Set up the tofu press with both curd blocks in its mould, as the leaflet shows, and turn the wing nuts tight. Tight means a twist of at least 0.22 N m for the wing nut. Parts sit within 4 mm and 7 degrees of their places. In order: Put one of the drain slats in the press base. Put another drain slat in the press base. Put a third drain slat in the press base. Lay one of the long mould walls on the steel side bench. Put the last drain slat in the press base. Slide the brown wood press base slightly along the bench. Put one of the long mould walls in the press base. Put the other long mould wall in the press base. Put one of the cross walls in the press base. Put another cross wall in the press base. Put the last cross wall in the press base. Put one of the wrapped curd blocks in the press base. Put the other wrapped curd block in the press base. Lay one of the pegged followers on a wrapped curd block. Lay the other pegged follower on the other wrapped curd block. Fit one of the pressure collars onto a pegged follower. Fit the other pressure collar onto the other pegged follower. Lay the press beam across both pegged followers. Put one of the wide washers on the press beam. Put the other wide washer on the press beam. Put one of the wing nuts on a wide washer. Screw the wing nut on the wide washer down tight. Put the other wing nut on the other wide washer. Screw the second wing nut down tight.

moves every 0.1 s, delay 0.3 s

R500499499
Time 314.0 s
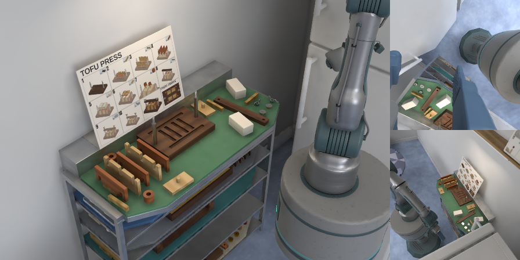C539 R629734604501600501466501406090e602619528

hold
R500498498e499504497
R500498498e498508494
Re497512493
Re497514492
Re497517491
Re497519491
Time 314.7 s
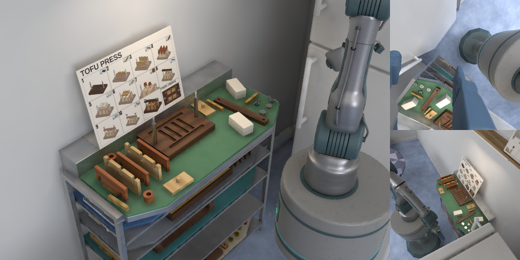C539 R629734604501600501466501406090e602622526

Re497520491
Re497521491
R500499499e497522492
Re497521493
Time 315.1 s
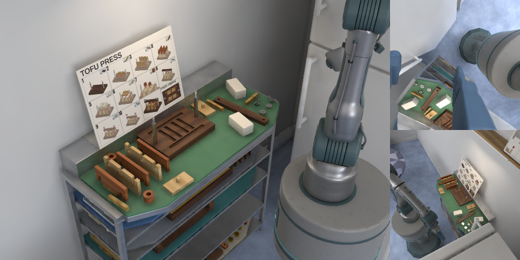C539 R629734604501600501466501406090e600629522

Re498518494
Re498515495
R500500499e499512497
Re499509498
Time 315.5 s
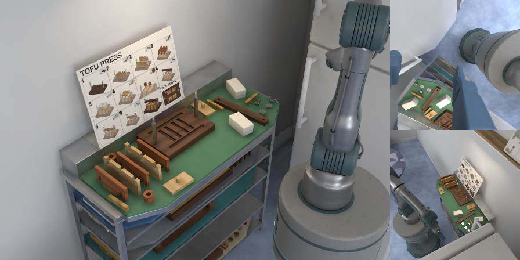C539 R628734604501600501466501406090e599638519

R500500499
hold
hold
R497497501
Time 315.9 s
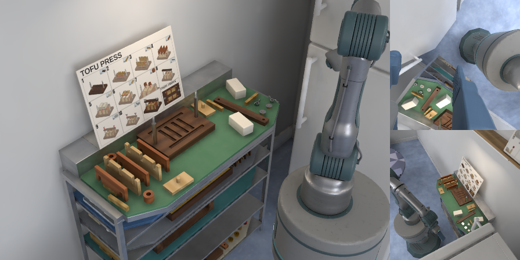C539 R628734604500600500466501406090e599642518

R492497505500501500500
R481506514499502500500
R472519521498504501500
R465526526498504501500
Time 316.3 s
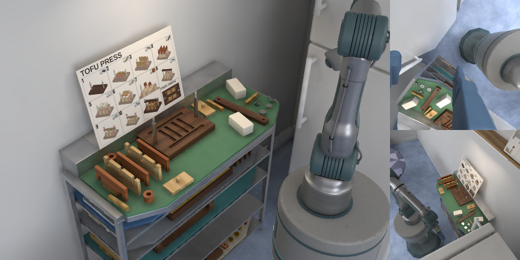C539 R627733605501600500465501406090e599642519

R463528527498505502500
R462528527498505502500
R463528528498505502500
R462528528499504502500
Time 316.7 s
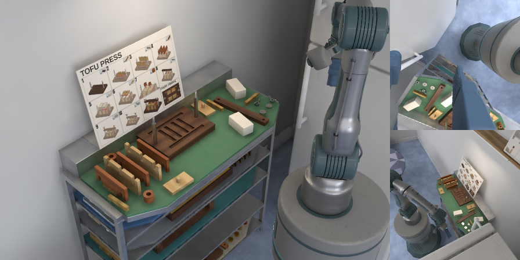C539 R614743616500600497460497409090e602642531

R462528528499504502500
R462528528499505502500
R463528528499505502500
R463528528499505503500
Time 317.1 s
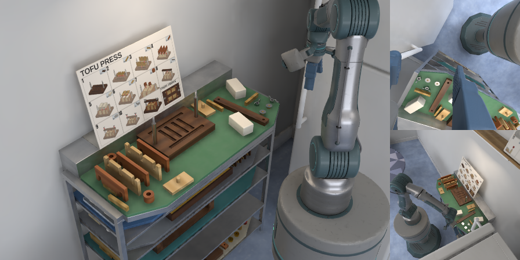C539 R598755628498600494454493412090e600645549

R463527527499504503500
R463527528499504502500
R463528528499505502500
R463528528499505503500
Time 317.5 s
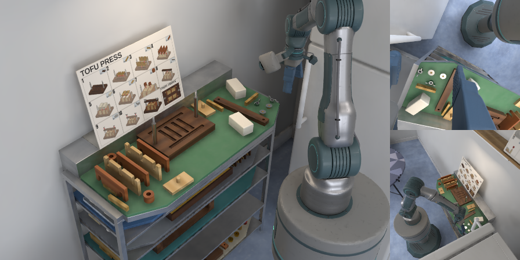C539 R582767640495599491448490415090e595651567

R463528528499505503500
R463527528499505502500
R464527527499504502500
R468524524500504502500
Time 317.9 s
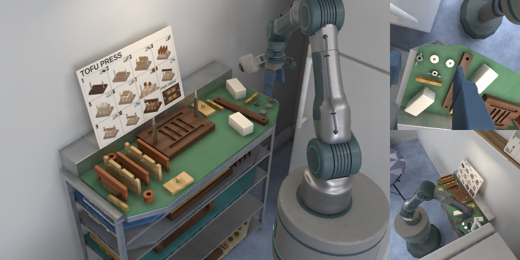C539 R566779652492599488442486419090e588662583

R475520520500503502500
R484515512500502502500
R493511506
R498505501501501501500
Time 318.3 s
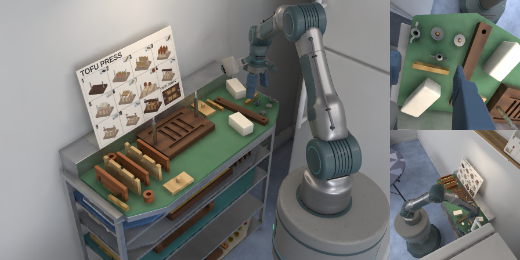C539 R552790663490599486438483423090e580673595

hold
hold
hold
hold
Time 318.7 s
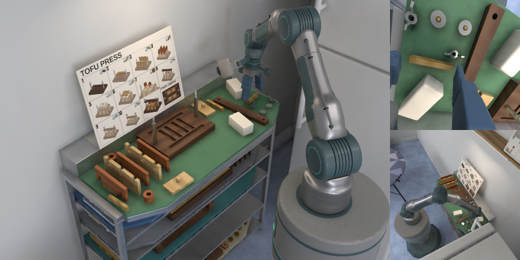C539 R550793664489598486438482424090e579676597

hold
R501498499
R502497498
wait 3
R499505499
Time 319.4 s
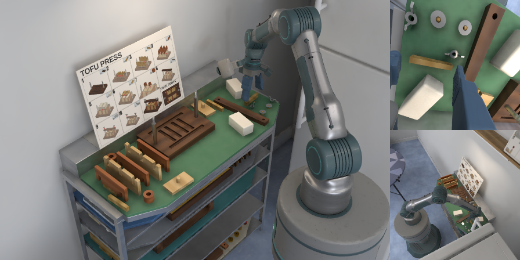C539 R550793664489598487438482424090e579676597

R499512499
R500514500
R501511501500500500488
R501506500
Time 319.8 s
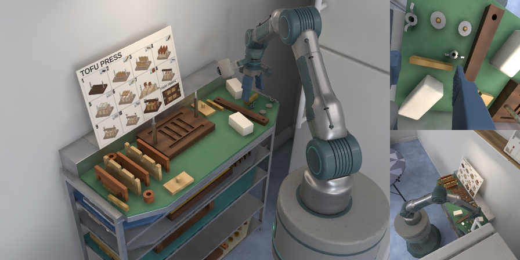C539 R550795664489598487438483424090e579677598

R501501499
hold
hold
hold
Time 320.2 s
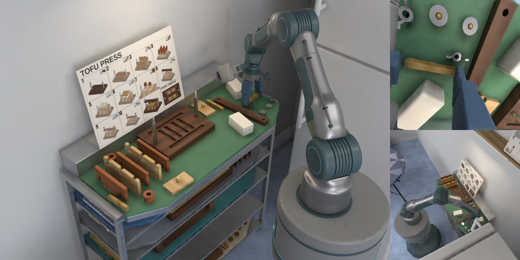C539 R550799665489598486438482424090e579679600

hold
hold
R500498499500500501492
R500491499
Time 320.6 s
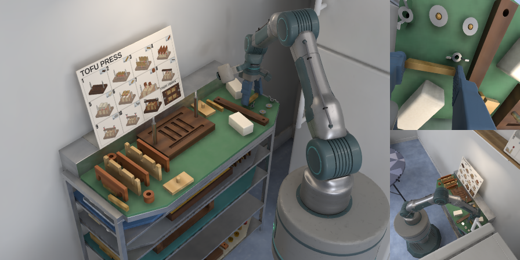C539 R550799665489598487437483424084e579679599

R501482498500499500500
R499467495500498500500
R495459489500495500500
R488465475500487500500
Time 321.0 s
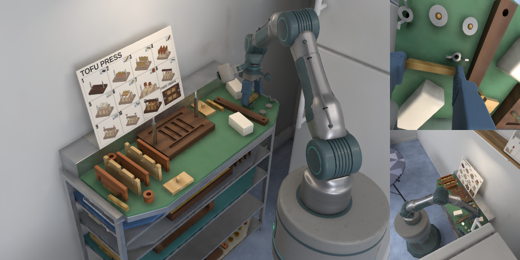C539 R550797665488598486438482424084e579677598

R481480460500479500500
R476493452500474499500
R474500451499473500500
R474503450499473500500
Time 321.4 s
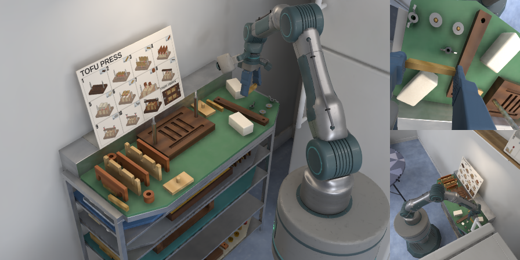C539 R547784658490598486449483416084e578668589

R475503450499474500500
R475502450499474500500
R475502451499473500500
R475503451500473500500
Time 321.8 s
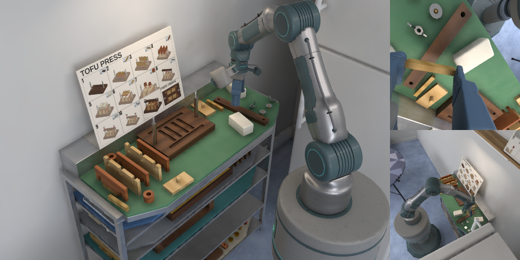C539 R536784638497599484485483403084e571663579

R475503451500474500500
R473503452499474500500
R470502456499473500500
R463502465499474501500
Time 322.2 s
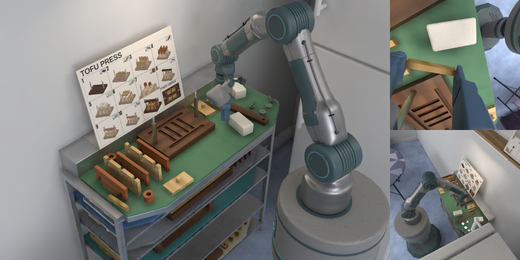C539 R524786617504599484523483404084e564659569

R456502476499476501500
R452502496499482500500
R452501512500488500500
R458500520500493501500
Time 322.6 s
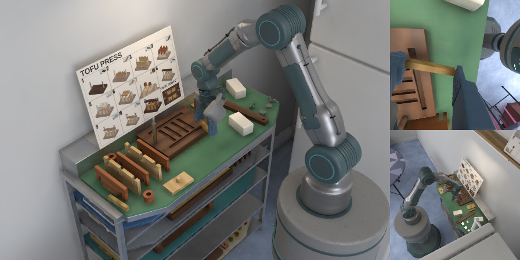C539 R510787601510599486558483420084e555661562

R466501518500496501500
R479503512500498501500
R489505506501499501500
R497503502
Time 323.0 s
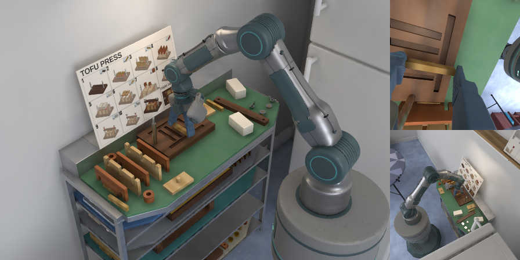C539 R491788605513598488570482431084e544671567

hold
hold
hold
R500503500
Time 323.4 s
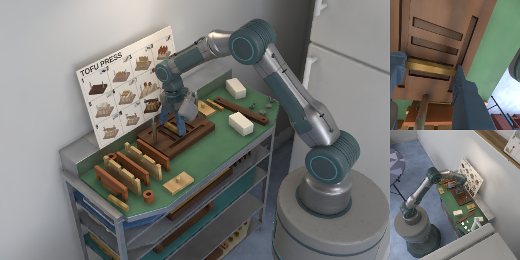C539 R487790608513598488571482432084e541673568

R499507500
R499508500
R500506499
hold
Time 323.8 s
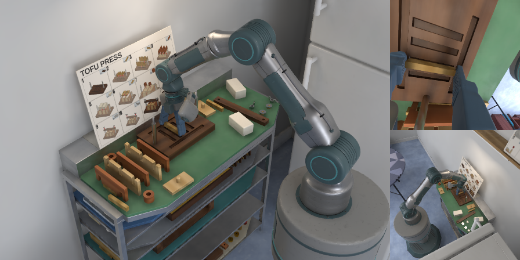C539 R486792608513598488571482432084e541674568

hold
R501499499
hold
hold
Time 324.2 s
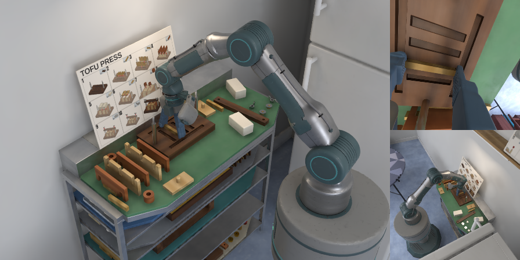C539 R486794608513598488571483432084e540675569

hold
R500499499500499500510
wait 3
R501494498
R502486498
R506474502
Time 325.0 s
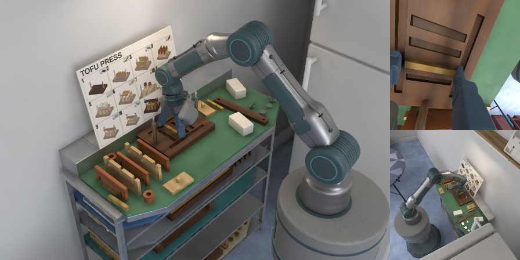C539 R486794608513598488572482433090e540675569

R512463510
R521467522
R532485534
R538502542
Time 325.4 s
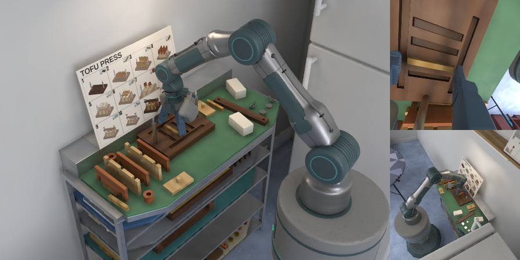C539 R488785610513598488572483433090e544671567

R539507544
R539507544
R539506544
R539506544
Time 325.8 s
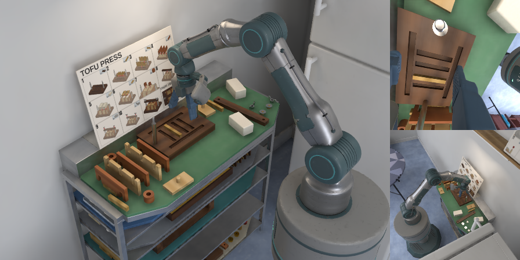C539 R501782624513598488572482433090e551670575

R539506543501501500500
R536509539
R530514533
R520517522
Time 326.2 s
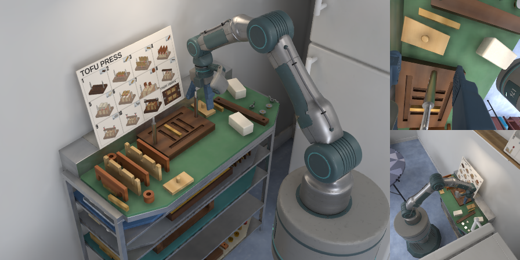C539 R517785643513598488572482433090e558674585

R510515510
R503510501
hold
hold
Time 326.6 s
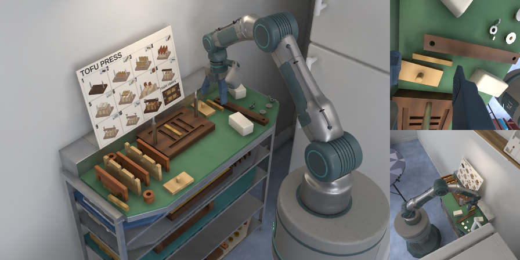C539 R528791656512598487571482432090e561679592

hold
hold
R500505499
R500511499500499500500
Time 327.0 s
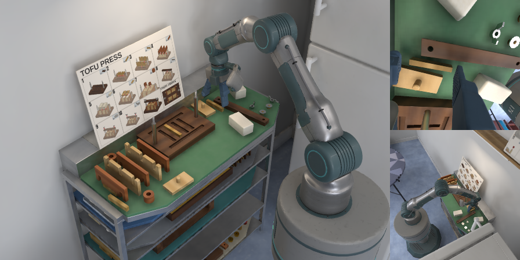C539 R528793656513598488571483432090e561680593

R500514499
R500510500
R500505499
hold
hold
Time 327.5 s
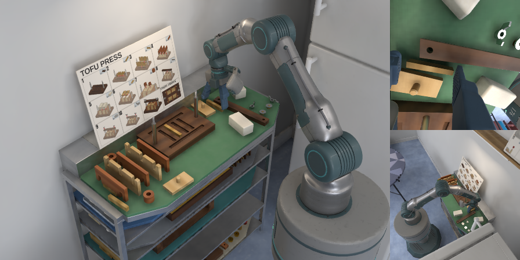C539 R528798656513598488572482433090e559683594

R501498499500500500488
hold
hold
hold
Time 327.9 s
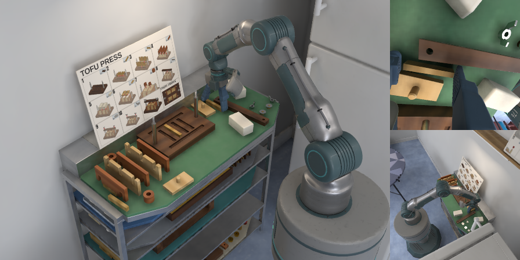C539 R528799656513598488572482433090e559683595

R501497499
R501490499500500500492
R501480498
R501466492
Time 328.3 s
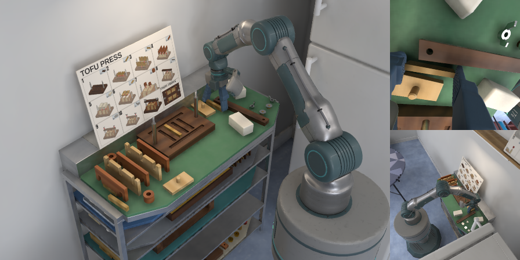C539 R528799656513598488572482433084e559683595

R503457484
R506465467
R510482452
R511495444
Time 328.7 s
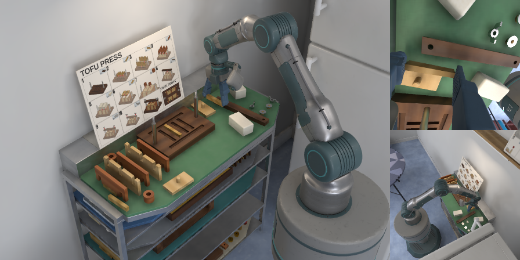C539 R528787653513599488572483433084e562675589

R511500442
R510503441
R505503442
R491503448
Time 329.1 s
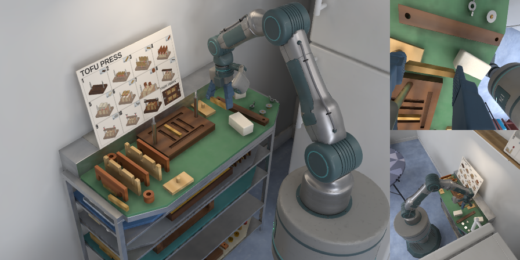C539 R532783632513599489572483433084e566662575

R474504457
R458505477
R447505496
R443504508
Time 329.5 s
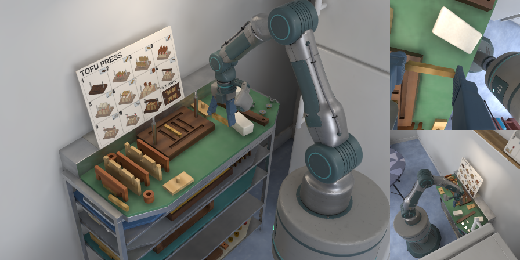C539 R529785610513599489572483433084e566657564

R444503513
R450503513
R459503511
R473505507
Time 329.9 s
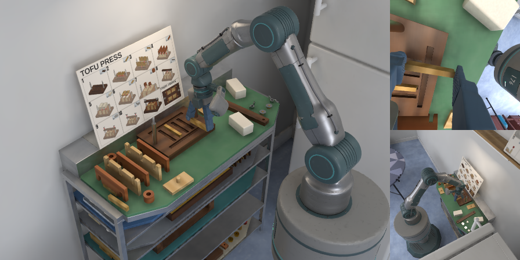C539 R506787612514598488572481433084e553665568

R485506504
R495504501
R499501500
hold
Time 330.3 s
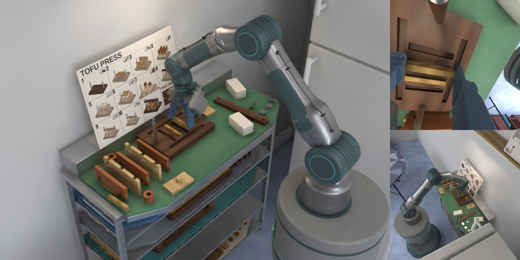C539 R494790615513598488572482433084e545672571

hold
R500503499
R500507499501501500500
R500508499
R500506499
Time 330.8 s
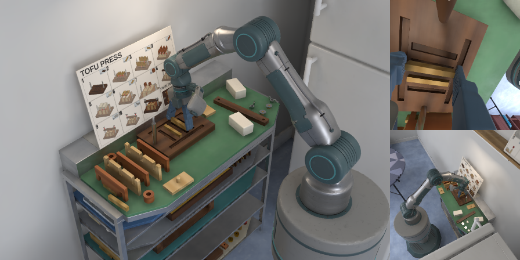C539 R493790616513598488572482433084e545673572

hold
R501500499
hold
hold
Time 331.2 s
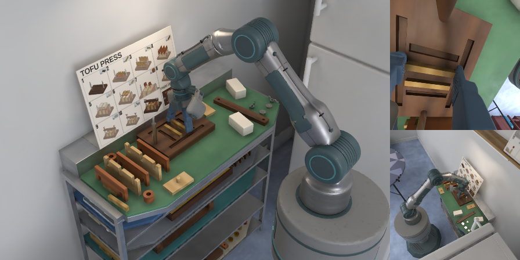C539 R493794616513598488571483432084e544674572

R501499499500500500510
hold
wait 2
R500497498
R501491498
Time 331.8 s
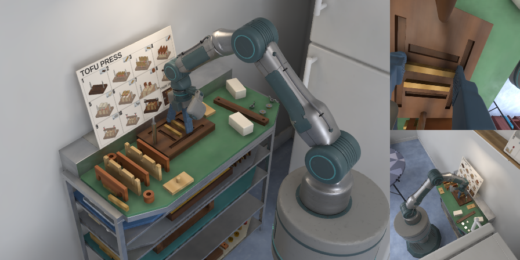C539 R493794616513599488571483432090e544674573

R502482497
R503466497
R501453497
R498446494
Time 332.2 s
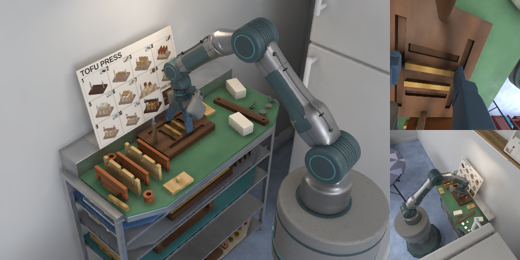C539 R493792616513598488571483432090e545673571

R494447487
R487456474500499500500
R481467462
R477482453500499499500
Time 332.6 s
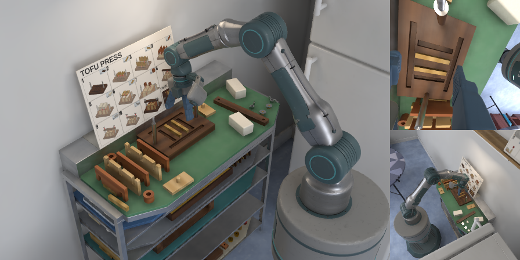C539 R493773614512599489571483432090e550665565

R476492450
R475497449499498500500
R475497449
R475497449
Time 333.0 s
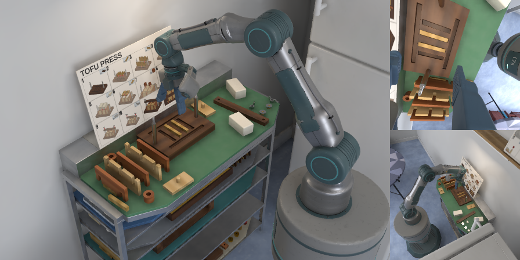C539 R485762598513599489572483433090e549661555

R475498449499499500500
R474498450
R474498450499499501500
R475498450499499501500
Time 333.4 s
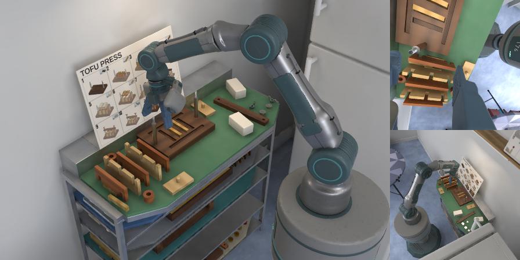C539 R474761577513599489573483434090e545661547

R475498449
R475498450500499500500
R475499450500498501500
R475502451
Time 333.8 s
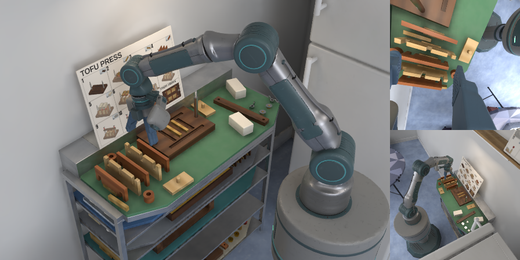C539 R462760556514598489574482436090e539664539

R476507452499499501500
R479521459
R484536468
R491547482
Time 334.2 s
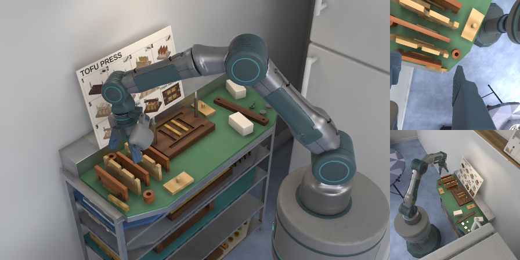C539 R451761535513599490576483437090e532669530

R497551493
R501547500
R502539501
R502527501
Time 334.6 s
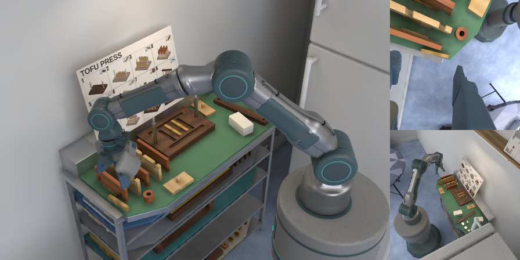C539 R445777523514598489576483437090e523677526

R501516501
R501506501
hold
R502499500500499500500
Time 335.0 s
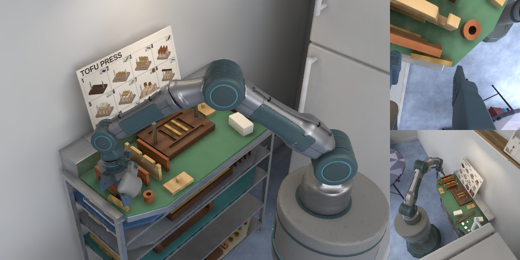C539 R445792523514598489576483437090e519682526

hold
hold
hold
hold
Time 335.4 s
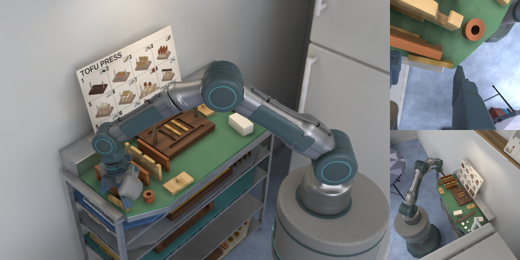C539 R445794523513598489576483438090e519682526

R501499502
hold
R502499502
R502498501
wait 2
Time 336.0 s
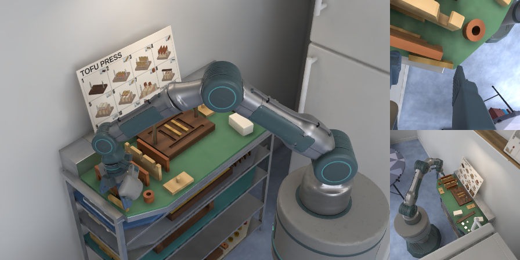C539 R445794523514598489576483438090e519683527

R501505501
R501511501
R501513501
R500509501499500501488
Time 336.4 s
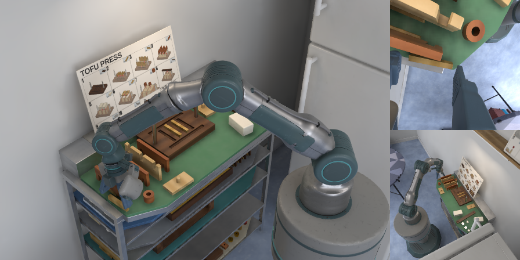C539 R445794523513598489576483438090e519683527

R500504501
R501500501500500500500
hold
R501499500
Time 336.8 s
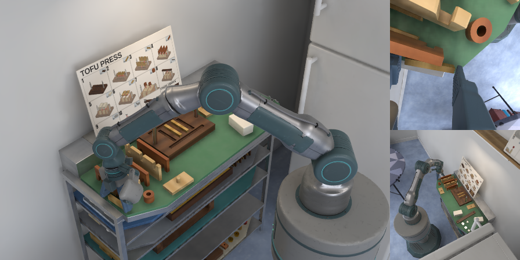C539 R445799524513598488576483438090e517685527

hold
R501497501500500500492
R501490501
R501479501
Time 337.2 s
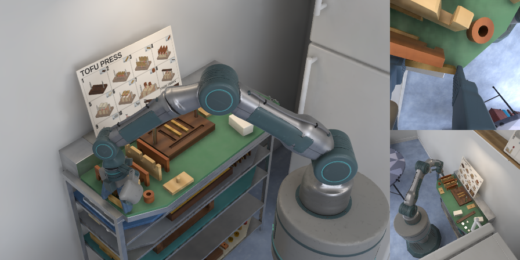C539 R444799524513598489576483438084e517685527

R502463500
R503450501
R510448506
R520456513500501500500
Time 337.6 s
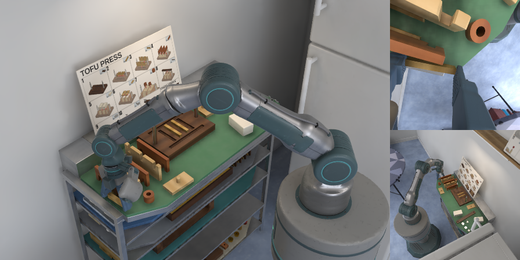C539 R444794524513598489576483438084e520681527

R533476523
R544495530500501499500
R549506534500502499500
R550507534
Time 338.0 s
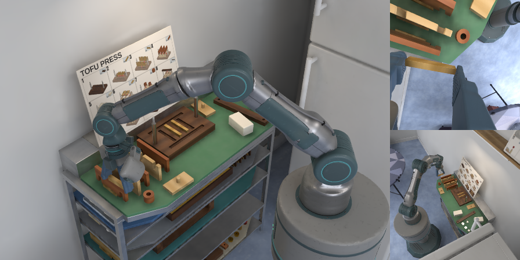C539 R450775527512599489576483437084e530670529

R550506534
R550506533500501499500
R550506533500502499500
R549506534
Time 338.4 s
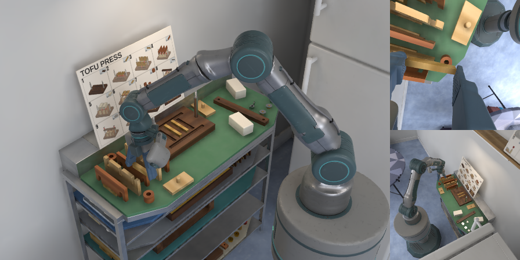C539 R470777541512599488575483436084e542661535

R546506537501501500500
R540507541501502499500
R526506548
R510505554501501499500
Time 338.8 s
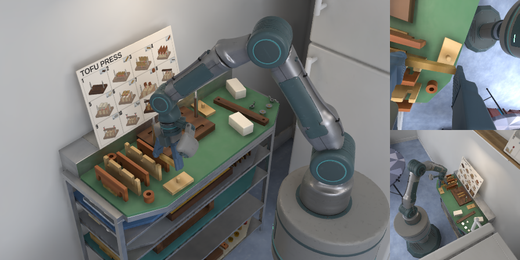C539 R490780555512598487574482435084e553655541

R491504555
R476502553
R466501549501500500500
R464501546
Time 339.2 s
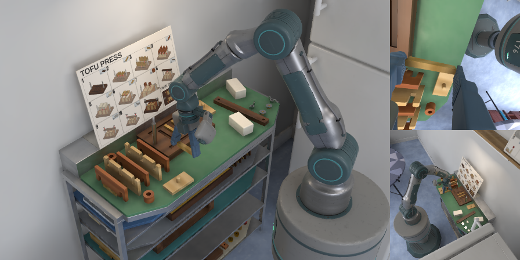C539 R499783575513598487572482433084e553658551

R469507539
R475512531
R485514518
R494513507
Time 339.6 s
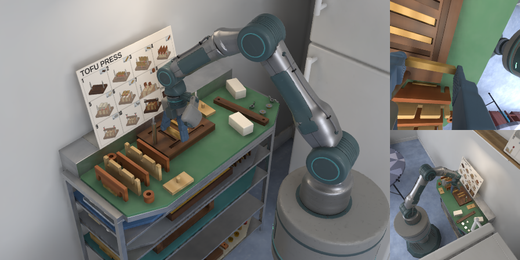C539 R486784596513598487572481433084e543669562

R499507500
hold
hold
R500499499
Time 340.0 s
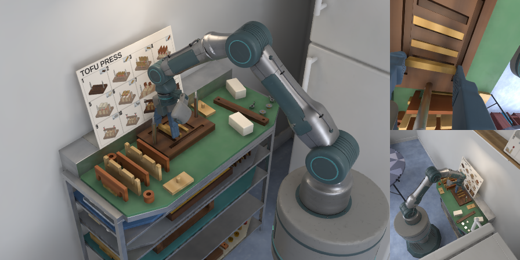C539 R481790603513598488572482433084e539674565

hold
hold
R500499498
R500499497
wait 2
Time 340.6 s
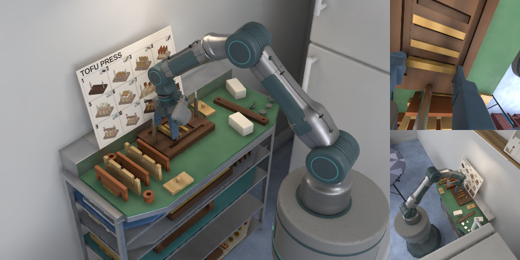C539 R480790603513598488572483433084e538674565

hold
R501503499
R501507499
R501508500
R500506500
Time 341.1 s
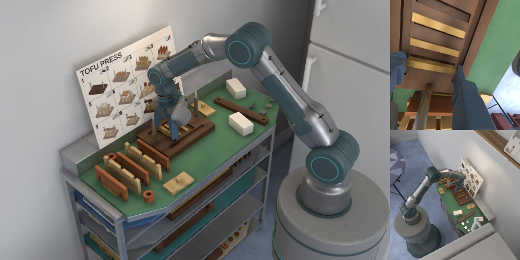C539 R480790602513598488572483433084e538674565

R501505499
R500501499
hold
hold
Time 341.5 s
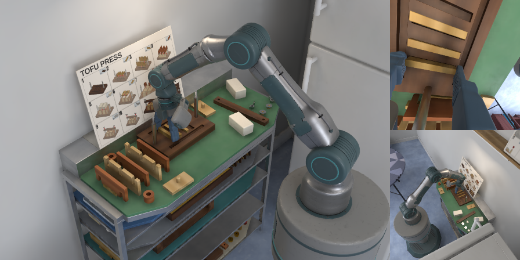C539 R480794602513598488572482433084e537676566

R501499499501500500510
hold
R501498499500500500500
hold
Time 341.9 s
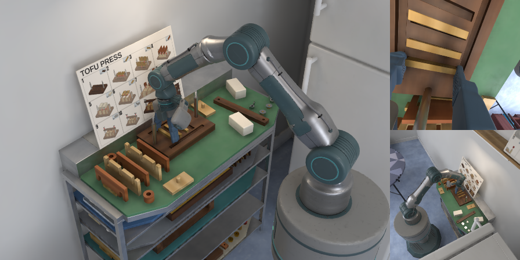C539 R480794602513599488572483433084e537676566

R501498499
R501492498
R502485495500502500500
R500480487501512501500
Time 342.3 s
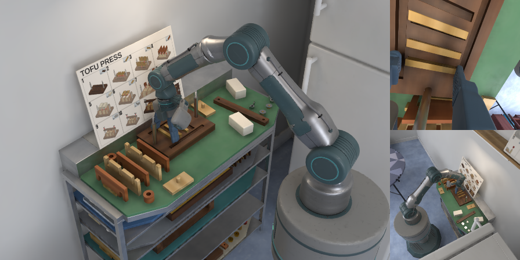C539 R480794602513599488572483433090e537676566

R498479478502523502481
R494483470503533502500
R491489465504538502460
R487492466504540502475
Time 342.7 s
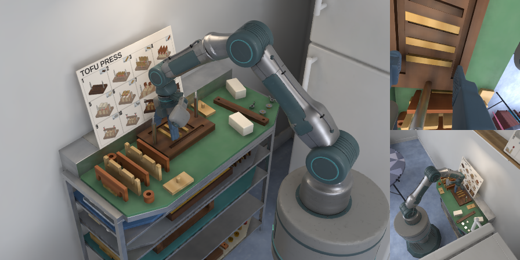C539 R480787598509599488560485421088e541670562

R483491469504541501474
R477491472504541501500
R470492475505540500487
R465492479504539499500
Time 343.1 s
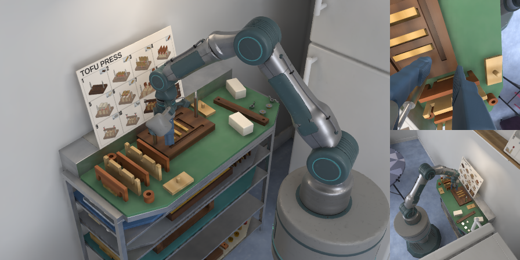C539 R475783584501600491507491401032e543664553

R463493483504537499500
R467494487503531500500
R475496490502524500500
R485500494501515500500
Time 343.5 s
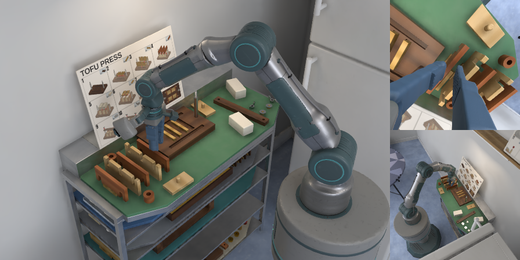C539 R460780575499600498452498412019e538667547

R492504496501508500500
hold
hold
hold
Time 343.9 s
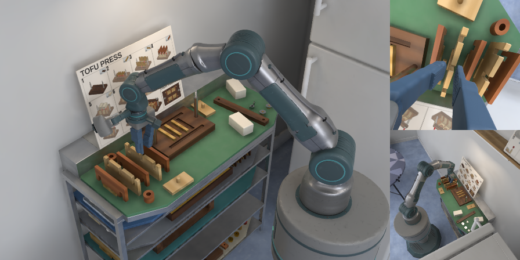C539 R452780572500600500432500427019e533671546

hold
hold
hold
hold
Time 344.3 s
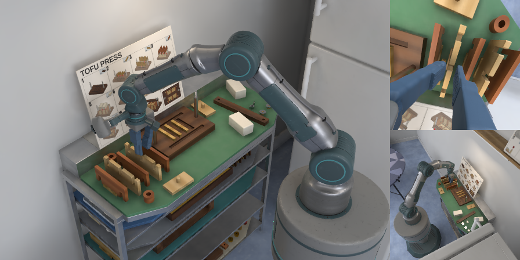C539 R452781572499600500431500427019e532671546

R502499501
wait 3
R500505499
R500513499
R501519500
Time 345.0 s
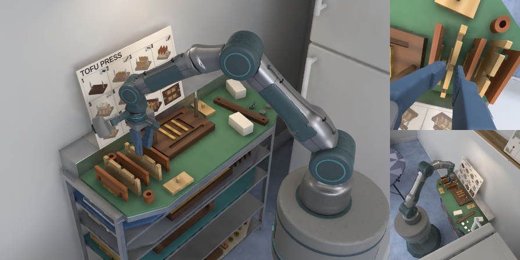C539 R452781572499600500431500427019e533671546

R501520500
R502518501
R502512501
R502505501
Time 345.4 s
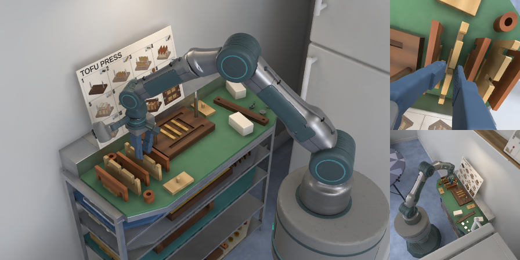C539 R452788572499600500431500427019e530674547

R502501500
hold
R501499500500500500487
hold
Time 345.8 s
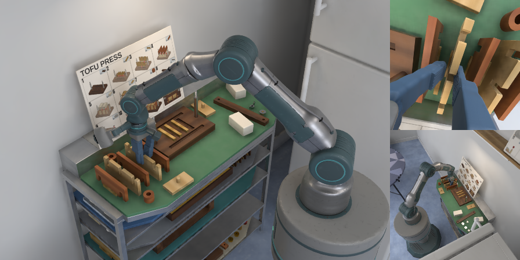C539 R452792573499600500431500427019e529675547

hold
hold
hold
hold
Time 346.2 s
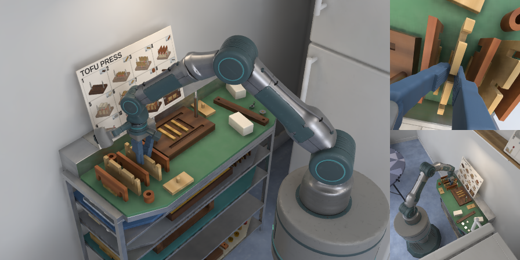C539 R452792573499600500431500427011e529675547

R501491500
R501481500
R502466500
R504455500500498500500
R513451502500492500500
R524457506500484500500
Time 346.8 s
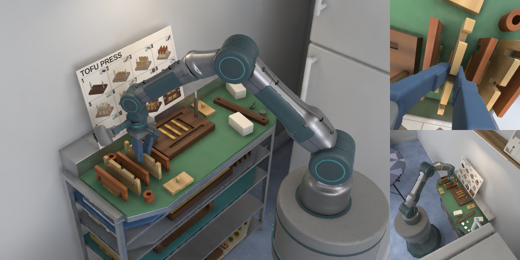C539 R452787573499600500431500427011e531672546

R538474510499474500500
R548492512499467499500
R553504513500464499500
R553508514500464499500
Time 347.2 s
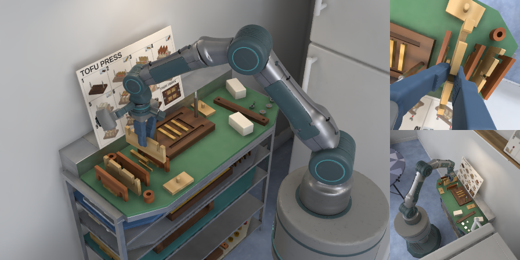C539 R459769574498600501445499417011e543662545

R553509513500464499500
R553509513500464499500
R553509513501463499500
R553509513501463499500
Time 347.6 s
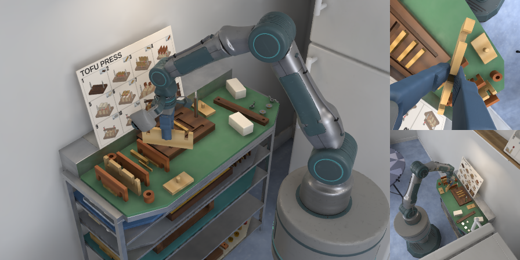C539 R481771580499600499494499400011e556655546

R552510513500464499500
R549513512500466499500
R537522509501475499500
R522529505501484499500
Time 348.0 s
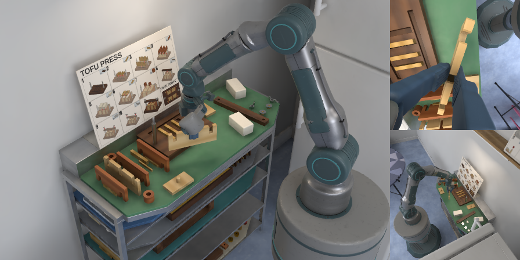C539 R503776586499600500546500411011e567650546

R510529502
R503522500500498500500
R501514499
R501508499
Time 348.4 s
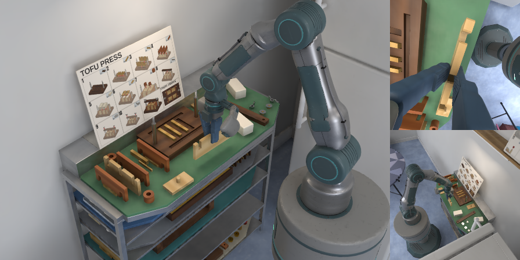C539 R516786589500600500572500431011e566651551

hold
hold
hold
hold
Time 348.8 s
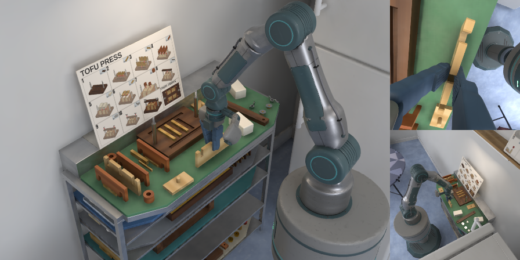C539 R516792589500600500572500431011e563653553

R500499499
hold
R500499498
hold
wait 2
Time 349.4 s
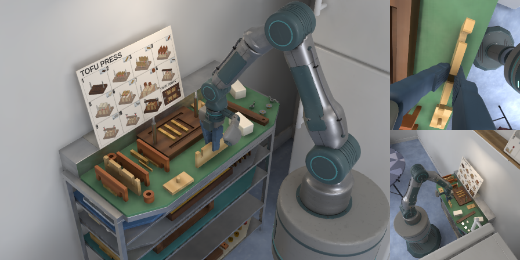C539 R516792589500600500572500431011e563653553

R501499499500500500510
R501499499500500500507
hold
hold
R501494499
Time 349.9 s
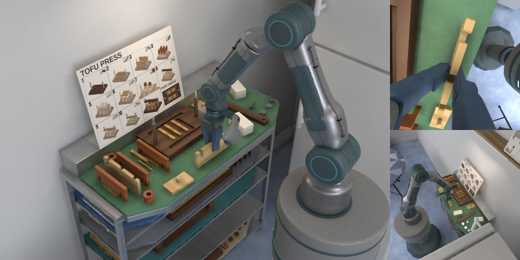C539 R516792589500600500572500431019e563653552

R502487498
R502473497
R501458497
R489457493499500499500
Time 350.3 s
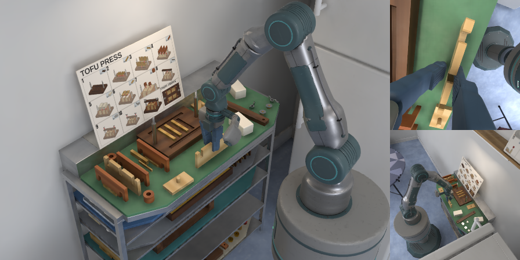C539 R516791589500600500572500431018e565652551

R470473485498499496500
R454491479497499493517
R447500476497499493500
R447502475497499494532
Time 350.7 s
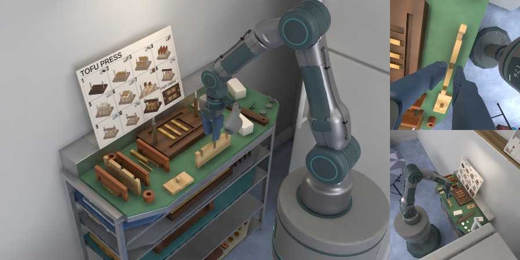C539 R511775586501600499573498431018e569649545

R448502475497499494500
R446503478496499494522
R444503483496500495500
R445504493497500496519
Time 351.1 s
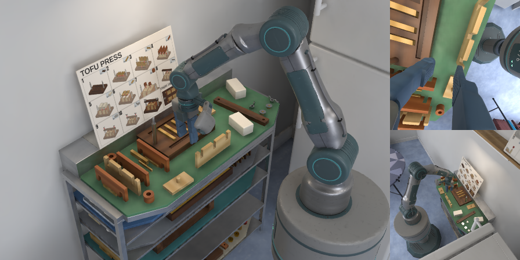C539 R492775577511599495573489432053e552657546

R446505506498499497500
R455512514499500498505
R469524514
R484528510500500501500
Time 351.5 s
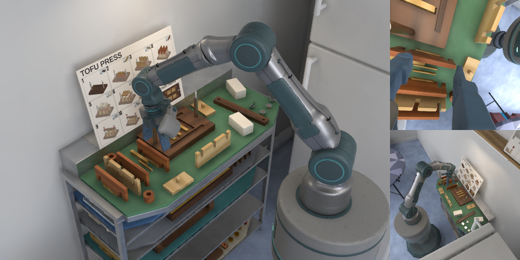C539 R469777572519598491572480433086e533672549

R494522505
R499512501
hold
hold
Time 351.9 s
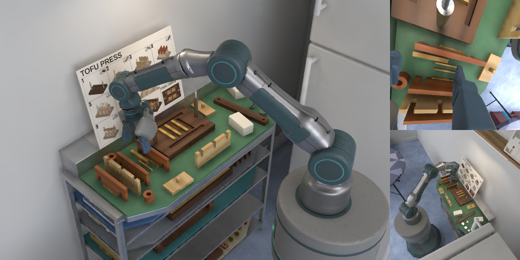C539 R457786577521597490571478434090e524683553

R501499500500500500500
hold
hold
R501500500
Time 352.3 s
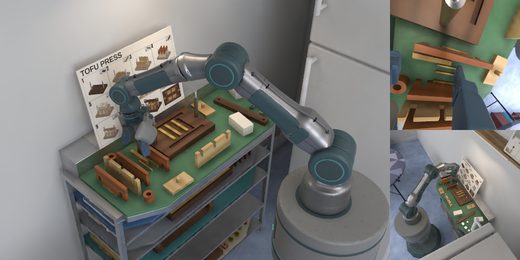C539 R456788577520597490572478434090e523684553

R501502500
hold
hold
hold
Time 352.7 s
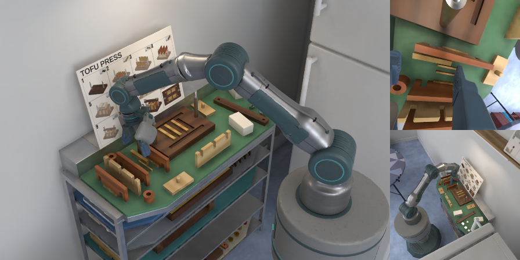C539 R456789577521597490572478434090e523684553

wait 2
R502504499
R502509499
R502516500
R501519500
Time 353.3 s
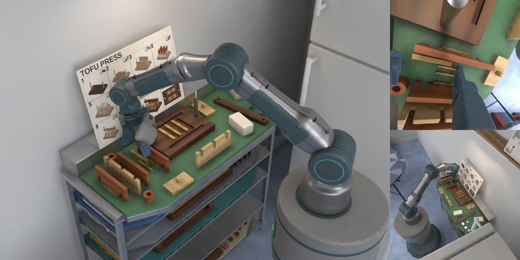C539 R456789578520597490572478434090e523684553

R501516500
R500509500500500501488
R501503500
hold
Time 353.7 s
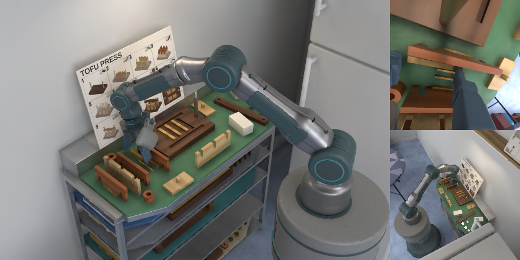C539 R457797578521597490572478434090e521687554

hold
hold
hold
R501498500500500500492
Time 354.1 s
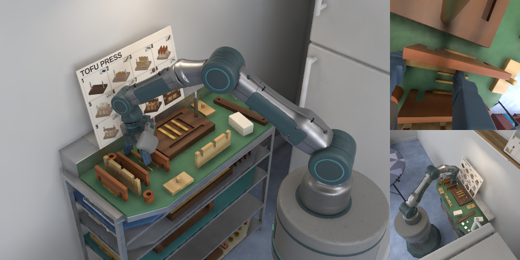C539 R457798578520597490572478434084e521688554

R501490500
R501479500
R501463499
R501450499
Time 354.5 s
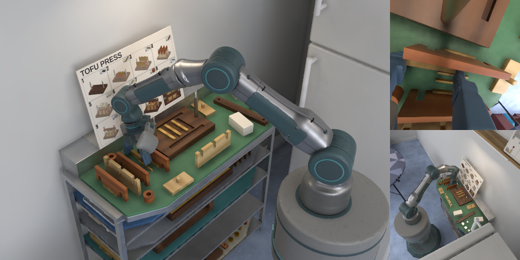C539 R457797578520597490572478434083e521687554

R501441499
R502440501
R507442506
R515448514
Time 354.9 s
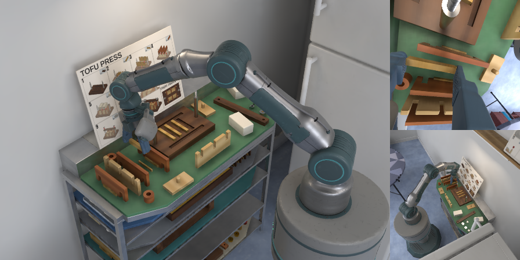C539 R457778578520598490572479434083e527679552

R526464526500500499500
R536482536
R541498541
R541505542
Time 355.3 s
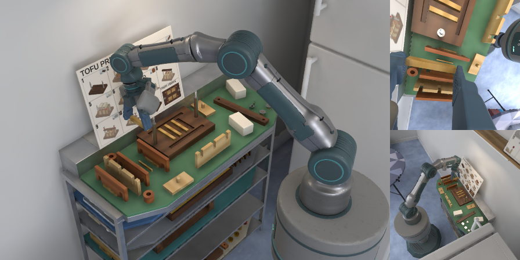C539 R462758583520598490572479434083e534672553

R541509542
R541511541
R540515540
R537522537501501500500
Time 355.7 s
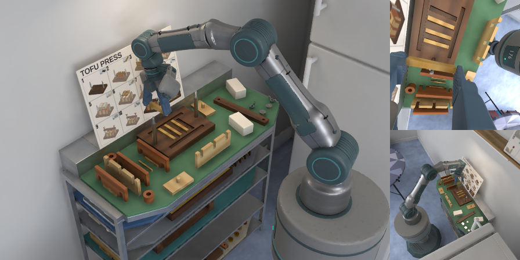C539 R479759601520597490572478434083e543667559

R529534529
R521544520
R512547510
R505542503
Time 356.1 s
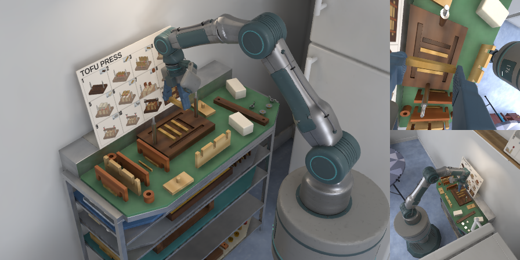C539 R494769617520597489571478433083e548668567

R501530500
R500517499
R501507499
hold
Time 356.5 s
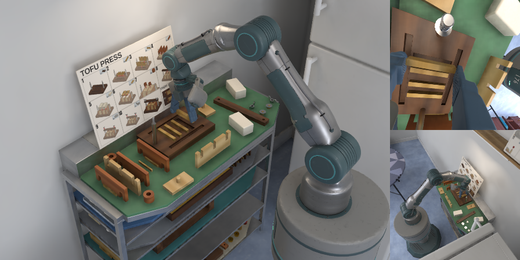C539 R497787620521597490571478433083e545674573

hold
hold
R500500498
R500502498
R500502498
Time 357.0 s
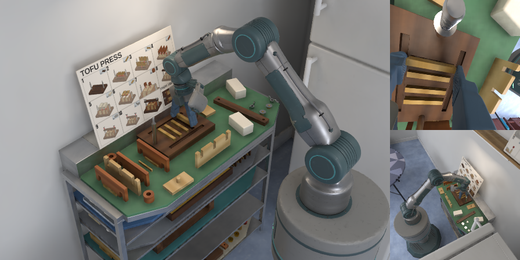C539 R497789620520597490571479433083e544674573

hold
hold
hold
R501501499
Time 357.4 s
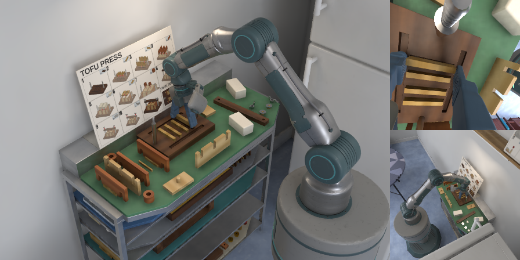C539 R497790620520597490571478433083e544675573

R501503499
R501504499
R500503499
hold
hold
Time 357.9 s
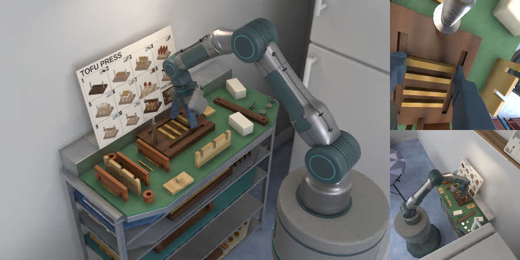C539 R497792620520597490571478433083e543675574

R501499499500500500500
hold
R501499499500500500510
hold
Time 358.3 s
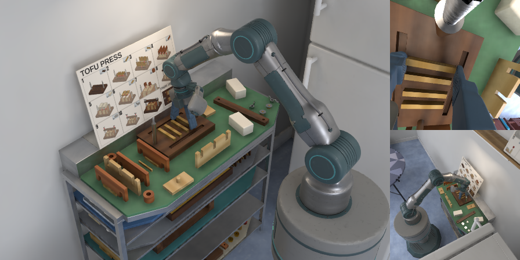C539 R497792620520597490571478433083e543676574

hold
hold
R500497498
R501491499
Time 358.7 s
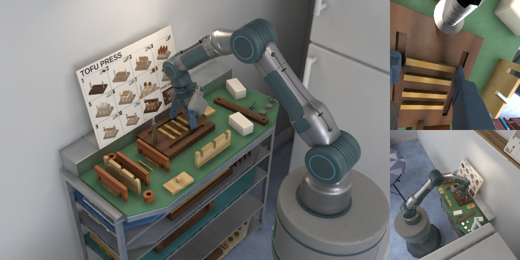C539 R497793620520597490571478433090e543676574

R502482501501501501500
R505469510502502504500
R507459519504504508478
R508453525505505510500
R508453526505506509460
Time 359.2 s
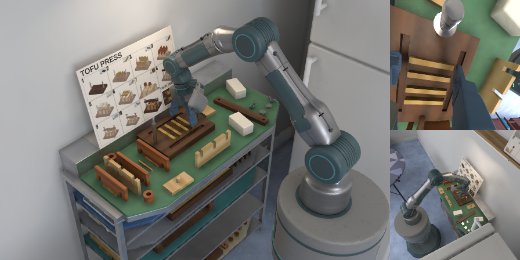C539 R498786621518598491571481432090e546672573

R507457523505505508461
R505465519505504507463
R504479513503503505500
R503491508502502502500
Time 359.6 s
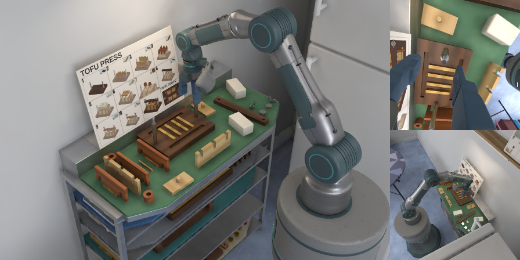C539 R501767632504600497567495426047e557664570

hold
hold
hold
hold
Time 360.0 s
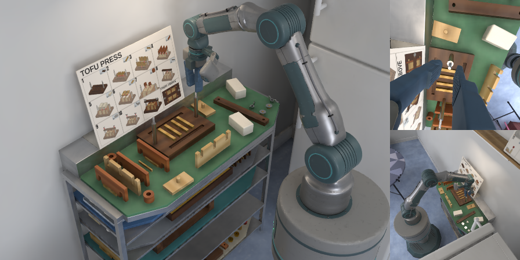C539 R502762637500600500565500424027e560662570

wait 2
R500505499
R500511499
R501518499
R501521498500500501500
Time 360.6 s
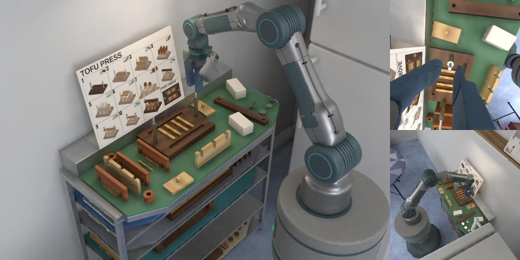C539 R502762637500600501565500424027e560662570

R501523499
R501522499
R500517500
R498510500
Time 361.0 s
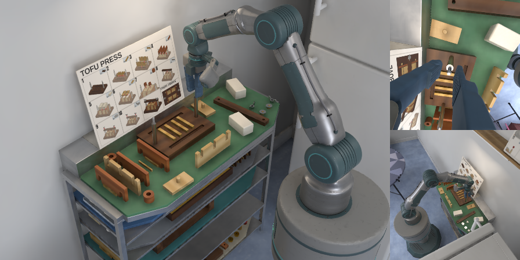C539 R502770637499600500565501424027e558664572

R499503500
hold
hold
R501499499500500500483
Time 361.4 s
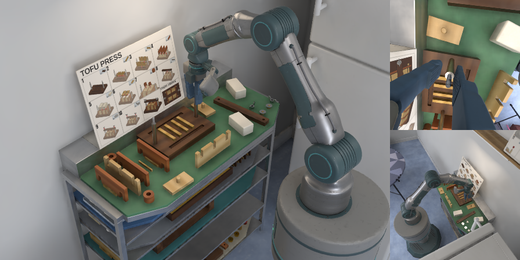C539 R502777637499600500565501424027e557666574

hold
hold
hold
hold
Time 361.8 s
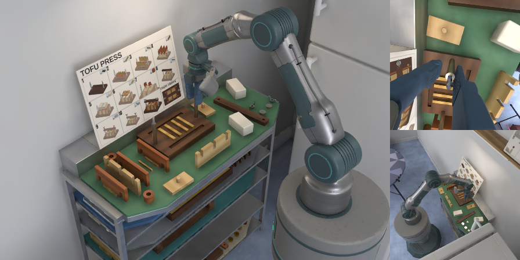C539 R502777637499600500565500424026e557666574

hold
R501498498
R503498496501502500500
R505498493501503500500
R507498491500504500500
R508498491500504500500
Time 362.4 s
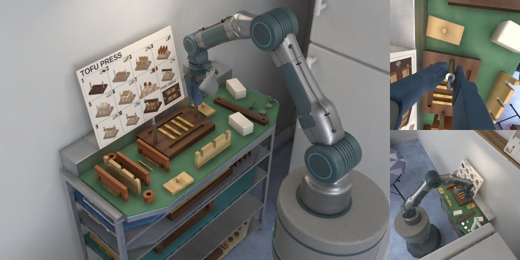C539 R502777637499600500564501423016e557666574

R509498491500505500500
R509498491500505500500
R508498491500504500500
R506498493500503500510
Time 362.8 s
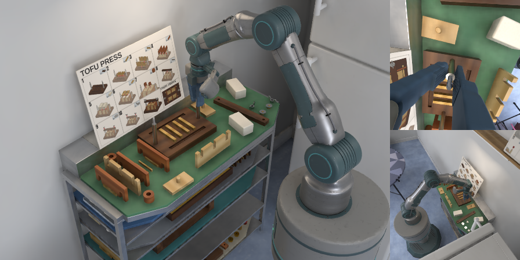C539 R504777634499600501559501420016e559664572

R504498495500502500508
hold
hold
R500498499
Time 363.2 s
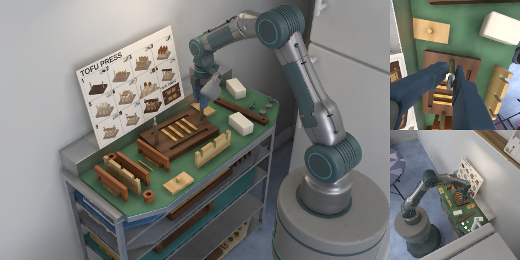C539 R507777632499600500555501416017e560662570

R501494498
R502489496
R502480496
R501474498
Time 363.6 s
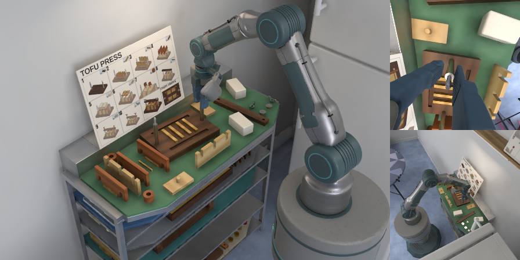C539 R507777632499600500554501416024e561662570

R501472499
R501474499
R501480499
R501487499
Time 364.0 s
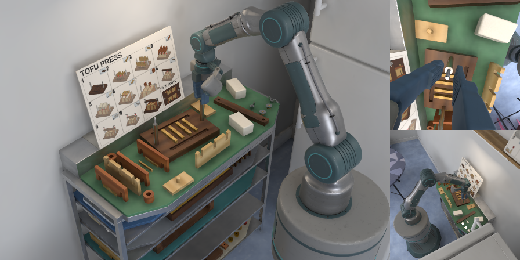C539 R508769631499600501554501416024e563659566

R500493499
hold
hold
hold
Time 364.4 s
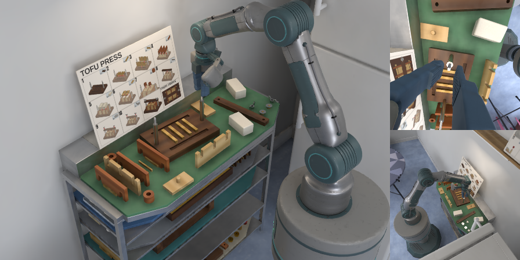C539 R508762631499600500554501416024e565657565

R502496494500499500500
R504495486500498500500
R507501470501495500500
R510511456501493500500
R512517448500492500500
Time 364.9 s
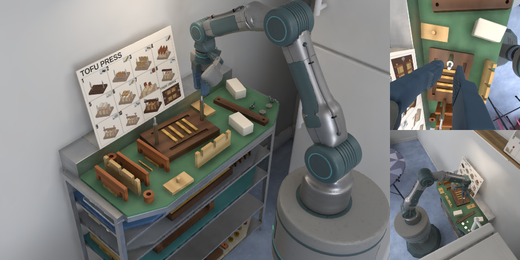C539 R508761630499600500555501417024e566656563

R513518446499492500500
R513518445499492500500
R512519447500492500497
R511521455500493500500
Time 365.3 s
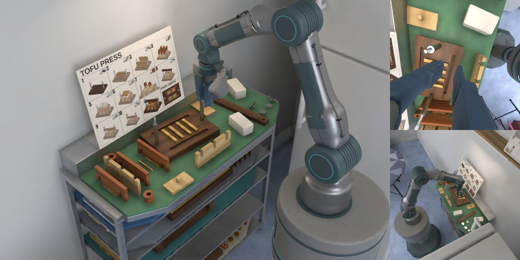C539 R512766612499600501563501422024e570650553

R508523467499495500500
R505520482
R502515492499499500500
R501507498
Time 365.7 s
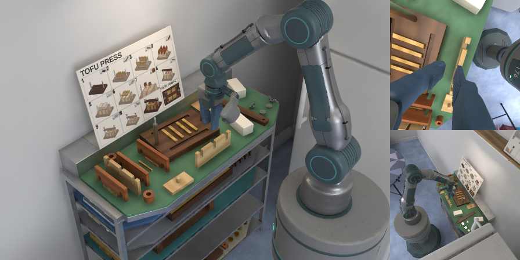C539 R516775592499600502571502430021e572648546

hold
hold
R501499499
R501500499
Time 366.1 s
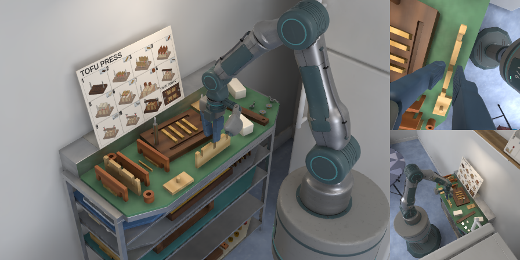C539 R517781589499600501572501431021e570649547

R501506499
R500512499
R500518499
R500520500
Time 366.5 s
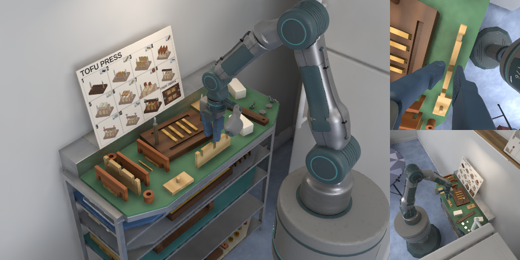C539 R517783588499600501572501431021e570649547

R501518500
R500512500
R500506500
hold
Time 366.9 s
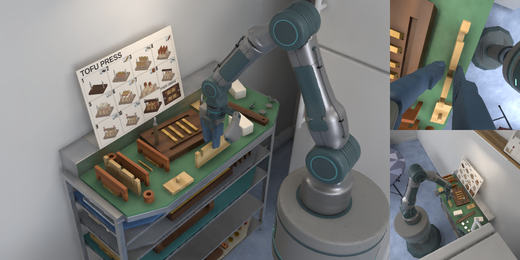C539 R517790589499600501572501431021e565652551

hold
R501498499500500500486
hold
hold
hold
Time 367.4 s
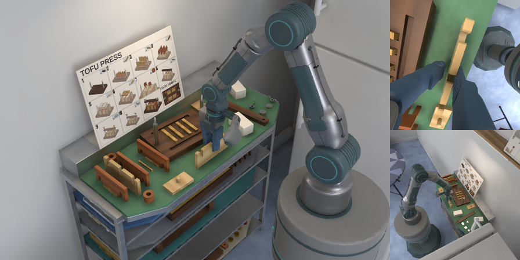C539 R516792589499600501572501431021e564653552

R500498499
R498493501
R494486503500501500500
R483481511500503500500
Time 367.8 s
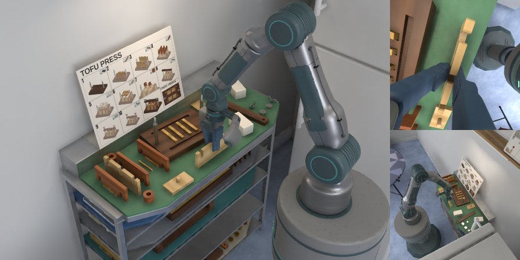C539 R516792589499600501572501431011e564653552

R472478519500504500500
R465477525500504500500
R464478526500505500500
R468487522500505500500
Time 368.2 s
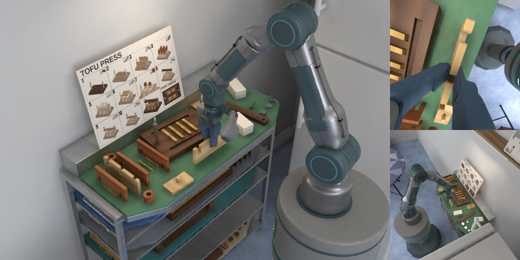C539 R511786592499600500570501429011e563653552

R475498516
R486506509501502501500
R495507503501501501500
R500504499
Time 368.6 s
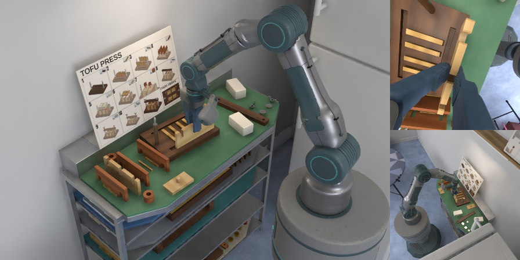C539 R497780602500600499565499424011e556658557

hold
R501499499
hold
hold
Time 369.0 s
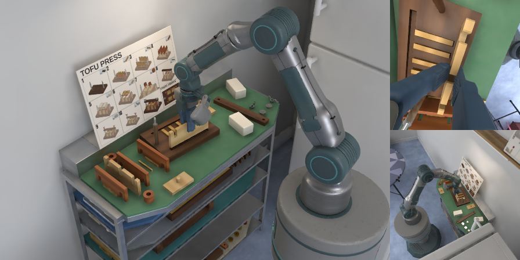C539 R495783604500600500565500424011e555659558

R501502499
R501505499
R501506499
R501505499
R501505499
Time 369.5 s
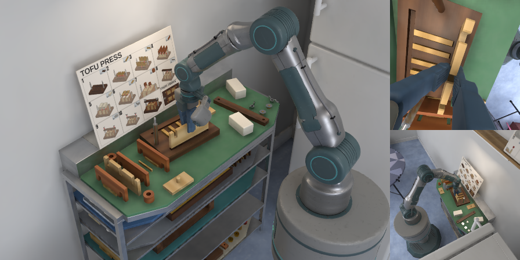C539 R495784604500600500565500424011e554660559

R501504499
hold
R501499499500500500500
hold
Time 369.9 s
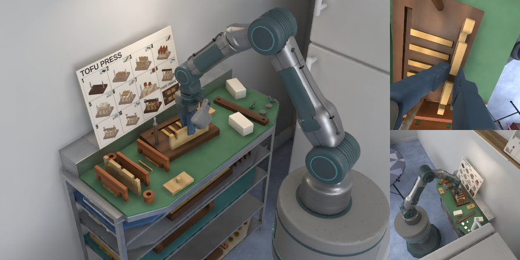C539 R495787604500600500565500424011e553661560

hold
R500499499500500500510
R500499499500500500507
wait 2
R501497499
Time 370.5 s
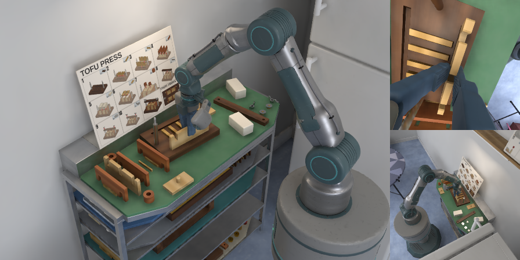C539 R495787604500600500565500424013e553661560

R502492498
R503483496
R502468496
R497458495500503500500
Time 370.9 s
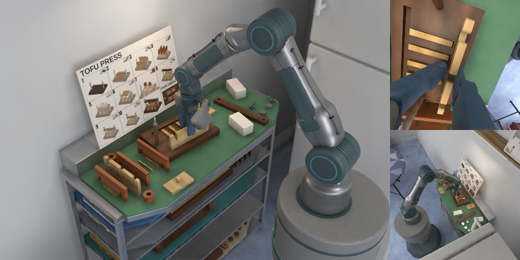C539 R495786604500600500565500424018e553660559

R484465485500512500500
R470481474500521500500
R460496467500527499500
R458503464500530500500
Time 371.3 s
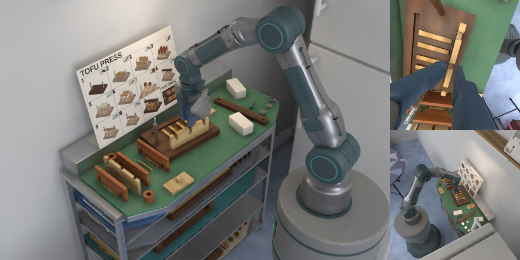C539 R493772601499600500559500419018e558656554

R458506464500530500500
R459506464500530501500
R458506464500530501500
R458506464500530501500
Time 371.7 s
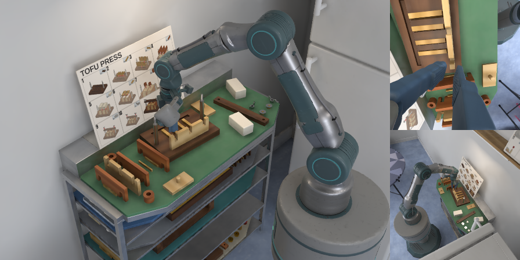C539 R475772587501600500521500402018e549660550

R458507464500530501500
R459507465500530501503
R460506465500530501503
R461505467500528502500
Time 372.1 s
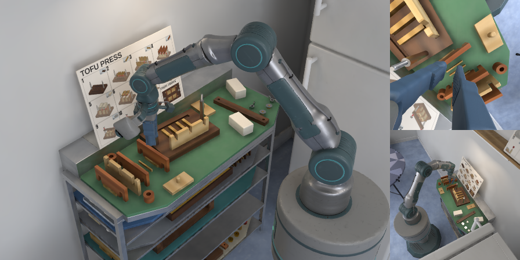C539 R457775572501600500477501403018e537666545

R467505472500524502500
R474505478500519501500
R484506486500512501500
R492507493500506501500
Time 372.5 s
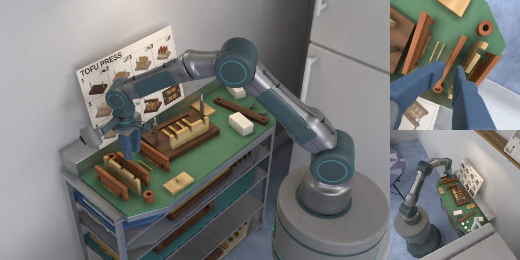C539 R441778559500600501440500420021e527675540

R498504499
hold
R501498501499500501500
hold
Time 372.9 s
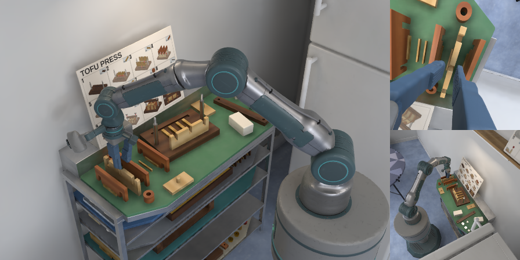C539 R436781555500600501431500427021e523679538

hold
R501499500
hold
hold
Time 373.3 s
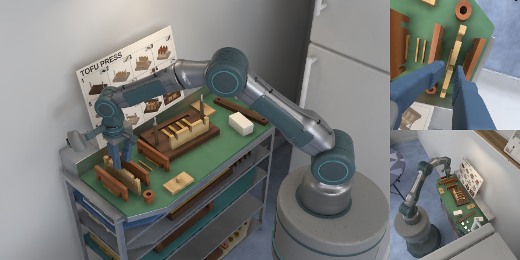C539 R436781555499600500431499427021e523679538

R502499501
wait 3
R501505500
R501513500
R501519500
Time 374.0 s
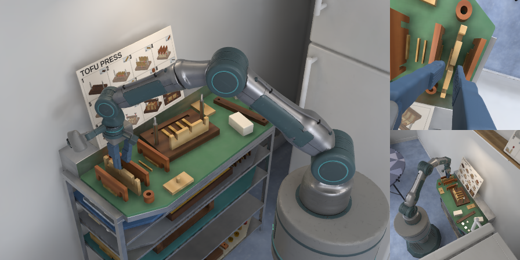C539 R436781555499600500431499427021e523679538

R501521500
R502517501
R503512501500500500485
R503505501
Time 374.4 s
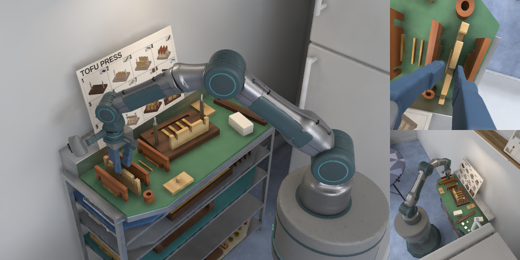C539 R436788555499600500431499427021e521682539

hold
hold
R500497500
R500490500
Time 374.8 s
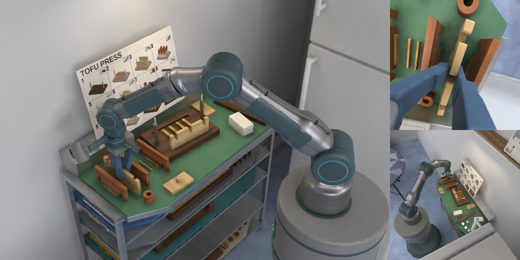C539 R436792555500600500431500427011e520683539

R501480500
R502463500
R502449501
R503441502500499500500
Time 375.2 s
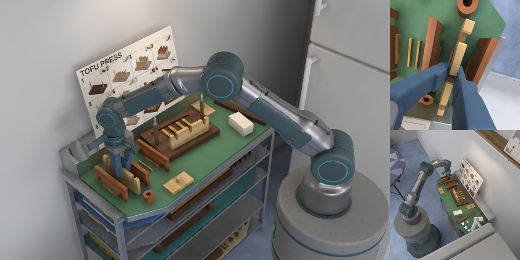C539 R436788555500600500431500427011e521682539

R505442506500497500500
R510447517500490500500
R517455529500483500500
R524471540500476499500
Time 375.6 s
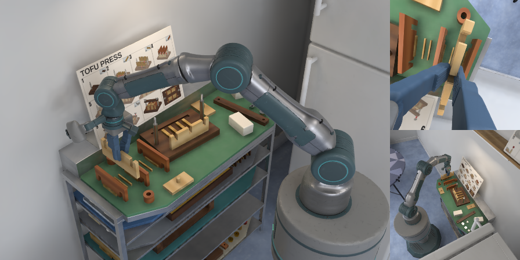C539 R437766556499600500433499426011e528674538

R529484547500472499500
R530493551500471499500
R531494551500470500500
R531494551500470500500
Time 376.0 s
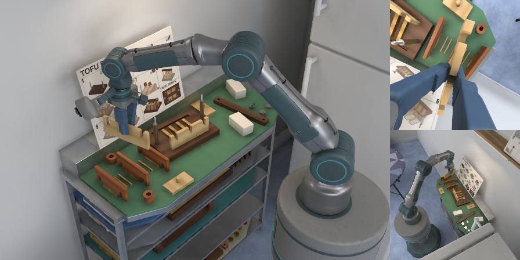C539 R446753572499600500460500408011e535668544

R530494551500470500500
R530495551501470499500
R530495550501469499500
R530496550501469500500
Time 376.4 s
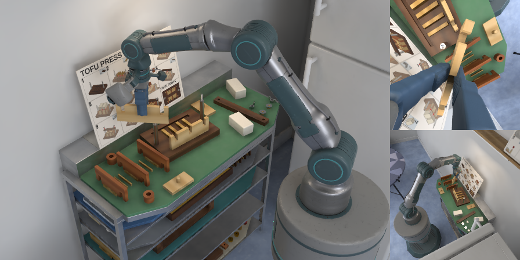C539 R458751593499600499503499400011e542665552

R529500549501470500500
R526514544501474499500
R522530535501478499500
R514546521501486500500
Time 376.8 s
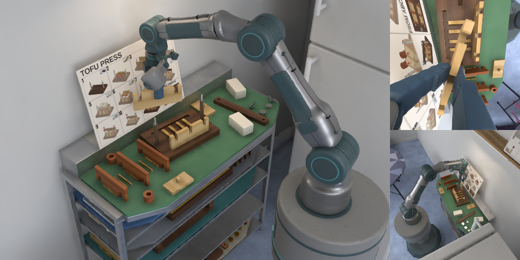C539 R471751615499600500546500411011e547665561

R507552509501494500500
R502550501
R500542499
R500529498
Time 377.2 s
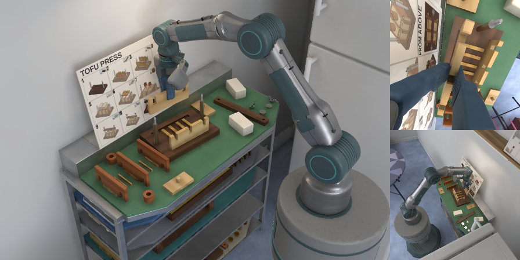C539 R477768626500600500564500423011e546670569

R501517498
R501506498
hold
hold
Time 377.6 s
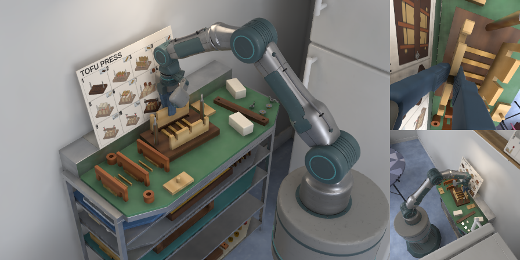C539 R477782626500600500564500423011e543674571

hold
hold
hold
R500498498
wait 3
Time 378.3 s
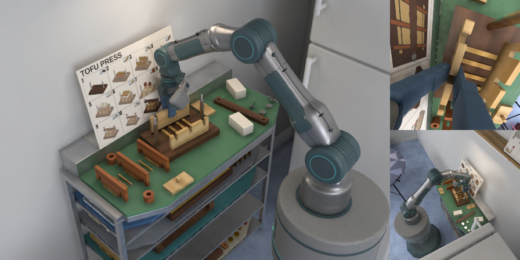C539 R477783626500600500564500423011e543674571

R501502499
R502505499500499499500
R502506499
R501505499
R501504499
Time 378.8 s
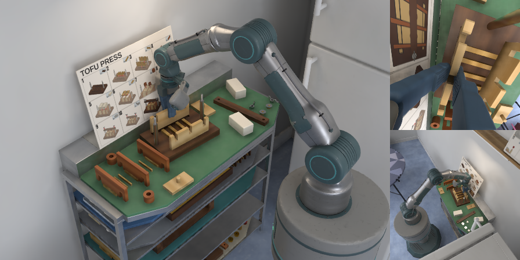C539 R477783626500600500564500423011e542675572

R501505499
hold
hold
hold
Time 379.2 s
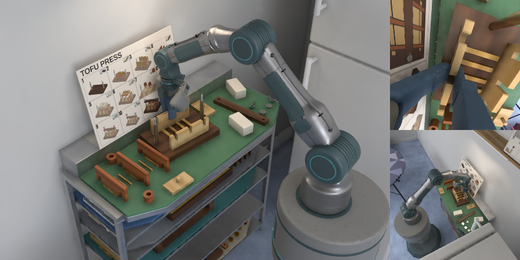C539 R477786626500600500565500424011e541676572

hold
R500499499500500500510
R500499499500500500507
hold
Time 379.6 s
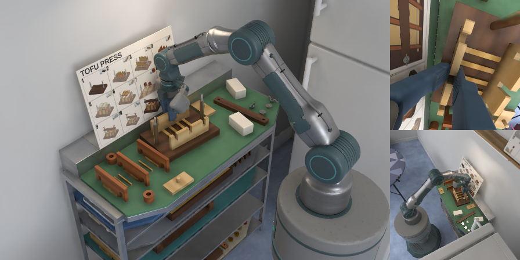C539 R477787626501600500565500424011e541676572

hold
R501497498
R502490497
R503481496501501500500
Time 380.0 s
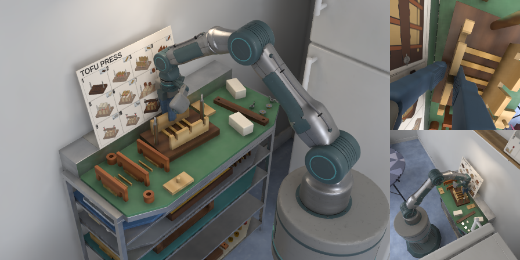C539 R477787626501600500565500424018e541676572

R502466492501504500500
R500457485500509500500
R498468468500522500500
R496489452500535500500
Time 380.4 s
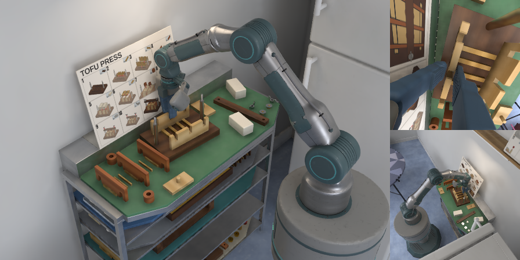C539 R478780624501600501563500422018e544672570

R495504442500542500500
R495509441499544500500
R495511441499544501500
R494512443500544501503
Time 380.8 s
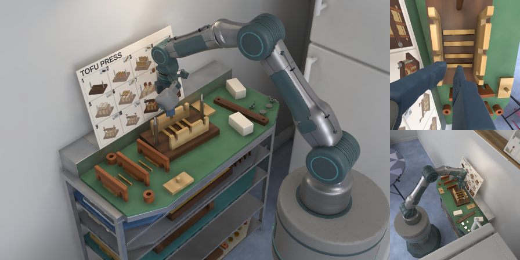C539 R476773607501600501524501403018e546665559

R489511447500544501503
R483511456500542501500
R475508479500532501500
R470506500499520500500
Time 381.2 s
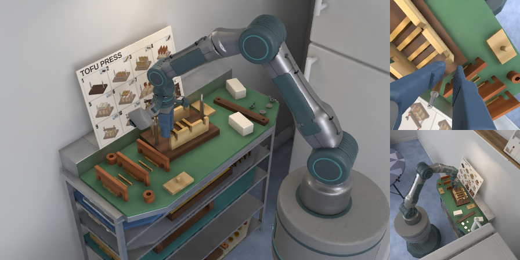C539 R472778584500600501460500408021e545662549

R476505509499510500500
R488507507500504501500
R497503502
R501500500500500501500
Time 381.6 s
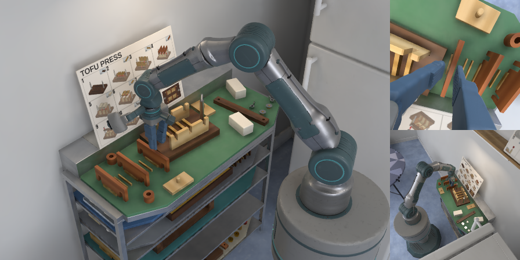C539 R461782580500600500432500427021e537668549

hold
hold
R500499500
hold
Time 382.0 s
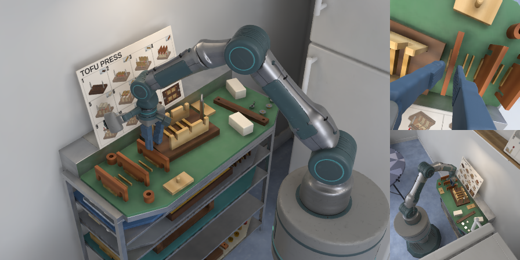C539 R460783580499600500431500428021e536668549

R501502500
R501509499
R501516499
R501520500
R501519501
R502515501
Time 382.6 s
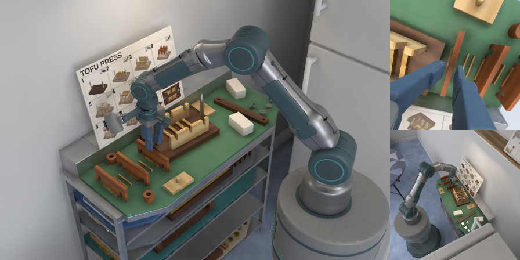C539 R460786580499600500431500427021e535670550

R502508501
R502503500
hold
hold
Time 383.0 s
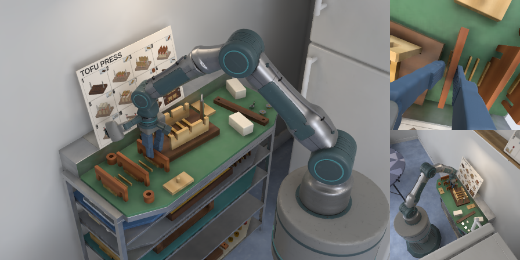C539 R460793581499600500431500427021e533673551

R501498499500500500485
hold
hold
R501499500
hold
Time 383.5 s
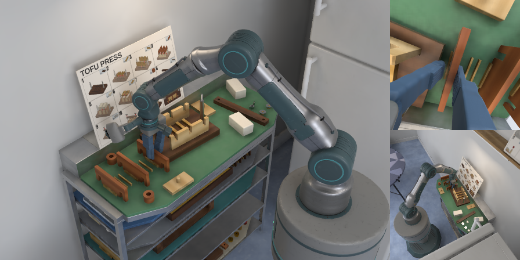C539 R461794581499600500431500427021e533673551

hold
R501495500
R501487499
R501473499
R501458499
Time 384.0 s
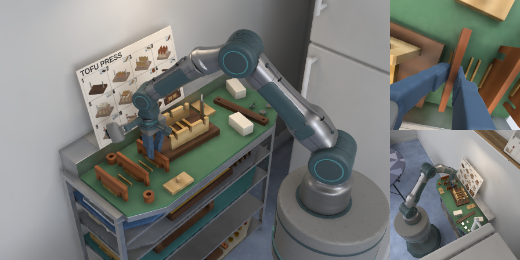C539 R461794581499600500431500427011e533673551

R501447500
R501443500
R502443502
R505444506
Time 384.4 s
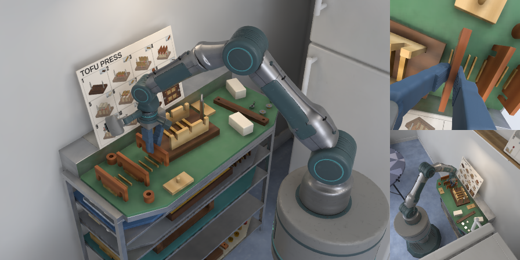C539 R461778581499600500431500427011e539667549

R512451516500502500500
R521463529500503500500
R528479540499504500500
R532492545499504500500
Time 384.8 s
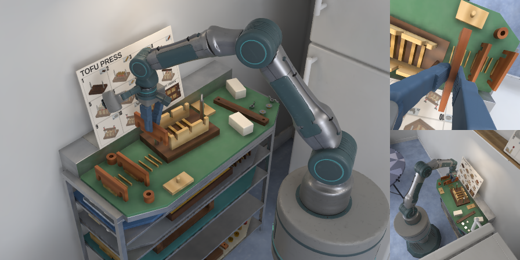C539 R462758583499600500431500428011e547660547

R532504545500504500500
R531514543501504500500
R526526537501504499500
R520539527
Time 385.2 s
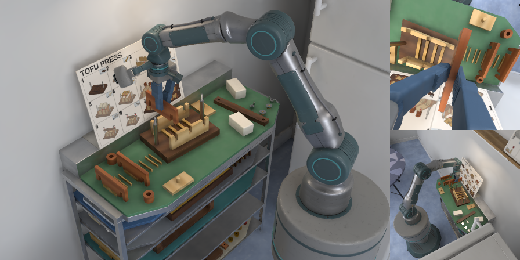C539 R474750600498600499427498432011e553658554

R512545516501501500500
R506542506
R502532500
R501522498
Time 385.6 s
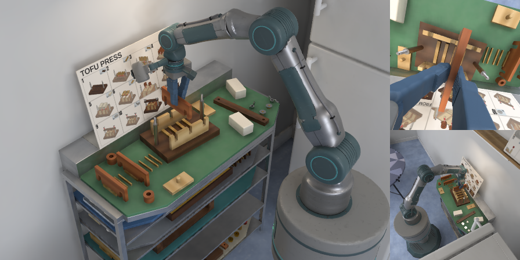C539 R483764614499600499424499435011e553662561

R500511498
hold
hold
hold
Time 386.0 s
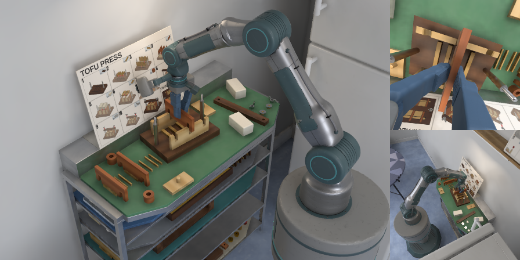C539 R484777615498600500424499435011e550664564

R501502498499500499500
R501505498
R501507498
R501508498
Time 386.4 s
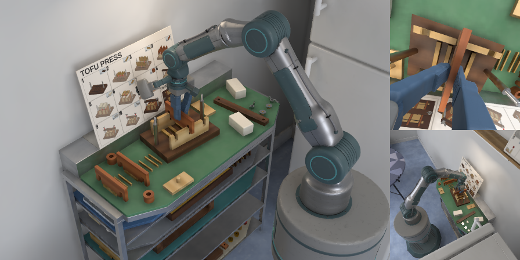C539 R484777615498600500424499435011e550665564

R501512498
R501516499
R501513499
R500508499
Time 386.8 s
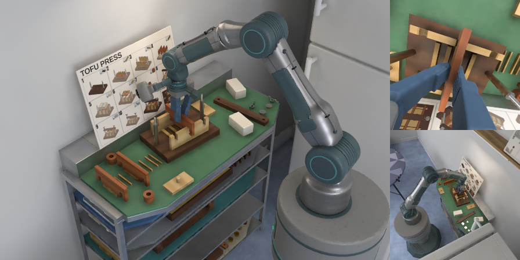C539 R484781614499600499424499435011e548666565

hold
R501500499
hold
hold
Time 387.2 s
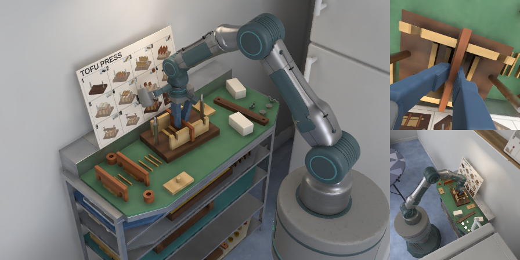C539 R484786614499600499424499435011e547668566

R500499499500500500510
R500499499500500500507
hold
hold
R501497498
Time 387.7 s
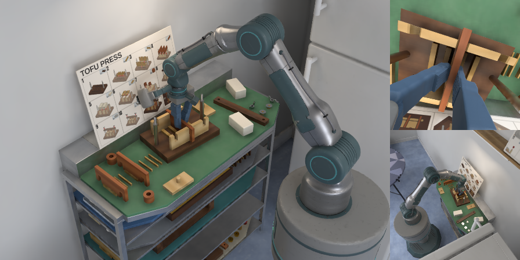C539 R484787615499600499424499435011e546668566

R500492498
R499484496
R498471494
R497462489
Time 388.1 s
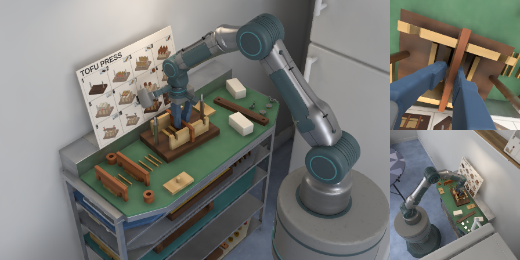C539 R484786614499600499424499435018e547668566

R493472473500499500500
R488491457500498500500
R483504449500497500500
R481506449500497500503
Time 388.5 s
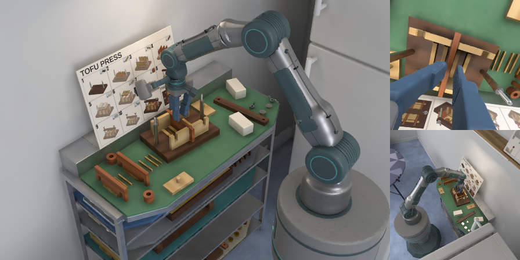C539 R482774609499600499424498435018e550663560

R477506452500497500500
R472505455500497500500
R467506459500498500500
R463506462500498500500
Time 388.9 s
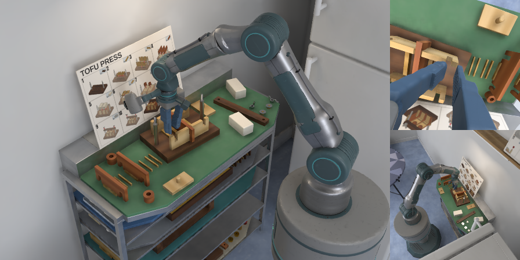C539 R474776588499600500427499432020e546662551

R459505466500498501500
R459505470500498501500
R464505475500498501500
R470504481
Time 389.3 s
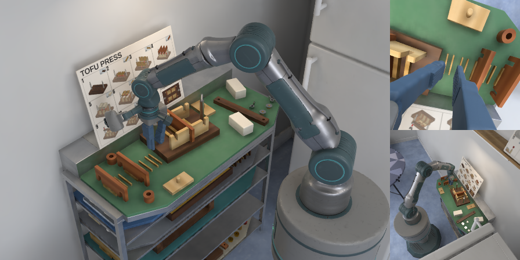C539 R458779572500600500429500429021e537667545

R481505488499499501500
R491506494
R498504498
hold
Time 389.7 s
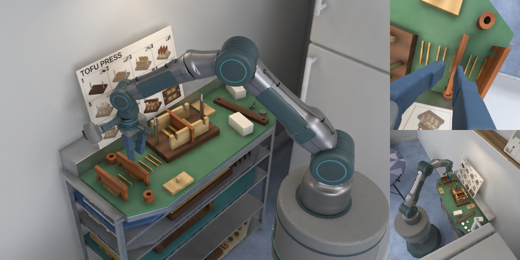C539 R445781564500600500431500428021e528674542

hold
hold
hold
hold
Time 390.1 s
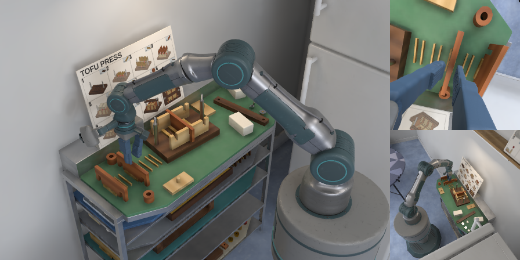C539 R444783563499600500431499428021e527675542

R501499501
R502499502
hold
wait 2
R501505500
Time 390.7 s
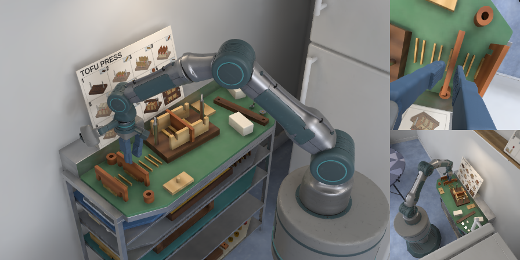C539 R444783564499600500431499428021e527675542

R501512500
R501519500
R501520500
R502518500
R502512501
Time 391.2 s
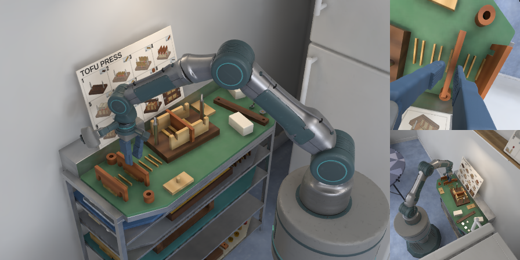C539 R444787564499600500431499428021e526677543

R502505501
hold
hold
R501499500500500500486
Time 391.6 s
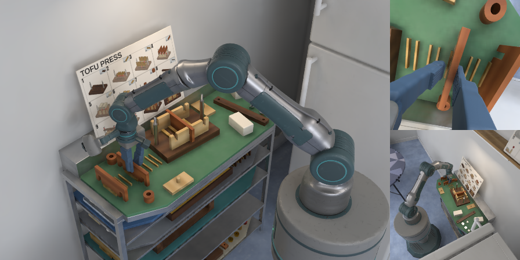C539 R444794564499600500431499428021e524679543

hold
hold
hold
hold
hold
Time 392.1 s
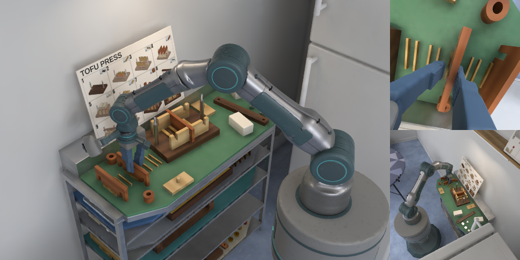C539 R444794564499600500431499428012e524679543

R501497500
R501490500
R501480500
R502465501
R505453504
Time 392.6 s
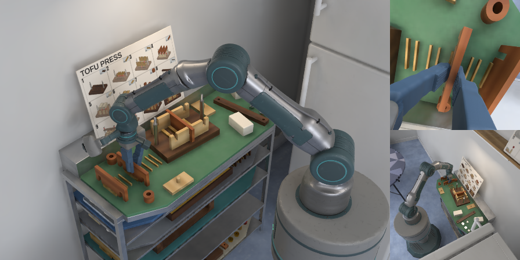C539 R444793564499600500431499428011e524679543

R510448513500501500500
R516451522500502500500
R521458531500502500500
R525465536500503499500
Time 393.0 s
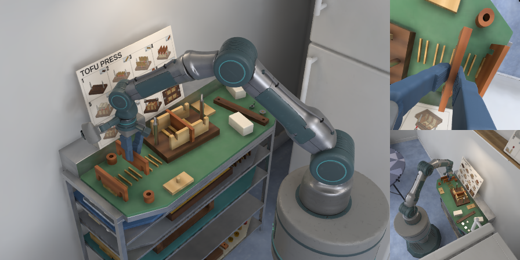C539 R446776567499600500431499428011e531672543

R527469539500503499500
R528469540500503500500
R529470541500503500500
R529474541500503500500
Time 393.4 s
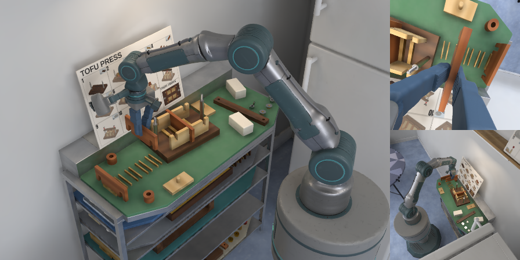C539 R456760581499600500428499431011e540665547

R527491539500503499500
R524511535500503499500
R516533522
R508546510501501500500
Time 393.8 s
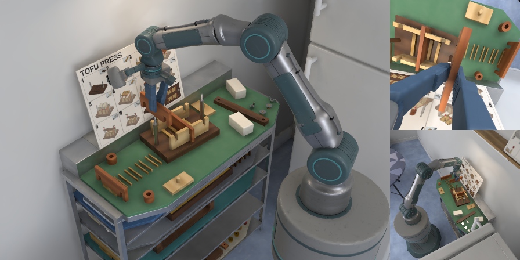C539 R467751598498600499425498434011e548661553

R502548501
R500540499
R501527498
R501516499
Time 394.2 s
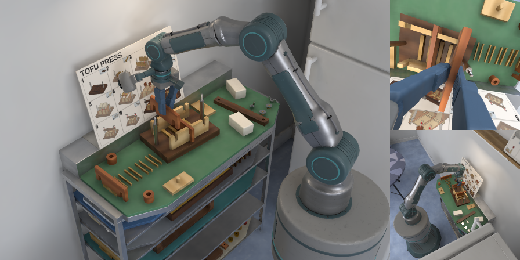C539 R471768605499600499424499435011e546665558

R501506499
hold
hold
hold
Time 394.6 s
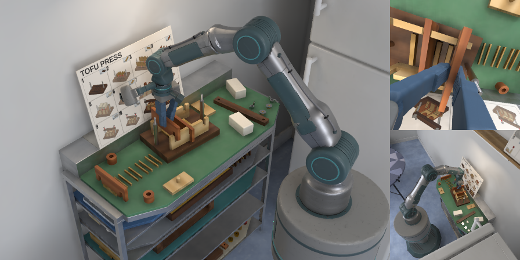C539 R471777605499600500424499435011e543667560

hold
hold
R500498498
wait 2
R501499499
hold
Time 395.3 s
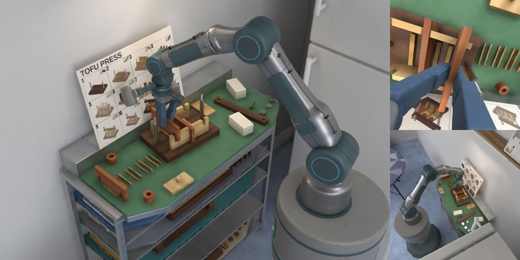C539 R471777604499600500424499435011e543667559

R501501499
R501504499
R501506499499500500500
R501507499
R501510499
R501515499
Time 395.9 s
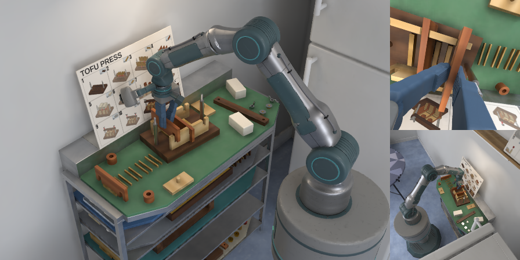C539 R471778604499600499424499435011e543668560

R500515499
R500511499
R501506499
hold
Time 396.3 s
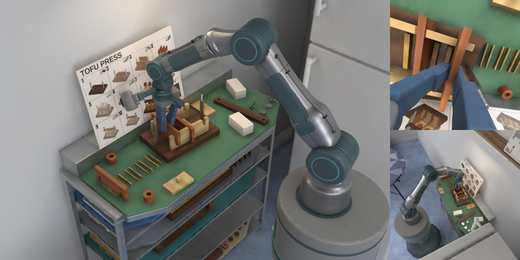C539 R471784604499600499424498435011e541670561

R501499499
hold
hold
R500499499500500500510
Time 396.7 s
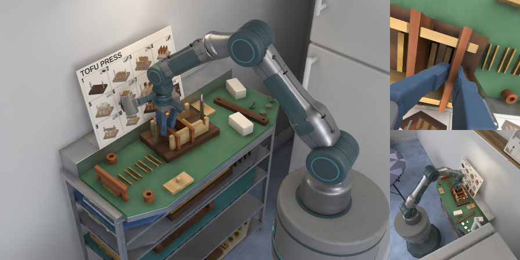C539 R471787604499600499424498435011e540671562

R500499499500500500507
hold
R501498499
R501494499
R500487498
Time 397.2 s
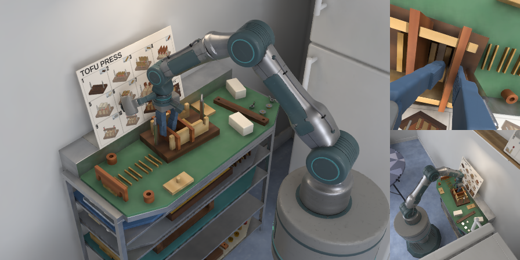C539 R471787604499600499424498435021e540671562

R499475497
R499460498
R500448498
R501444497
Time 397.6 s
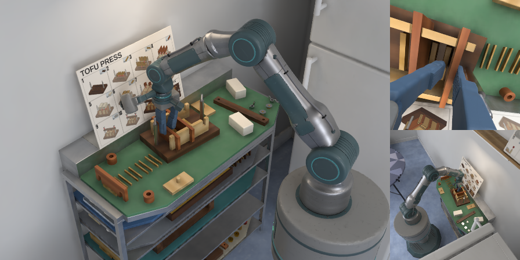C539 R471780604499600499424498435018e542669560

R495449489500499500500
R487459477501499500500
R479478464501498500500
R475500457501498500500
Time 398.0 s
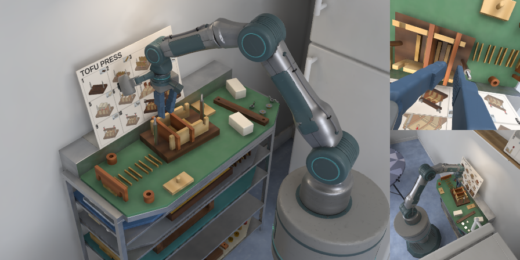C539 R470760602498600499424498435018e547663556

R474515455501498501500
R474521455501498501500
R474521455501497501500
R474522455501497502500
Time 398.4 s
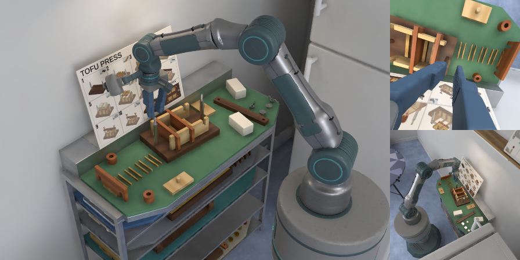C539 R460758586498600501426499433018e544663549

R474522455501498502500
R475521456501498502500
R474521456501498501503
R475521456501498501500
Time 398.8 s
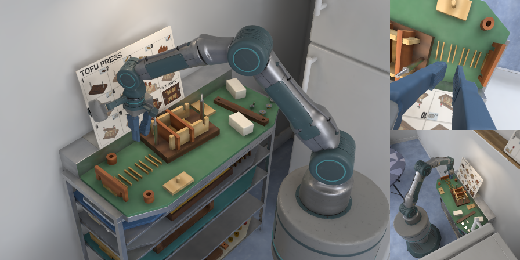C539 R448768567497600503428499431018e536667541

R476520460501498502500
R480517466501498502500
R486514475
R493512486
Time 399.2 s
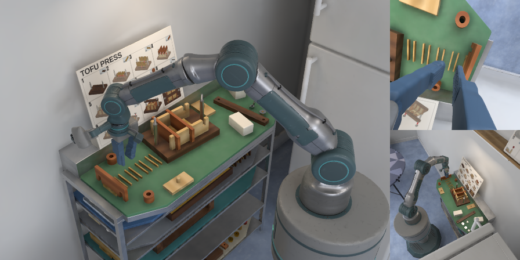C539 R437777549496600505430500429021e527674534

R497507495
R500503499
R501499500
hold
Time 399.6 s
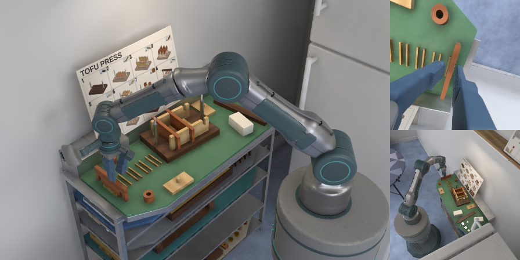C539 R433783542495600505431500428021e523678530

hold
hold
hold
R502499502
hold
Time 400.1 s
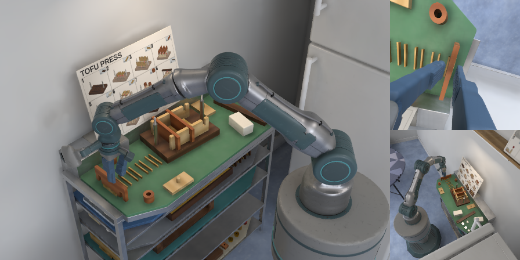C539 R433783541494600505431500428021e523678530

R502498502
hold
hold
R501506500
R501513500
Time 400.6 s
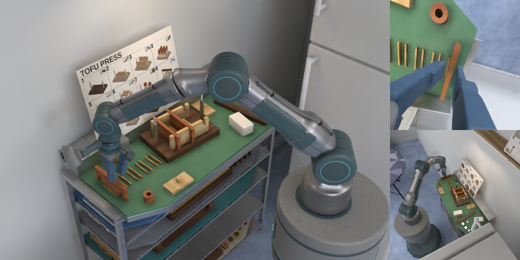C539 R433783542494600505431500428021e523678531

R501519500
R501520501
R502518501
R503512502
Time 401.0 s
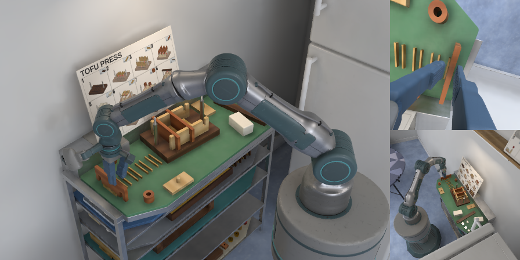C539 R433788542495600505431500428021e521680531

R503505502
hold
hold
R501498500500499500485
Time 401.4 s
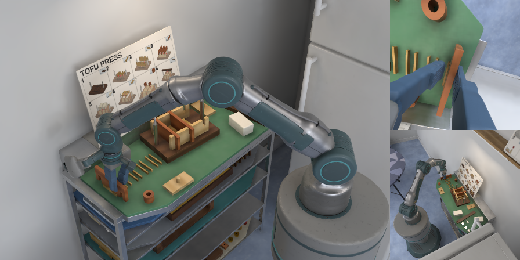C539 R433794542495600505431500428021e520682531

hold
hold
hold
R501497501
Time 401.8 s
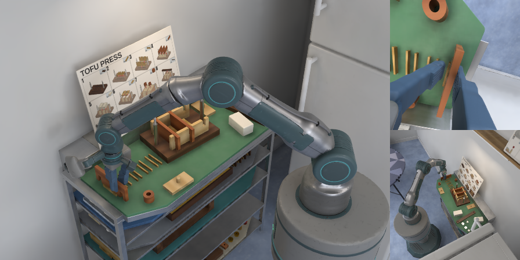C539 R433794542495600505431500427011e520682531

R501491501
R501481500
R502465500
R502452501
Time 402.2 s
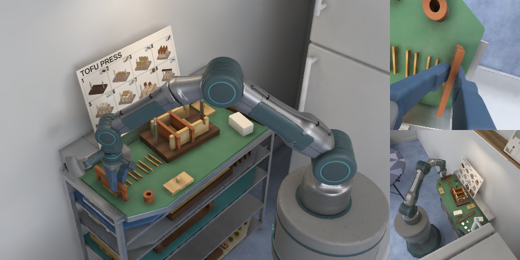C539 R433793542495600505431500427011e520682531

R506446506
R510447512500501500500
R519453521
R527462530500501500500
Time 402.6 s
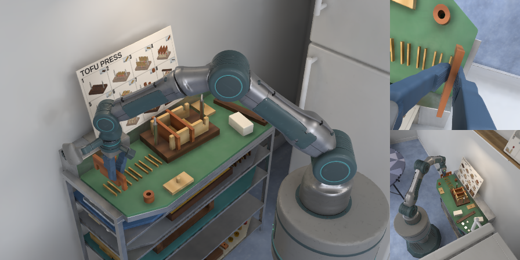C539 R434775543494600505431500427011e526675531

R533474537500502500500
R536483541
R537488542500502499500
R538488542
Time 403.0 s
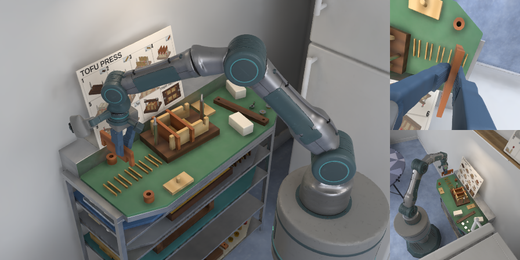C539 R444760555494600505430499429011e537665535

R538488541500502500500
R538488541
R537489542500502499500
R537489542
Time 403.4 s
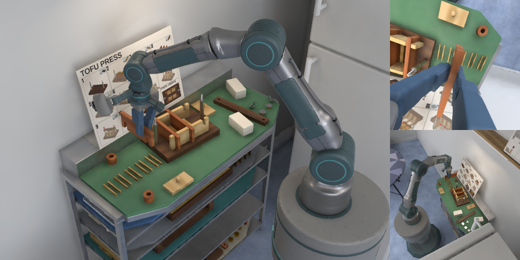C539 R459755572494600505428499430011e548657541

R537489542501502499500
R538488541501502500500
R537488541
R537489541500502500500
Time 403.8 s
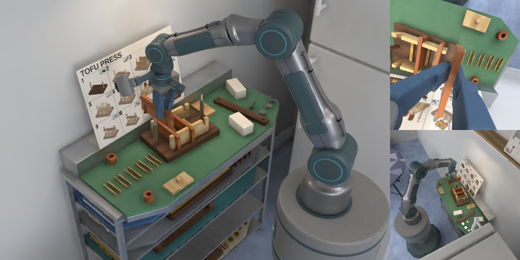C539 R475751590494600504427499432011e558653546

R536491542
R536496541501502499500
R532512535
R526529528501501500500
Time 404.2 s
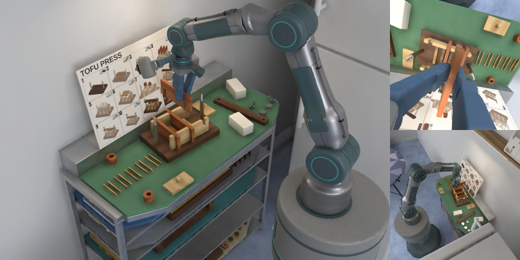C539 R490747608493600504425498434011e566651550

R516544517
R507550507
R502547500
R501539499
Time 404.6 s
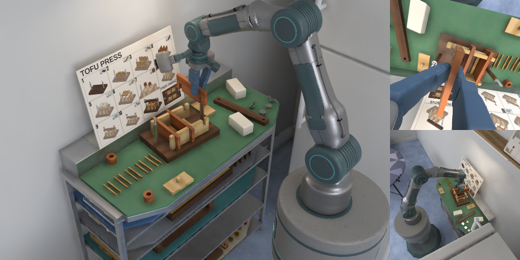C539 R501758620494600504424498435011e567653557

R501527498
R501516498
R501506498
hold
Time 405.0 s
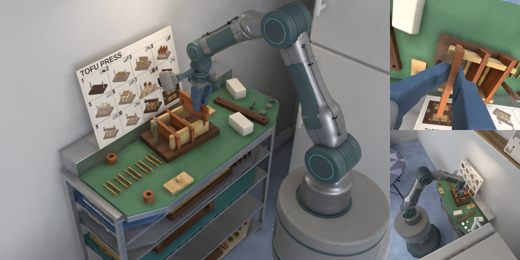C539 R501775621494600505424499435011e562657562

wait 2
R500499499
R499499498
R499499497
hold
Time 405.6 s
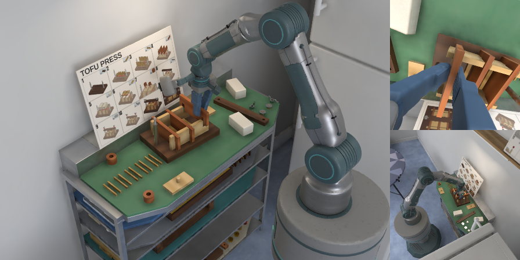C539 R501777621494600505424499435011e561658562

hold
R500502499
R500506499
R500508499
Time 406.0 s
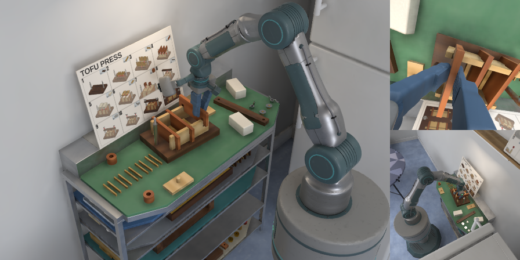C539 R501777620494600505424499435011e561658562

R501508499
R501512498
R501515498
R500513499
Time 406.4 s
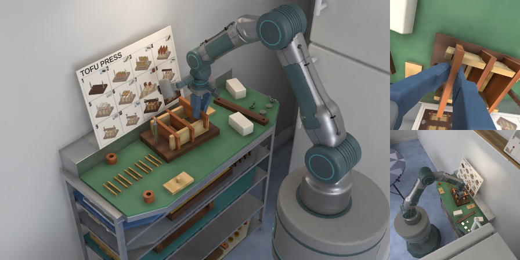C539 R501781620494600505424499435011e559659564

R501509499
hold
hold
hold
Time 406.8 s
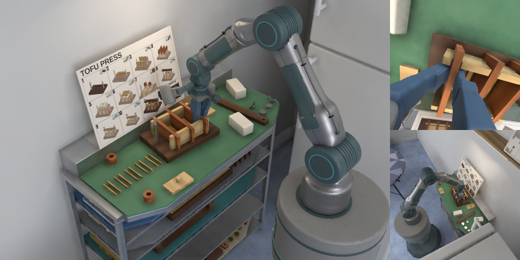C539 R501787620494600505424499435011e557661566

R500500499500500500510
R500500499500500500507
hold
hold
R500495498
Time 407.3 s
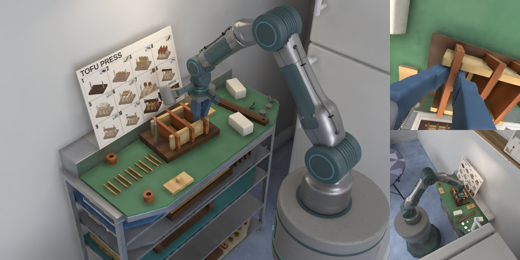C539 R501787620494600505424499435017e557661566

R499488497
R499476497
R500462498
R510463500500501500500
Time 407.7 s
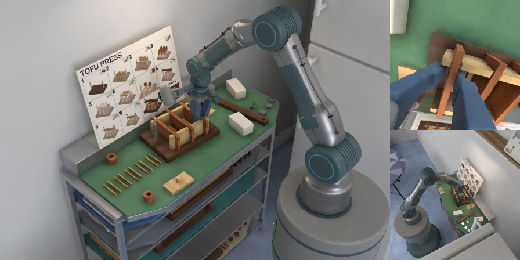C539 R501786620494600505424499435018e558661565

R526478502498502500500
R540498505497504500510
R547512507497504500500
R548519507497504499521
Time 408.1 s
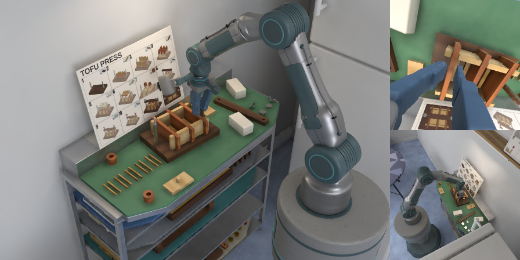C539 R503773620494600505423498436018e564655561

R548520506497504499500
R544519505497504499512
R539516504497504499500
R528513503498503499508
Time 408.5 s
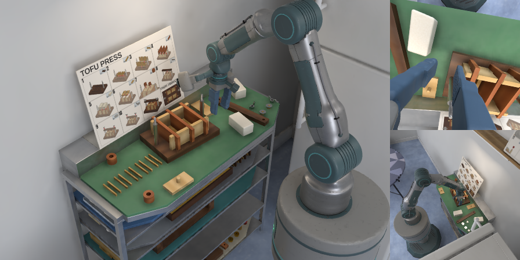C539 R522779623494600500420495440039e571654564

R516511501
R506507500
R502503499
R501499499
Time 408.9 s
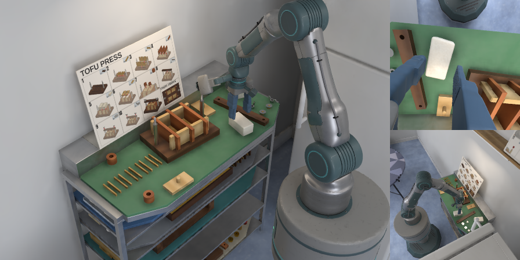C539 R536786625494600497417493444059e575655568

hold
hold
hold
hold
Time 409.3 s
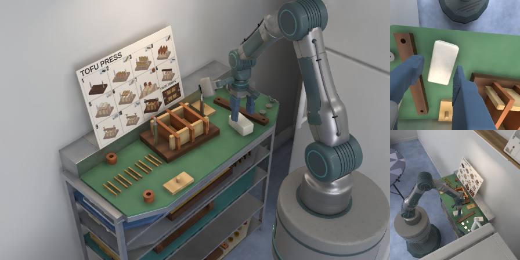C539 R537787625495600497417494444059e574656569

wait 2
R501505498
R501512498
R501514499
R502511500
R502505500
hold
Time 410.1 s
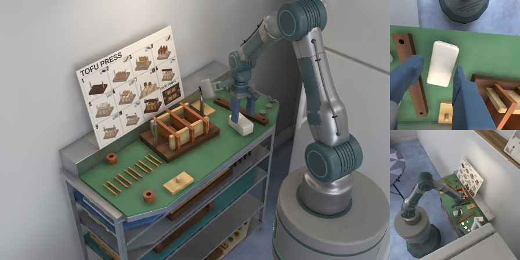C539 R537791625495600497417494444059e573657571

hold
R501499499500500500485
hold
hold
hold
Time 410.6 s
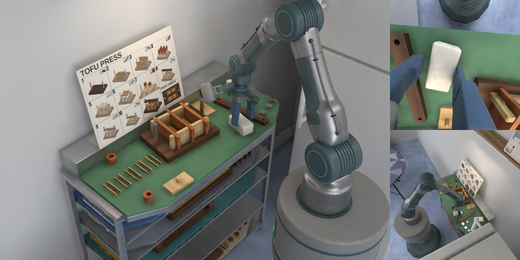C539 R538793626495600497417494444059e573658572

R500497499
R500490499
R500480499501499500497
R498463497501499500497
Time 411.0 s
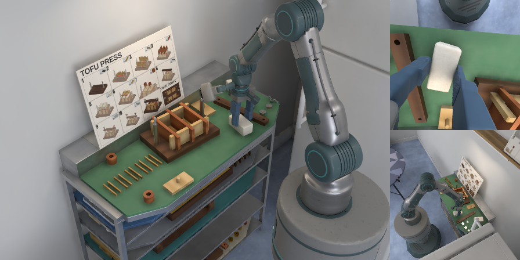C539 R538793626495600497417494445047e573658572

R494451493
R483452484500499500500
R471462475500498500500
R459475470500497500500
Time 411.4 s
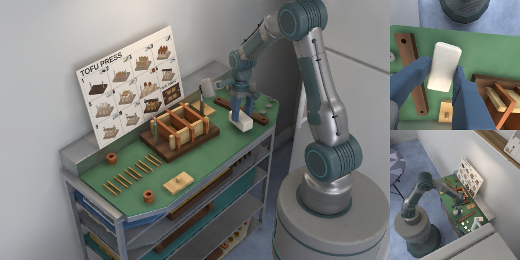C539 R537783625495600497418494444046e577653564

R453484469499497500500
R450489473499497500500
R447490479500497501500
R444491485500497501500
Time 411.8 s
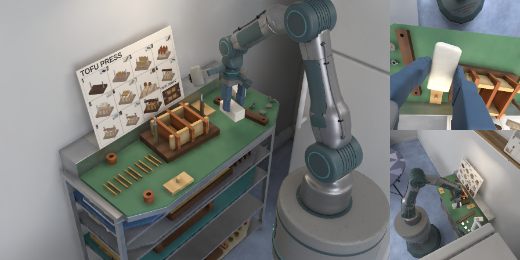C539 R523769615495600498419495441046e574650555

R442492491
R441492495499498501500
R443493497500497501500
R451500498
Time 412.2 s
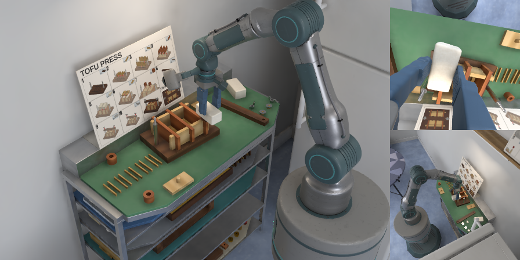C539 R501765607495600497422495438046e564654555

R461507498500499501500
R477511498
R491511499500499501500
R500507499
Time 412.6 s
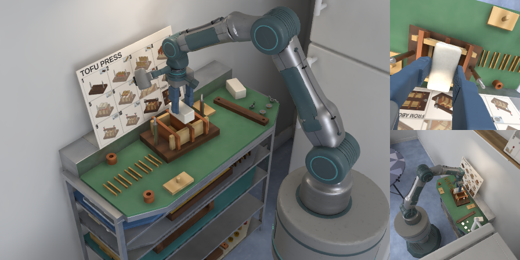C539 R478765606495600497423494436046e551662558

hold
hold
hold
R501502499
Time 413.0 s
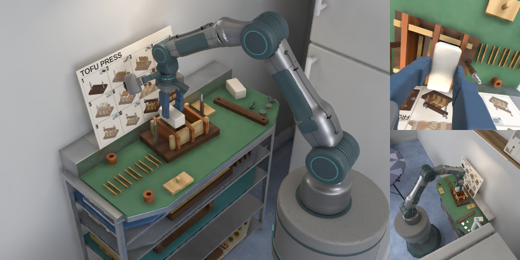C539 R474769606495600496424494435046e549663559

R501505499499500500500
R501508499
R501509499
R501513499
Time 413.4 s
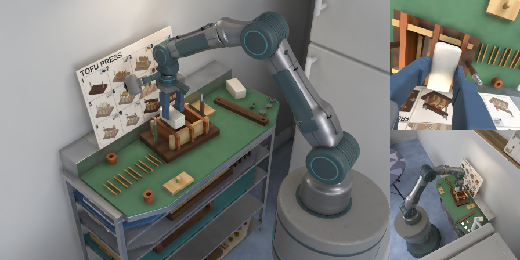C539 R474770606495600496424493435046e548664560

R500515499
R500513499
R501509499
hold
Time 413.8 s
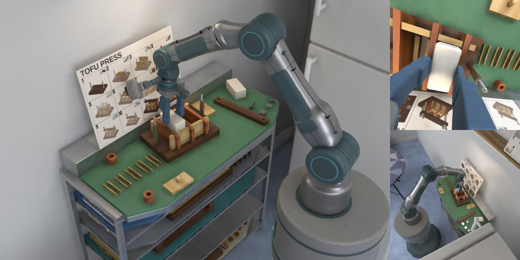C539 R474776606495600495424493435046e546666561

hold
hold
hold
R500499499500500500510
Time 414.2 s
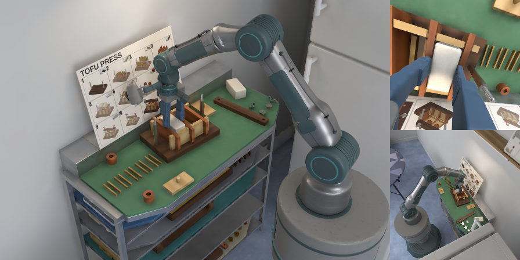C539 R474779606495600495424493435046e546667562

hold
hold
hold
R501497498
R501491498
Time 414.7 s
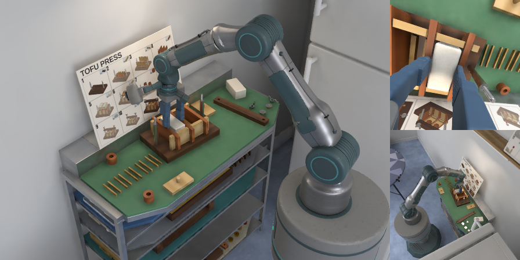C539 R474779606495600495424493435057e545667562

R503485499501501500500
R518484505501502500500
R535489512500503500500
R547495517500504500500
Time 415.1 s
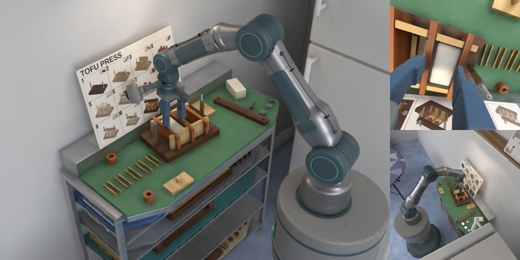C539 R474776606494600496424493436056e547665561

R551500519500505500500
R552503519500505499500
R552504520500505499500
R550504524501505499500
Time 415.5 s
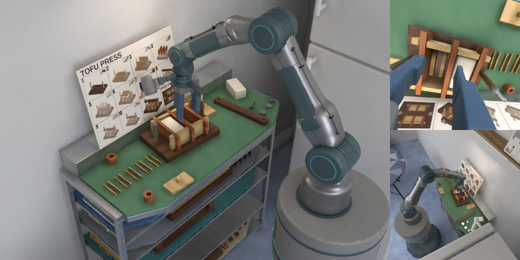C539 R492774613494600496420493440056e557659562

R547503528501505499503
R542503535500505499500
R537503540500504499500
R529504546501504499500
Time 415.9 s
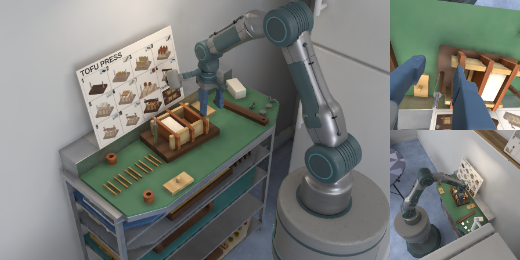C539 R513776623494600497416493446056e566657565

R523503549501504500500
R517503552501505500500
R514502553501504499500
R512502553501504499500
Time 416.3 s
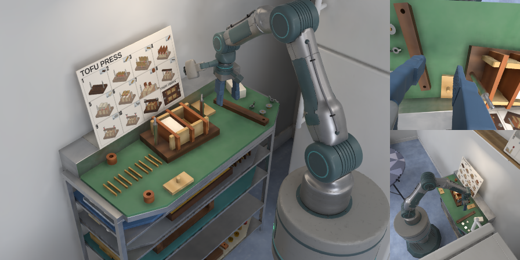C539 R526778642494600497413493451057e570661576

R512502554501504500500
R513503554501504500500
R513504551501504500500
R510509543501503500500
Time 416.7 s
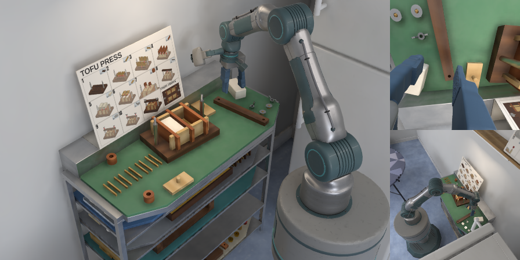C539 R531779665494600497410493457059e570672590

R507514532501502500500
R504515517
R502511505
R500505499
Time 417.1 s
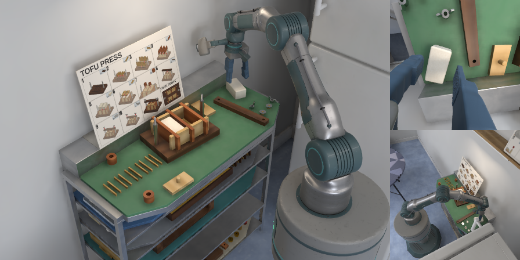C539 R536784684494600497408493461059e571685602

hold
R500499499
hold
R501499499
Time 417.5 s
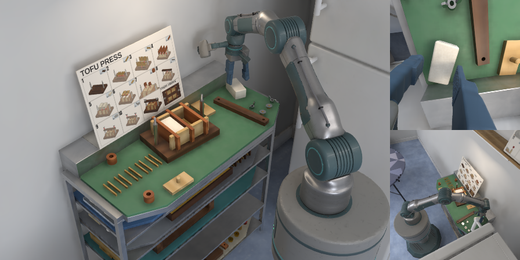C539 R536787685494600498408494461059e571688604

R501505498
R501512498
R501514499
R502511500501500500500
R502505499
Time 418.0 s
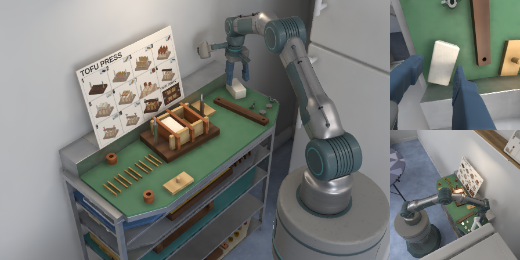C539 R536790685494600498408494461059e570689604

hold
hold
R501498499500500500485
hold
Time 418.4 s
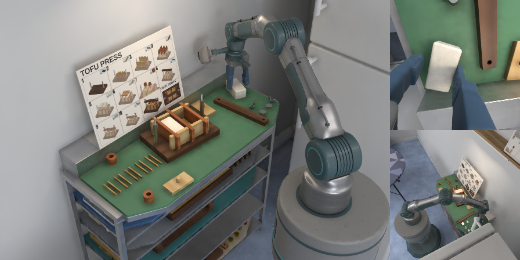C539 R536793686494600498408494461059e570690605

hold
hold
R500497499
R500490499
R500480498500500500496
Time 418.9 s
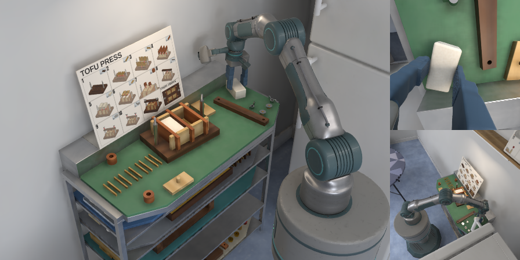C539 R537793686494600498408494461047e570690605

R500464496
R497451493
R490449484500498500500
R482455473500496500500
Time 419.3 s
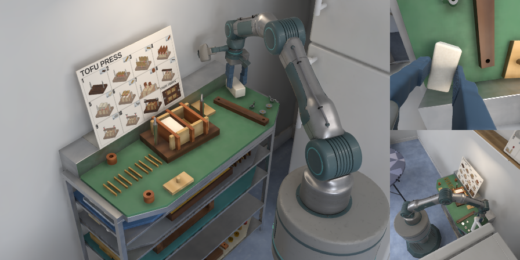C539 R536789685494600498408494461046e571686603

R475466463500495500500
R471474457500495500500
R469479455500494500500
R469480455499494500500
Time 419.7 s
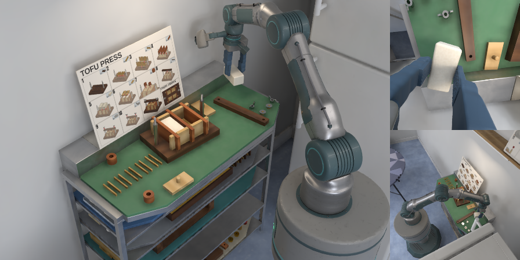C539 R531770678494600498410494458046e570675593

R469480455499494500500
R469480455499495500500
R469479454500495500500
R470479455500494500500
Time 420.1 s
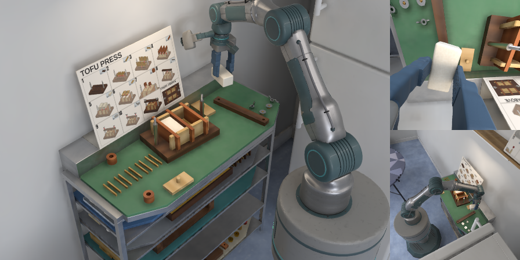C539 R517761659494600498413494450046e566666581

R470480455500494500500
R469481455499494500500
R468485454499494500500
R469492455499494501500
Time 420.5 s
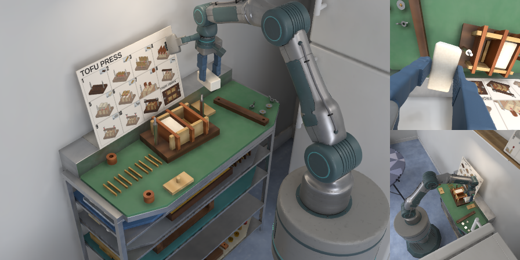C539 R504754641495600498418495443046e563660569

R475511462500496501500
R481530472500497500500
R490540484
R496538493
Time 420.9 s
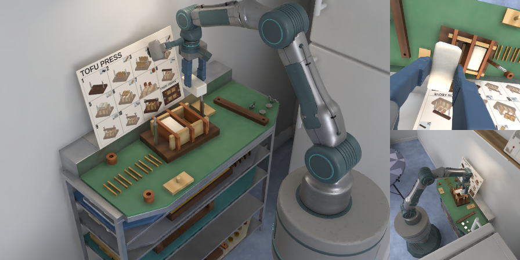C539 R491750623495600497423494437046e560658561

R501527498500500501500
R502516500
R502506500
R501500499
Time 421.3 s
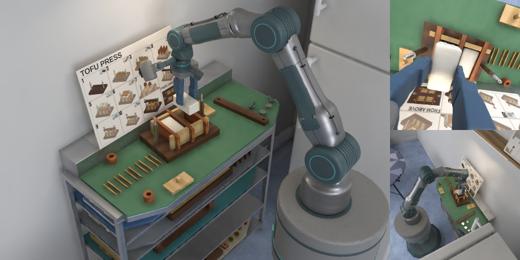C539 R486766617495600496424494435046e555661563

hold
hold
R501502499
R501505498
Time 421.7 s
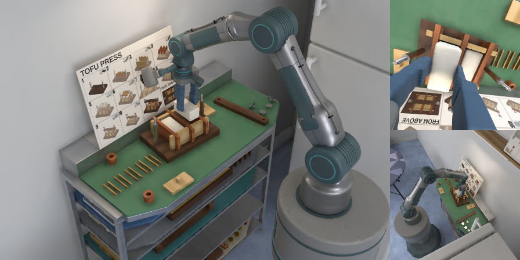C539 R487769617495600496424494435046e555662563

R501508498
R501509499
R501513499
R501515499
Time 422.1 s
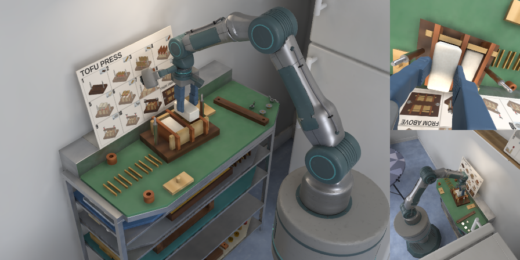C539 R487771617495600496424494435046e554662564

R500513499
R500508499
R501503498
hold
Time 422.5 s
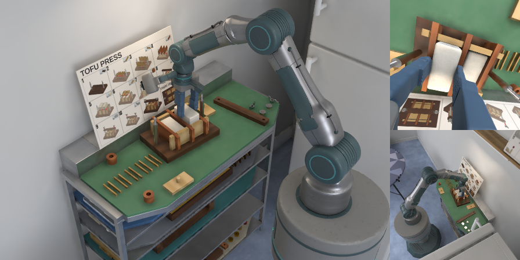C539 R487777617495600496424494435046e552664566

hold
hold
R500499499500500500510
hold
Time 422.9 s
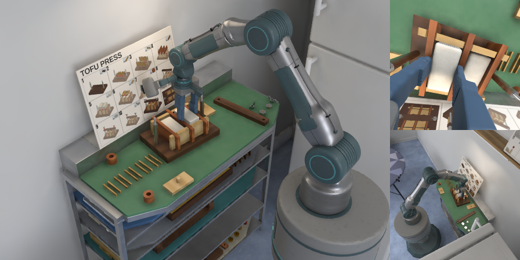C539 R487779617495600496424494435046e552664566

R501498499
hold
R501498499
R500492498
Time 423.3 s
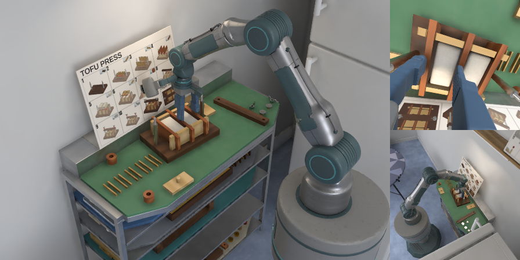C539 R487779617495600496424494435056e552665566

R499483498
R500468498
R501457499
R503450504500499500500
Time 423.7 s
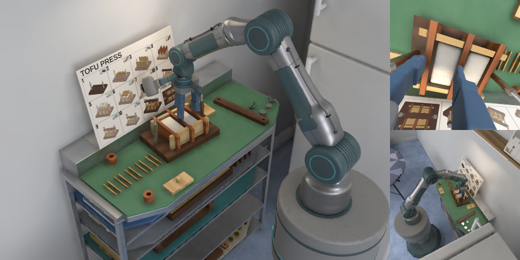C539 R487776617495600496424494435056e553664565

R507454511500497499497
R513478524500495498500
R518506535501493498490
R519527539501493499500
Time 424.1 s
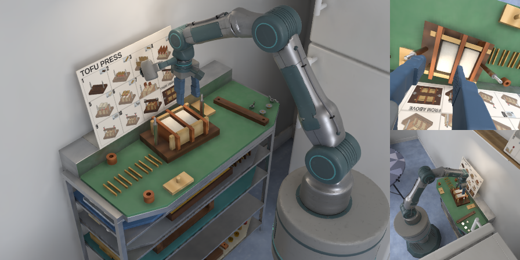C539 R488758619495600497425494434056e558659562

R519533537501493499494
R519535535502493499500
R518535534502493499494
R518534534502493499500
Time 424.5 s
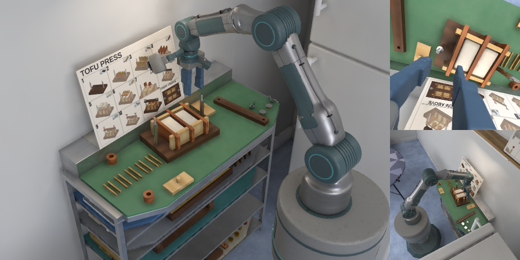C539 R495765634497600497432496427040e557665571

R517533533502493499494
R515529529502495500500
R512525523502496500495
R508517514502497500500
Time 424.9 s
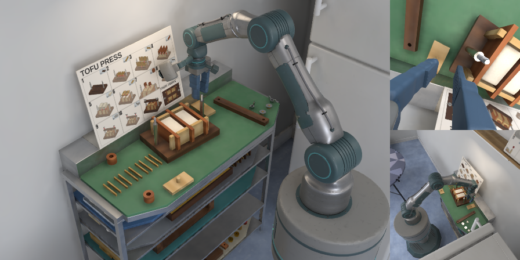C539 R502780649499600499440498420028e555673582

R504511506
R501505500
hold
hold
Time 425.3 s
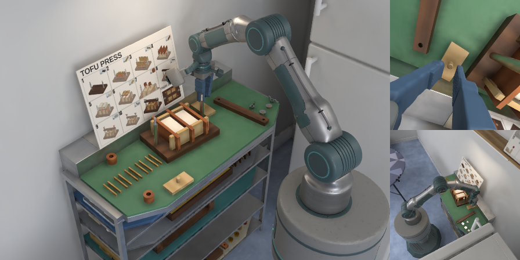C539 R506789656499600500444500417023e555679588

R501498499
R501499499
R501503499
R501508499
R500514499
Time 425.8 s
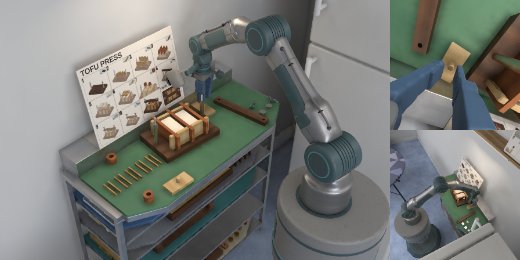C539 R506789656499600500444500417023e555679588

R500516499
R501514499
R502508500
R502503500
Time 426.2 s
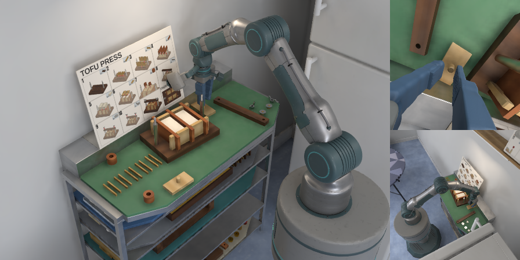C539 R506794656499600500444500417023e554681589

hold
hold
R501498499500499500485
hold
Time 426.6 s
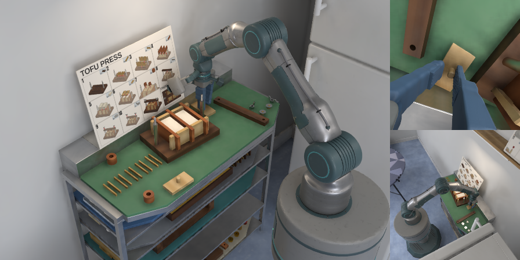C539 R506798657499600500444500417023e553682590

hold
hold
hold
hold
R500494499
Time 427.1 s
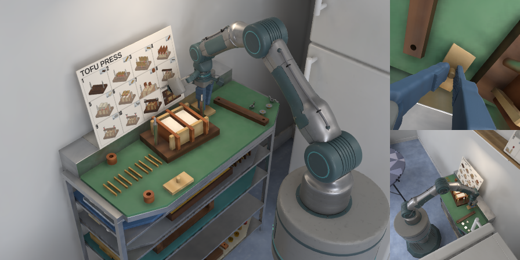C539 R506798657499600500444500417012e553682590

R500486499
R500471498
R501455498
R501444498
R501440499
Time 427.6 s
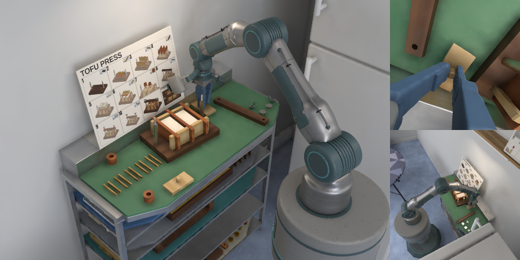C539 R506794657499600500444500417012e554680589

R499441495
R496443488
R490453475
R484467461
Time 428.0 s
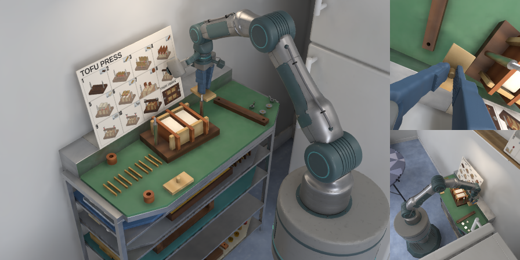C539 R506772657499600501444500417012e559671582

R480484450499501500500
R478496446
R479509447
R481520451499500501500
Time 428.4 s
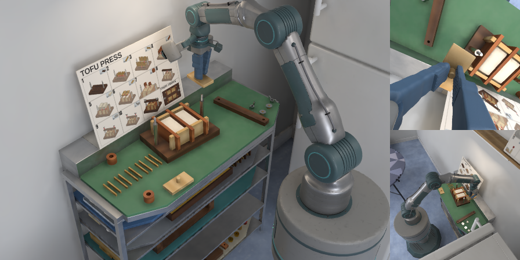C539 R501755645499600501444500417012e560663572

R485530462
R491536476
R496533488
R500523495
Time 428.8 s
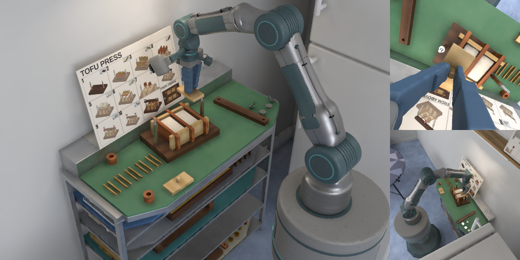C539 R492760624499600500443499418012e557660563

R501511499
R501504499
hold
R501498499
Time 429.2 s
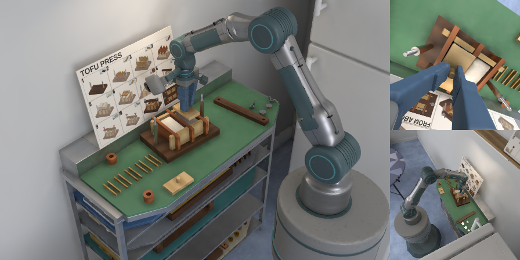C539 R490773619499600499443499418012e554663565

hold
hold
R501501499500500501500
R501504499
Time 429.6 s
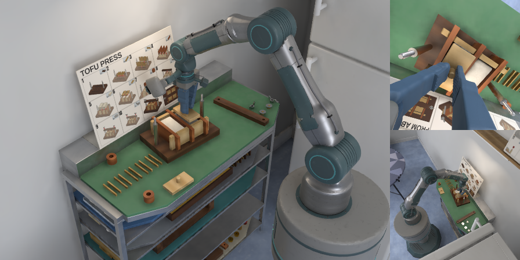C539 R490774620498600499443499418012e554663565

R501506499499500501500
R501505498
R501504498
R501503499
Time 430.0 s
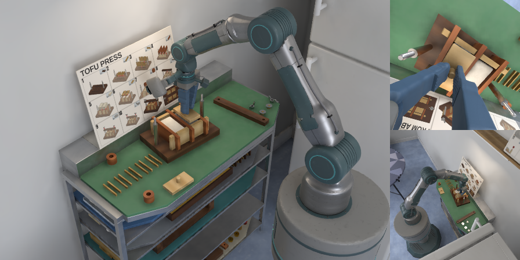C539 R491775620498600499443498418012e554663565

R500502499
hold
hold
hold
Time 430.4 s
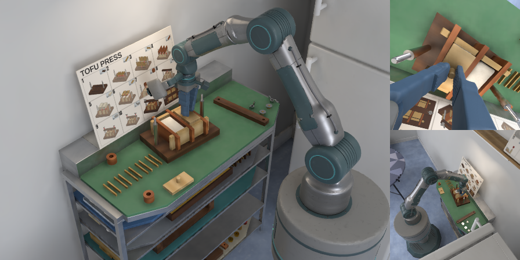C539 R491777620497600498443497418012e553664566

R501499499500500500510
R501499499500500500508
hold
hold
hold
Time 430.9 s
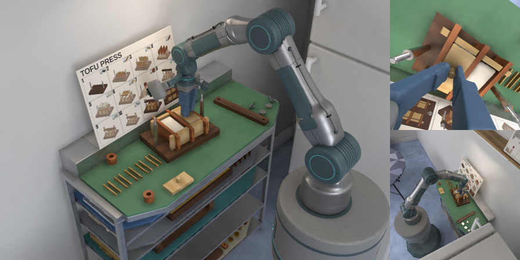C539 R491778620497600498444497418013e553664566

hold
R500495498
R499489496
R498481489
R498475479
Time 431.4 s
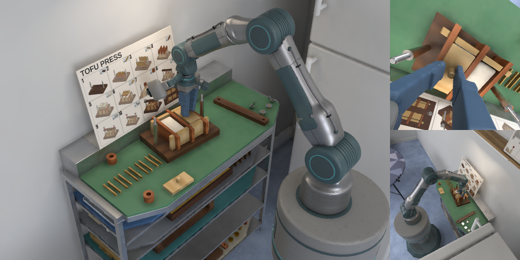C539 R491778620497600498443497418020e553664566

R498481467501499500500
R497496455
R496508448500499499500
R495512446500499499500
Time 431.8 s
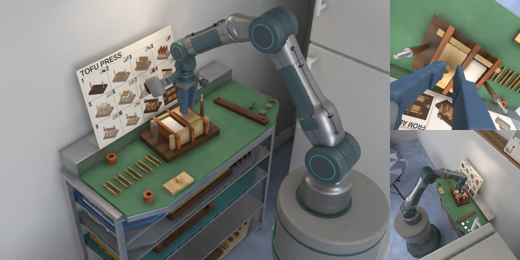C539 R490770614497600499444497418020e556659560

R495511446
R496511446500499500500
R497511447
R496511447500499500500
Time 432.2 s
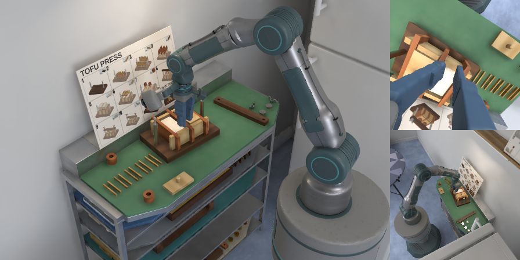C539 R487773593498600500445499417020e556656550

R496511447500499499503
R496511447500499499503
R497514453
R497518464
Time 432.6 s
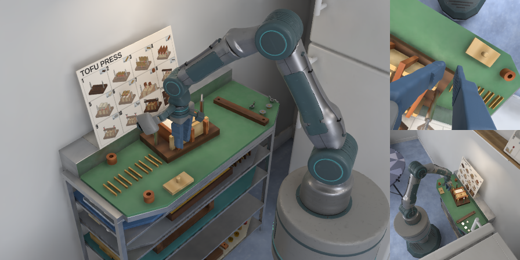C539 R485779571499600501446500416020e554654541

R499519478499499500500
R500516491
R501509498
hold
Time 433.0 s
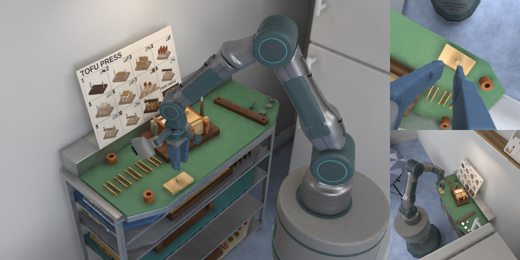C539 R483786553500600501447501415023e550656536

R501500500
hold
hold
hold
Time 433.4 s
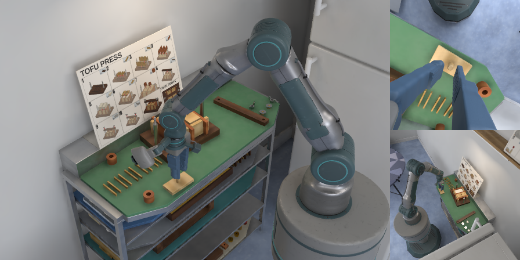C539 R483789552500600500447500415023e549657536

hold
R502499501
hold
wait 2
R501504500
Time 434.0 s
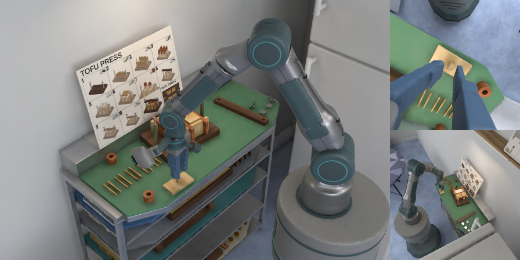C539 R483789552500600500447500415023e548657536

R501509500
R501514500
R501516500
R501514501
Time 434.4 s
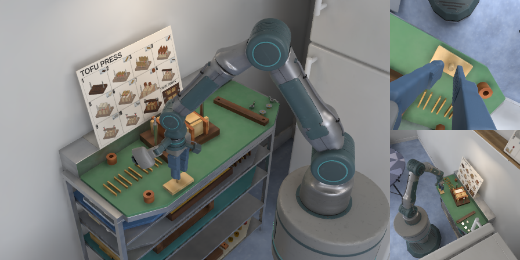C539 R483792552500600500447500415023e547658536

R502509502500500501484
hold
hold
hold
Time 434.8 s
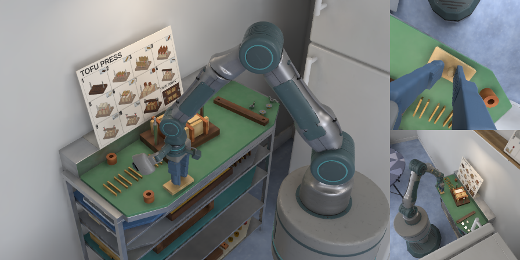C539 R483798552499600500447500415023e544660537

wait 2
R501498500
R501492500
R501483500
R501468501500499500500
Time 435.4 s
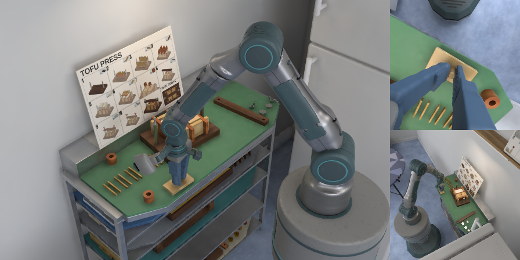C539 R484798552499600500447500415012e544660537

R500456505500496500500
R500454516500488500500
R499460529499478499500
R497473542499469499500
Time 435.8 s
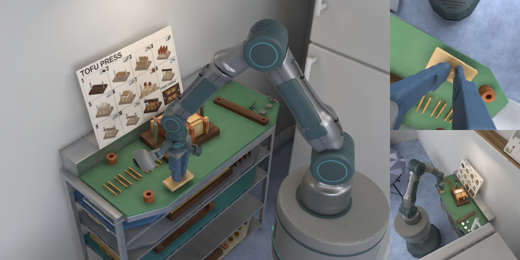C539 R484789553499600500448500414012e551655536

R496484550500462499500
R497490554500459500500
R498490554500459500500
R498490554500459500500
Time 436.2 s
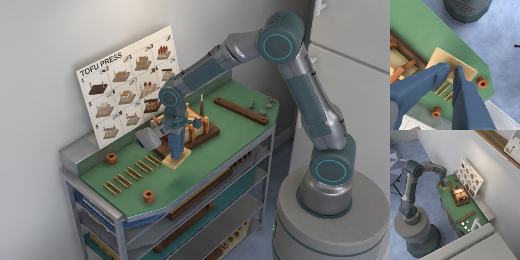C539 R483774566499600499482499402012e555654541

R497491553501459500500
R497491551501461500500
R497493546501464500500
R498500537501471500500
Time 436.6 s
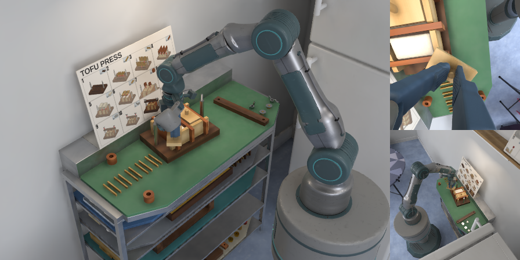C539 R481770589500600498541498409012e553658551

R499508526501479500500
R500511514501489500500
R500510504501496500500
R500506499
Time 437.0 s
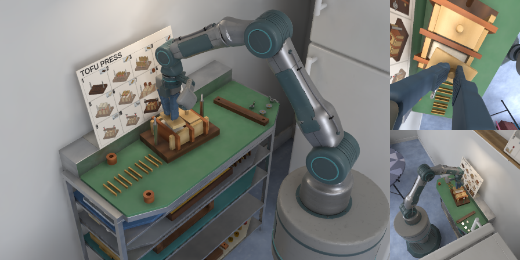C539 R480770607501600499578499438012e549663560

hold
hold
R501498499
hold
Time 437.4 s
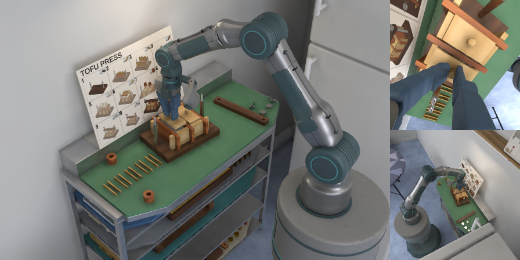C539 R480774610501600499582499443012e548664561

hold
hold
R500498498
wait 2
R501499499
hold
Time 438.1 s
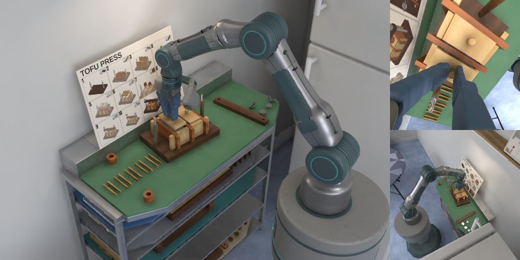C539 R480774610501600499582499443012e548664561

R501500499
R501503499501500500500
R501505499502500500500
R501506499
R501505499
R501504499
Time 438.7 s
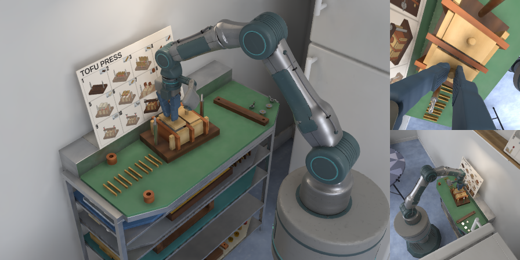C539 R480775610501600500582499443012e548665561

R500502499
hold
hold
R501499499500500501510
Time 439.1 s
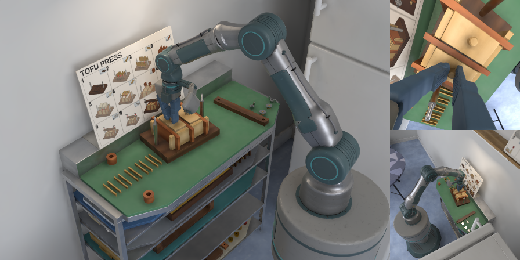C539 R480777610501600501582500443012e547665561

R501499499500500501508
hold
hold
R501498499
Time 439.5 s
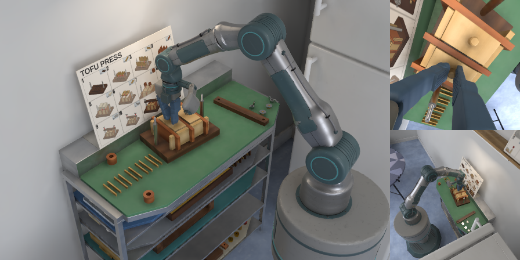C539 R480778610500600501582500443013e547665561

R502492498
R503486496
R504478488
R504476478500500500503
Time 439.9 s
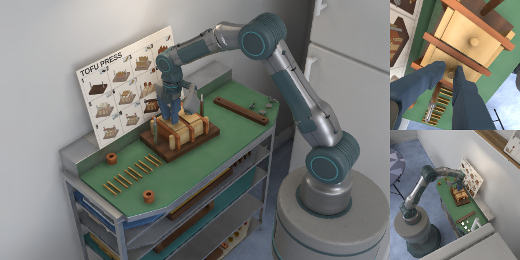C539 R480777610500600501582500443020e548665561

R504487464
R505504453500500499509
R505513447500499499500
R504513447500499500506
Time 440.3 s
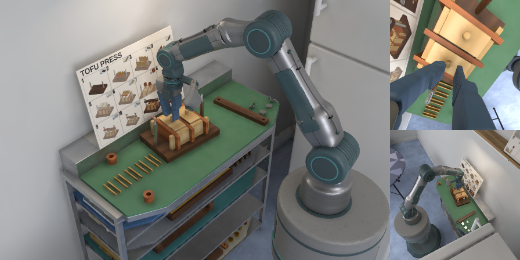C539 R481769603500600501582501443023e552659555

R502512448
R499513448499499500505
R494514448499498500500
R490514449499497501503
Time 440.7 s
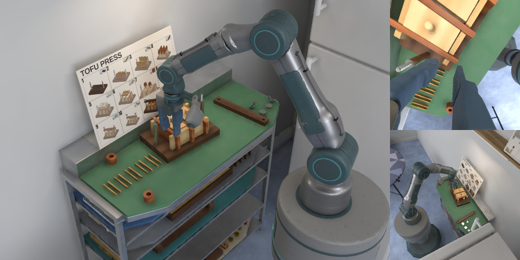C539 R483774582500600502583501444036e553656545

R485514451499497501500
R481513453499497501500
R478514454499496500500
R476513456499496501500
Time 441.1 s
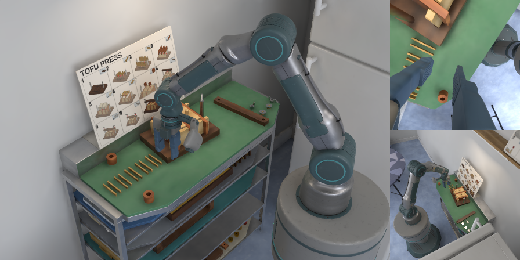C539 R479781560500600502584501446044e549656537

R478512462499496501500
R483510470499497501500
R490509481
R495508491
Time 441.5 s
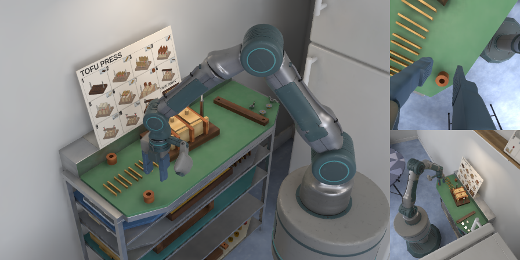C539 R469787541500600501587501450044e541661530

R499504498
hold
R501499500
hold
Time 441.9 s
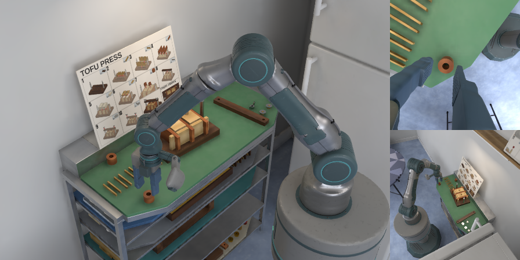C539 R465791534500600501588501452044e537664528

hold
hold
R501499502
hold
hold
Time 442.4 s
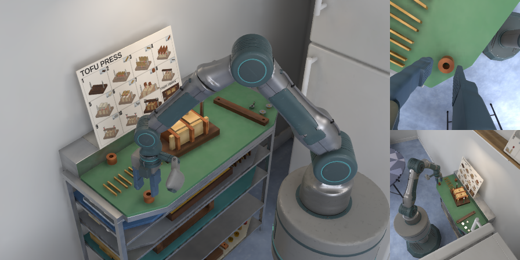C539 R465791534499600501588501452044e537664528

hold
R502504500
R502509500
R501515500
R501517501
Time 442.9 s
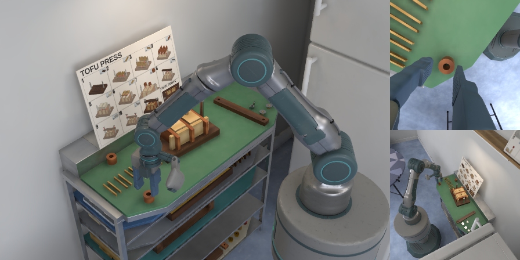C539 R465792535499600500588501452044e537664528

R500514501
R500509501
R500503501
hold
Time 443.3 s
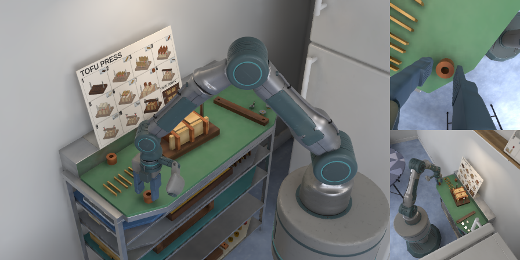C539 R465798535499600500588501452044e533667529

hold
R501499500500499500485
hold
hold
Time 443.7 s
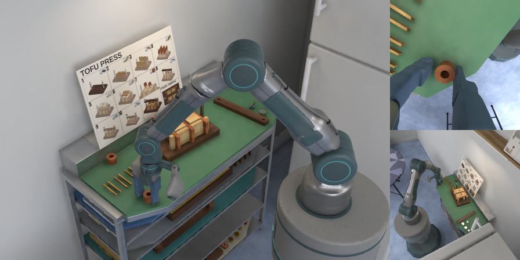C539 R465800535499600500588501452044e532668529

hold
hold
hold
R502495503500501500492
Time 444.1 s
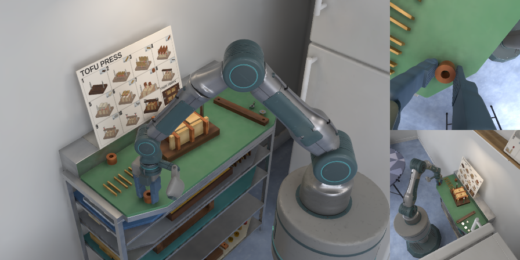C539 R465800535499600501588501453035e532668529

R503488506
R508482516
R516478531500501500500
R521477543499502500500
R523475548500503500500
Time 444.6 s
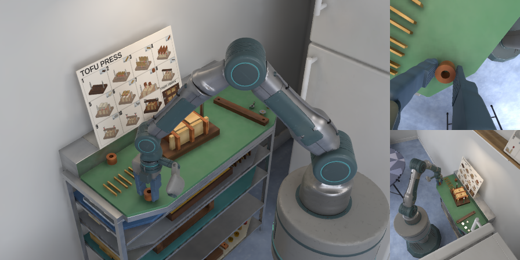C539 R466796538499600501588501452035e535666530

R523475549501503500500
R523475548501503500500
R524476548501503499500
R523475549501503499500
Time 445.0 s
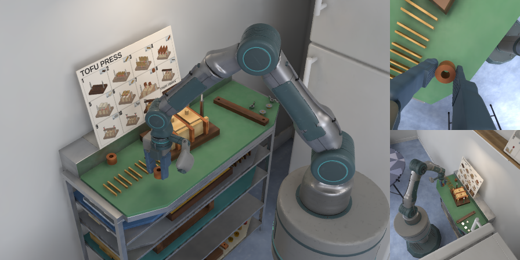C539 R475787557499600500586501449035e545659538

R521475550
R519476550501502499500
R514477551501503499500
R505479553
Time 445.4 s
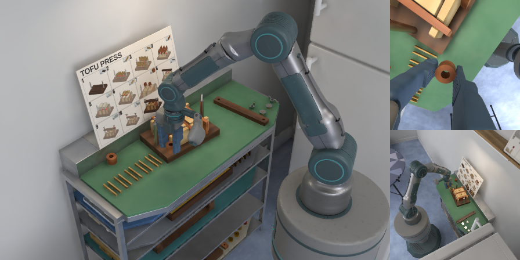C539 R485776580499600500584501446035e554655545

R496484550501502500500
R487490543
R485496530
R489502517
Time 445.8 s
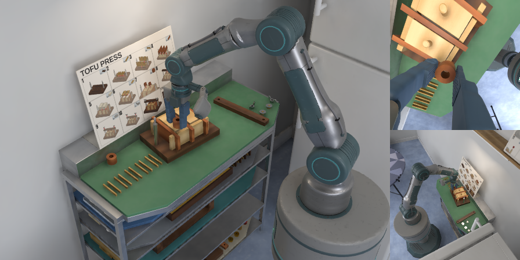C539 R487769599499600500582500443035e556656553

R495503507501500500500
R499501502
hold
hold
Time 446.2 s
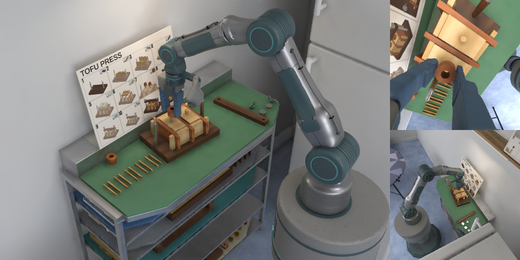C539 R482769608500600500582500443035e552661558

hold
hold
R500499498
R500499497
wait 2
R501498499
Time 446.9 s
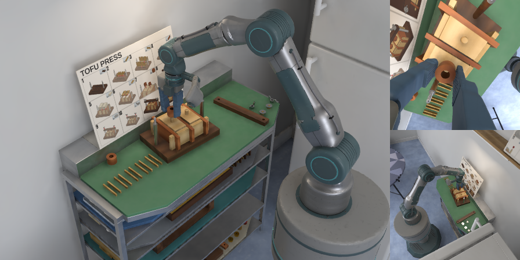C539 R482769608500600501582501443035e552661558

hold
R501501499
R500505499
R500509499
R500511499
R501512499
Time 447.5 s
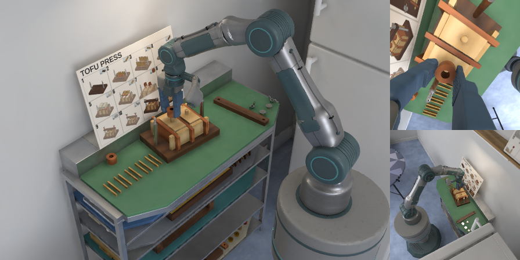C539 R482770608500600501582501443035e551661559

R501511499
R501508499
hold
hold
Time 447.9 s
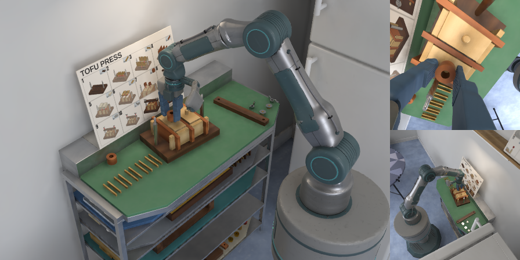C539 R482775608500600500582500443035e549663560

hold
R501499499500500500510
R501499499500500500507
hold
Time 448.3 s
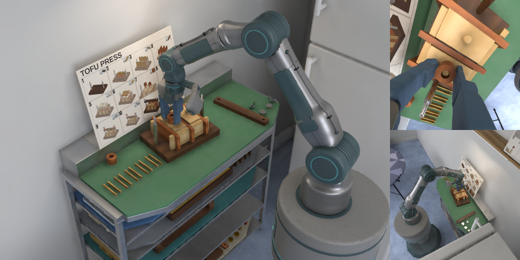C539 R482777608500600501582501443035e549663560

hold
R501494499
R502488498
R502475497500501500500
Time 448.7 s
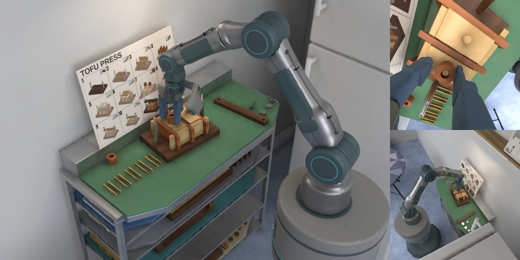C539 R482777608500600500582500443042e549663560

R500459496500502500500
R489455493500509500500
R474464486499522501500
R459483480498532502500
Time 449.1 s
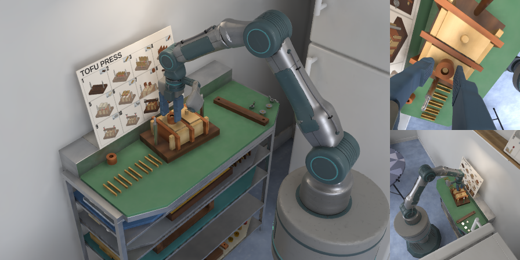C539 R482770607500600500582500442042e553660557

R452499476498538502500
R449508475498541503500
R449511474499541504500
R449511475499541505503
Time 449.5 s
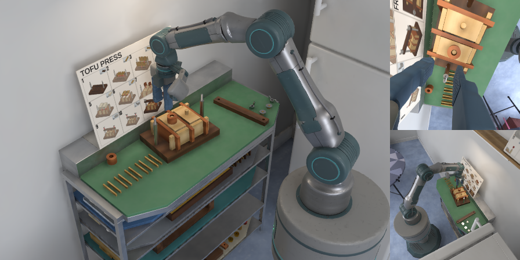C539 R470758602498600499557501418042e547663555

R449511475500541505500
R448511475501541505500
R448512475501541505500
R453518478501538504500
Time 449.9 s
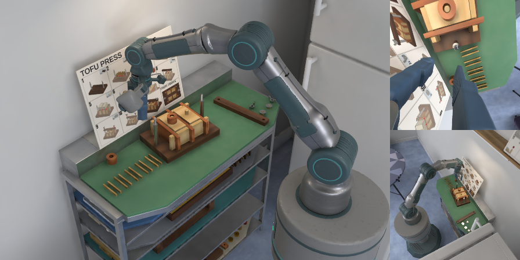C539 R448762592493600500501500400045e535671553

R459529481502533504500
R470537486502524503500
R483539492501514503500
R494533497501506502500
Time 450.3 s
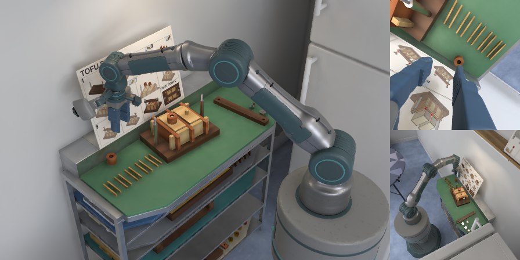C539 R428769582490599506446500416045e521685548

R499522500
R501512500500500501500
hold
hold
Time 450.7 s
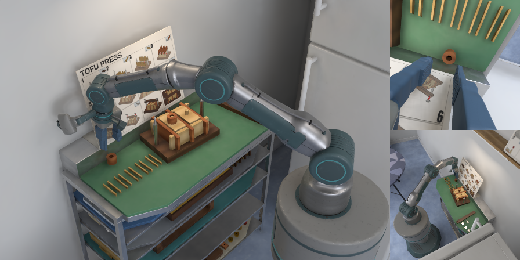C539 R421784579490599510432500427045e516693547

hold
hold
hold
hold
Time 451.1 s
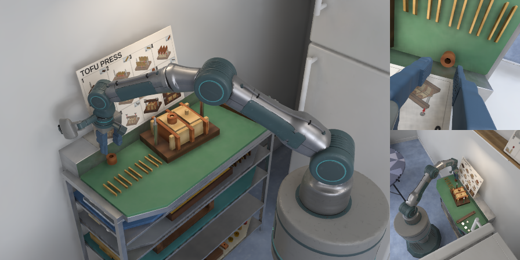C539 R421786579489599510432500427045e516693548

R501499501
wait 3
R502507500
R501517500
R501525500
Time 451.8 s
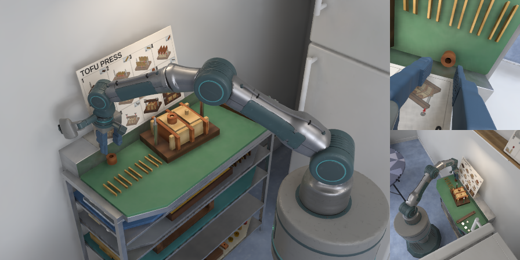C539 R421786579489599510432500427045e515693548

R501526500
R502522500
R502515500500500500484
R502507501
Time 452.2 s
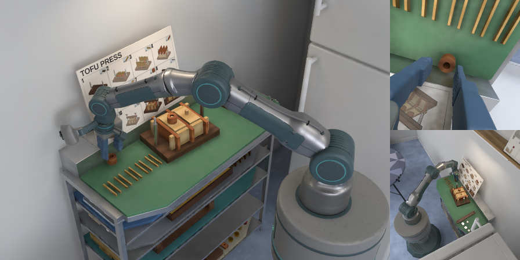C539 R421795580489599510432500427045e513697548

hold
R502499500
R501497499
R501490500500500500492
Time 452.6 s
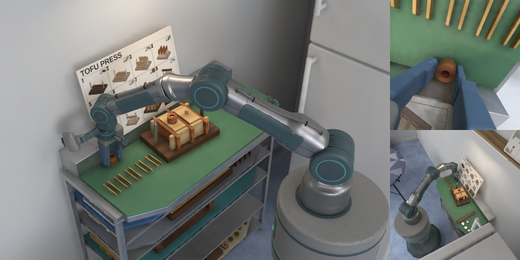C539 R421800580489599509432500427035e513699549

R501479500
R501463500
R502449500
R504442501
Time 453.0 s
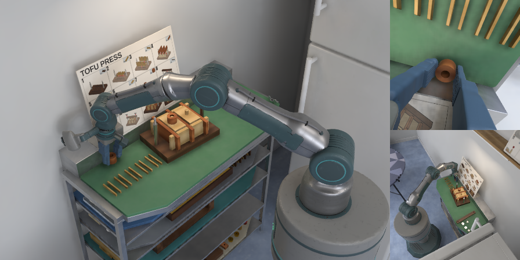C539 R421796580489599510432500427035e513697549

R508441504500501500500
R519448510
R531457517500501500500
R542471524500502500500
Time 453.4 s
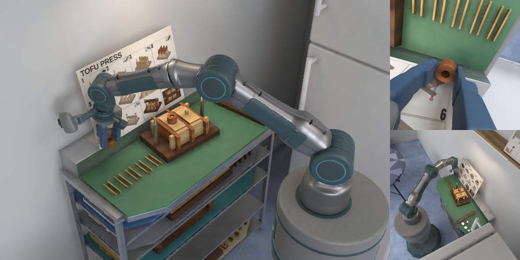C539 R422774580489599510431500427035e519688548

R549483528500503499500
R552492530500503499500
R552495530500503499500
R552495530
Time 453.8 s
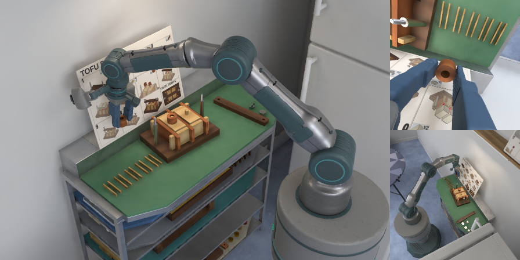C539 R438761590489599510429499429035e532673550

R552495530500502499500
R552495530500503499500
R551496529500503499500
R551497529501503499500
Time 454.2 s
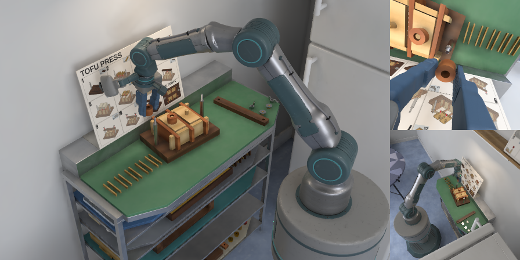C539 R460760603489599510427499431035e546663553

R549501528
R539512521500502499500
R526523514
R512524507
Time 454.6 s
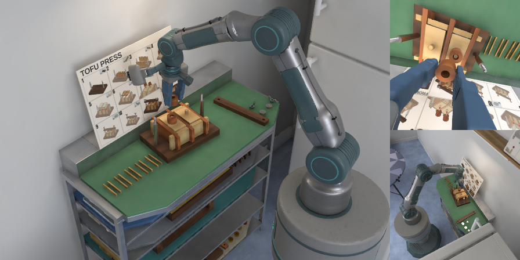C539 R481759615490599511425500434035e557657556

R505517501
R502507498
hold
hold
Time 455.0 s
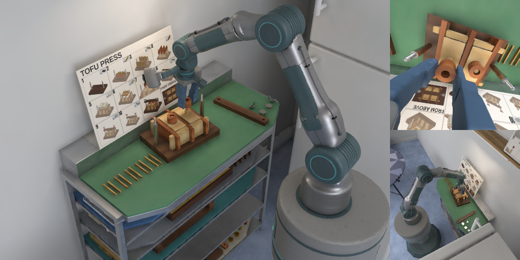C539 R488768619491599510424500435035e558658559

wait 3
R500498498
hold
hold
R500499499
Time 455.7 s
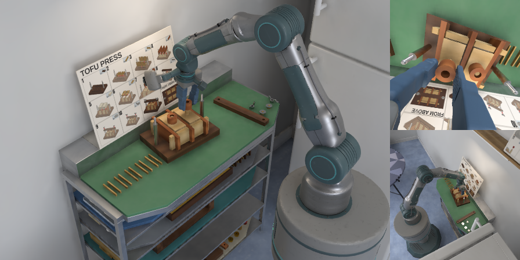C539 R488769619491599511424500435035e558658559

hold
hold
R501503498
R501507498
R501511499
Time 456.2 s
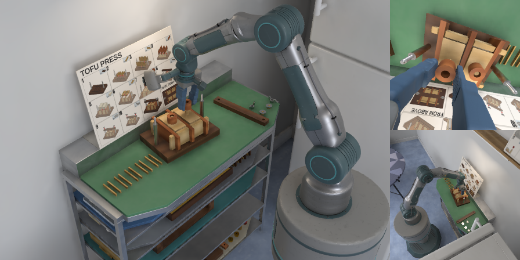C539 R488769619491599511424500435035e558658559

R501512499
R501511499
R501509499
R501505499
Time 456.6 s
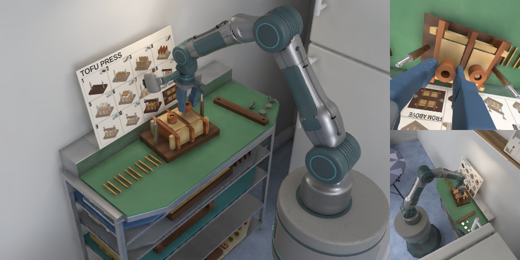C539 R488773619491599511424500435035e556659560

hold
hold
R500499499500500500510
R500499499500500500507
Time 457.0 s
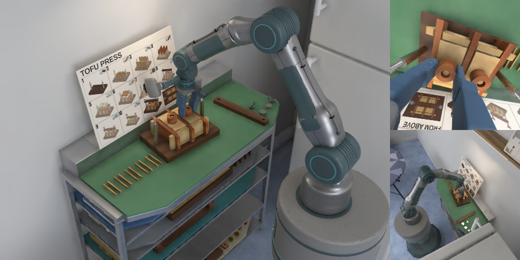C539 R488776619491599511424500435035e555660561

hold
hold
R501497498
R500492498
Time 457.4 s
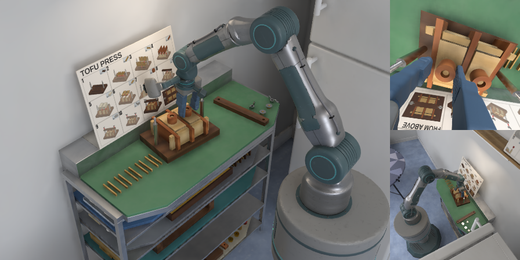C539 R488777619491599511424500435042e555660561

R499484497
R500469496
R506459494
R522465489
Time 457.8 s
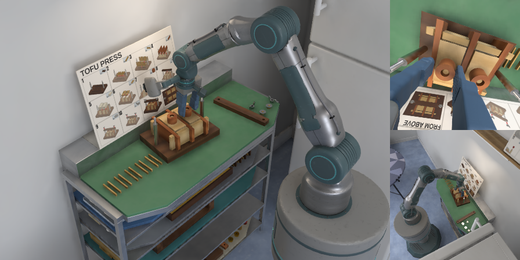C539 R487774619491599511424500435042e556659560

R537482486499499499500
R545502495498497499500
R544516510498496498500
R541524523498496497500
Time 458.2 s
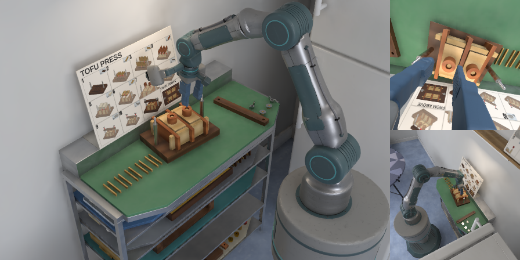C539 R496761615491599511424500435042e566652553

R538525528498496497500
R535525532498496498500
R534524533498496497500
R533525534498496497500
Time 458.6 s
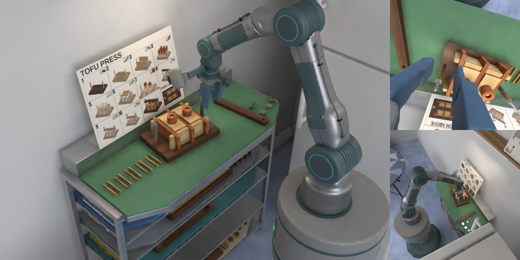C539 R513770623493600507428500430042e570653559

R532524534498495497500
R533524533499495497500
R532523532499496498500
R528521528499497498500
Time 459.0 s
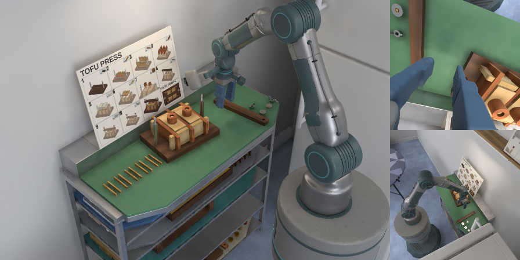C539 R527781637496600503433499426042e570659572

R522518523500497498500
R514514514
R507509506501499499500
R503504501
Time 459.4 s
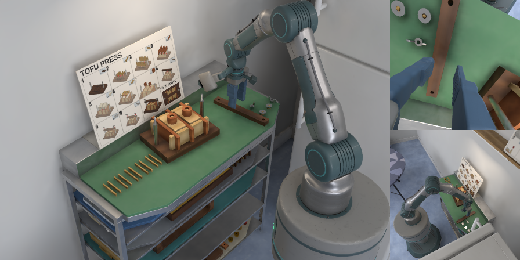C539 R538790650499600500437499422042e571666583

hold
R500499499
hold
hold
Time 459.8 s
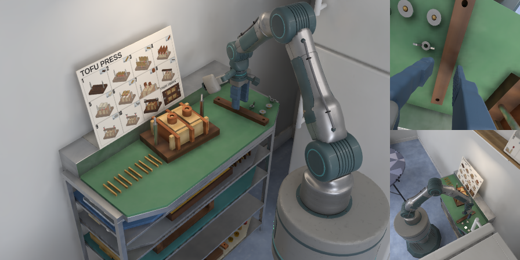C539 R540793652500600501438500422042e571667585

hold
R501503499
R501508499
R500513499
R500515499
R501512500500500500500
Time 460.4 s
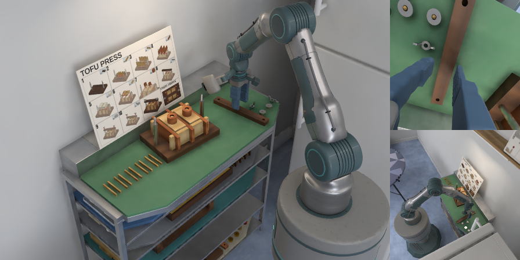C539 R540795652500600501438501422042e571668586

R502507500500500500481
R502502500
hold
hold
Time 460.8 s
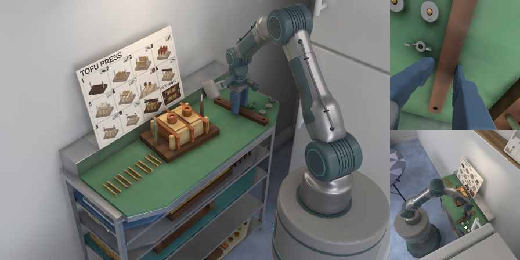C539 R540801652500600501438500422042e570671589

R500497499
R500491499
R500481499
R501466499
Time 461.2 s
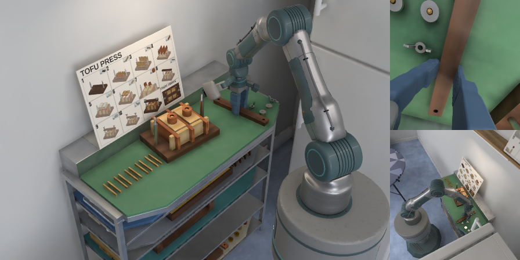C539 R540801652500600501438500422031e570671589

R501454499
R500446498
R498445496499498500500
R490447491499492500500
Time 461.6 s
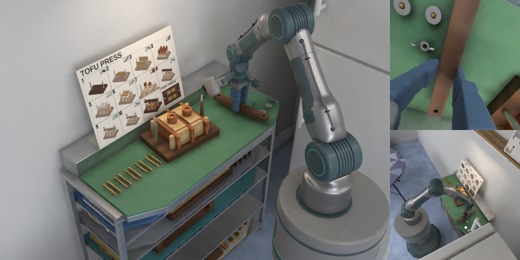C539 R540791652500600501438501422031e572666583

R482452485500486500500
R471464477500479499500
R464476471500474499500
R459486468499470500500
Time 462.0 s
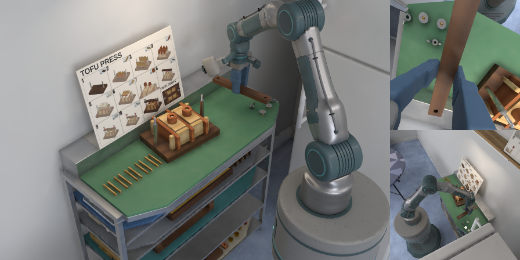C539 R537770650499600500444500417031e575658573

R458490466499469501500
R457492466499469501500
R457492466500469500500
R457492466500469500500
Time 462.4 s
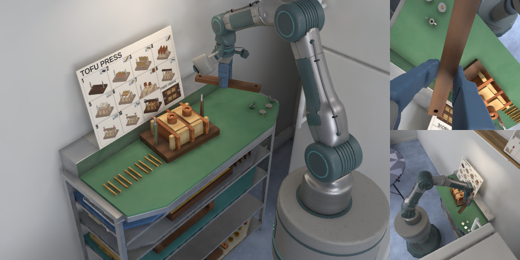C539 R522761639500600501480501402031e570656566

R457492466500469501500
R458492467499469501500
R461493469499471500500
R468501475500477500500
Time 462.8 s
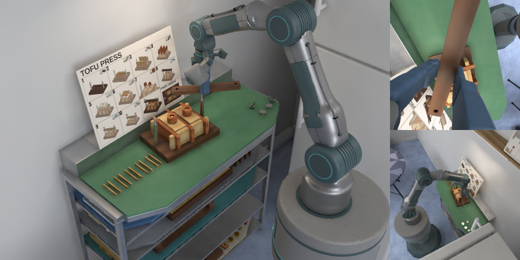C539 R503758625500600501526501403031e563656560

R476509481500483501500
R488512489500491501500
R496510495500497501500
hold
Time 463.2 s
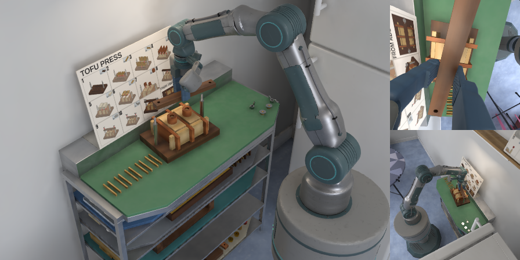C539 R487758612500600501562500422031e557658558

R501501499
R501498499500500500500
hold
hold
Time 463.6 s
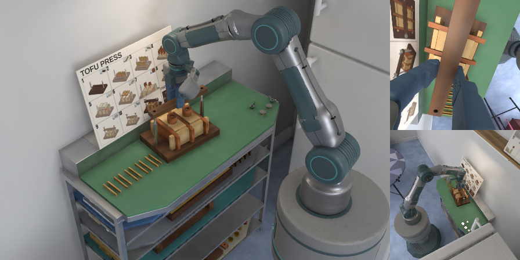C539 R485761611499600500564501424031e555659558

R501502499
R501506499
R500508499
R500508499
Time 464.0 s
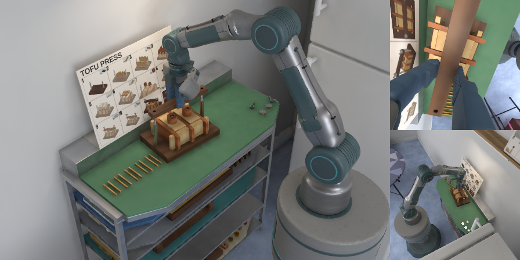C539 R485761611499600500565501424031e555659558

R501511499
R501514499
R501513499
R501509499
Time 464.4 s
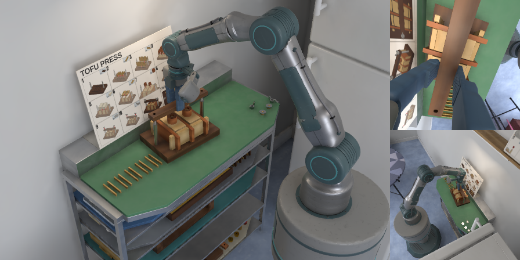C539 R485765611500600500564501424031e554660559

hold
hold
hold
hold
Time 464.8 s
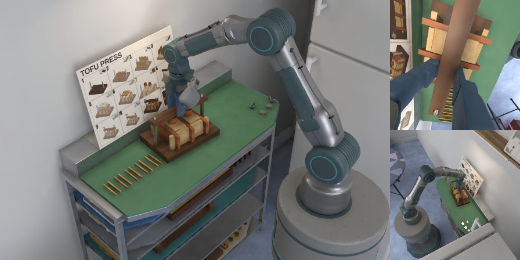C539 R485771612500600500564500424031e553661560

R501499499500500500510
R501499499500500500507
hold
hold
R501495498
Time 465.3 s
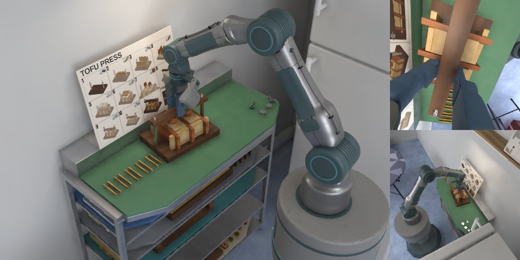C539 R485771612500600500564500424039e553661560

R502488497
R509480494
R521475490
R536481490500499499497
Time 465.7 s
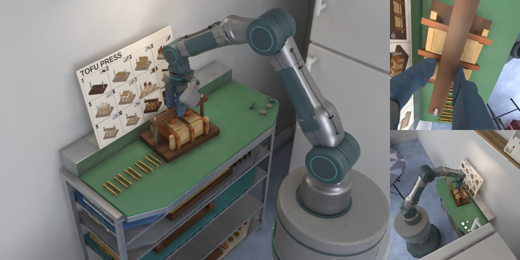C539 R486769611500600500564500424038e553660560

R547495494499499499497
R552509503498499498500
R552515513498499498500
R550516521498498498500
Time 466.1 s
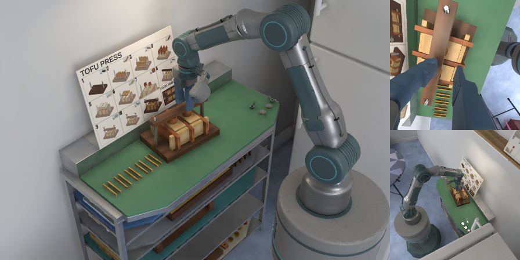C539 R499763608500600500565500424035e564653554

R547516526499498498500
R545516529499498498497
R544516531499498497500
R544516532499498497500
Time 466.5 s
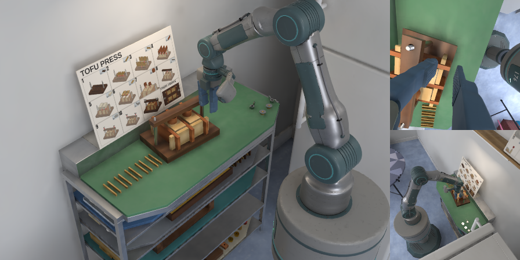C539 R520770616502600497567497426035e571652558

R544517532499499498500
R544517532499499498500
R544517531499498497500
R543516532499498497500
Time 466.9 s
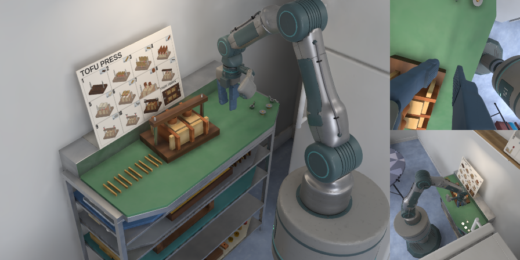C539 R538777630504600495569493428032e574655568

R543516532499498498500
R544517532499498498500
R544517532499498498500
R540515530500499497500
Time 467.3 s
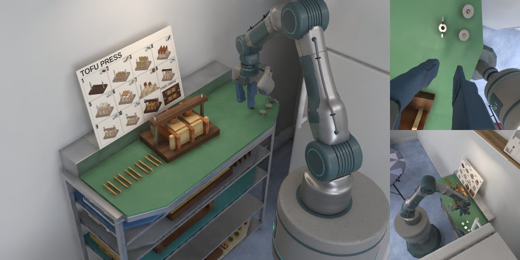C539 R556784643507599492570489430032e579661579

R535513525500499498500
R526511518500499498500
R515510511
R506508504
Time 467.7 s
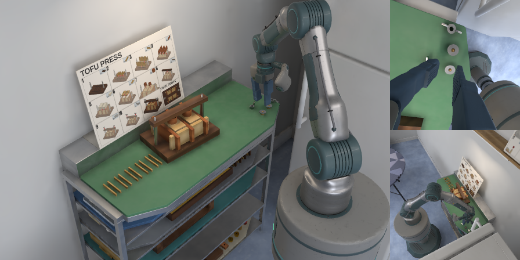C539 R573791656509599490572486432032e584667590

hold
hold
hold
R500505499
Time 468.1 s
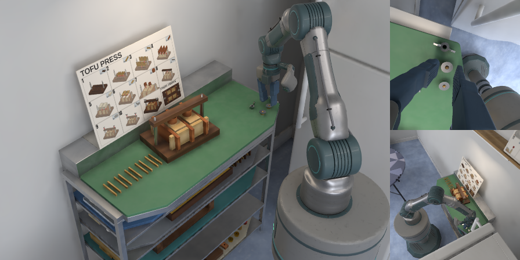C539 R577795659511599490572485432032e586670593

R500511499
R500513499
R499510500
hold
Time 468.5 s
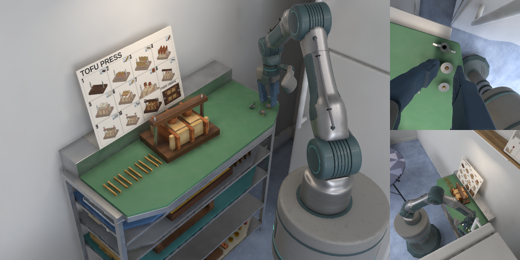C539 R577798659511599490572485432032e585672594

hold
hold
R501499499500500500489
hold
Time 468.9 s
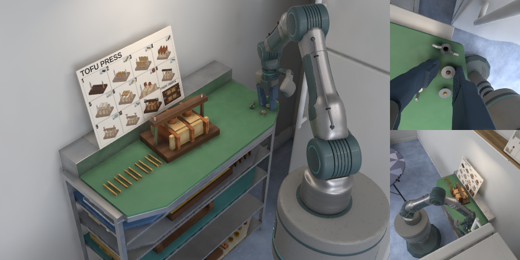C539 R577801659511599490572485432032e585673596

hold
hold
R500494499
R500487499501500500495
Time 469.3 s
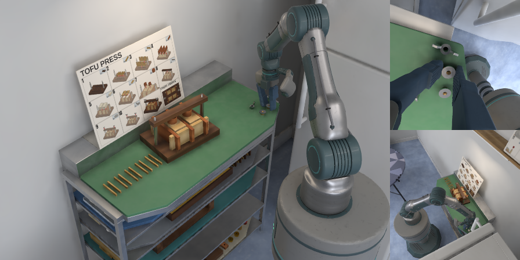C539 R577801659511599490572485432025e585673596

R495477497
R487467493500500500500
R475464488499501500500
R464469483499502500500
R457475481500502500500
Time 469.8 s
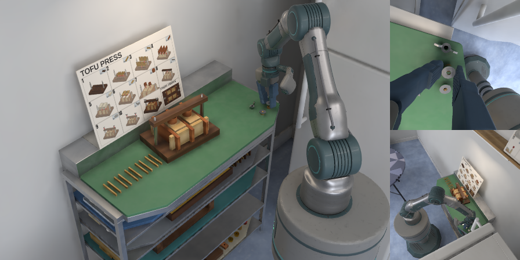C539 R575794658511599491572486432025e584669591

R455477480500502501500
R455477480500502501500
R455476480499502501500
R455476480499502501500
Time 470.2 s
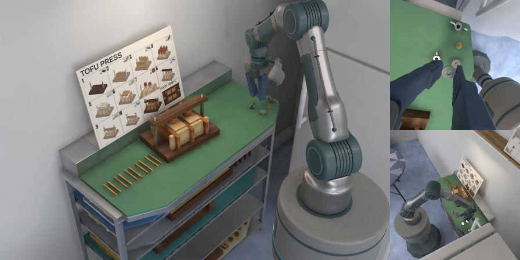C539 R560782652511599491570485430025e578664583

R455476480500502501500
R455477480500502500500
R455476480500502500500
R455477480499502501500
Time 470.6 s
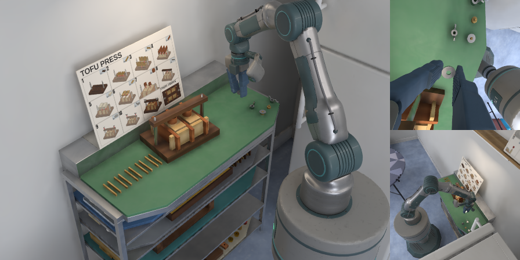C539 R540773644510599490568485428025e571661576

R456477480499503501500
R460482482
R466492485500502501500
R476502489
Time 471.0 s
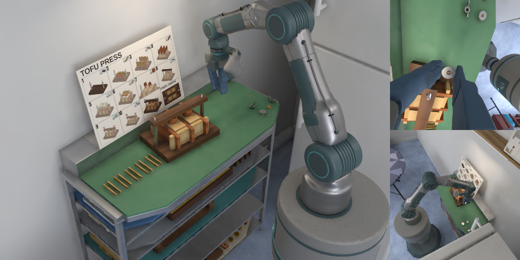C539 R521763636510599489566485426025e565661572

R489508494
R498508497
hold
hold
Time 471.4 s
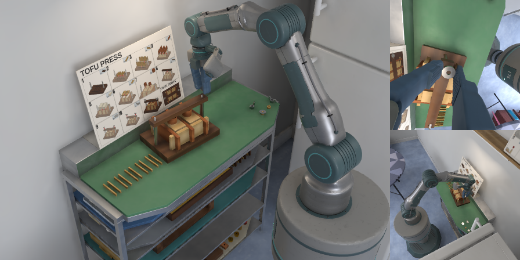C539 R508761631510599489564485424025e560663571

hold
R500502499
R500506500500500499500
R501507499
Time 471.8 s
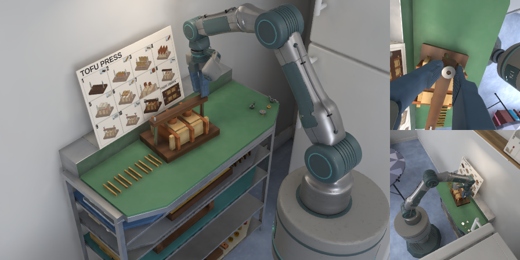C539 R508763631509599489564486424025e560663571

R501506499
hold
hold
hold
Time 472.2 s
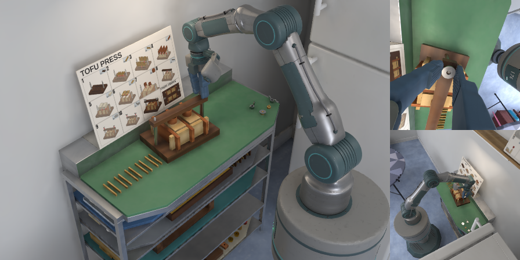C539 R508766631510599489564485424025e559664572

hold
R501499499501500500510
R501499499501500500507
hold
hold
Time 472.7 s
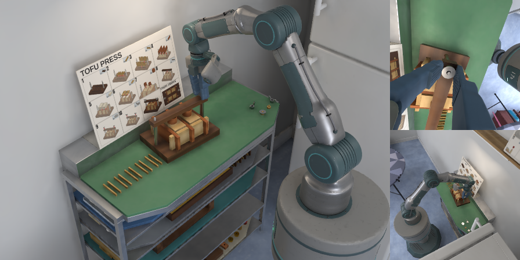C539 R508767631510599489564485424025e558664572

R501495498
R502489497
R508484498500502500500
R518482502500505500500
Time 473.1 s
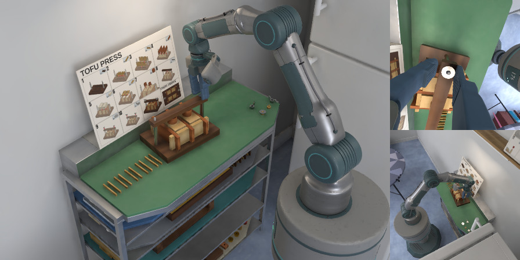C539 R508767631510599489564485424035e559664572

R529491507500509500500
R539509510500513500500
R543523511500514500500
R544527511500514500500
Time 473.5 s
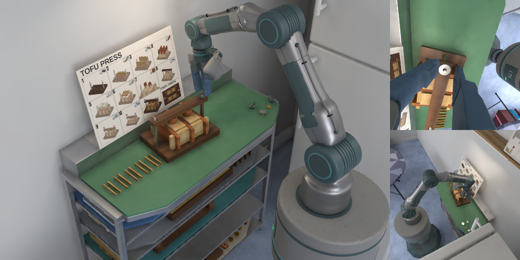C539 R513761632510599489560485421032e564661570

R544526511500514500500
R545526512500515500500
R545526512501515500500
R544526512501514500500
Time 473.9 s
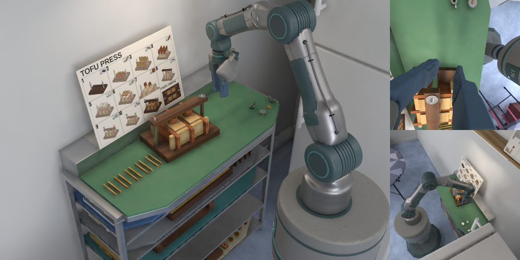C539 R531770637507599487543485411032e571660575

R543525511501514500500
R543525511500514500500
R540523510500513499500
R534520509501511499500
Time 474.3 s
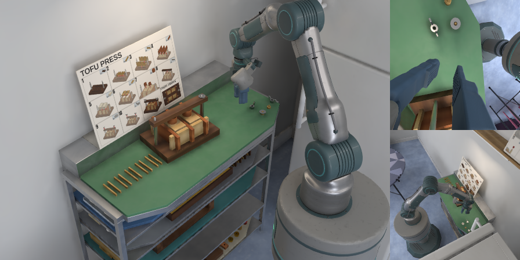C539 R549782642503599486523485404032e578662581

R523516506501508500500
R513512502
R506507500
R502503499500500499500
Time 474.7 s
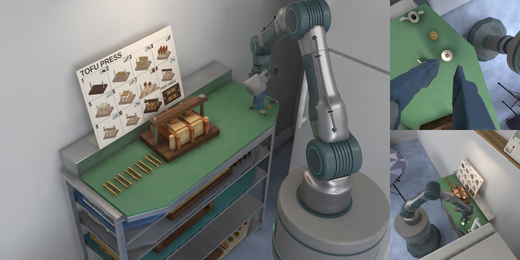C539 R565792647500599485505485401032e584666587

hold
hold
hold
R500504498
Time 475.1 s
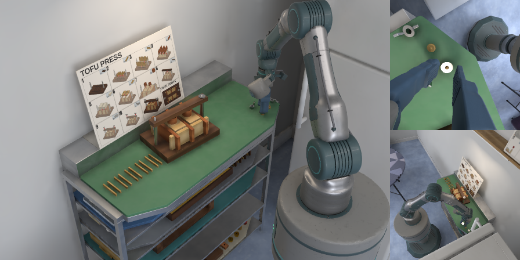C539 R567795647500599485503485401032e584667589

R500511498
R500513499
R501510501
R501505500
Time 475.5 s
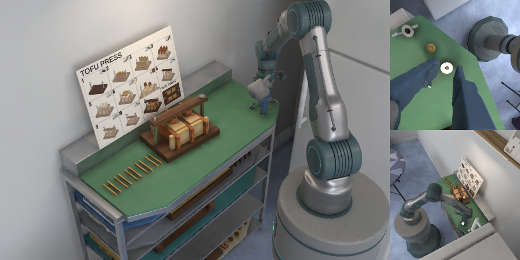C539 R567798647501599485503485401032e583668590

hold
hold
R500498499501500500489
hold
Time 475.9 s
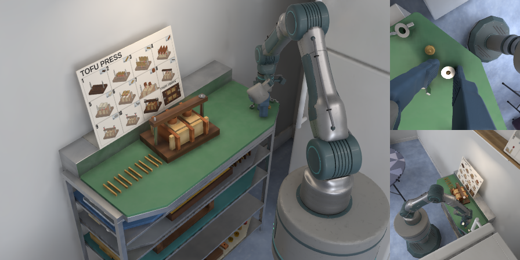C539 R567801648501599485503485401032e583669592

hold
hold
R501497499
R501491499500500500495
R500481498
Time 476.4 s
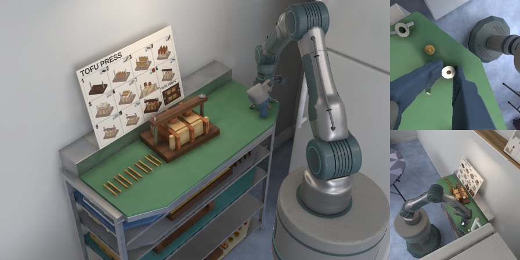C539 R567801648501599486503486401025e583669591

R495468494500499500500
R487459488500497500500
R475464478500494500500
R465474469499492500500
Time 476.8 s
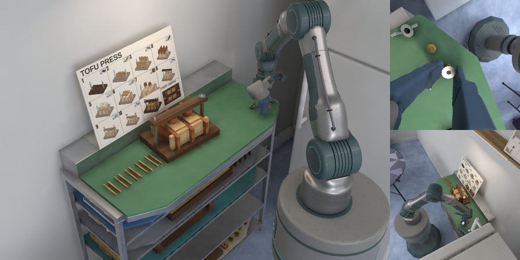C539 R566794647501599486504486401025e584666587

R460482464499491500500
R459484464499491501500
R459484463499491501500
R459484464499490501500
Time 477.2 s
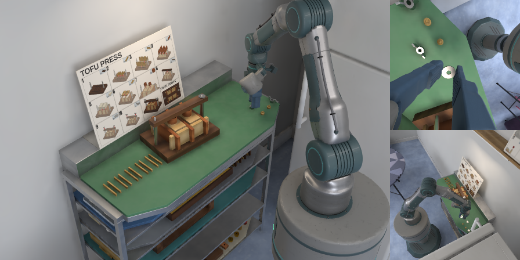C539 R553782636503599486514486402025e579658576

R458484465499490500500
R456484468500491501500
R454485471500491501500
R452485473499491501500
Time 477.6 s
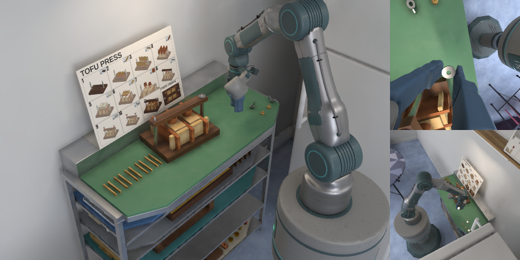C539 R535775621505599487528486405025e573655566

R450485476499490500500
R449485479499491501500
R449485481500491501500
R449486483500491501500
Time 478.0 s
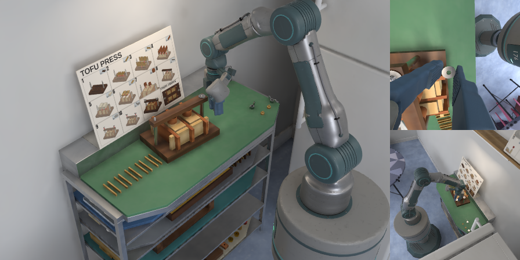C539 R515769610507599487540486410025e566655560

R447486483500491501500
R447486484499492501500
R448485484499492501500
R450487484500492501500
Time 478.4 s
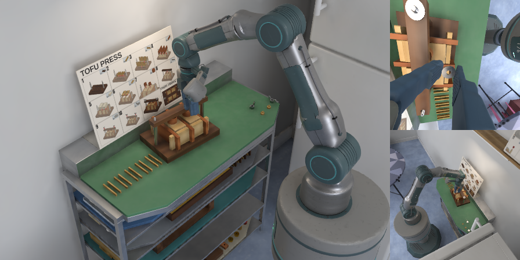C539 R493764603508599488552486416025e556659558

R457495486500492501500
R466503489500494501500
R481509494500497501500
R493510497
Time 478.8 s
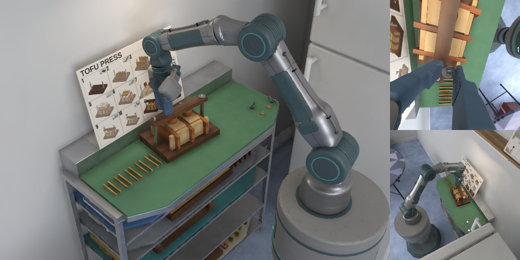C539 R472759597509599489562485423025e544666558

R500506499
hold
hold
hold
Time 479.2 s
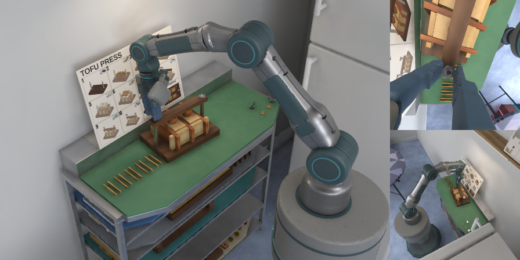C539 R466763596509599489564486424025e539670558

R501503499500500499500
R501507499
R501508500
R501506500
hold
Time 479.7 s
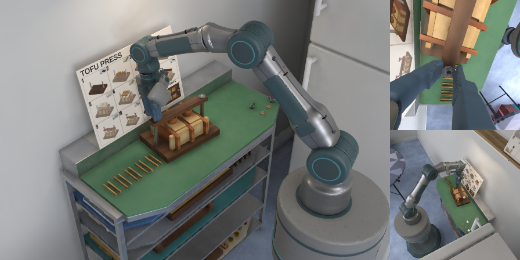C539 R466765596510599489564485424025e539670558

R501500499
hold
hold
R501499499500500500510
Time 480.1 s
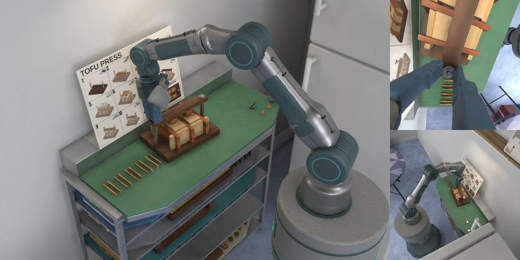C539 R466767596510599489564485424025e538671559

R501499499500500500507
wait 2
R501494498
R502487497
R510481499500499500500
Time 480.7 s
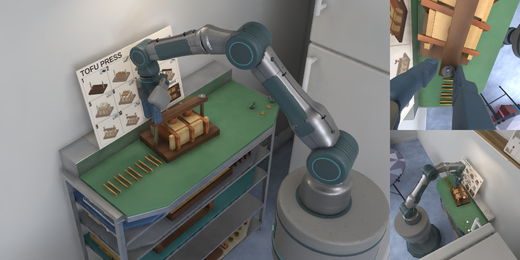C539 R466767596510599489564485424032e538671559

R524479502500498500500
R539486506500498500500
R550500508500497500500
R554511509500497499497
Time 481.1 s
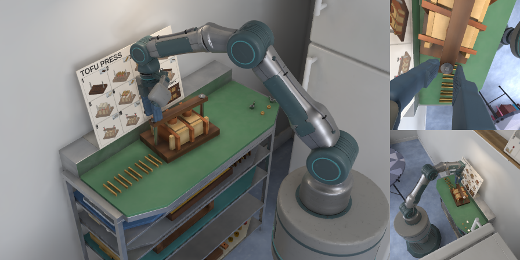C539 R469762596510599489564485425032e543667557

R555514509500497499497
R555514509500497500500
R556514509500497500500
R555514510500497499495
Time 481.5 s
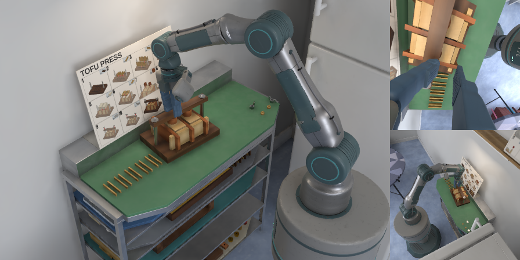C539 R489763599510599489567485428032e555658556

R554515512500496499500
R552515516500496499500
R550516522500496499500
R546516529501497499500
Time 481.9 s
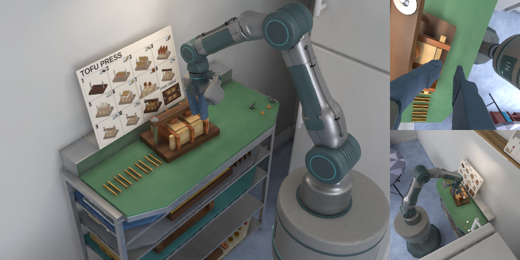C539 R512769604510599489571485431027e566653557

R541517535501497499500
R536516540501496499497
R531516545500496499500
R528516548501496499500
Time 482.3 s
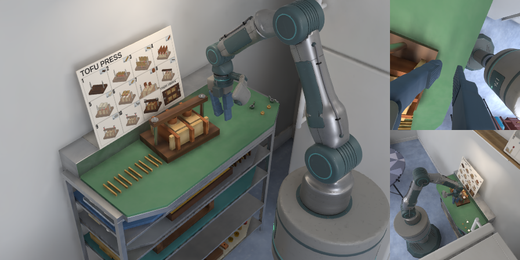C539 R533777614511599490574485435027e571654563

R527516548501496499500
R526515548501497499500
R526515549501497499500
R524515546501497500500
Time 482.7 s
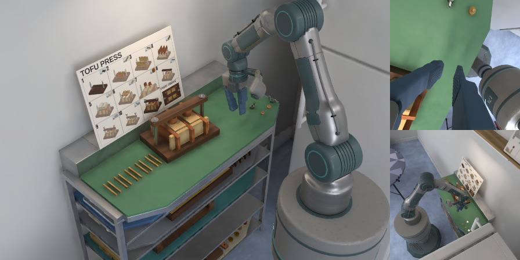C539 R546784633512599490578484439024e573661577

R521513540501497500500
R516511529
R509510516502498499500
R503507507
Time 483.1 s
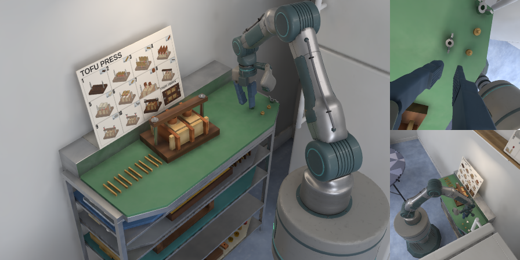C539 R556791653513599490581484443024e576670590

R500503502501500500500
hold
hold
hold
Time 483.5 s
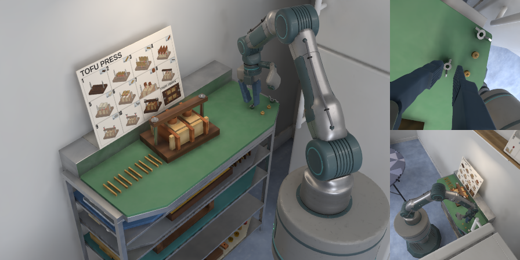C539 R560795659514599491582484445024e576673593

R500505499
R500512499
R500514499
R499510500
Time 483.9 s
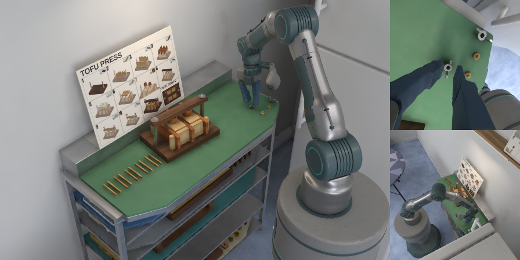C539 R560796659513599491581484444024e576674594

R499505500
hold
R501499499501500500486
hold
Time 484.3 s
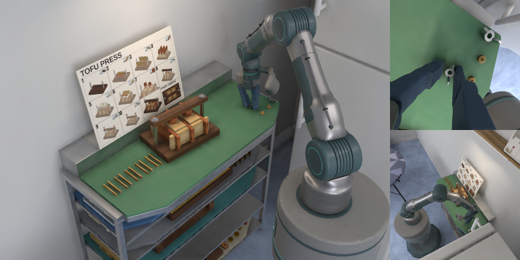C539 R559801660514599491581484444024e575676596

R501498498500500500500
R500498499
hold
hold
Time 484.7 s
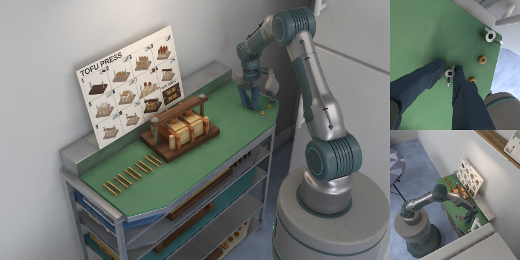C539 R559801660514599492581484444017e575676596

R501497498
R501491498
R500482498
R496469497
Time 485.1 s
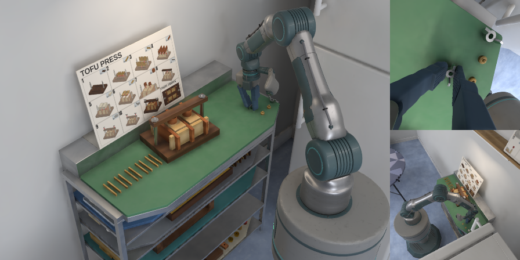C539 R559801660514599491581484444016e575676596

R490459494
R478458487
R468464481499500499500
R461470477
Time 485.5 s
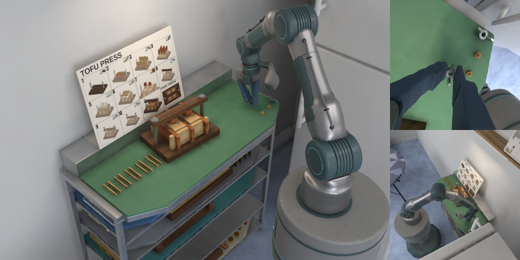C539 R557790659513599492581484444016e576671591

R459472476499500499500
R459472476
R459473476498500500500
R459473476498500500500
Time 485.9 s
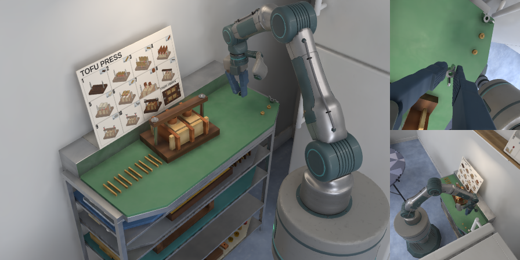C539 R542776650515598491581482444016e570666582

R459473477
R460473477499501499500
R461475477
R465484480
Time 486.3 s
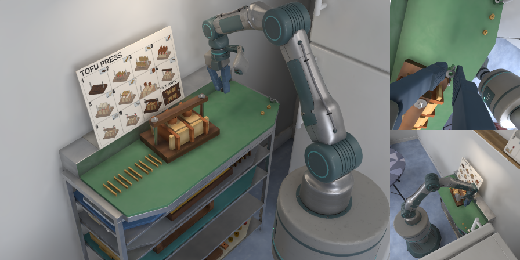C539 R524765641516598490581481444016e564664576

R473495483499500500500
R485504490
R495508495
R500505498
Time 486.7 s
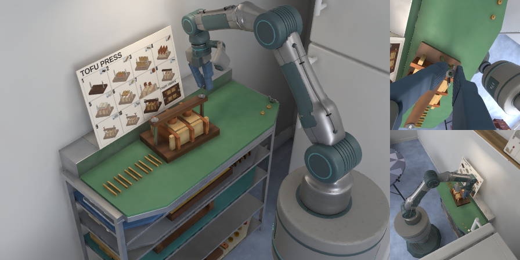C539 R509759633517598489580479444016e558665572

hold
hold
R501502499501500500500
R501504500
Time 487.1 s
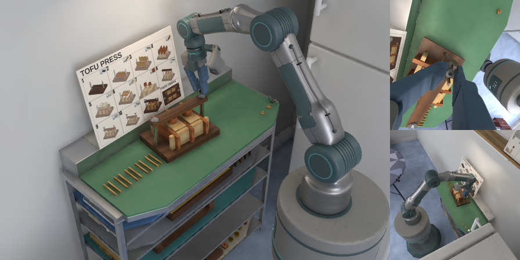C539 R508761632517598488580479444016e557666573

R501505500
R501504499
R501503499
R500502498501504500500
R499500497501525500500
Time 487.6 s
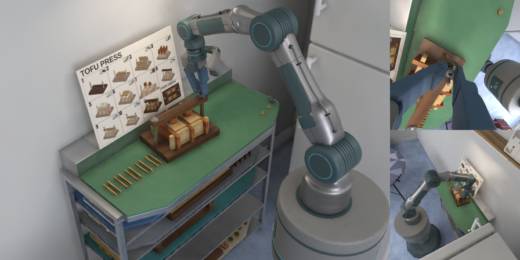C539 R508764632517598489580479444016e556666573

R498499495500547500500
R497499495500559501500
R496499496500561501500
R495499497500561500500
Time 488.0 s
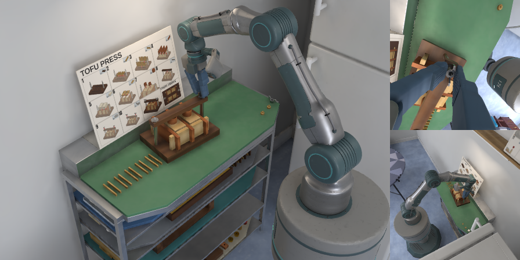C539 R508765632514598485564480426016e557666574

R495499498500561500500
R495499499500561500500
R496499501500561500500
R496499502500561500500
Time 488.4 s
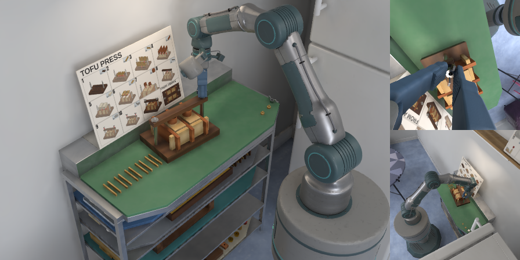C539 R506765631497598480484480403016e562664574

R497499502500557500500
R499499501500536500500
R500499499500514500500
hold
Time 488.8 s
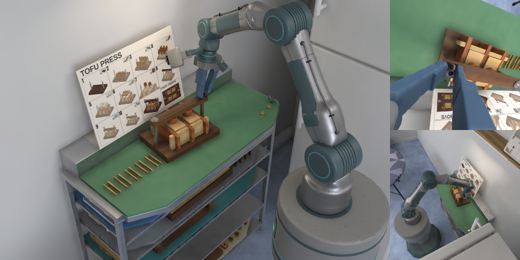C539 R504765632482598489415479452016e567659569

hold
R501499498500500500536
hold
hold
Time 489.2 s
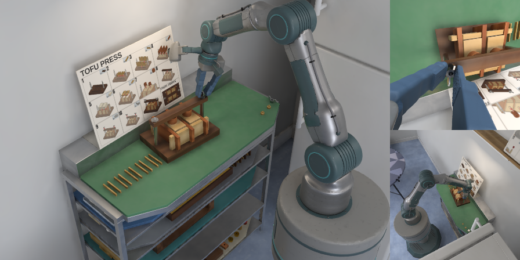C539 R503765632480598494407479472016e567658568

hold
hold
hold
R501498499501500498500
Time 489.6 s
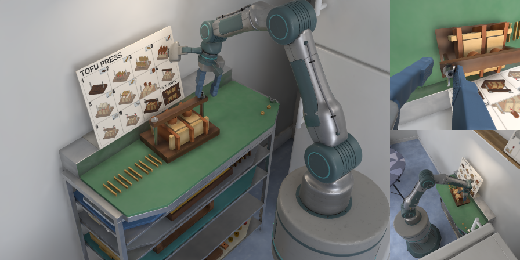C539 R503765632480598494407479472052e567658568

R502493499504499489500
R501487500507499481500
R497488505506499485500
R495494510503498493500
R499498516501496499500
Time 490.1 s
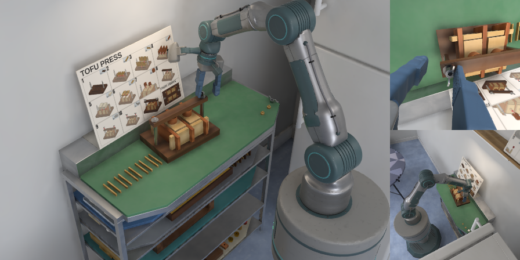C539 R504763632490599497405489470052e564659567

R502499518500494500500
R505498514500493500500
R507499508500492500500
R510498503501492501500
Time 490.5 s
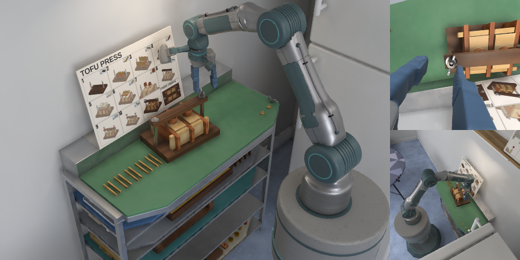C539 R502761638500600501406500466052e561662571

R513498501501493501500
R514498498500493500500
R514498495500493499500
R514499490500493500500
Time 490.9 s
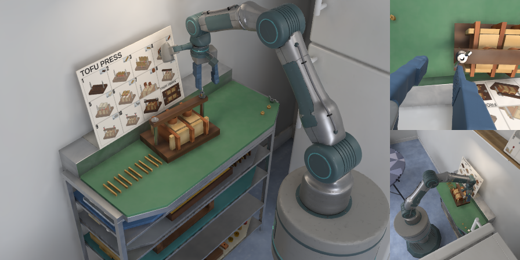C539 R505761641499600501410500456052e562662571

R513498487500493500500
R512499485500493500500
R508499484500493500500
R504499482500494499500
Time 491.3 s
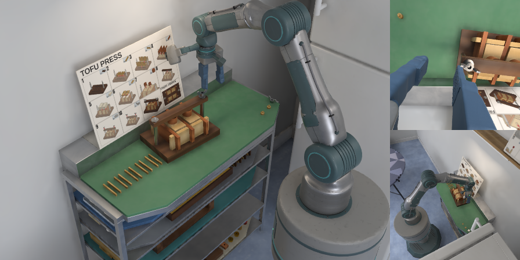C539 R511761639499600501415500447052e566659569

R500498481500494499500
R495498482500493500500
R492499485500493500500
R490499490500493500500
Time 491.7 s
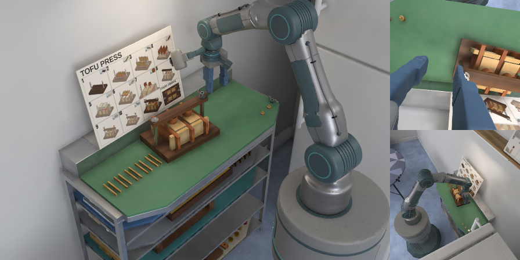C539 R513761633500600501421500439052e568656564

R489499493499493500500
R488499497499492500500
R488499501500492500500
R489499504500493501500
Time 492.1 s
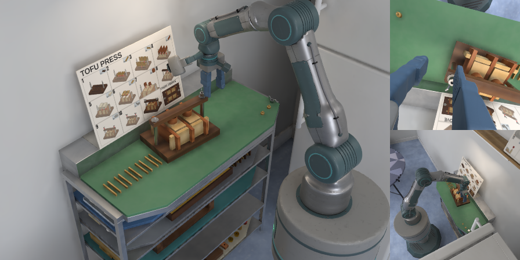C539 R510761628500600501427501431052e566656562

R489499507500493501500
R487498513500494500500
R485498518500494500500
R489499518500494501500
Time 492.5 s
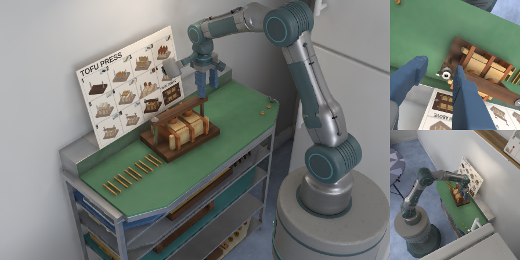C539 R505762629500600501435500424052e563658565

R495499515501494501500
R500498511501494500500
R504499509500493500500
R508499508500493500500
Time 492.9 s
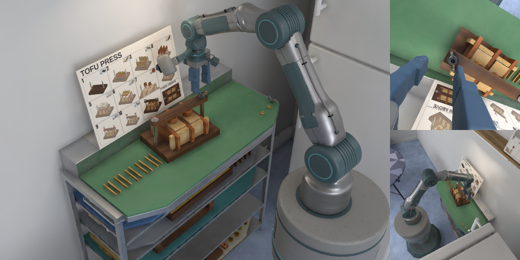C539 R500762636500600500443500418052e559662570

R511499507501493500500
R513498504501492500500
R515498501500492500500
R517498498500493500500
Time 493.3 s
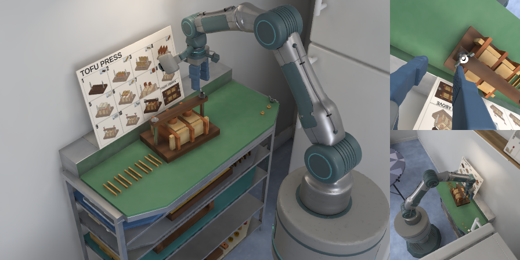C539 R502762640500600500451500413052e560663572

R517499495500494500500
R516499491500494500500
R514498488500493500500
R512499484500493500500
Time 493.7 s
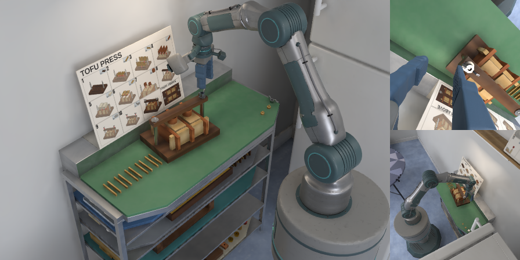C539 R508762641500600501461501408052e563661571

R508498483500493500500
R503499483500493499500
R499499484500493499500
R495499487499493500500
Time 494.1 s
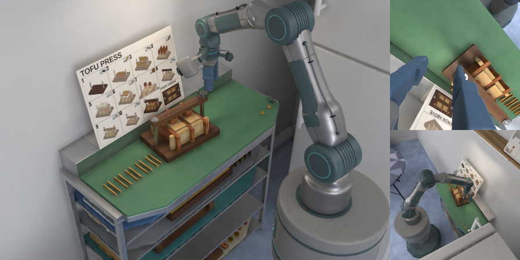C539 R513762636499600501470501405052e567657566

R493499489499493500500
R491498492500494500500
R491499495500495500500
hold
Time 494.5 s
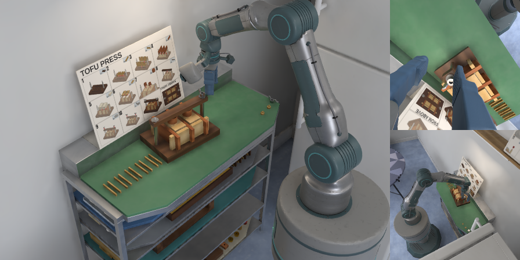C539 R512762631500600501480500402052e567656564

hold
R500498499500499500500
hold
hold
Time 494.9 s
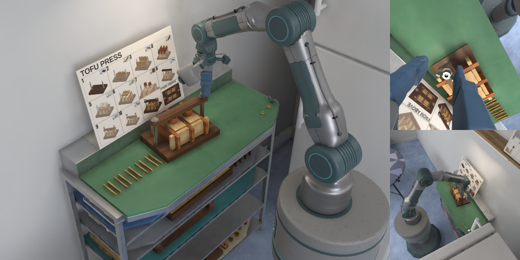C539 R509762629500600501486501401052e566656564

R497499499500498501500
R493499499500496501500
R487499501500495500500
R481498503500494500500
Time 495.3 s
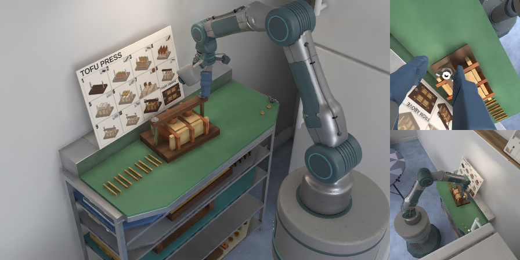C539 R509762629500600500487500401052e565657564

R480498506500494500500
R482499508501494500500
R488499509501494501500
R494499508500493501500
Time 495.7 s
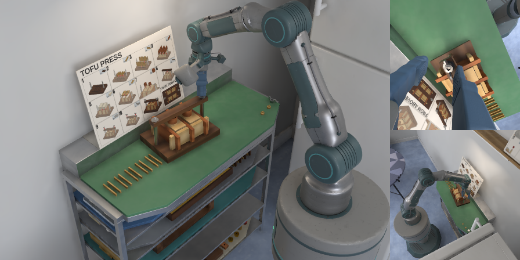C539 R503762631500600500495500400052e561660566

R500498509500493501500
R503499511501493500500
R506499511501492500500
R509499510500492500500
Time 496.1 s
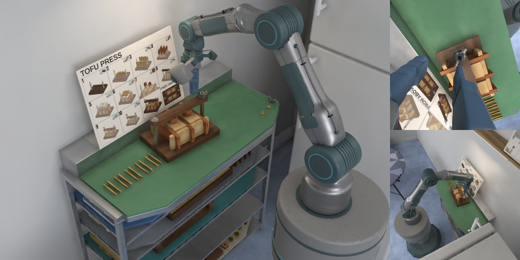C539 R498762634500600500505500400052e559663569

R513498508500493500500
R515498507500494500500
R517498504501493500500
R518499500501493500500
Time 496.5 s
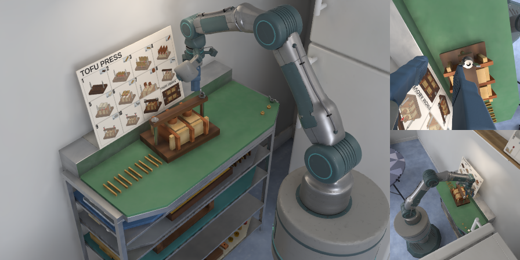C539 R501762639500600500515500401052e560663572

R518499495500493500500
R517499492500493500500
R514498489500493500500
R511498486500493499500
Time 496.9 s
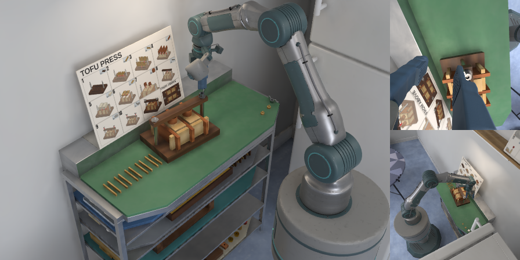C539 R507762641499600501525501403052e563661571

R505498485500493499500
R502499485500493499500
R498499487500493500500
R494499488499493500500
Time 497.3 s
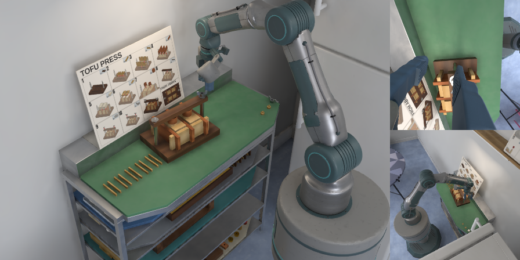C539 R513762637499600501535501406052e566658567

R491499490499493500500
R488499491500493500500
R483499491500493500500
R477498491500494500500
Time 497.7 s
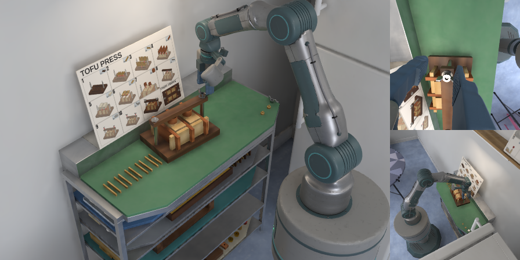C539 R511762632500600501545501411052e566657565

R478498495500494500500
R483499499500494500500
R489499503500493501500
R493499505500493501500
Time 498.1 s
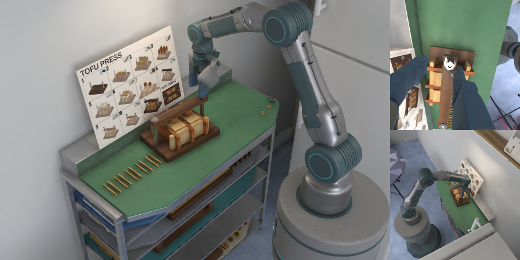C539 R503762629500600501553500415052e562659565

R495498508500493501500
R497499511500493500500
R500499513501493500500
R504499514501493500500
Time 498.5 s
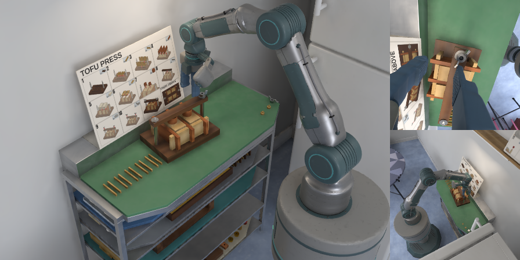C539 R499762631500600500561500421052e559661567

R507498513500493500500
R510498512500493500500
R513499511501493500500
R516499508501493500500
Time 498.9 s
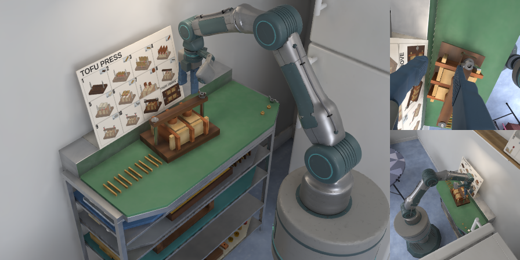C539 R499762636500600500569500428052e559663571

R518498504500493500500
R519498500500493500500
R516499495500493500500
R513499491501493500500
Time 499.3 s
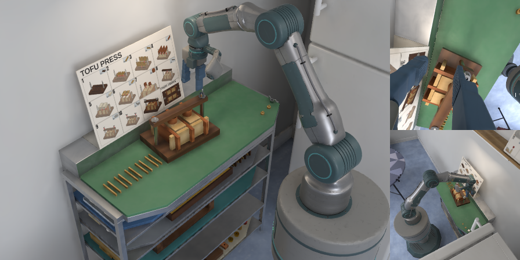C539 R504762641500600501576501435052e561663572

R510499489500494500500
R508499487500494499500
R503499488500494499500
R500498489500494500500
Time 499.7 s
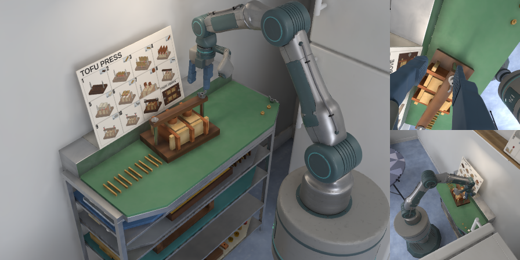C539 R510762639499600501583501444052e565659569

R503500488
R506501487
R502503487
R496504490
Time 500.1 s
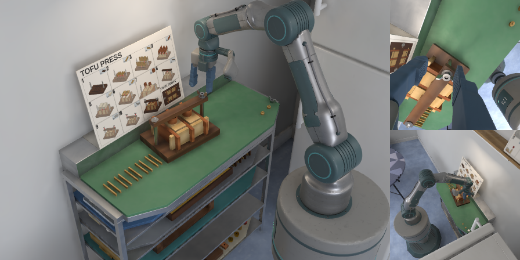C539 R512763635499600501587501451052e566658567

R496503493
hold
hold
hold
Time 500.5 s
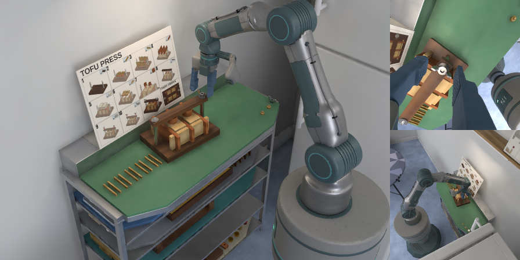C539 R511764631500600501587501451052e566657565

R499499500
R498499500500500500478
hold
hold
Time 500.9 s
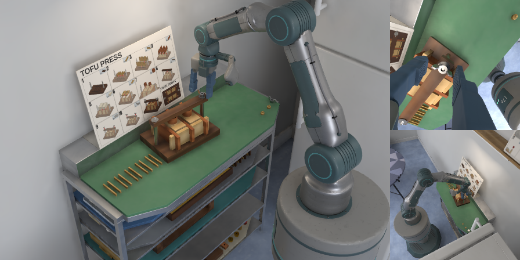C539 R511764631500600500587501451052e566657565

hold
R501498498501504500500
R499498495500525500500
R496498492500547500500
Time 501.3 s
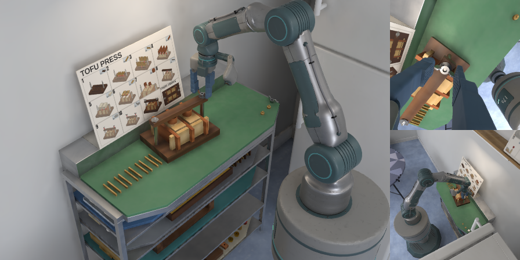C539 R510765631500600500587500451040e565657565

R493498492500559500500
R491498493500561501500
R490498495500561501500
R490498498500561501500
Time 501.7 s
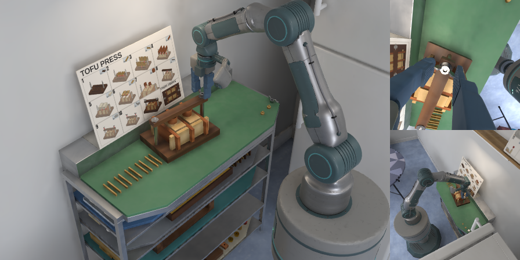C539 R509765629500600501556500417039e564657564

R490498500501561501500
R490499503501561501500
R491498505501561501500
R493498506501557501500
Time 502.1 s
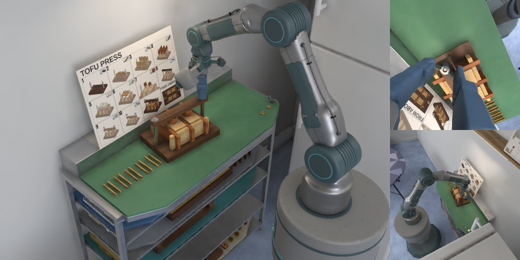C539 R505765629501600500471500404039e562659565

R496498504501537501500
R499498501501515500500
hold
hold
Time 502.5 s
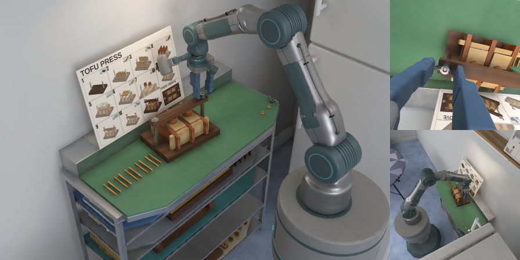C539 R501765631500600500410500456040e560660567

R500498497500501500510
R500498497500501500509
hold
hold
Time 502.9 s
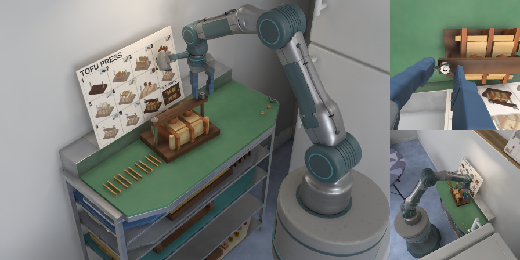C539 R501765632499600501408500461040e560660567

R501498499
R500491499
R499481498
R501466499
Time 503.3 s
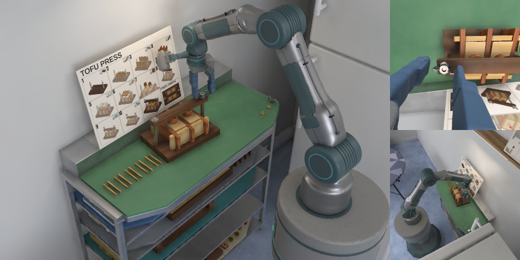C539 R501764631500600501408500462049e560660567

R507458502500499500500
R523475510499497501500
R537502518499495502497
R546521523499495503500
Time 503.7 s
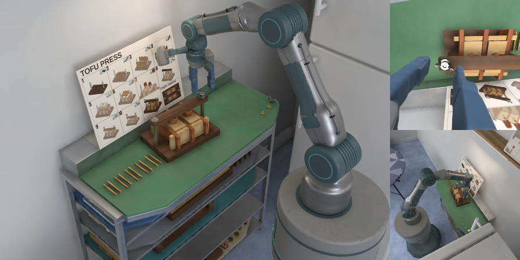C539 R501755631499600501408500462049e563658564

R546525523499495503493
R545526521499495502500
R545527521499495502497
R545526522499495502500
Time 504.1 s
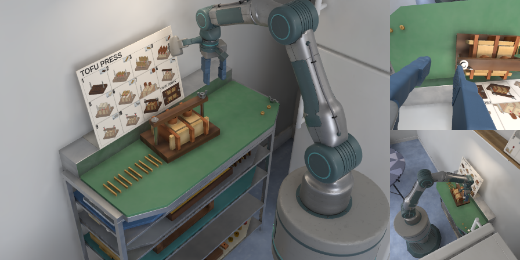C539 R516756639496600499410496456043e571657568

R546526522499495502497
R545526522499495502500
R545526522499495502497
R545526522499495502500
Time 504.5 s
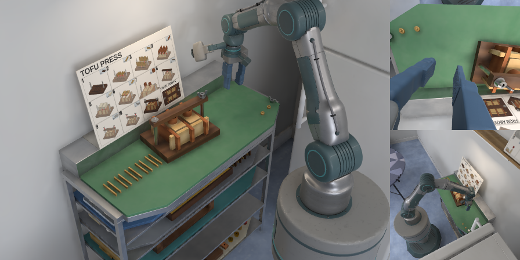C539 R535768649493600496414492449036e577659576

R545526522499495502497
R545526522499495501500
R544525521499495501497
R539523518499496501500
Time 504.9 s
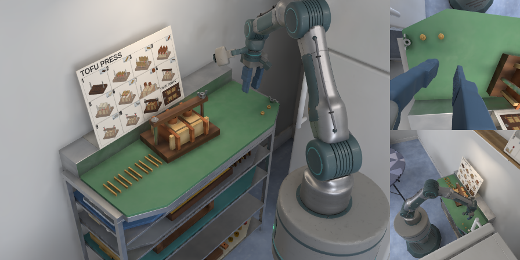C539 R554780659489599493419487443030e584665587

R533519515500497501500
R521515510500498501500
R511511504
R503505501
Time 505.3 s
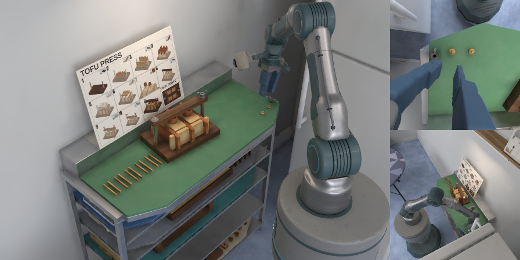C539 R571791668488599490423484438027e591673597

R501501499501500499497
hold
hold
hold
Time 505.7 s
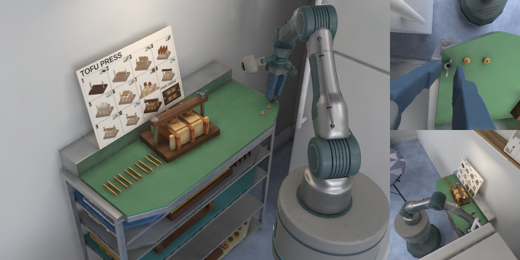C539 R575795670487599490424484437027e592675599

hold
hold
R500505499
R501512500
R502514500
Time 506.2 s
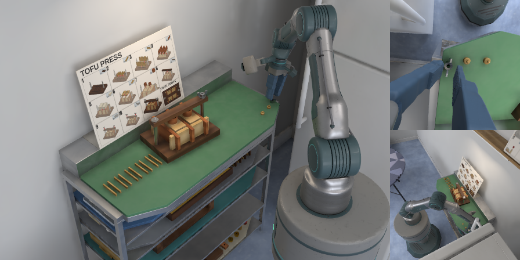C539 R576795670488599490424484437024e592675599

R502510501500499500486
R502505499
R501501499
hold
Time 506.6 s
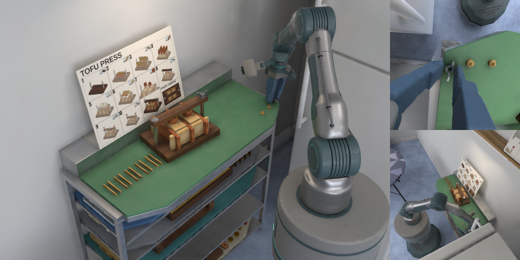C539 R576800670488599490424484437024e592678602

hold
hold
R501497499
R501491499
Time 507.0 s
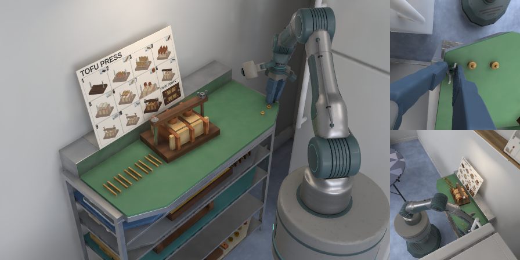C539 R576801670488599490425484436016e592678602

R499482497
R493473488500495501500
R486468477500489501500
R479472465500483500500
R474481456499479500500
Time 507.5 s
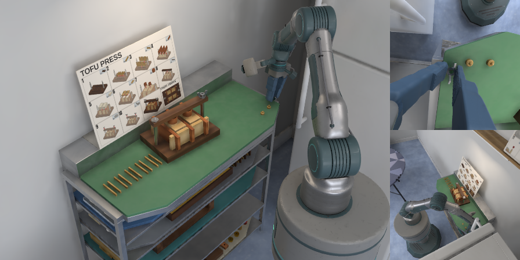C539 R575795669487599490426484435016e592675598

R471487453498477500500
R471487453498476500500
R471486452499476501500
R471486452499477501500
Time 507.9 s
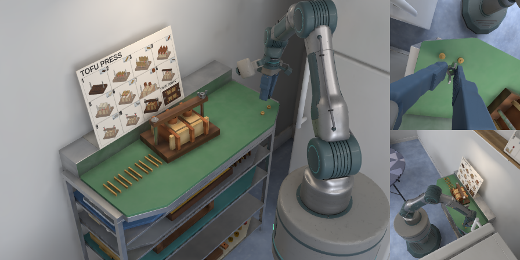C539 R564786652491599487447484416016e586665587

R471486452498477500500
R470487453498476500500
R468487455498476500500
R466486458499476500500
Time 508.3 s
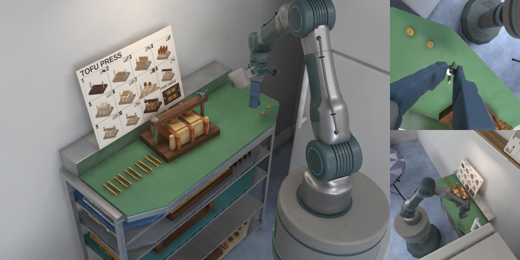C539 R552781633496599484479484404016e581657574

R461486463499476501500
R457486467498476501500
R453487474498476500500
R451487479499476500500
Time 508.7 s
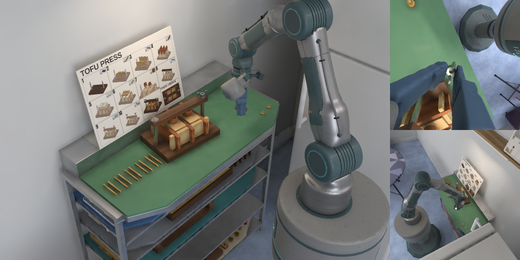C539 R537776616503599483513483402016e575653564

R449487483499476500500
R448487486499477500500
R447487488499478500500
R447487488499478501500
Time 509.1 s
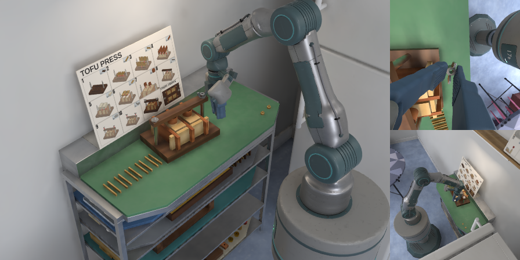C539 R517770607510598484546481413016e566655560

R447487488499478501500
R448488488500478501500
R449488488500478500500
R451488489500479500500
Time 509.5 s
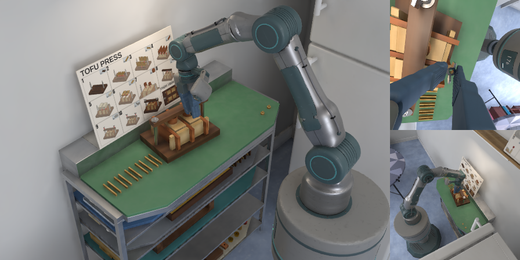C539 R494765602515598486572480433016e553661559

R456490490500482500500
R465493492500485500500
R478498495500490501500
R489502497500495501500
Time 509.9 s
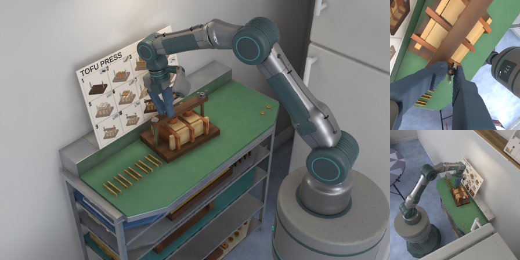C539 R473761598519598491588479458016e540669558

R496502498500498501500
R499501499
hold
hold
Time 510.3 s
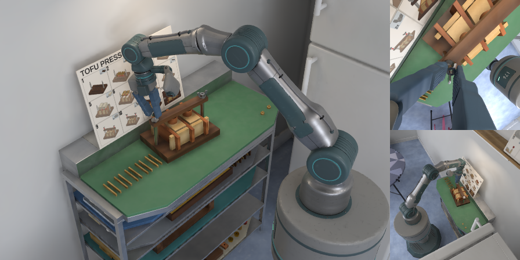C539 R466761597520598493592479467016e535673558

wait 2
R501500499500500501500
R501502499500500502500
R501502499
hold
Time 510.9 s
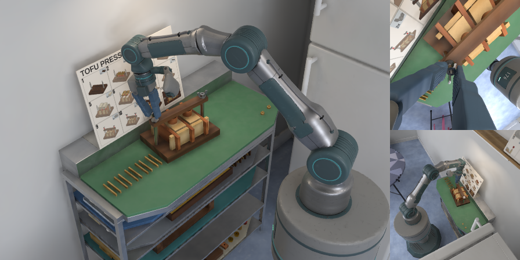C539 R466762597519598493592480467016e535673558

hold
hold
R502501500
R502503500500500501500
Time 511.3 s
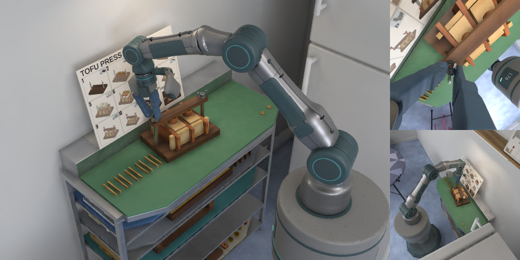C539 R466763597518598493592481467016e536673558

R501504500
R501503499501504501500
R500502497501525500500
R498499496500547500500
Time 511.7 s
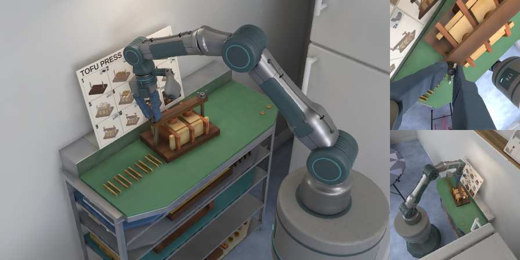C539 R466764597517598493593482467016e536673558

R497499496499559500500
R496499497500561501500
R496499499500561500500
R496499500500561500500
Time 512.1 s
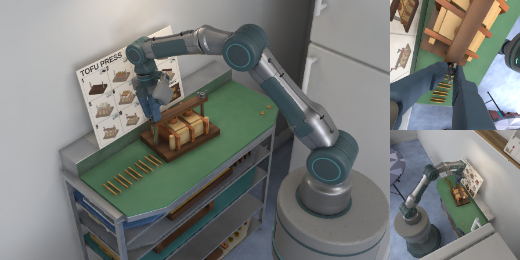C539 R465765596511598485560482422016e537672560

R496499501500562500500
R497499502500562501500
R498499503500561500500
R499499503500557500500
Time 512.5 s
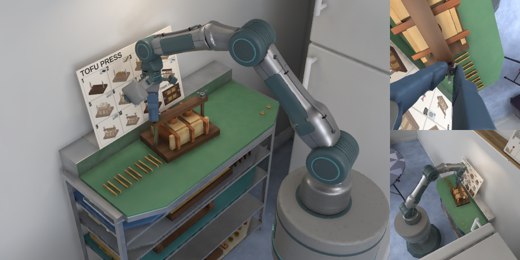C539 R463765596495598482477482404016e542668560

R500499502500537500500
hold
hold
hold
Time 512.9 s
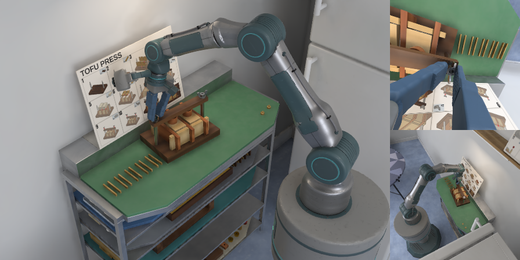C539 R462765598483598490418480446016e547664557

R502499499500500500536
hold
hold
hold
hold
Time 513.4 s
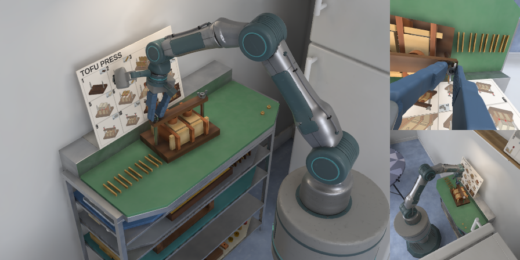C539 R462765598483598491417480447028e547663557

hold
R502496499503500495500
R502490499508500486500
R500487501510500484500
R496491503506498491500
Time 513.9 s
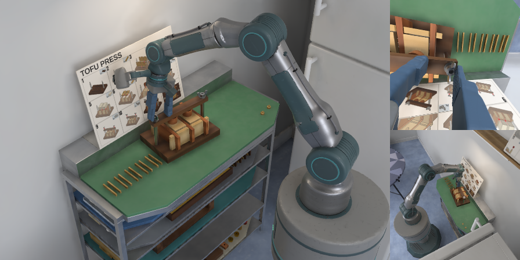C539 R462765598483598491417481448052e546664557

R495497508502496498500
R496499515500495500500
R499499517500494500500
R503499513500493500500
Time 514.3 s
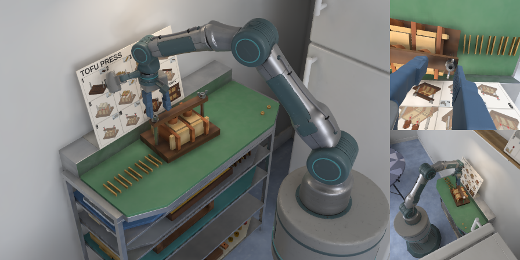C539 R461761599500600500416500445052e541667556

R507498508500492501500
R511498505500492501500
R514498504501493500500
R515499501501493500500
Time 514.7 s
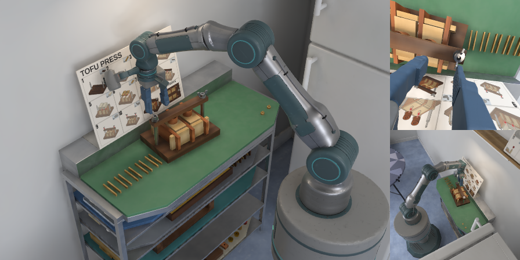C539 R460761605500600500422500438052e540669559

R515499496500493500500
R516498493500493500500
R515498490500493499500
R513498488500493499500
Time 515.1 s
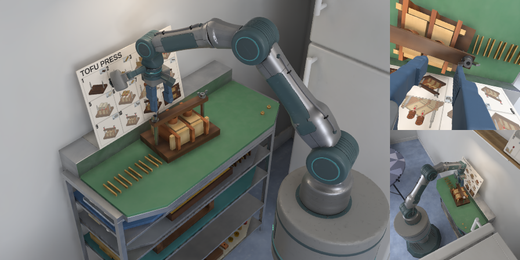C539 R466761606499600501429500429052e544666558

R509499485500494500500
R507499482500494500500
R503499481500493500500
R498499483500493500500
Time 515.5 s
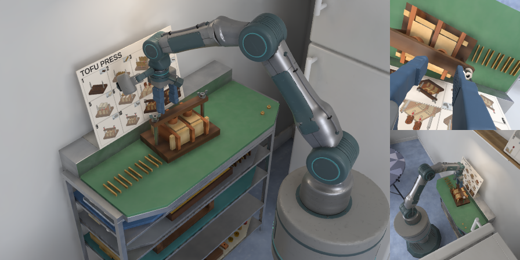C539 R471761603499600501437500423052e548662555

R494499486499493500500
R492499489499493499500
R490499492500493500500
R488499496500492500500
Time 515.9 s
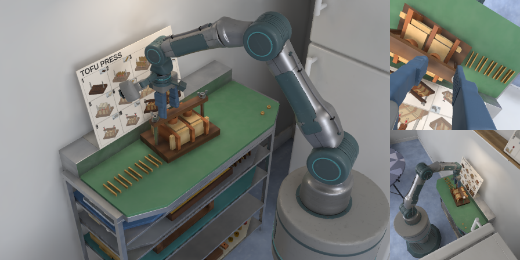C539 R471761596499600501444500417052e549660552

R488499500500492500500
R489499503500493500500
R487499506500494501500
R482499511500494501500
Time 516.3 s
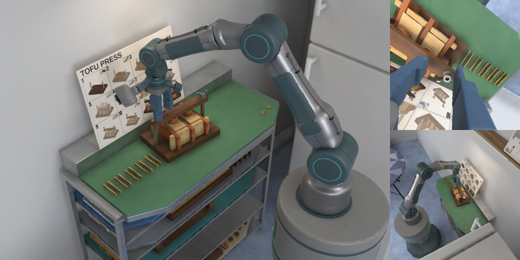C539 R467761593500600501454500411052e545663552

R482499515500494500500
R487499515500494500500
R494499513500494500500
R500499511500493501500
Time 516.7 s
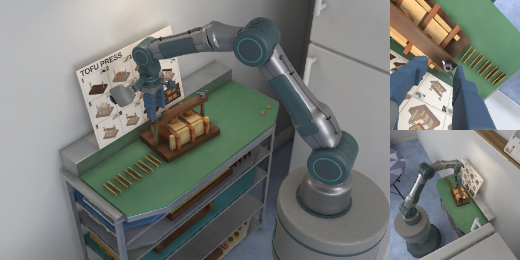C539 R460761597500600500462500407052e540668555

R504499510500493501500
R507499509500493500500
R510499509500493500500
R513499507500492500500
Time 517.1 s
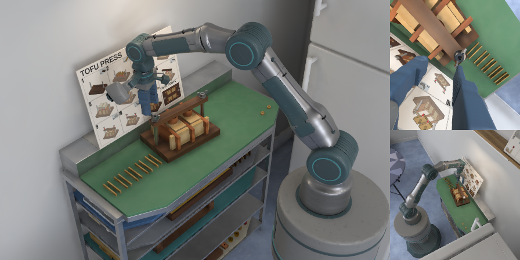C539 R458762602499600500472500404052e539670558

R517498505501493500500
R518498502501493500500
R518498498500493500500
R517499494500493500500
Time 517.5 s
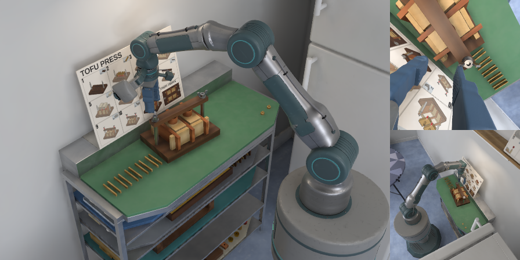C539 R462762606499600500482500402052e541668559

R516499490500494500500
R514499487500494499500
R510499485500493499500
R505499484500493500500
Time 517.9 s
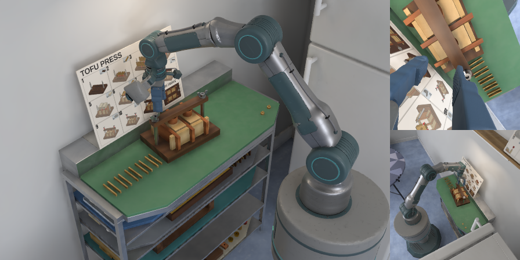C539 R469762605499600501492500400052e546664557

R500499485500493500500
R497498486500493500500
R494498489500493500500
R493498492500494500500
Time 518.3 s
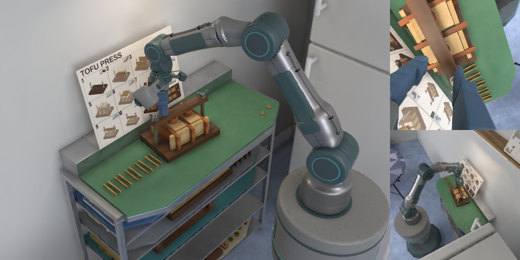C539 R472762599499600501502501400052e549661554

R494499495499496500500
hold
R500499499500499500500
hold
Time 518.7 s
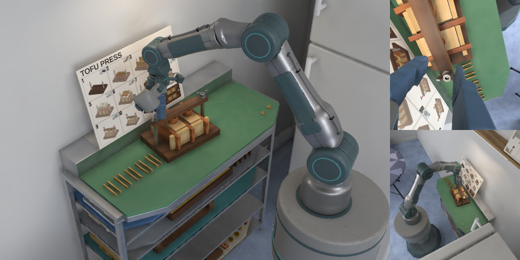C539 R469762596500600501511501401052e547662553

hold
R498499498500498500500
R494499498500496500500
R486499498500494500500
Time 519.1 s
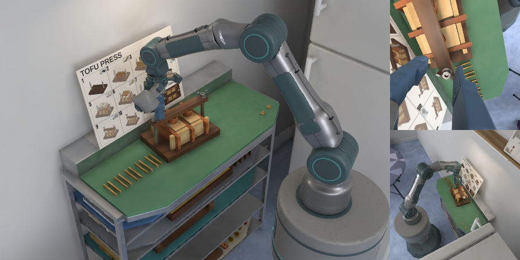C539 R469762595500600501513501401052e547662553

R481499498500494500500
R478499500500494501500
R480499503500494501500
R486499506500494501500
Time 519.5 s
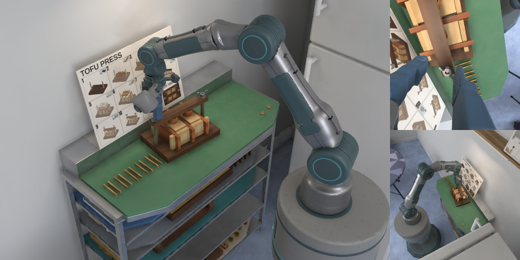C539 R465762595500600500519500402052e543665553

R492499507500493500500
R497499509500493500500
R500499512501493501500
R503498513501493501500
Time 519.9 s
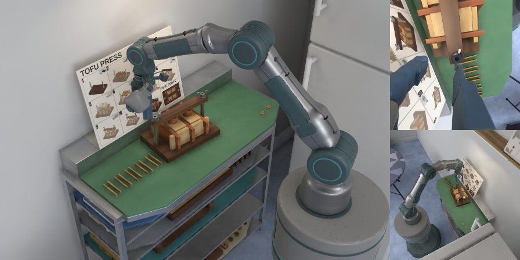C539 R457762597500600500528500404052e538669555

R507498512500492500500
R510499512500493500500
R513499511500493500500
R516499509500493500500
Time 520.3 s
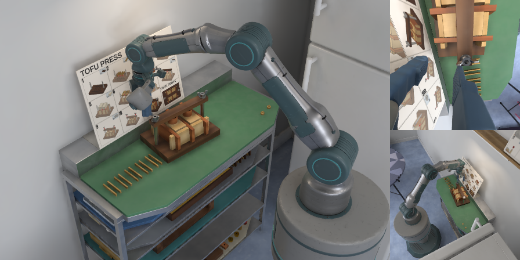C539 R457762601499600501538501407052e538670558

R517499506500493500500
R518498501501493500500
R519499497501493499500
R517498492500493499500
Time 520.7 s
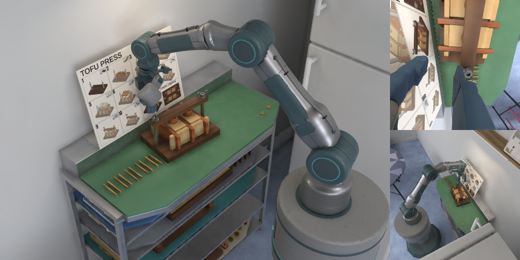C539 R462762606499600500547500412052e542668559

R513499489500493500500
R508499488500493500500
R506499486500493499500
R501499486500493499500
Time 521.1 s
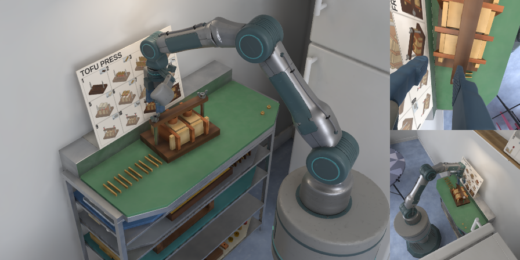C539 R469762605499600500556501417052e546664557

R497499487500493500500
R494499488500493500500
R491499488500493500500
R485499486500493500500
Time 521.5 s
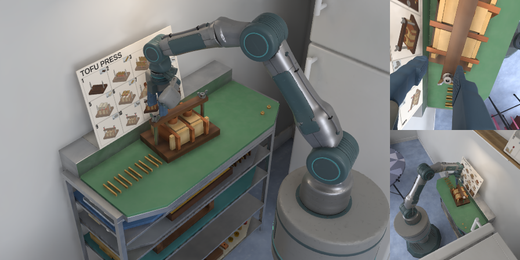C539 R471762600500600501564501424052e547662554

R480498486500494500500
R481498490500494500500
R484499495500494501500
R488499500499494501500
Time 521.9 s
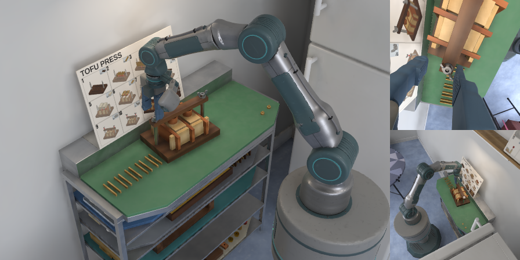C539 R466762595500600501572501430052e544664553

R491499503499493500500
R493499507500493500500
R494499510501493501500
R497499513500492501500
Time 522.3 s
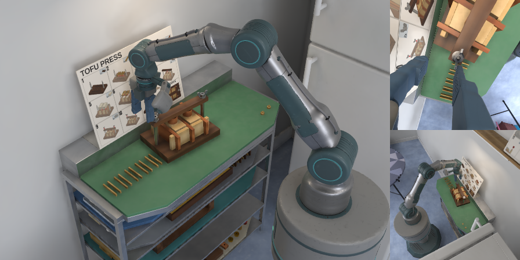C539 R459762593500600500578500437052e540667553

R500499515500492500500
R504499516500493500500
R506498515500494500500
R510499514500494500500
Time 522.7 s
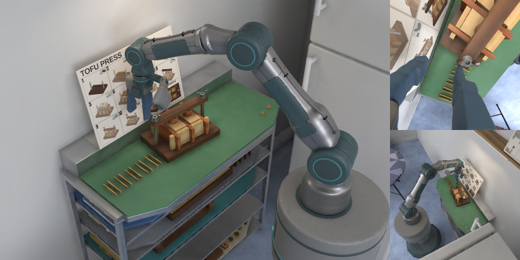C539 R457762598500600500584500446052e538670556

R513499512501493500500
R517499509501493500500
R518498505500493500500
R517498500500493500500
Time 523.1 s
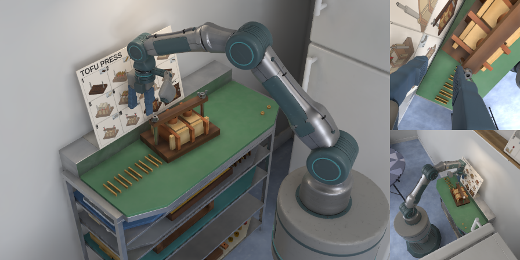C539 R459762604500600500589500455052e539670559

R515499495500493500500
R512499492500493500500
R510499490500493500500
R506499489500494500500
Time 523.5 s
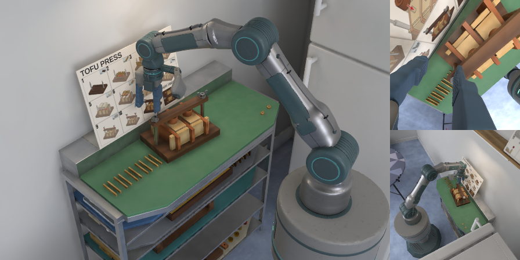C539 R466762606499600500593501464052e544666558

R503499489500495500500
R506500489500497499500
R509501489
R506503489
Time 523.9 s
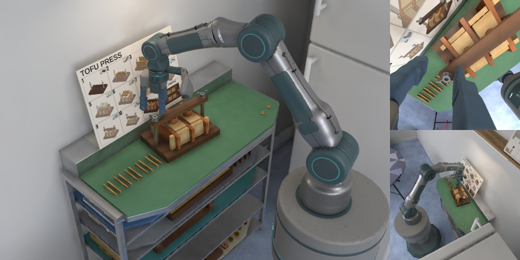C539 R469762603499600500596501473052e546663556

R499504490
R497503493
hold
hold
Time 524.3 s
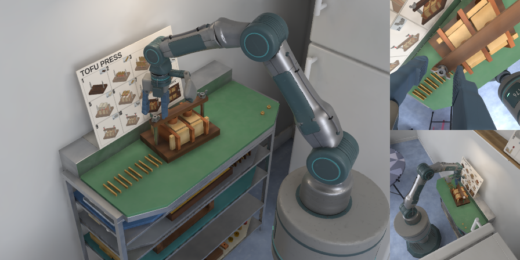C539 R471764598500600500597500475052e547662554

hold
R501499499
hold
R500499499
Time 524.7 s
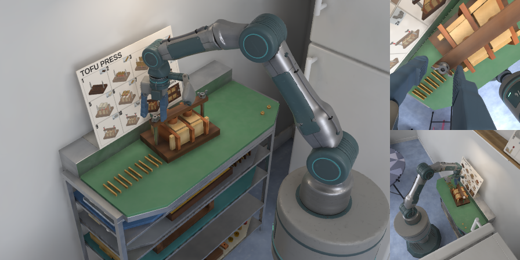C539 R470764597500600500597500475052e547662554

R498499500
R498499500500500500478
hold
hold
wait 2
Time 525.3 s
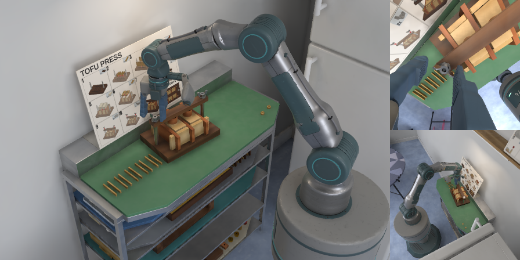C539 R469765597500600500597500475052e546663554

hold
R501498497500513501500
R499498493501537501500
R497498490501555500500
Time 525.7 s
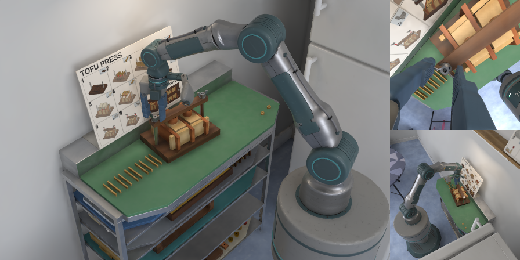C539 R469765597500600500597500475039e546663554

R494498490500561501500
R493498492500561501500
R491498494500561501500
R490498497500562501500
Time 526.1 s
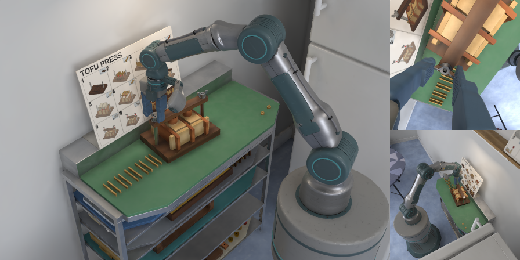C539 R468765595501600501568500427039e545663553

R490498499501562502500
R490498502501561502500
R491498504501561501500
R494498504501549501500
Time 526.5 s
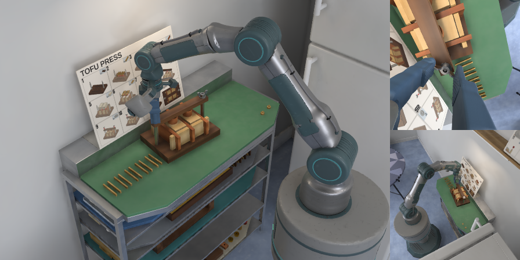C539 R464765593501600500485500401039e542665553

R497498502501525501500
hold
R501497499500502500500
hold
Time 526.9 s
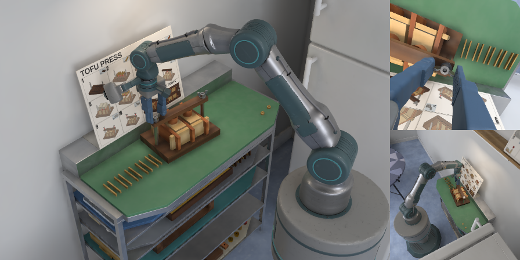C539 R461765595500600501422500437040e541667554

hold
R501497499500501500510
R501497499500501500509
hold
R501499499
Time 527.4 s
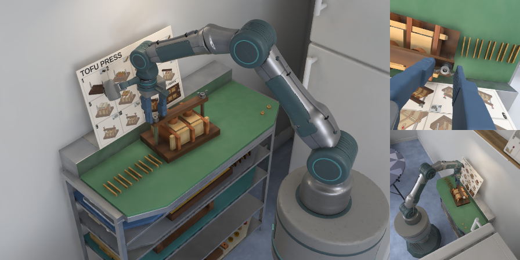C539 R460765595499600501421500439040e541667554

R500496499
R499490498
R501478497
R507465495
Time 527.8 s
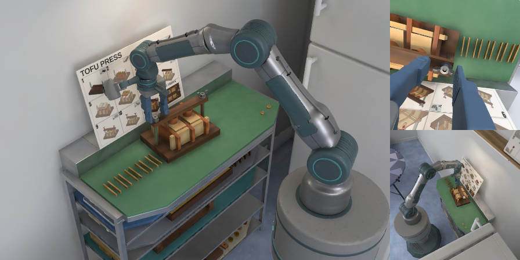C539 R460764595499600501421500439049e541667554

R517458492500500500503
R527459487500500500503
R532465485500500500507
R529470486
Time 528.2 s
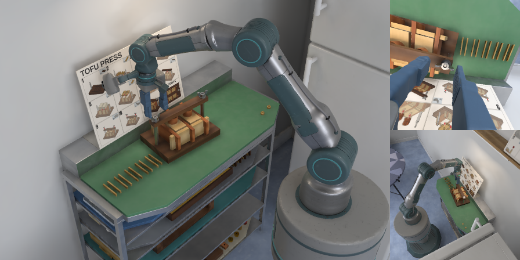C539 R462754594499600501421500439049e546662551

R522480490499500499508
R514492494
R507499497
R503500498500500500500
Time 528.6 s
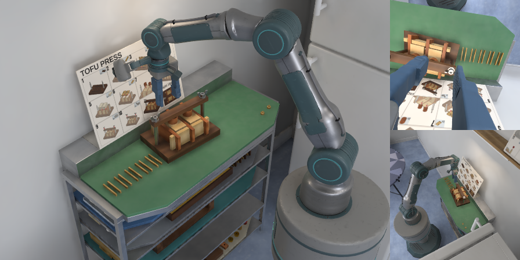C539 R474740588499600501421499439058e558653545

hold
hold
hold
hold
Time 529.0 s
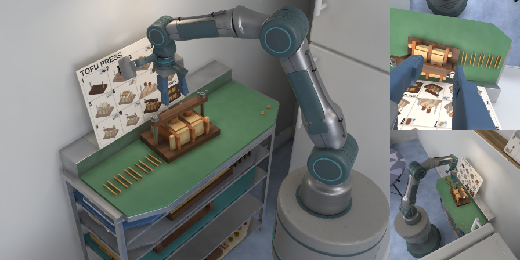C539 R476740587499600500420499439060e559653545

hold
hold
hold
hold
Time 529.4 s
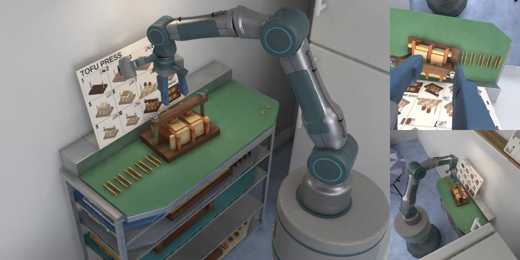C539 R476739587499600500420500439060e559653545

hold
hold
hold
hold
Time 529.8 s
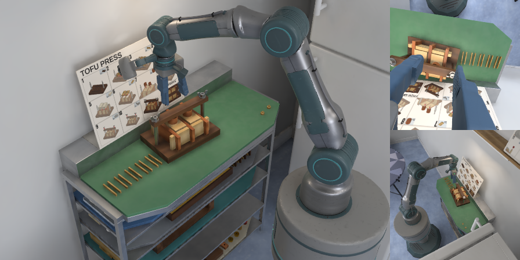C539 R476739587499600500420500439060e559653545

done
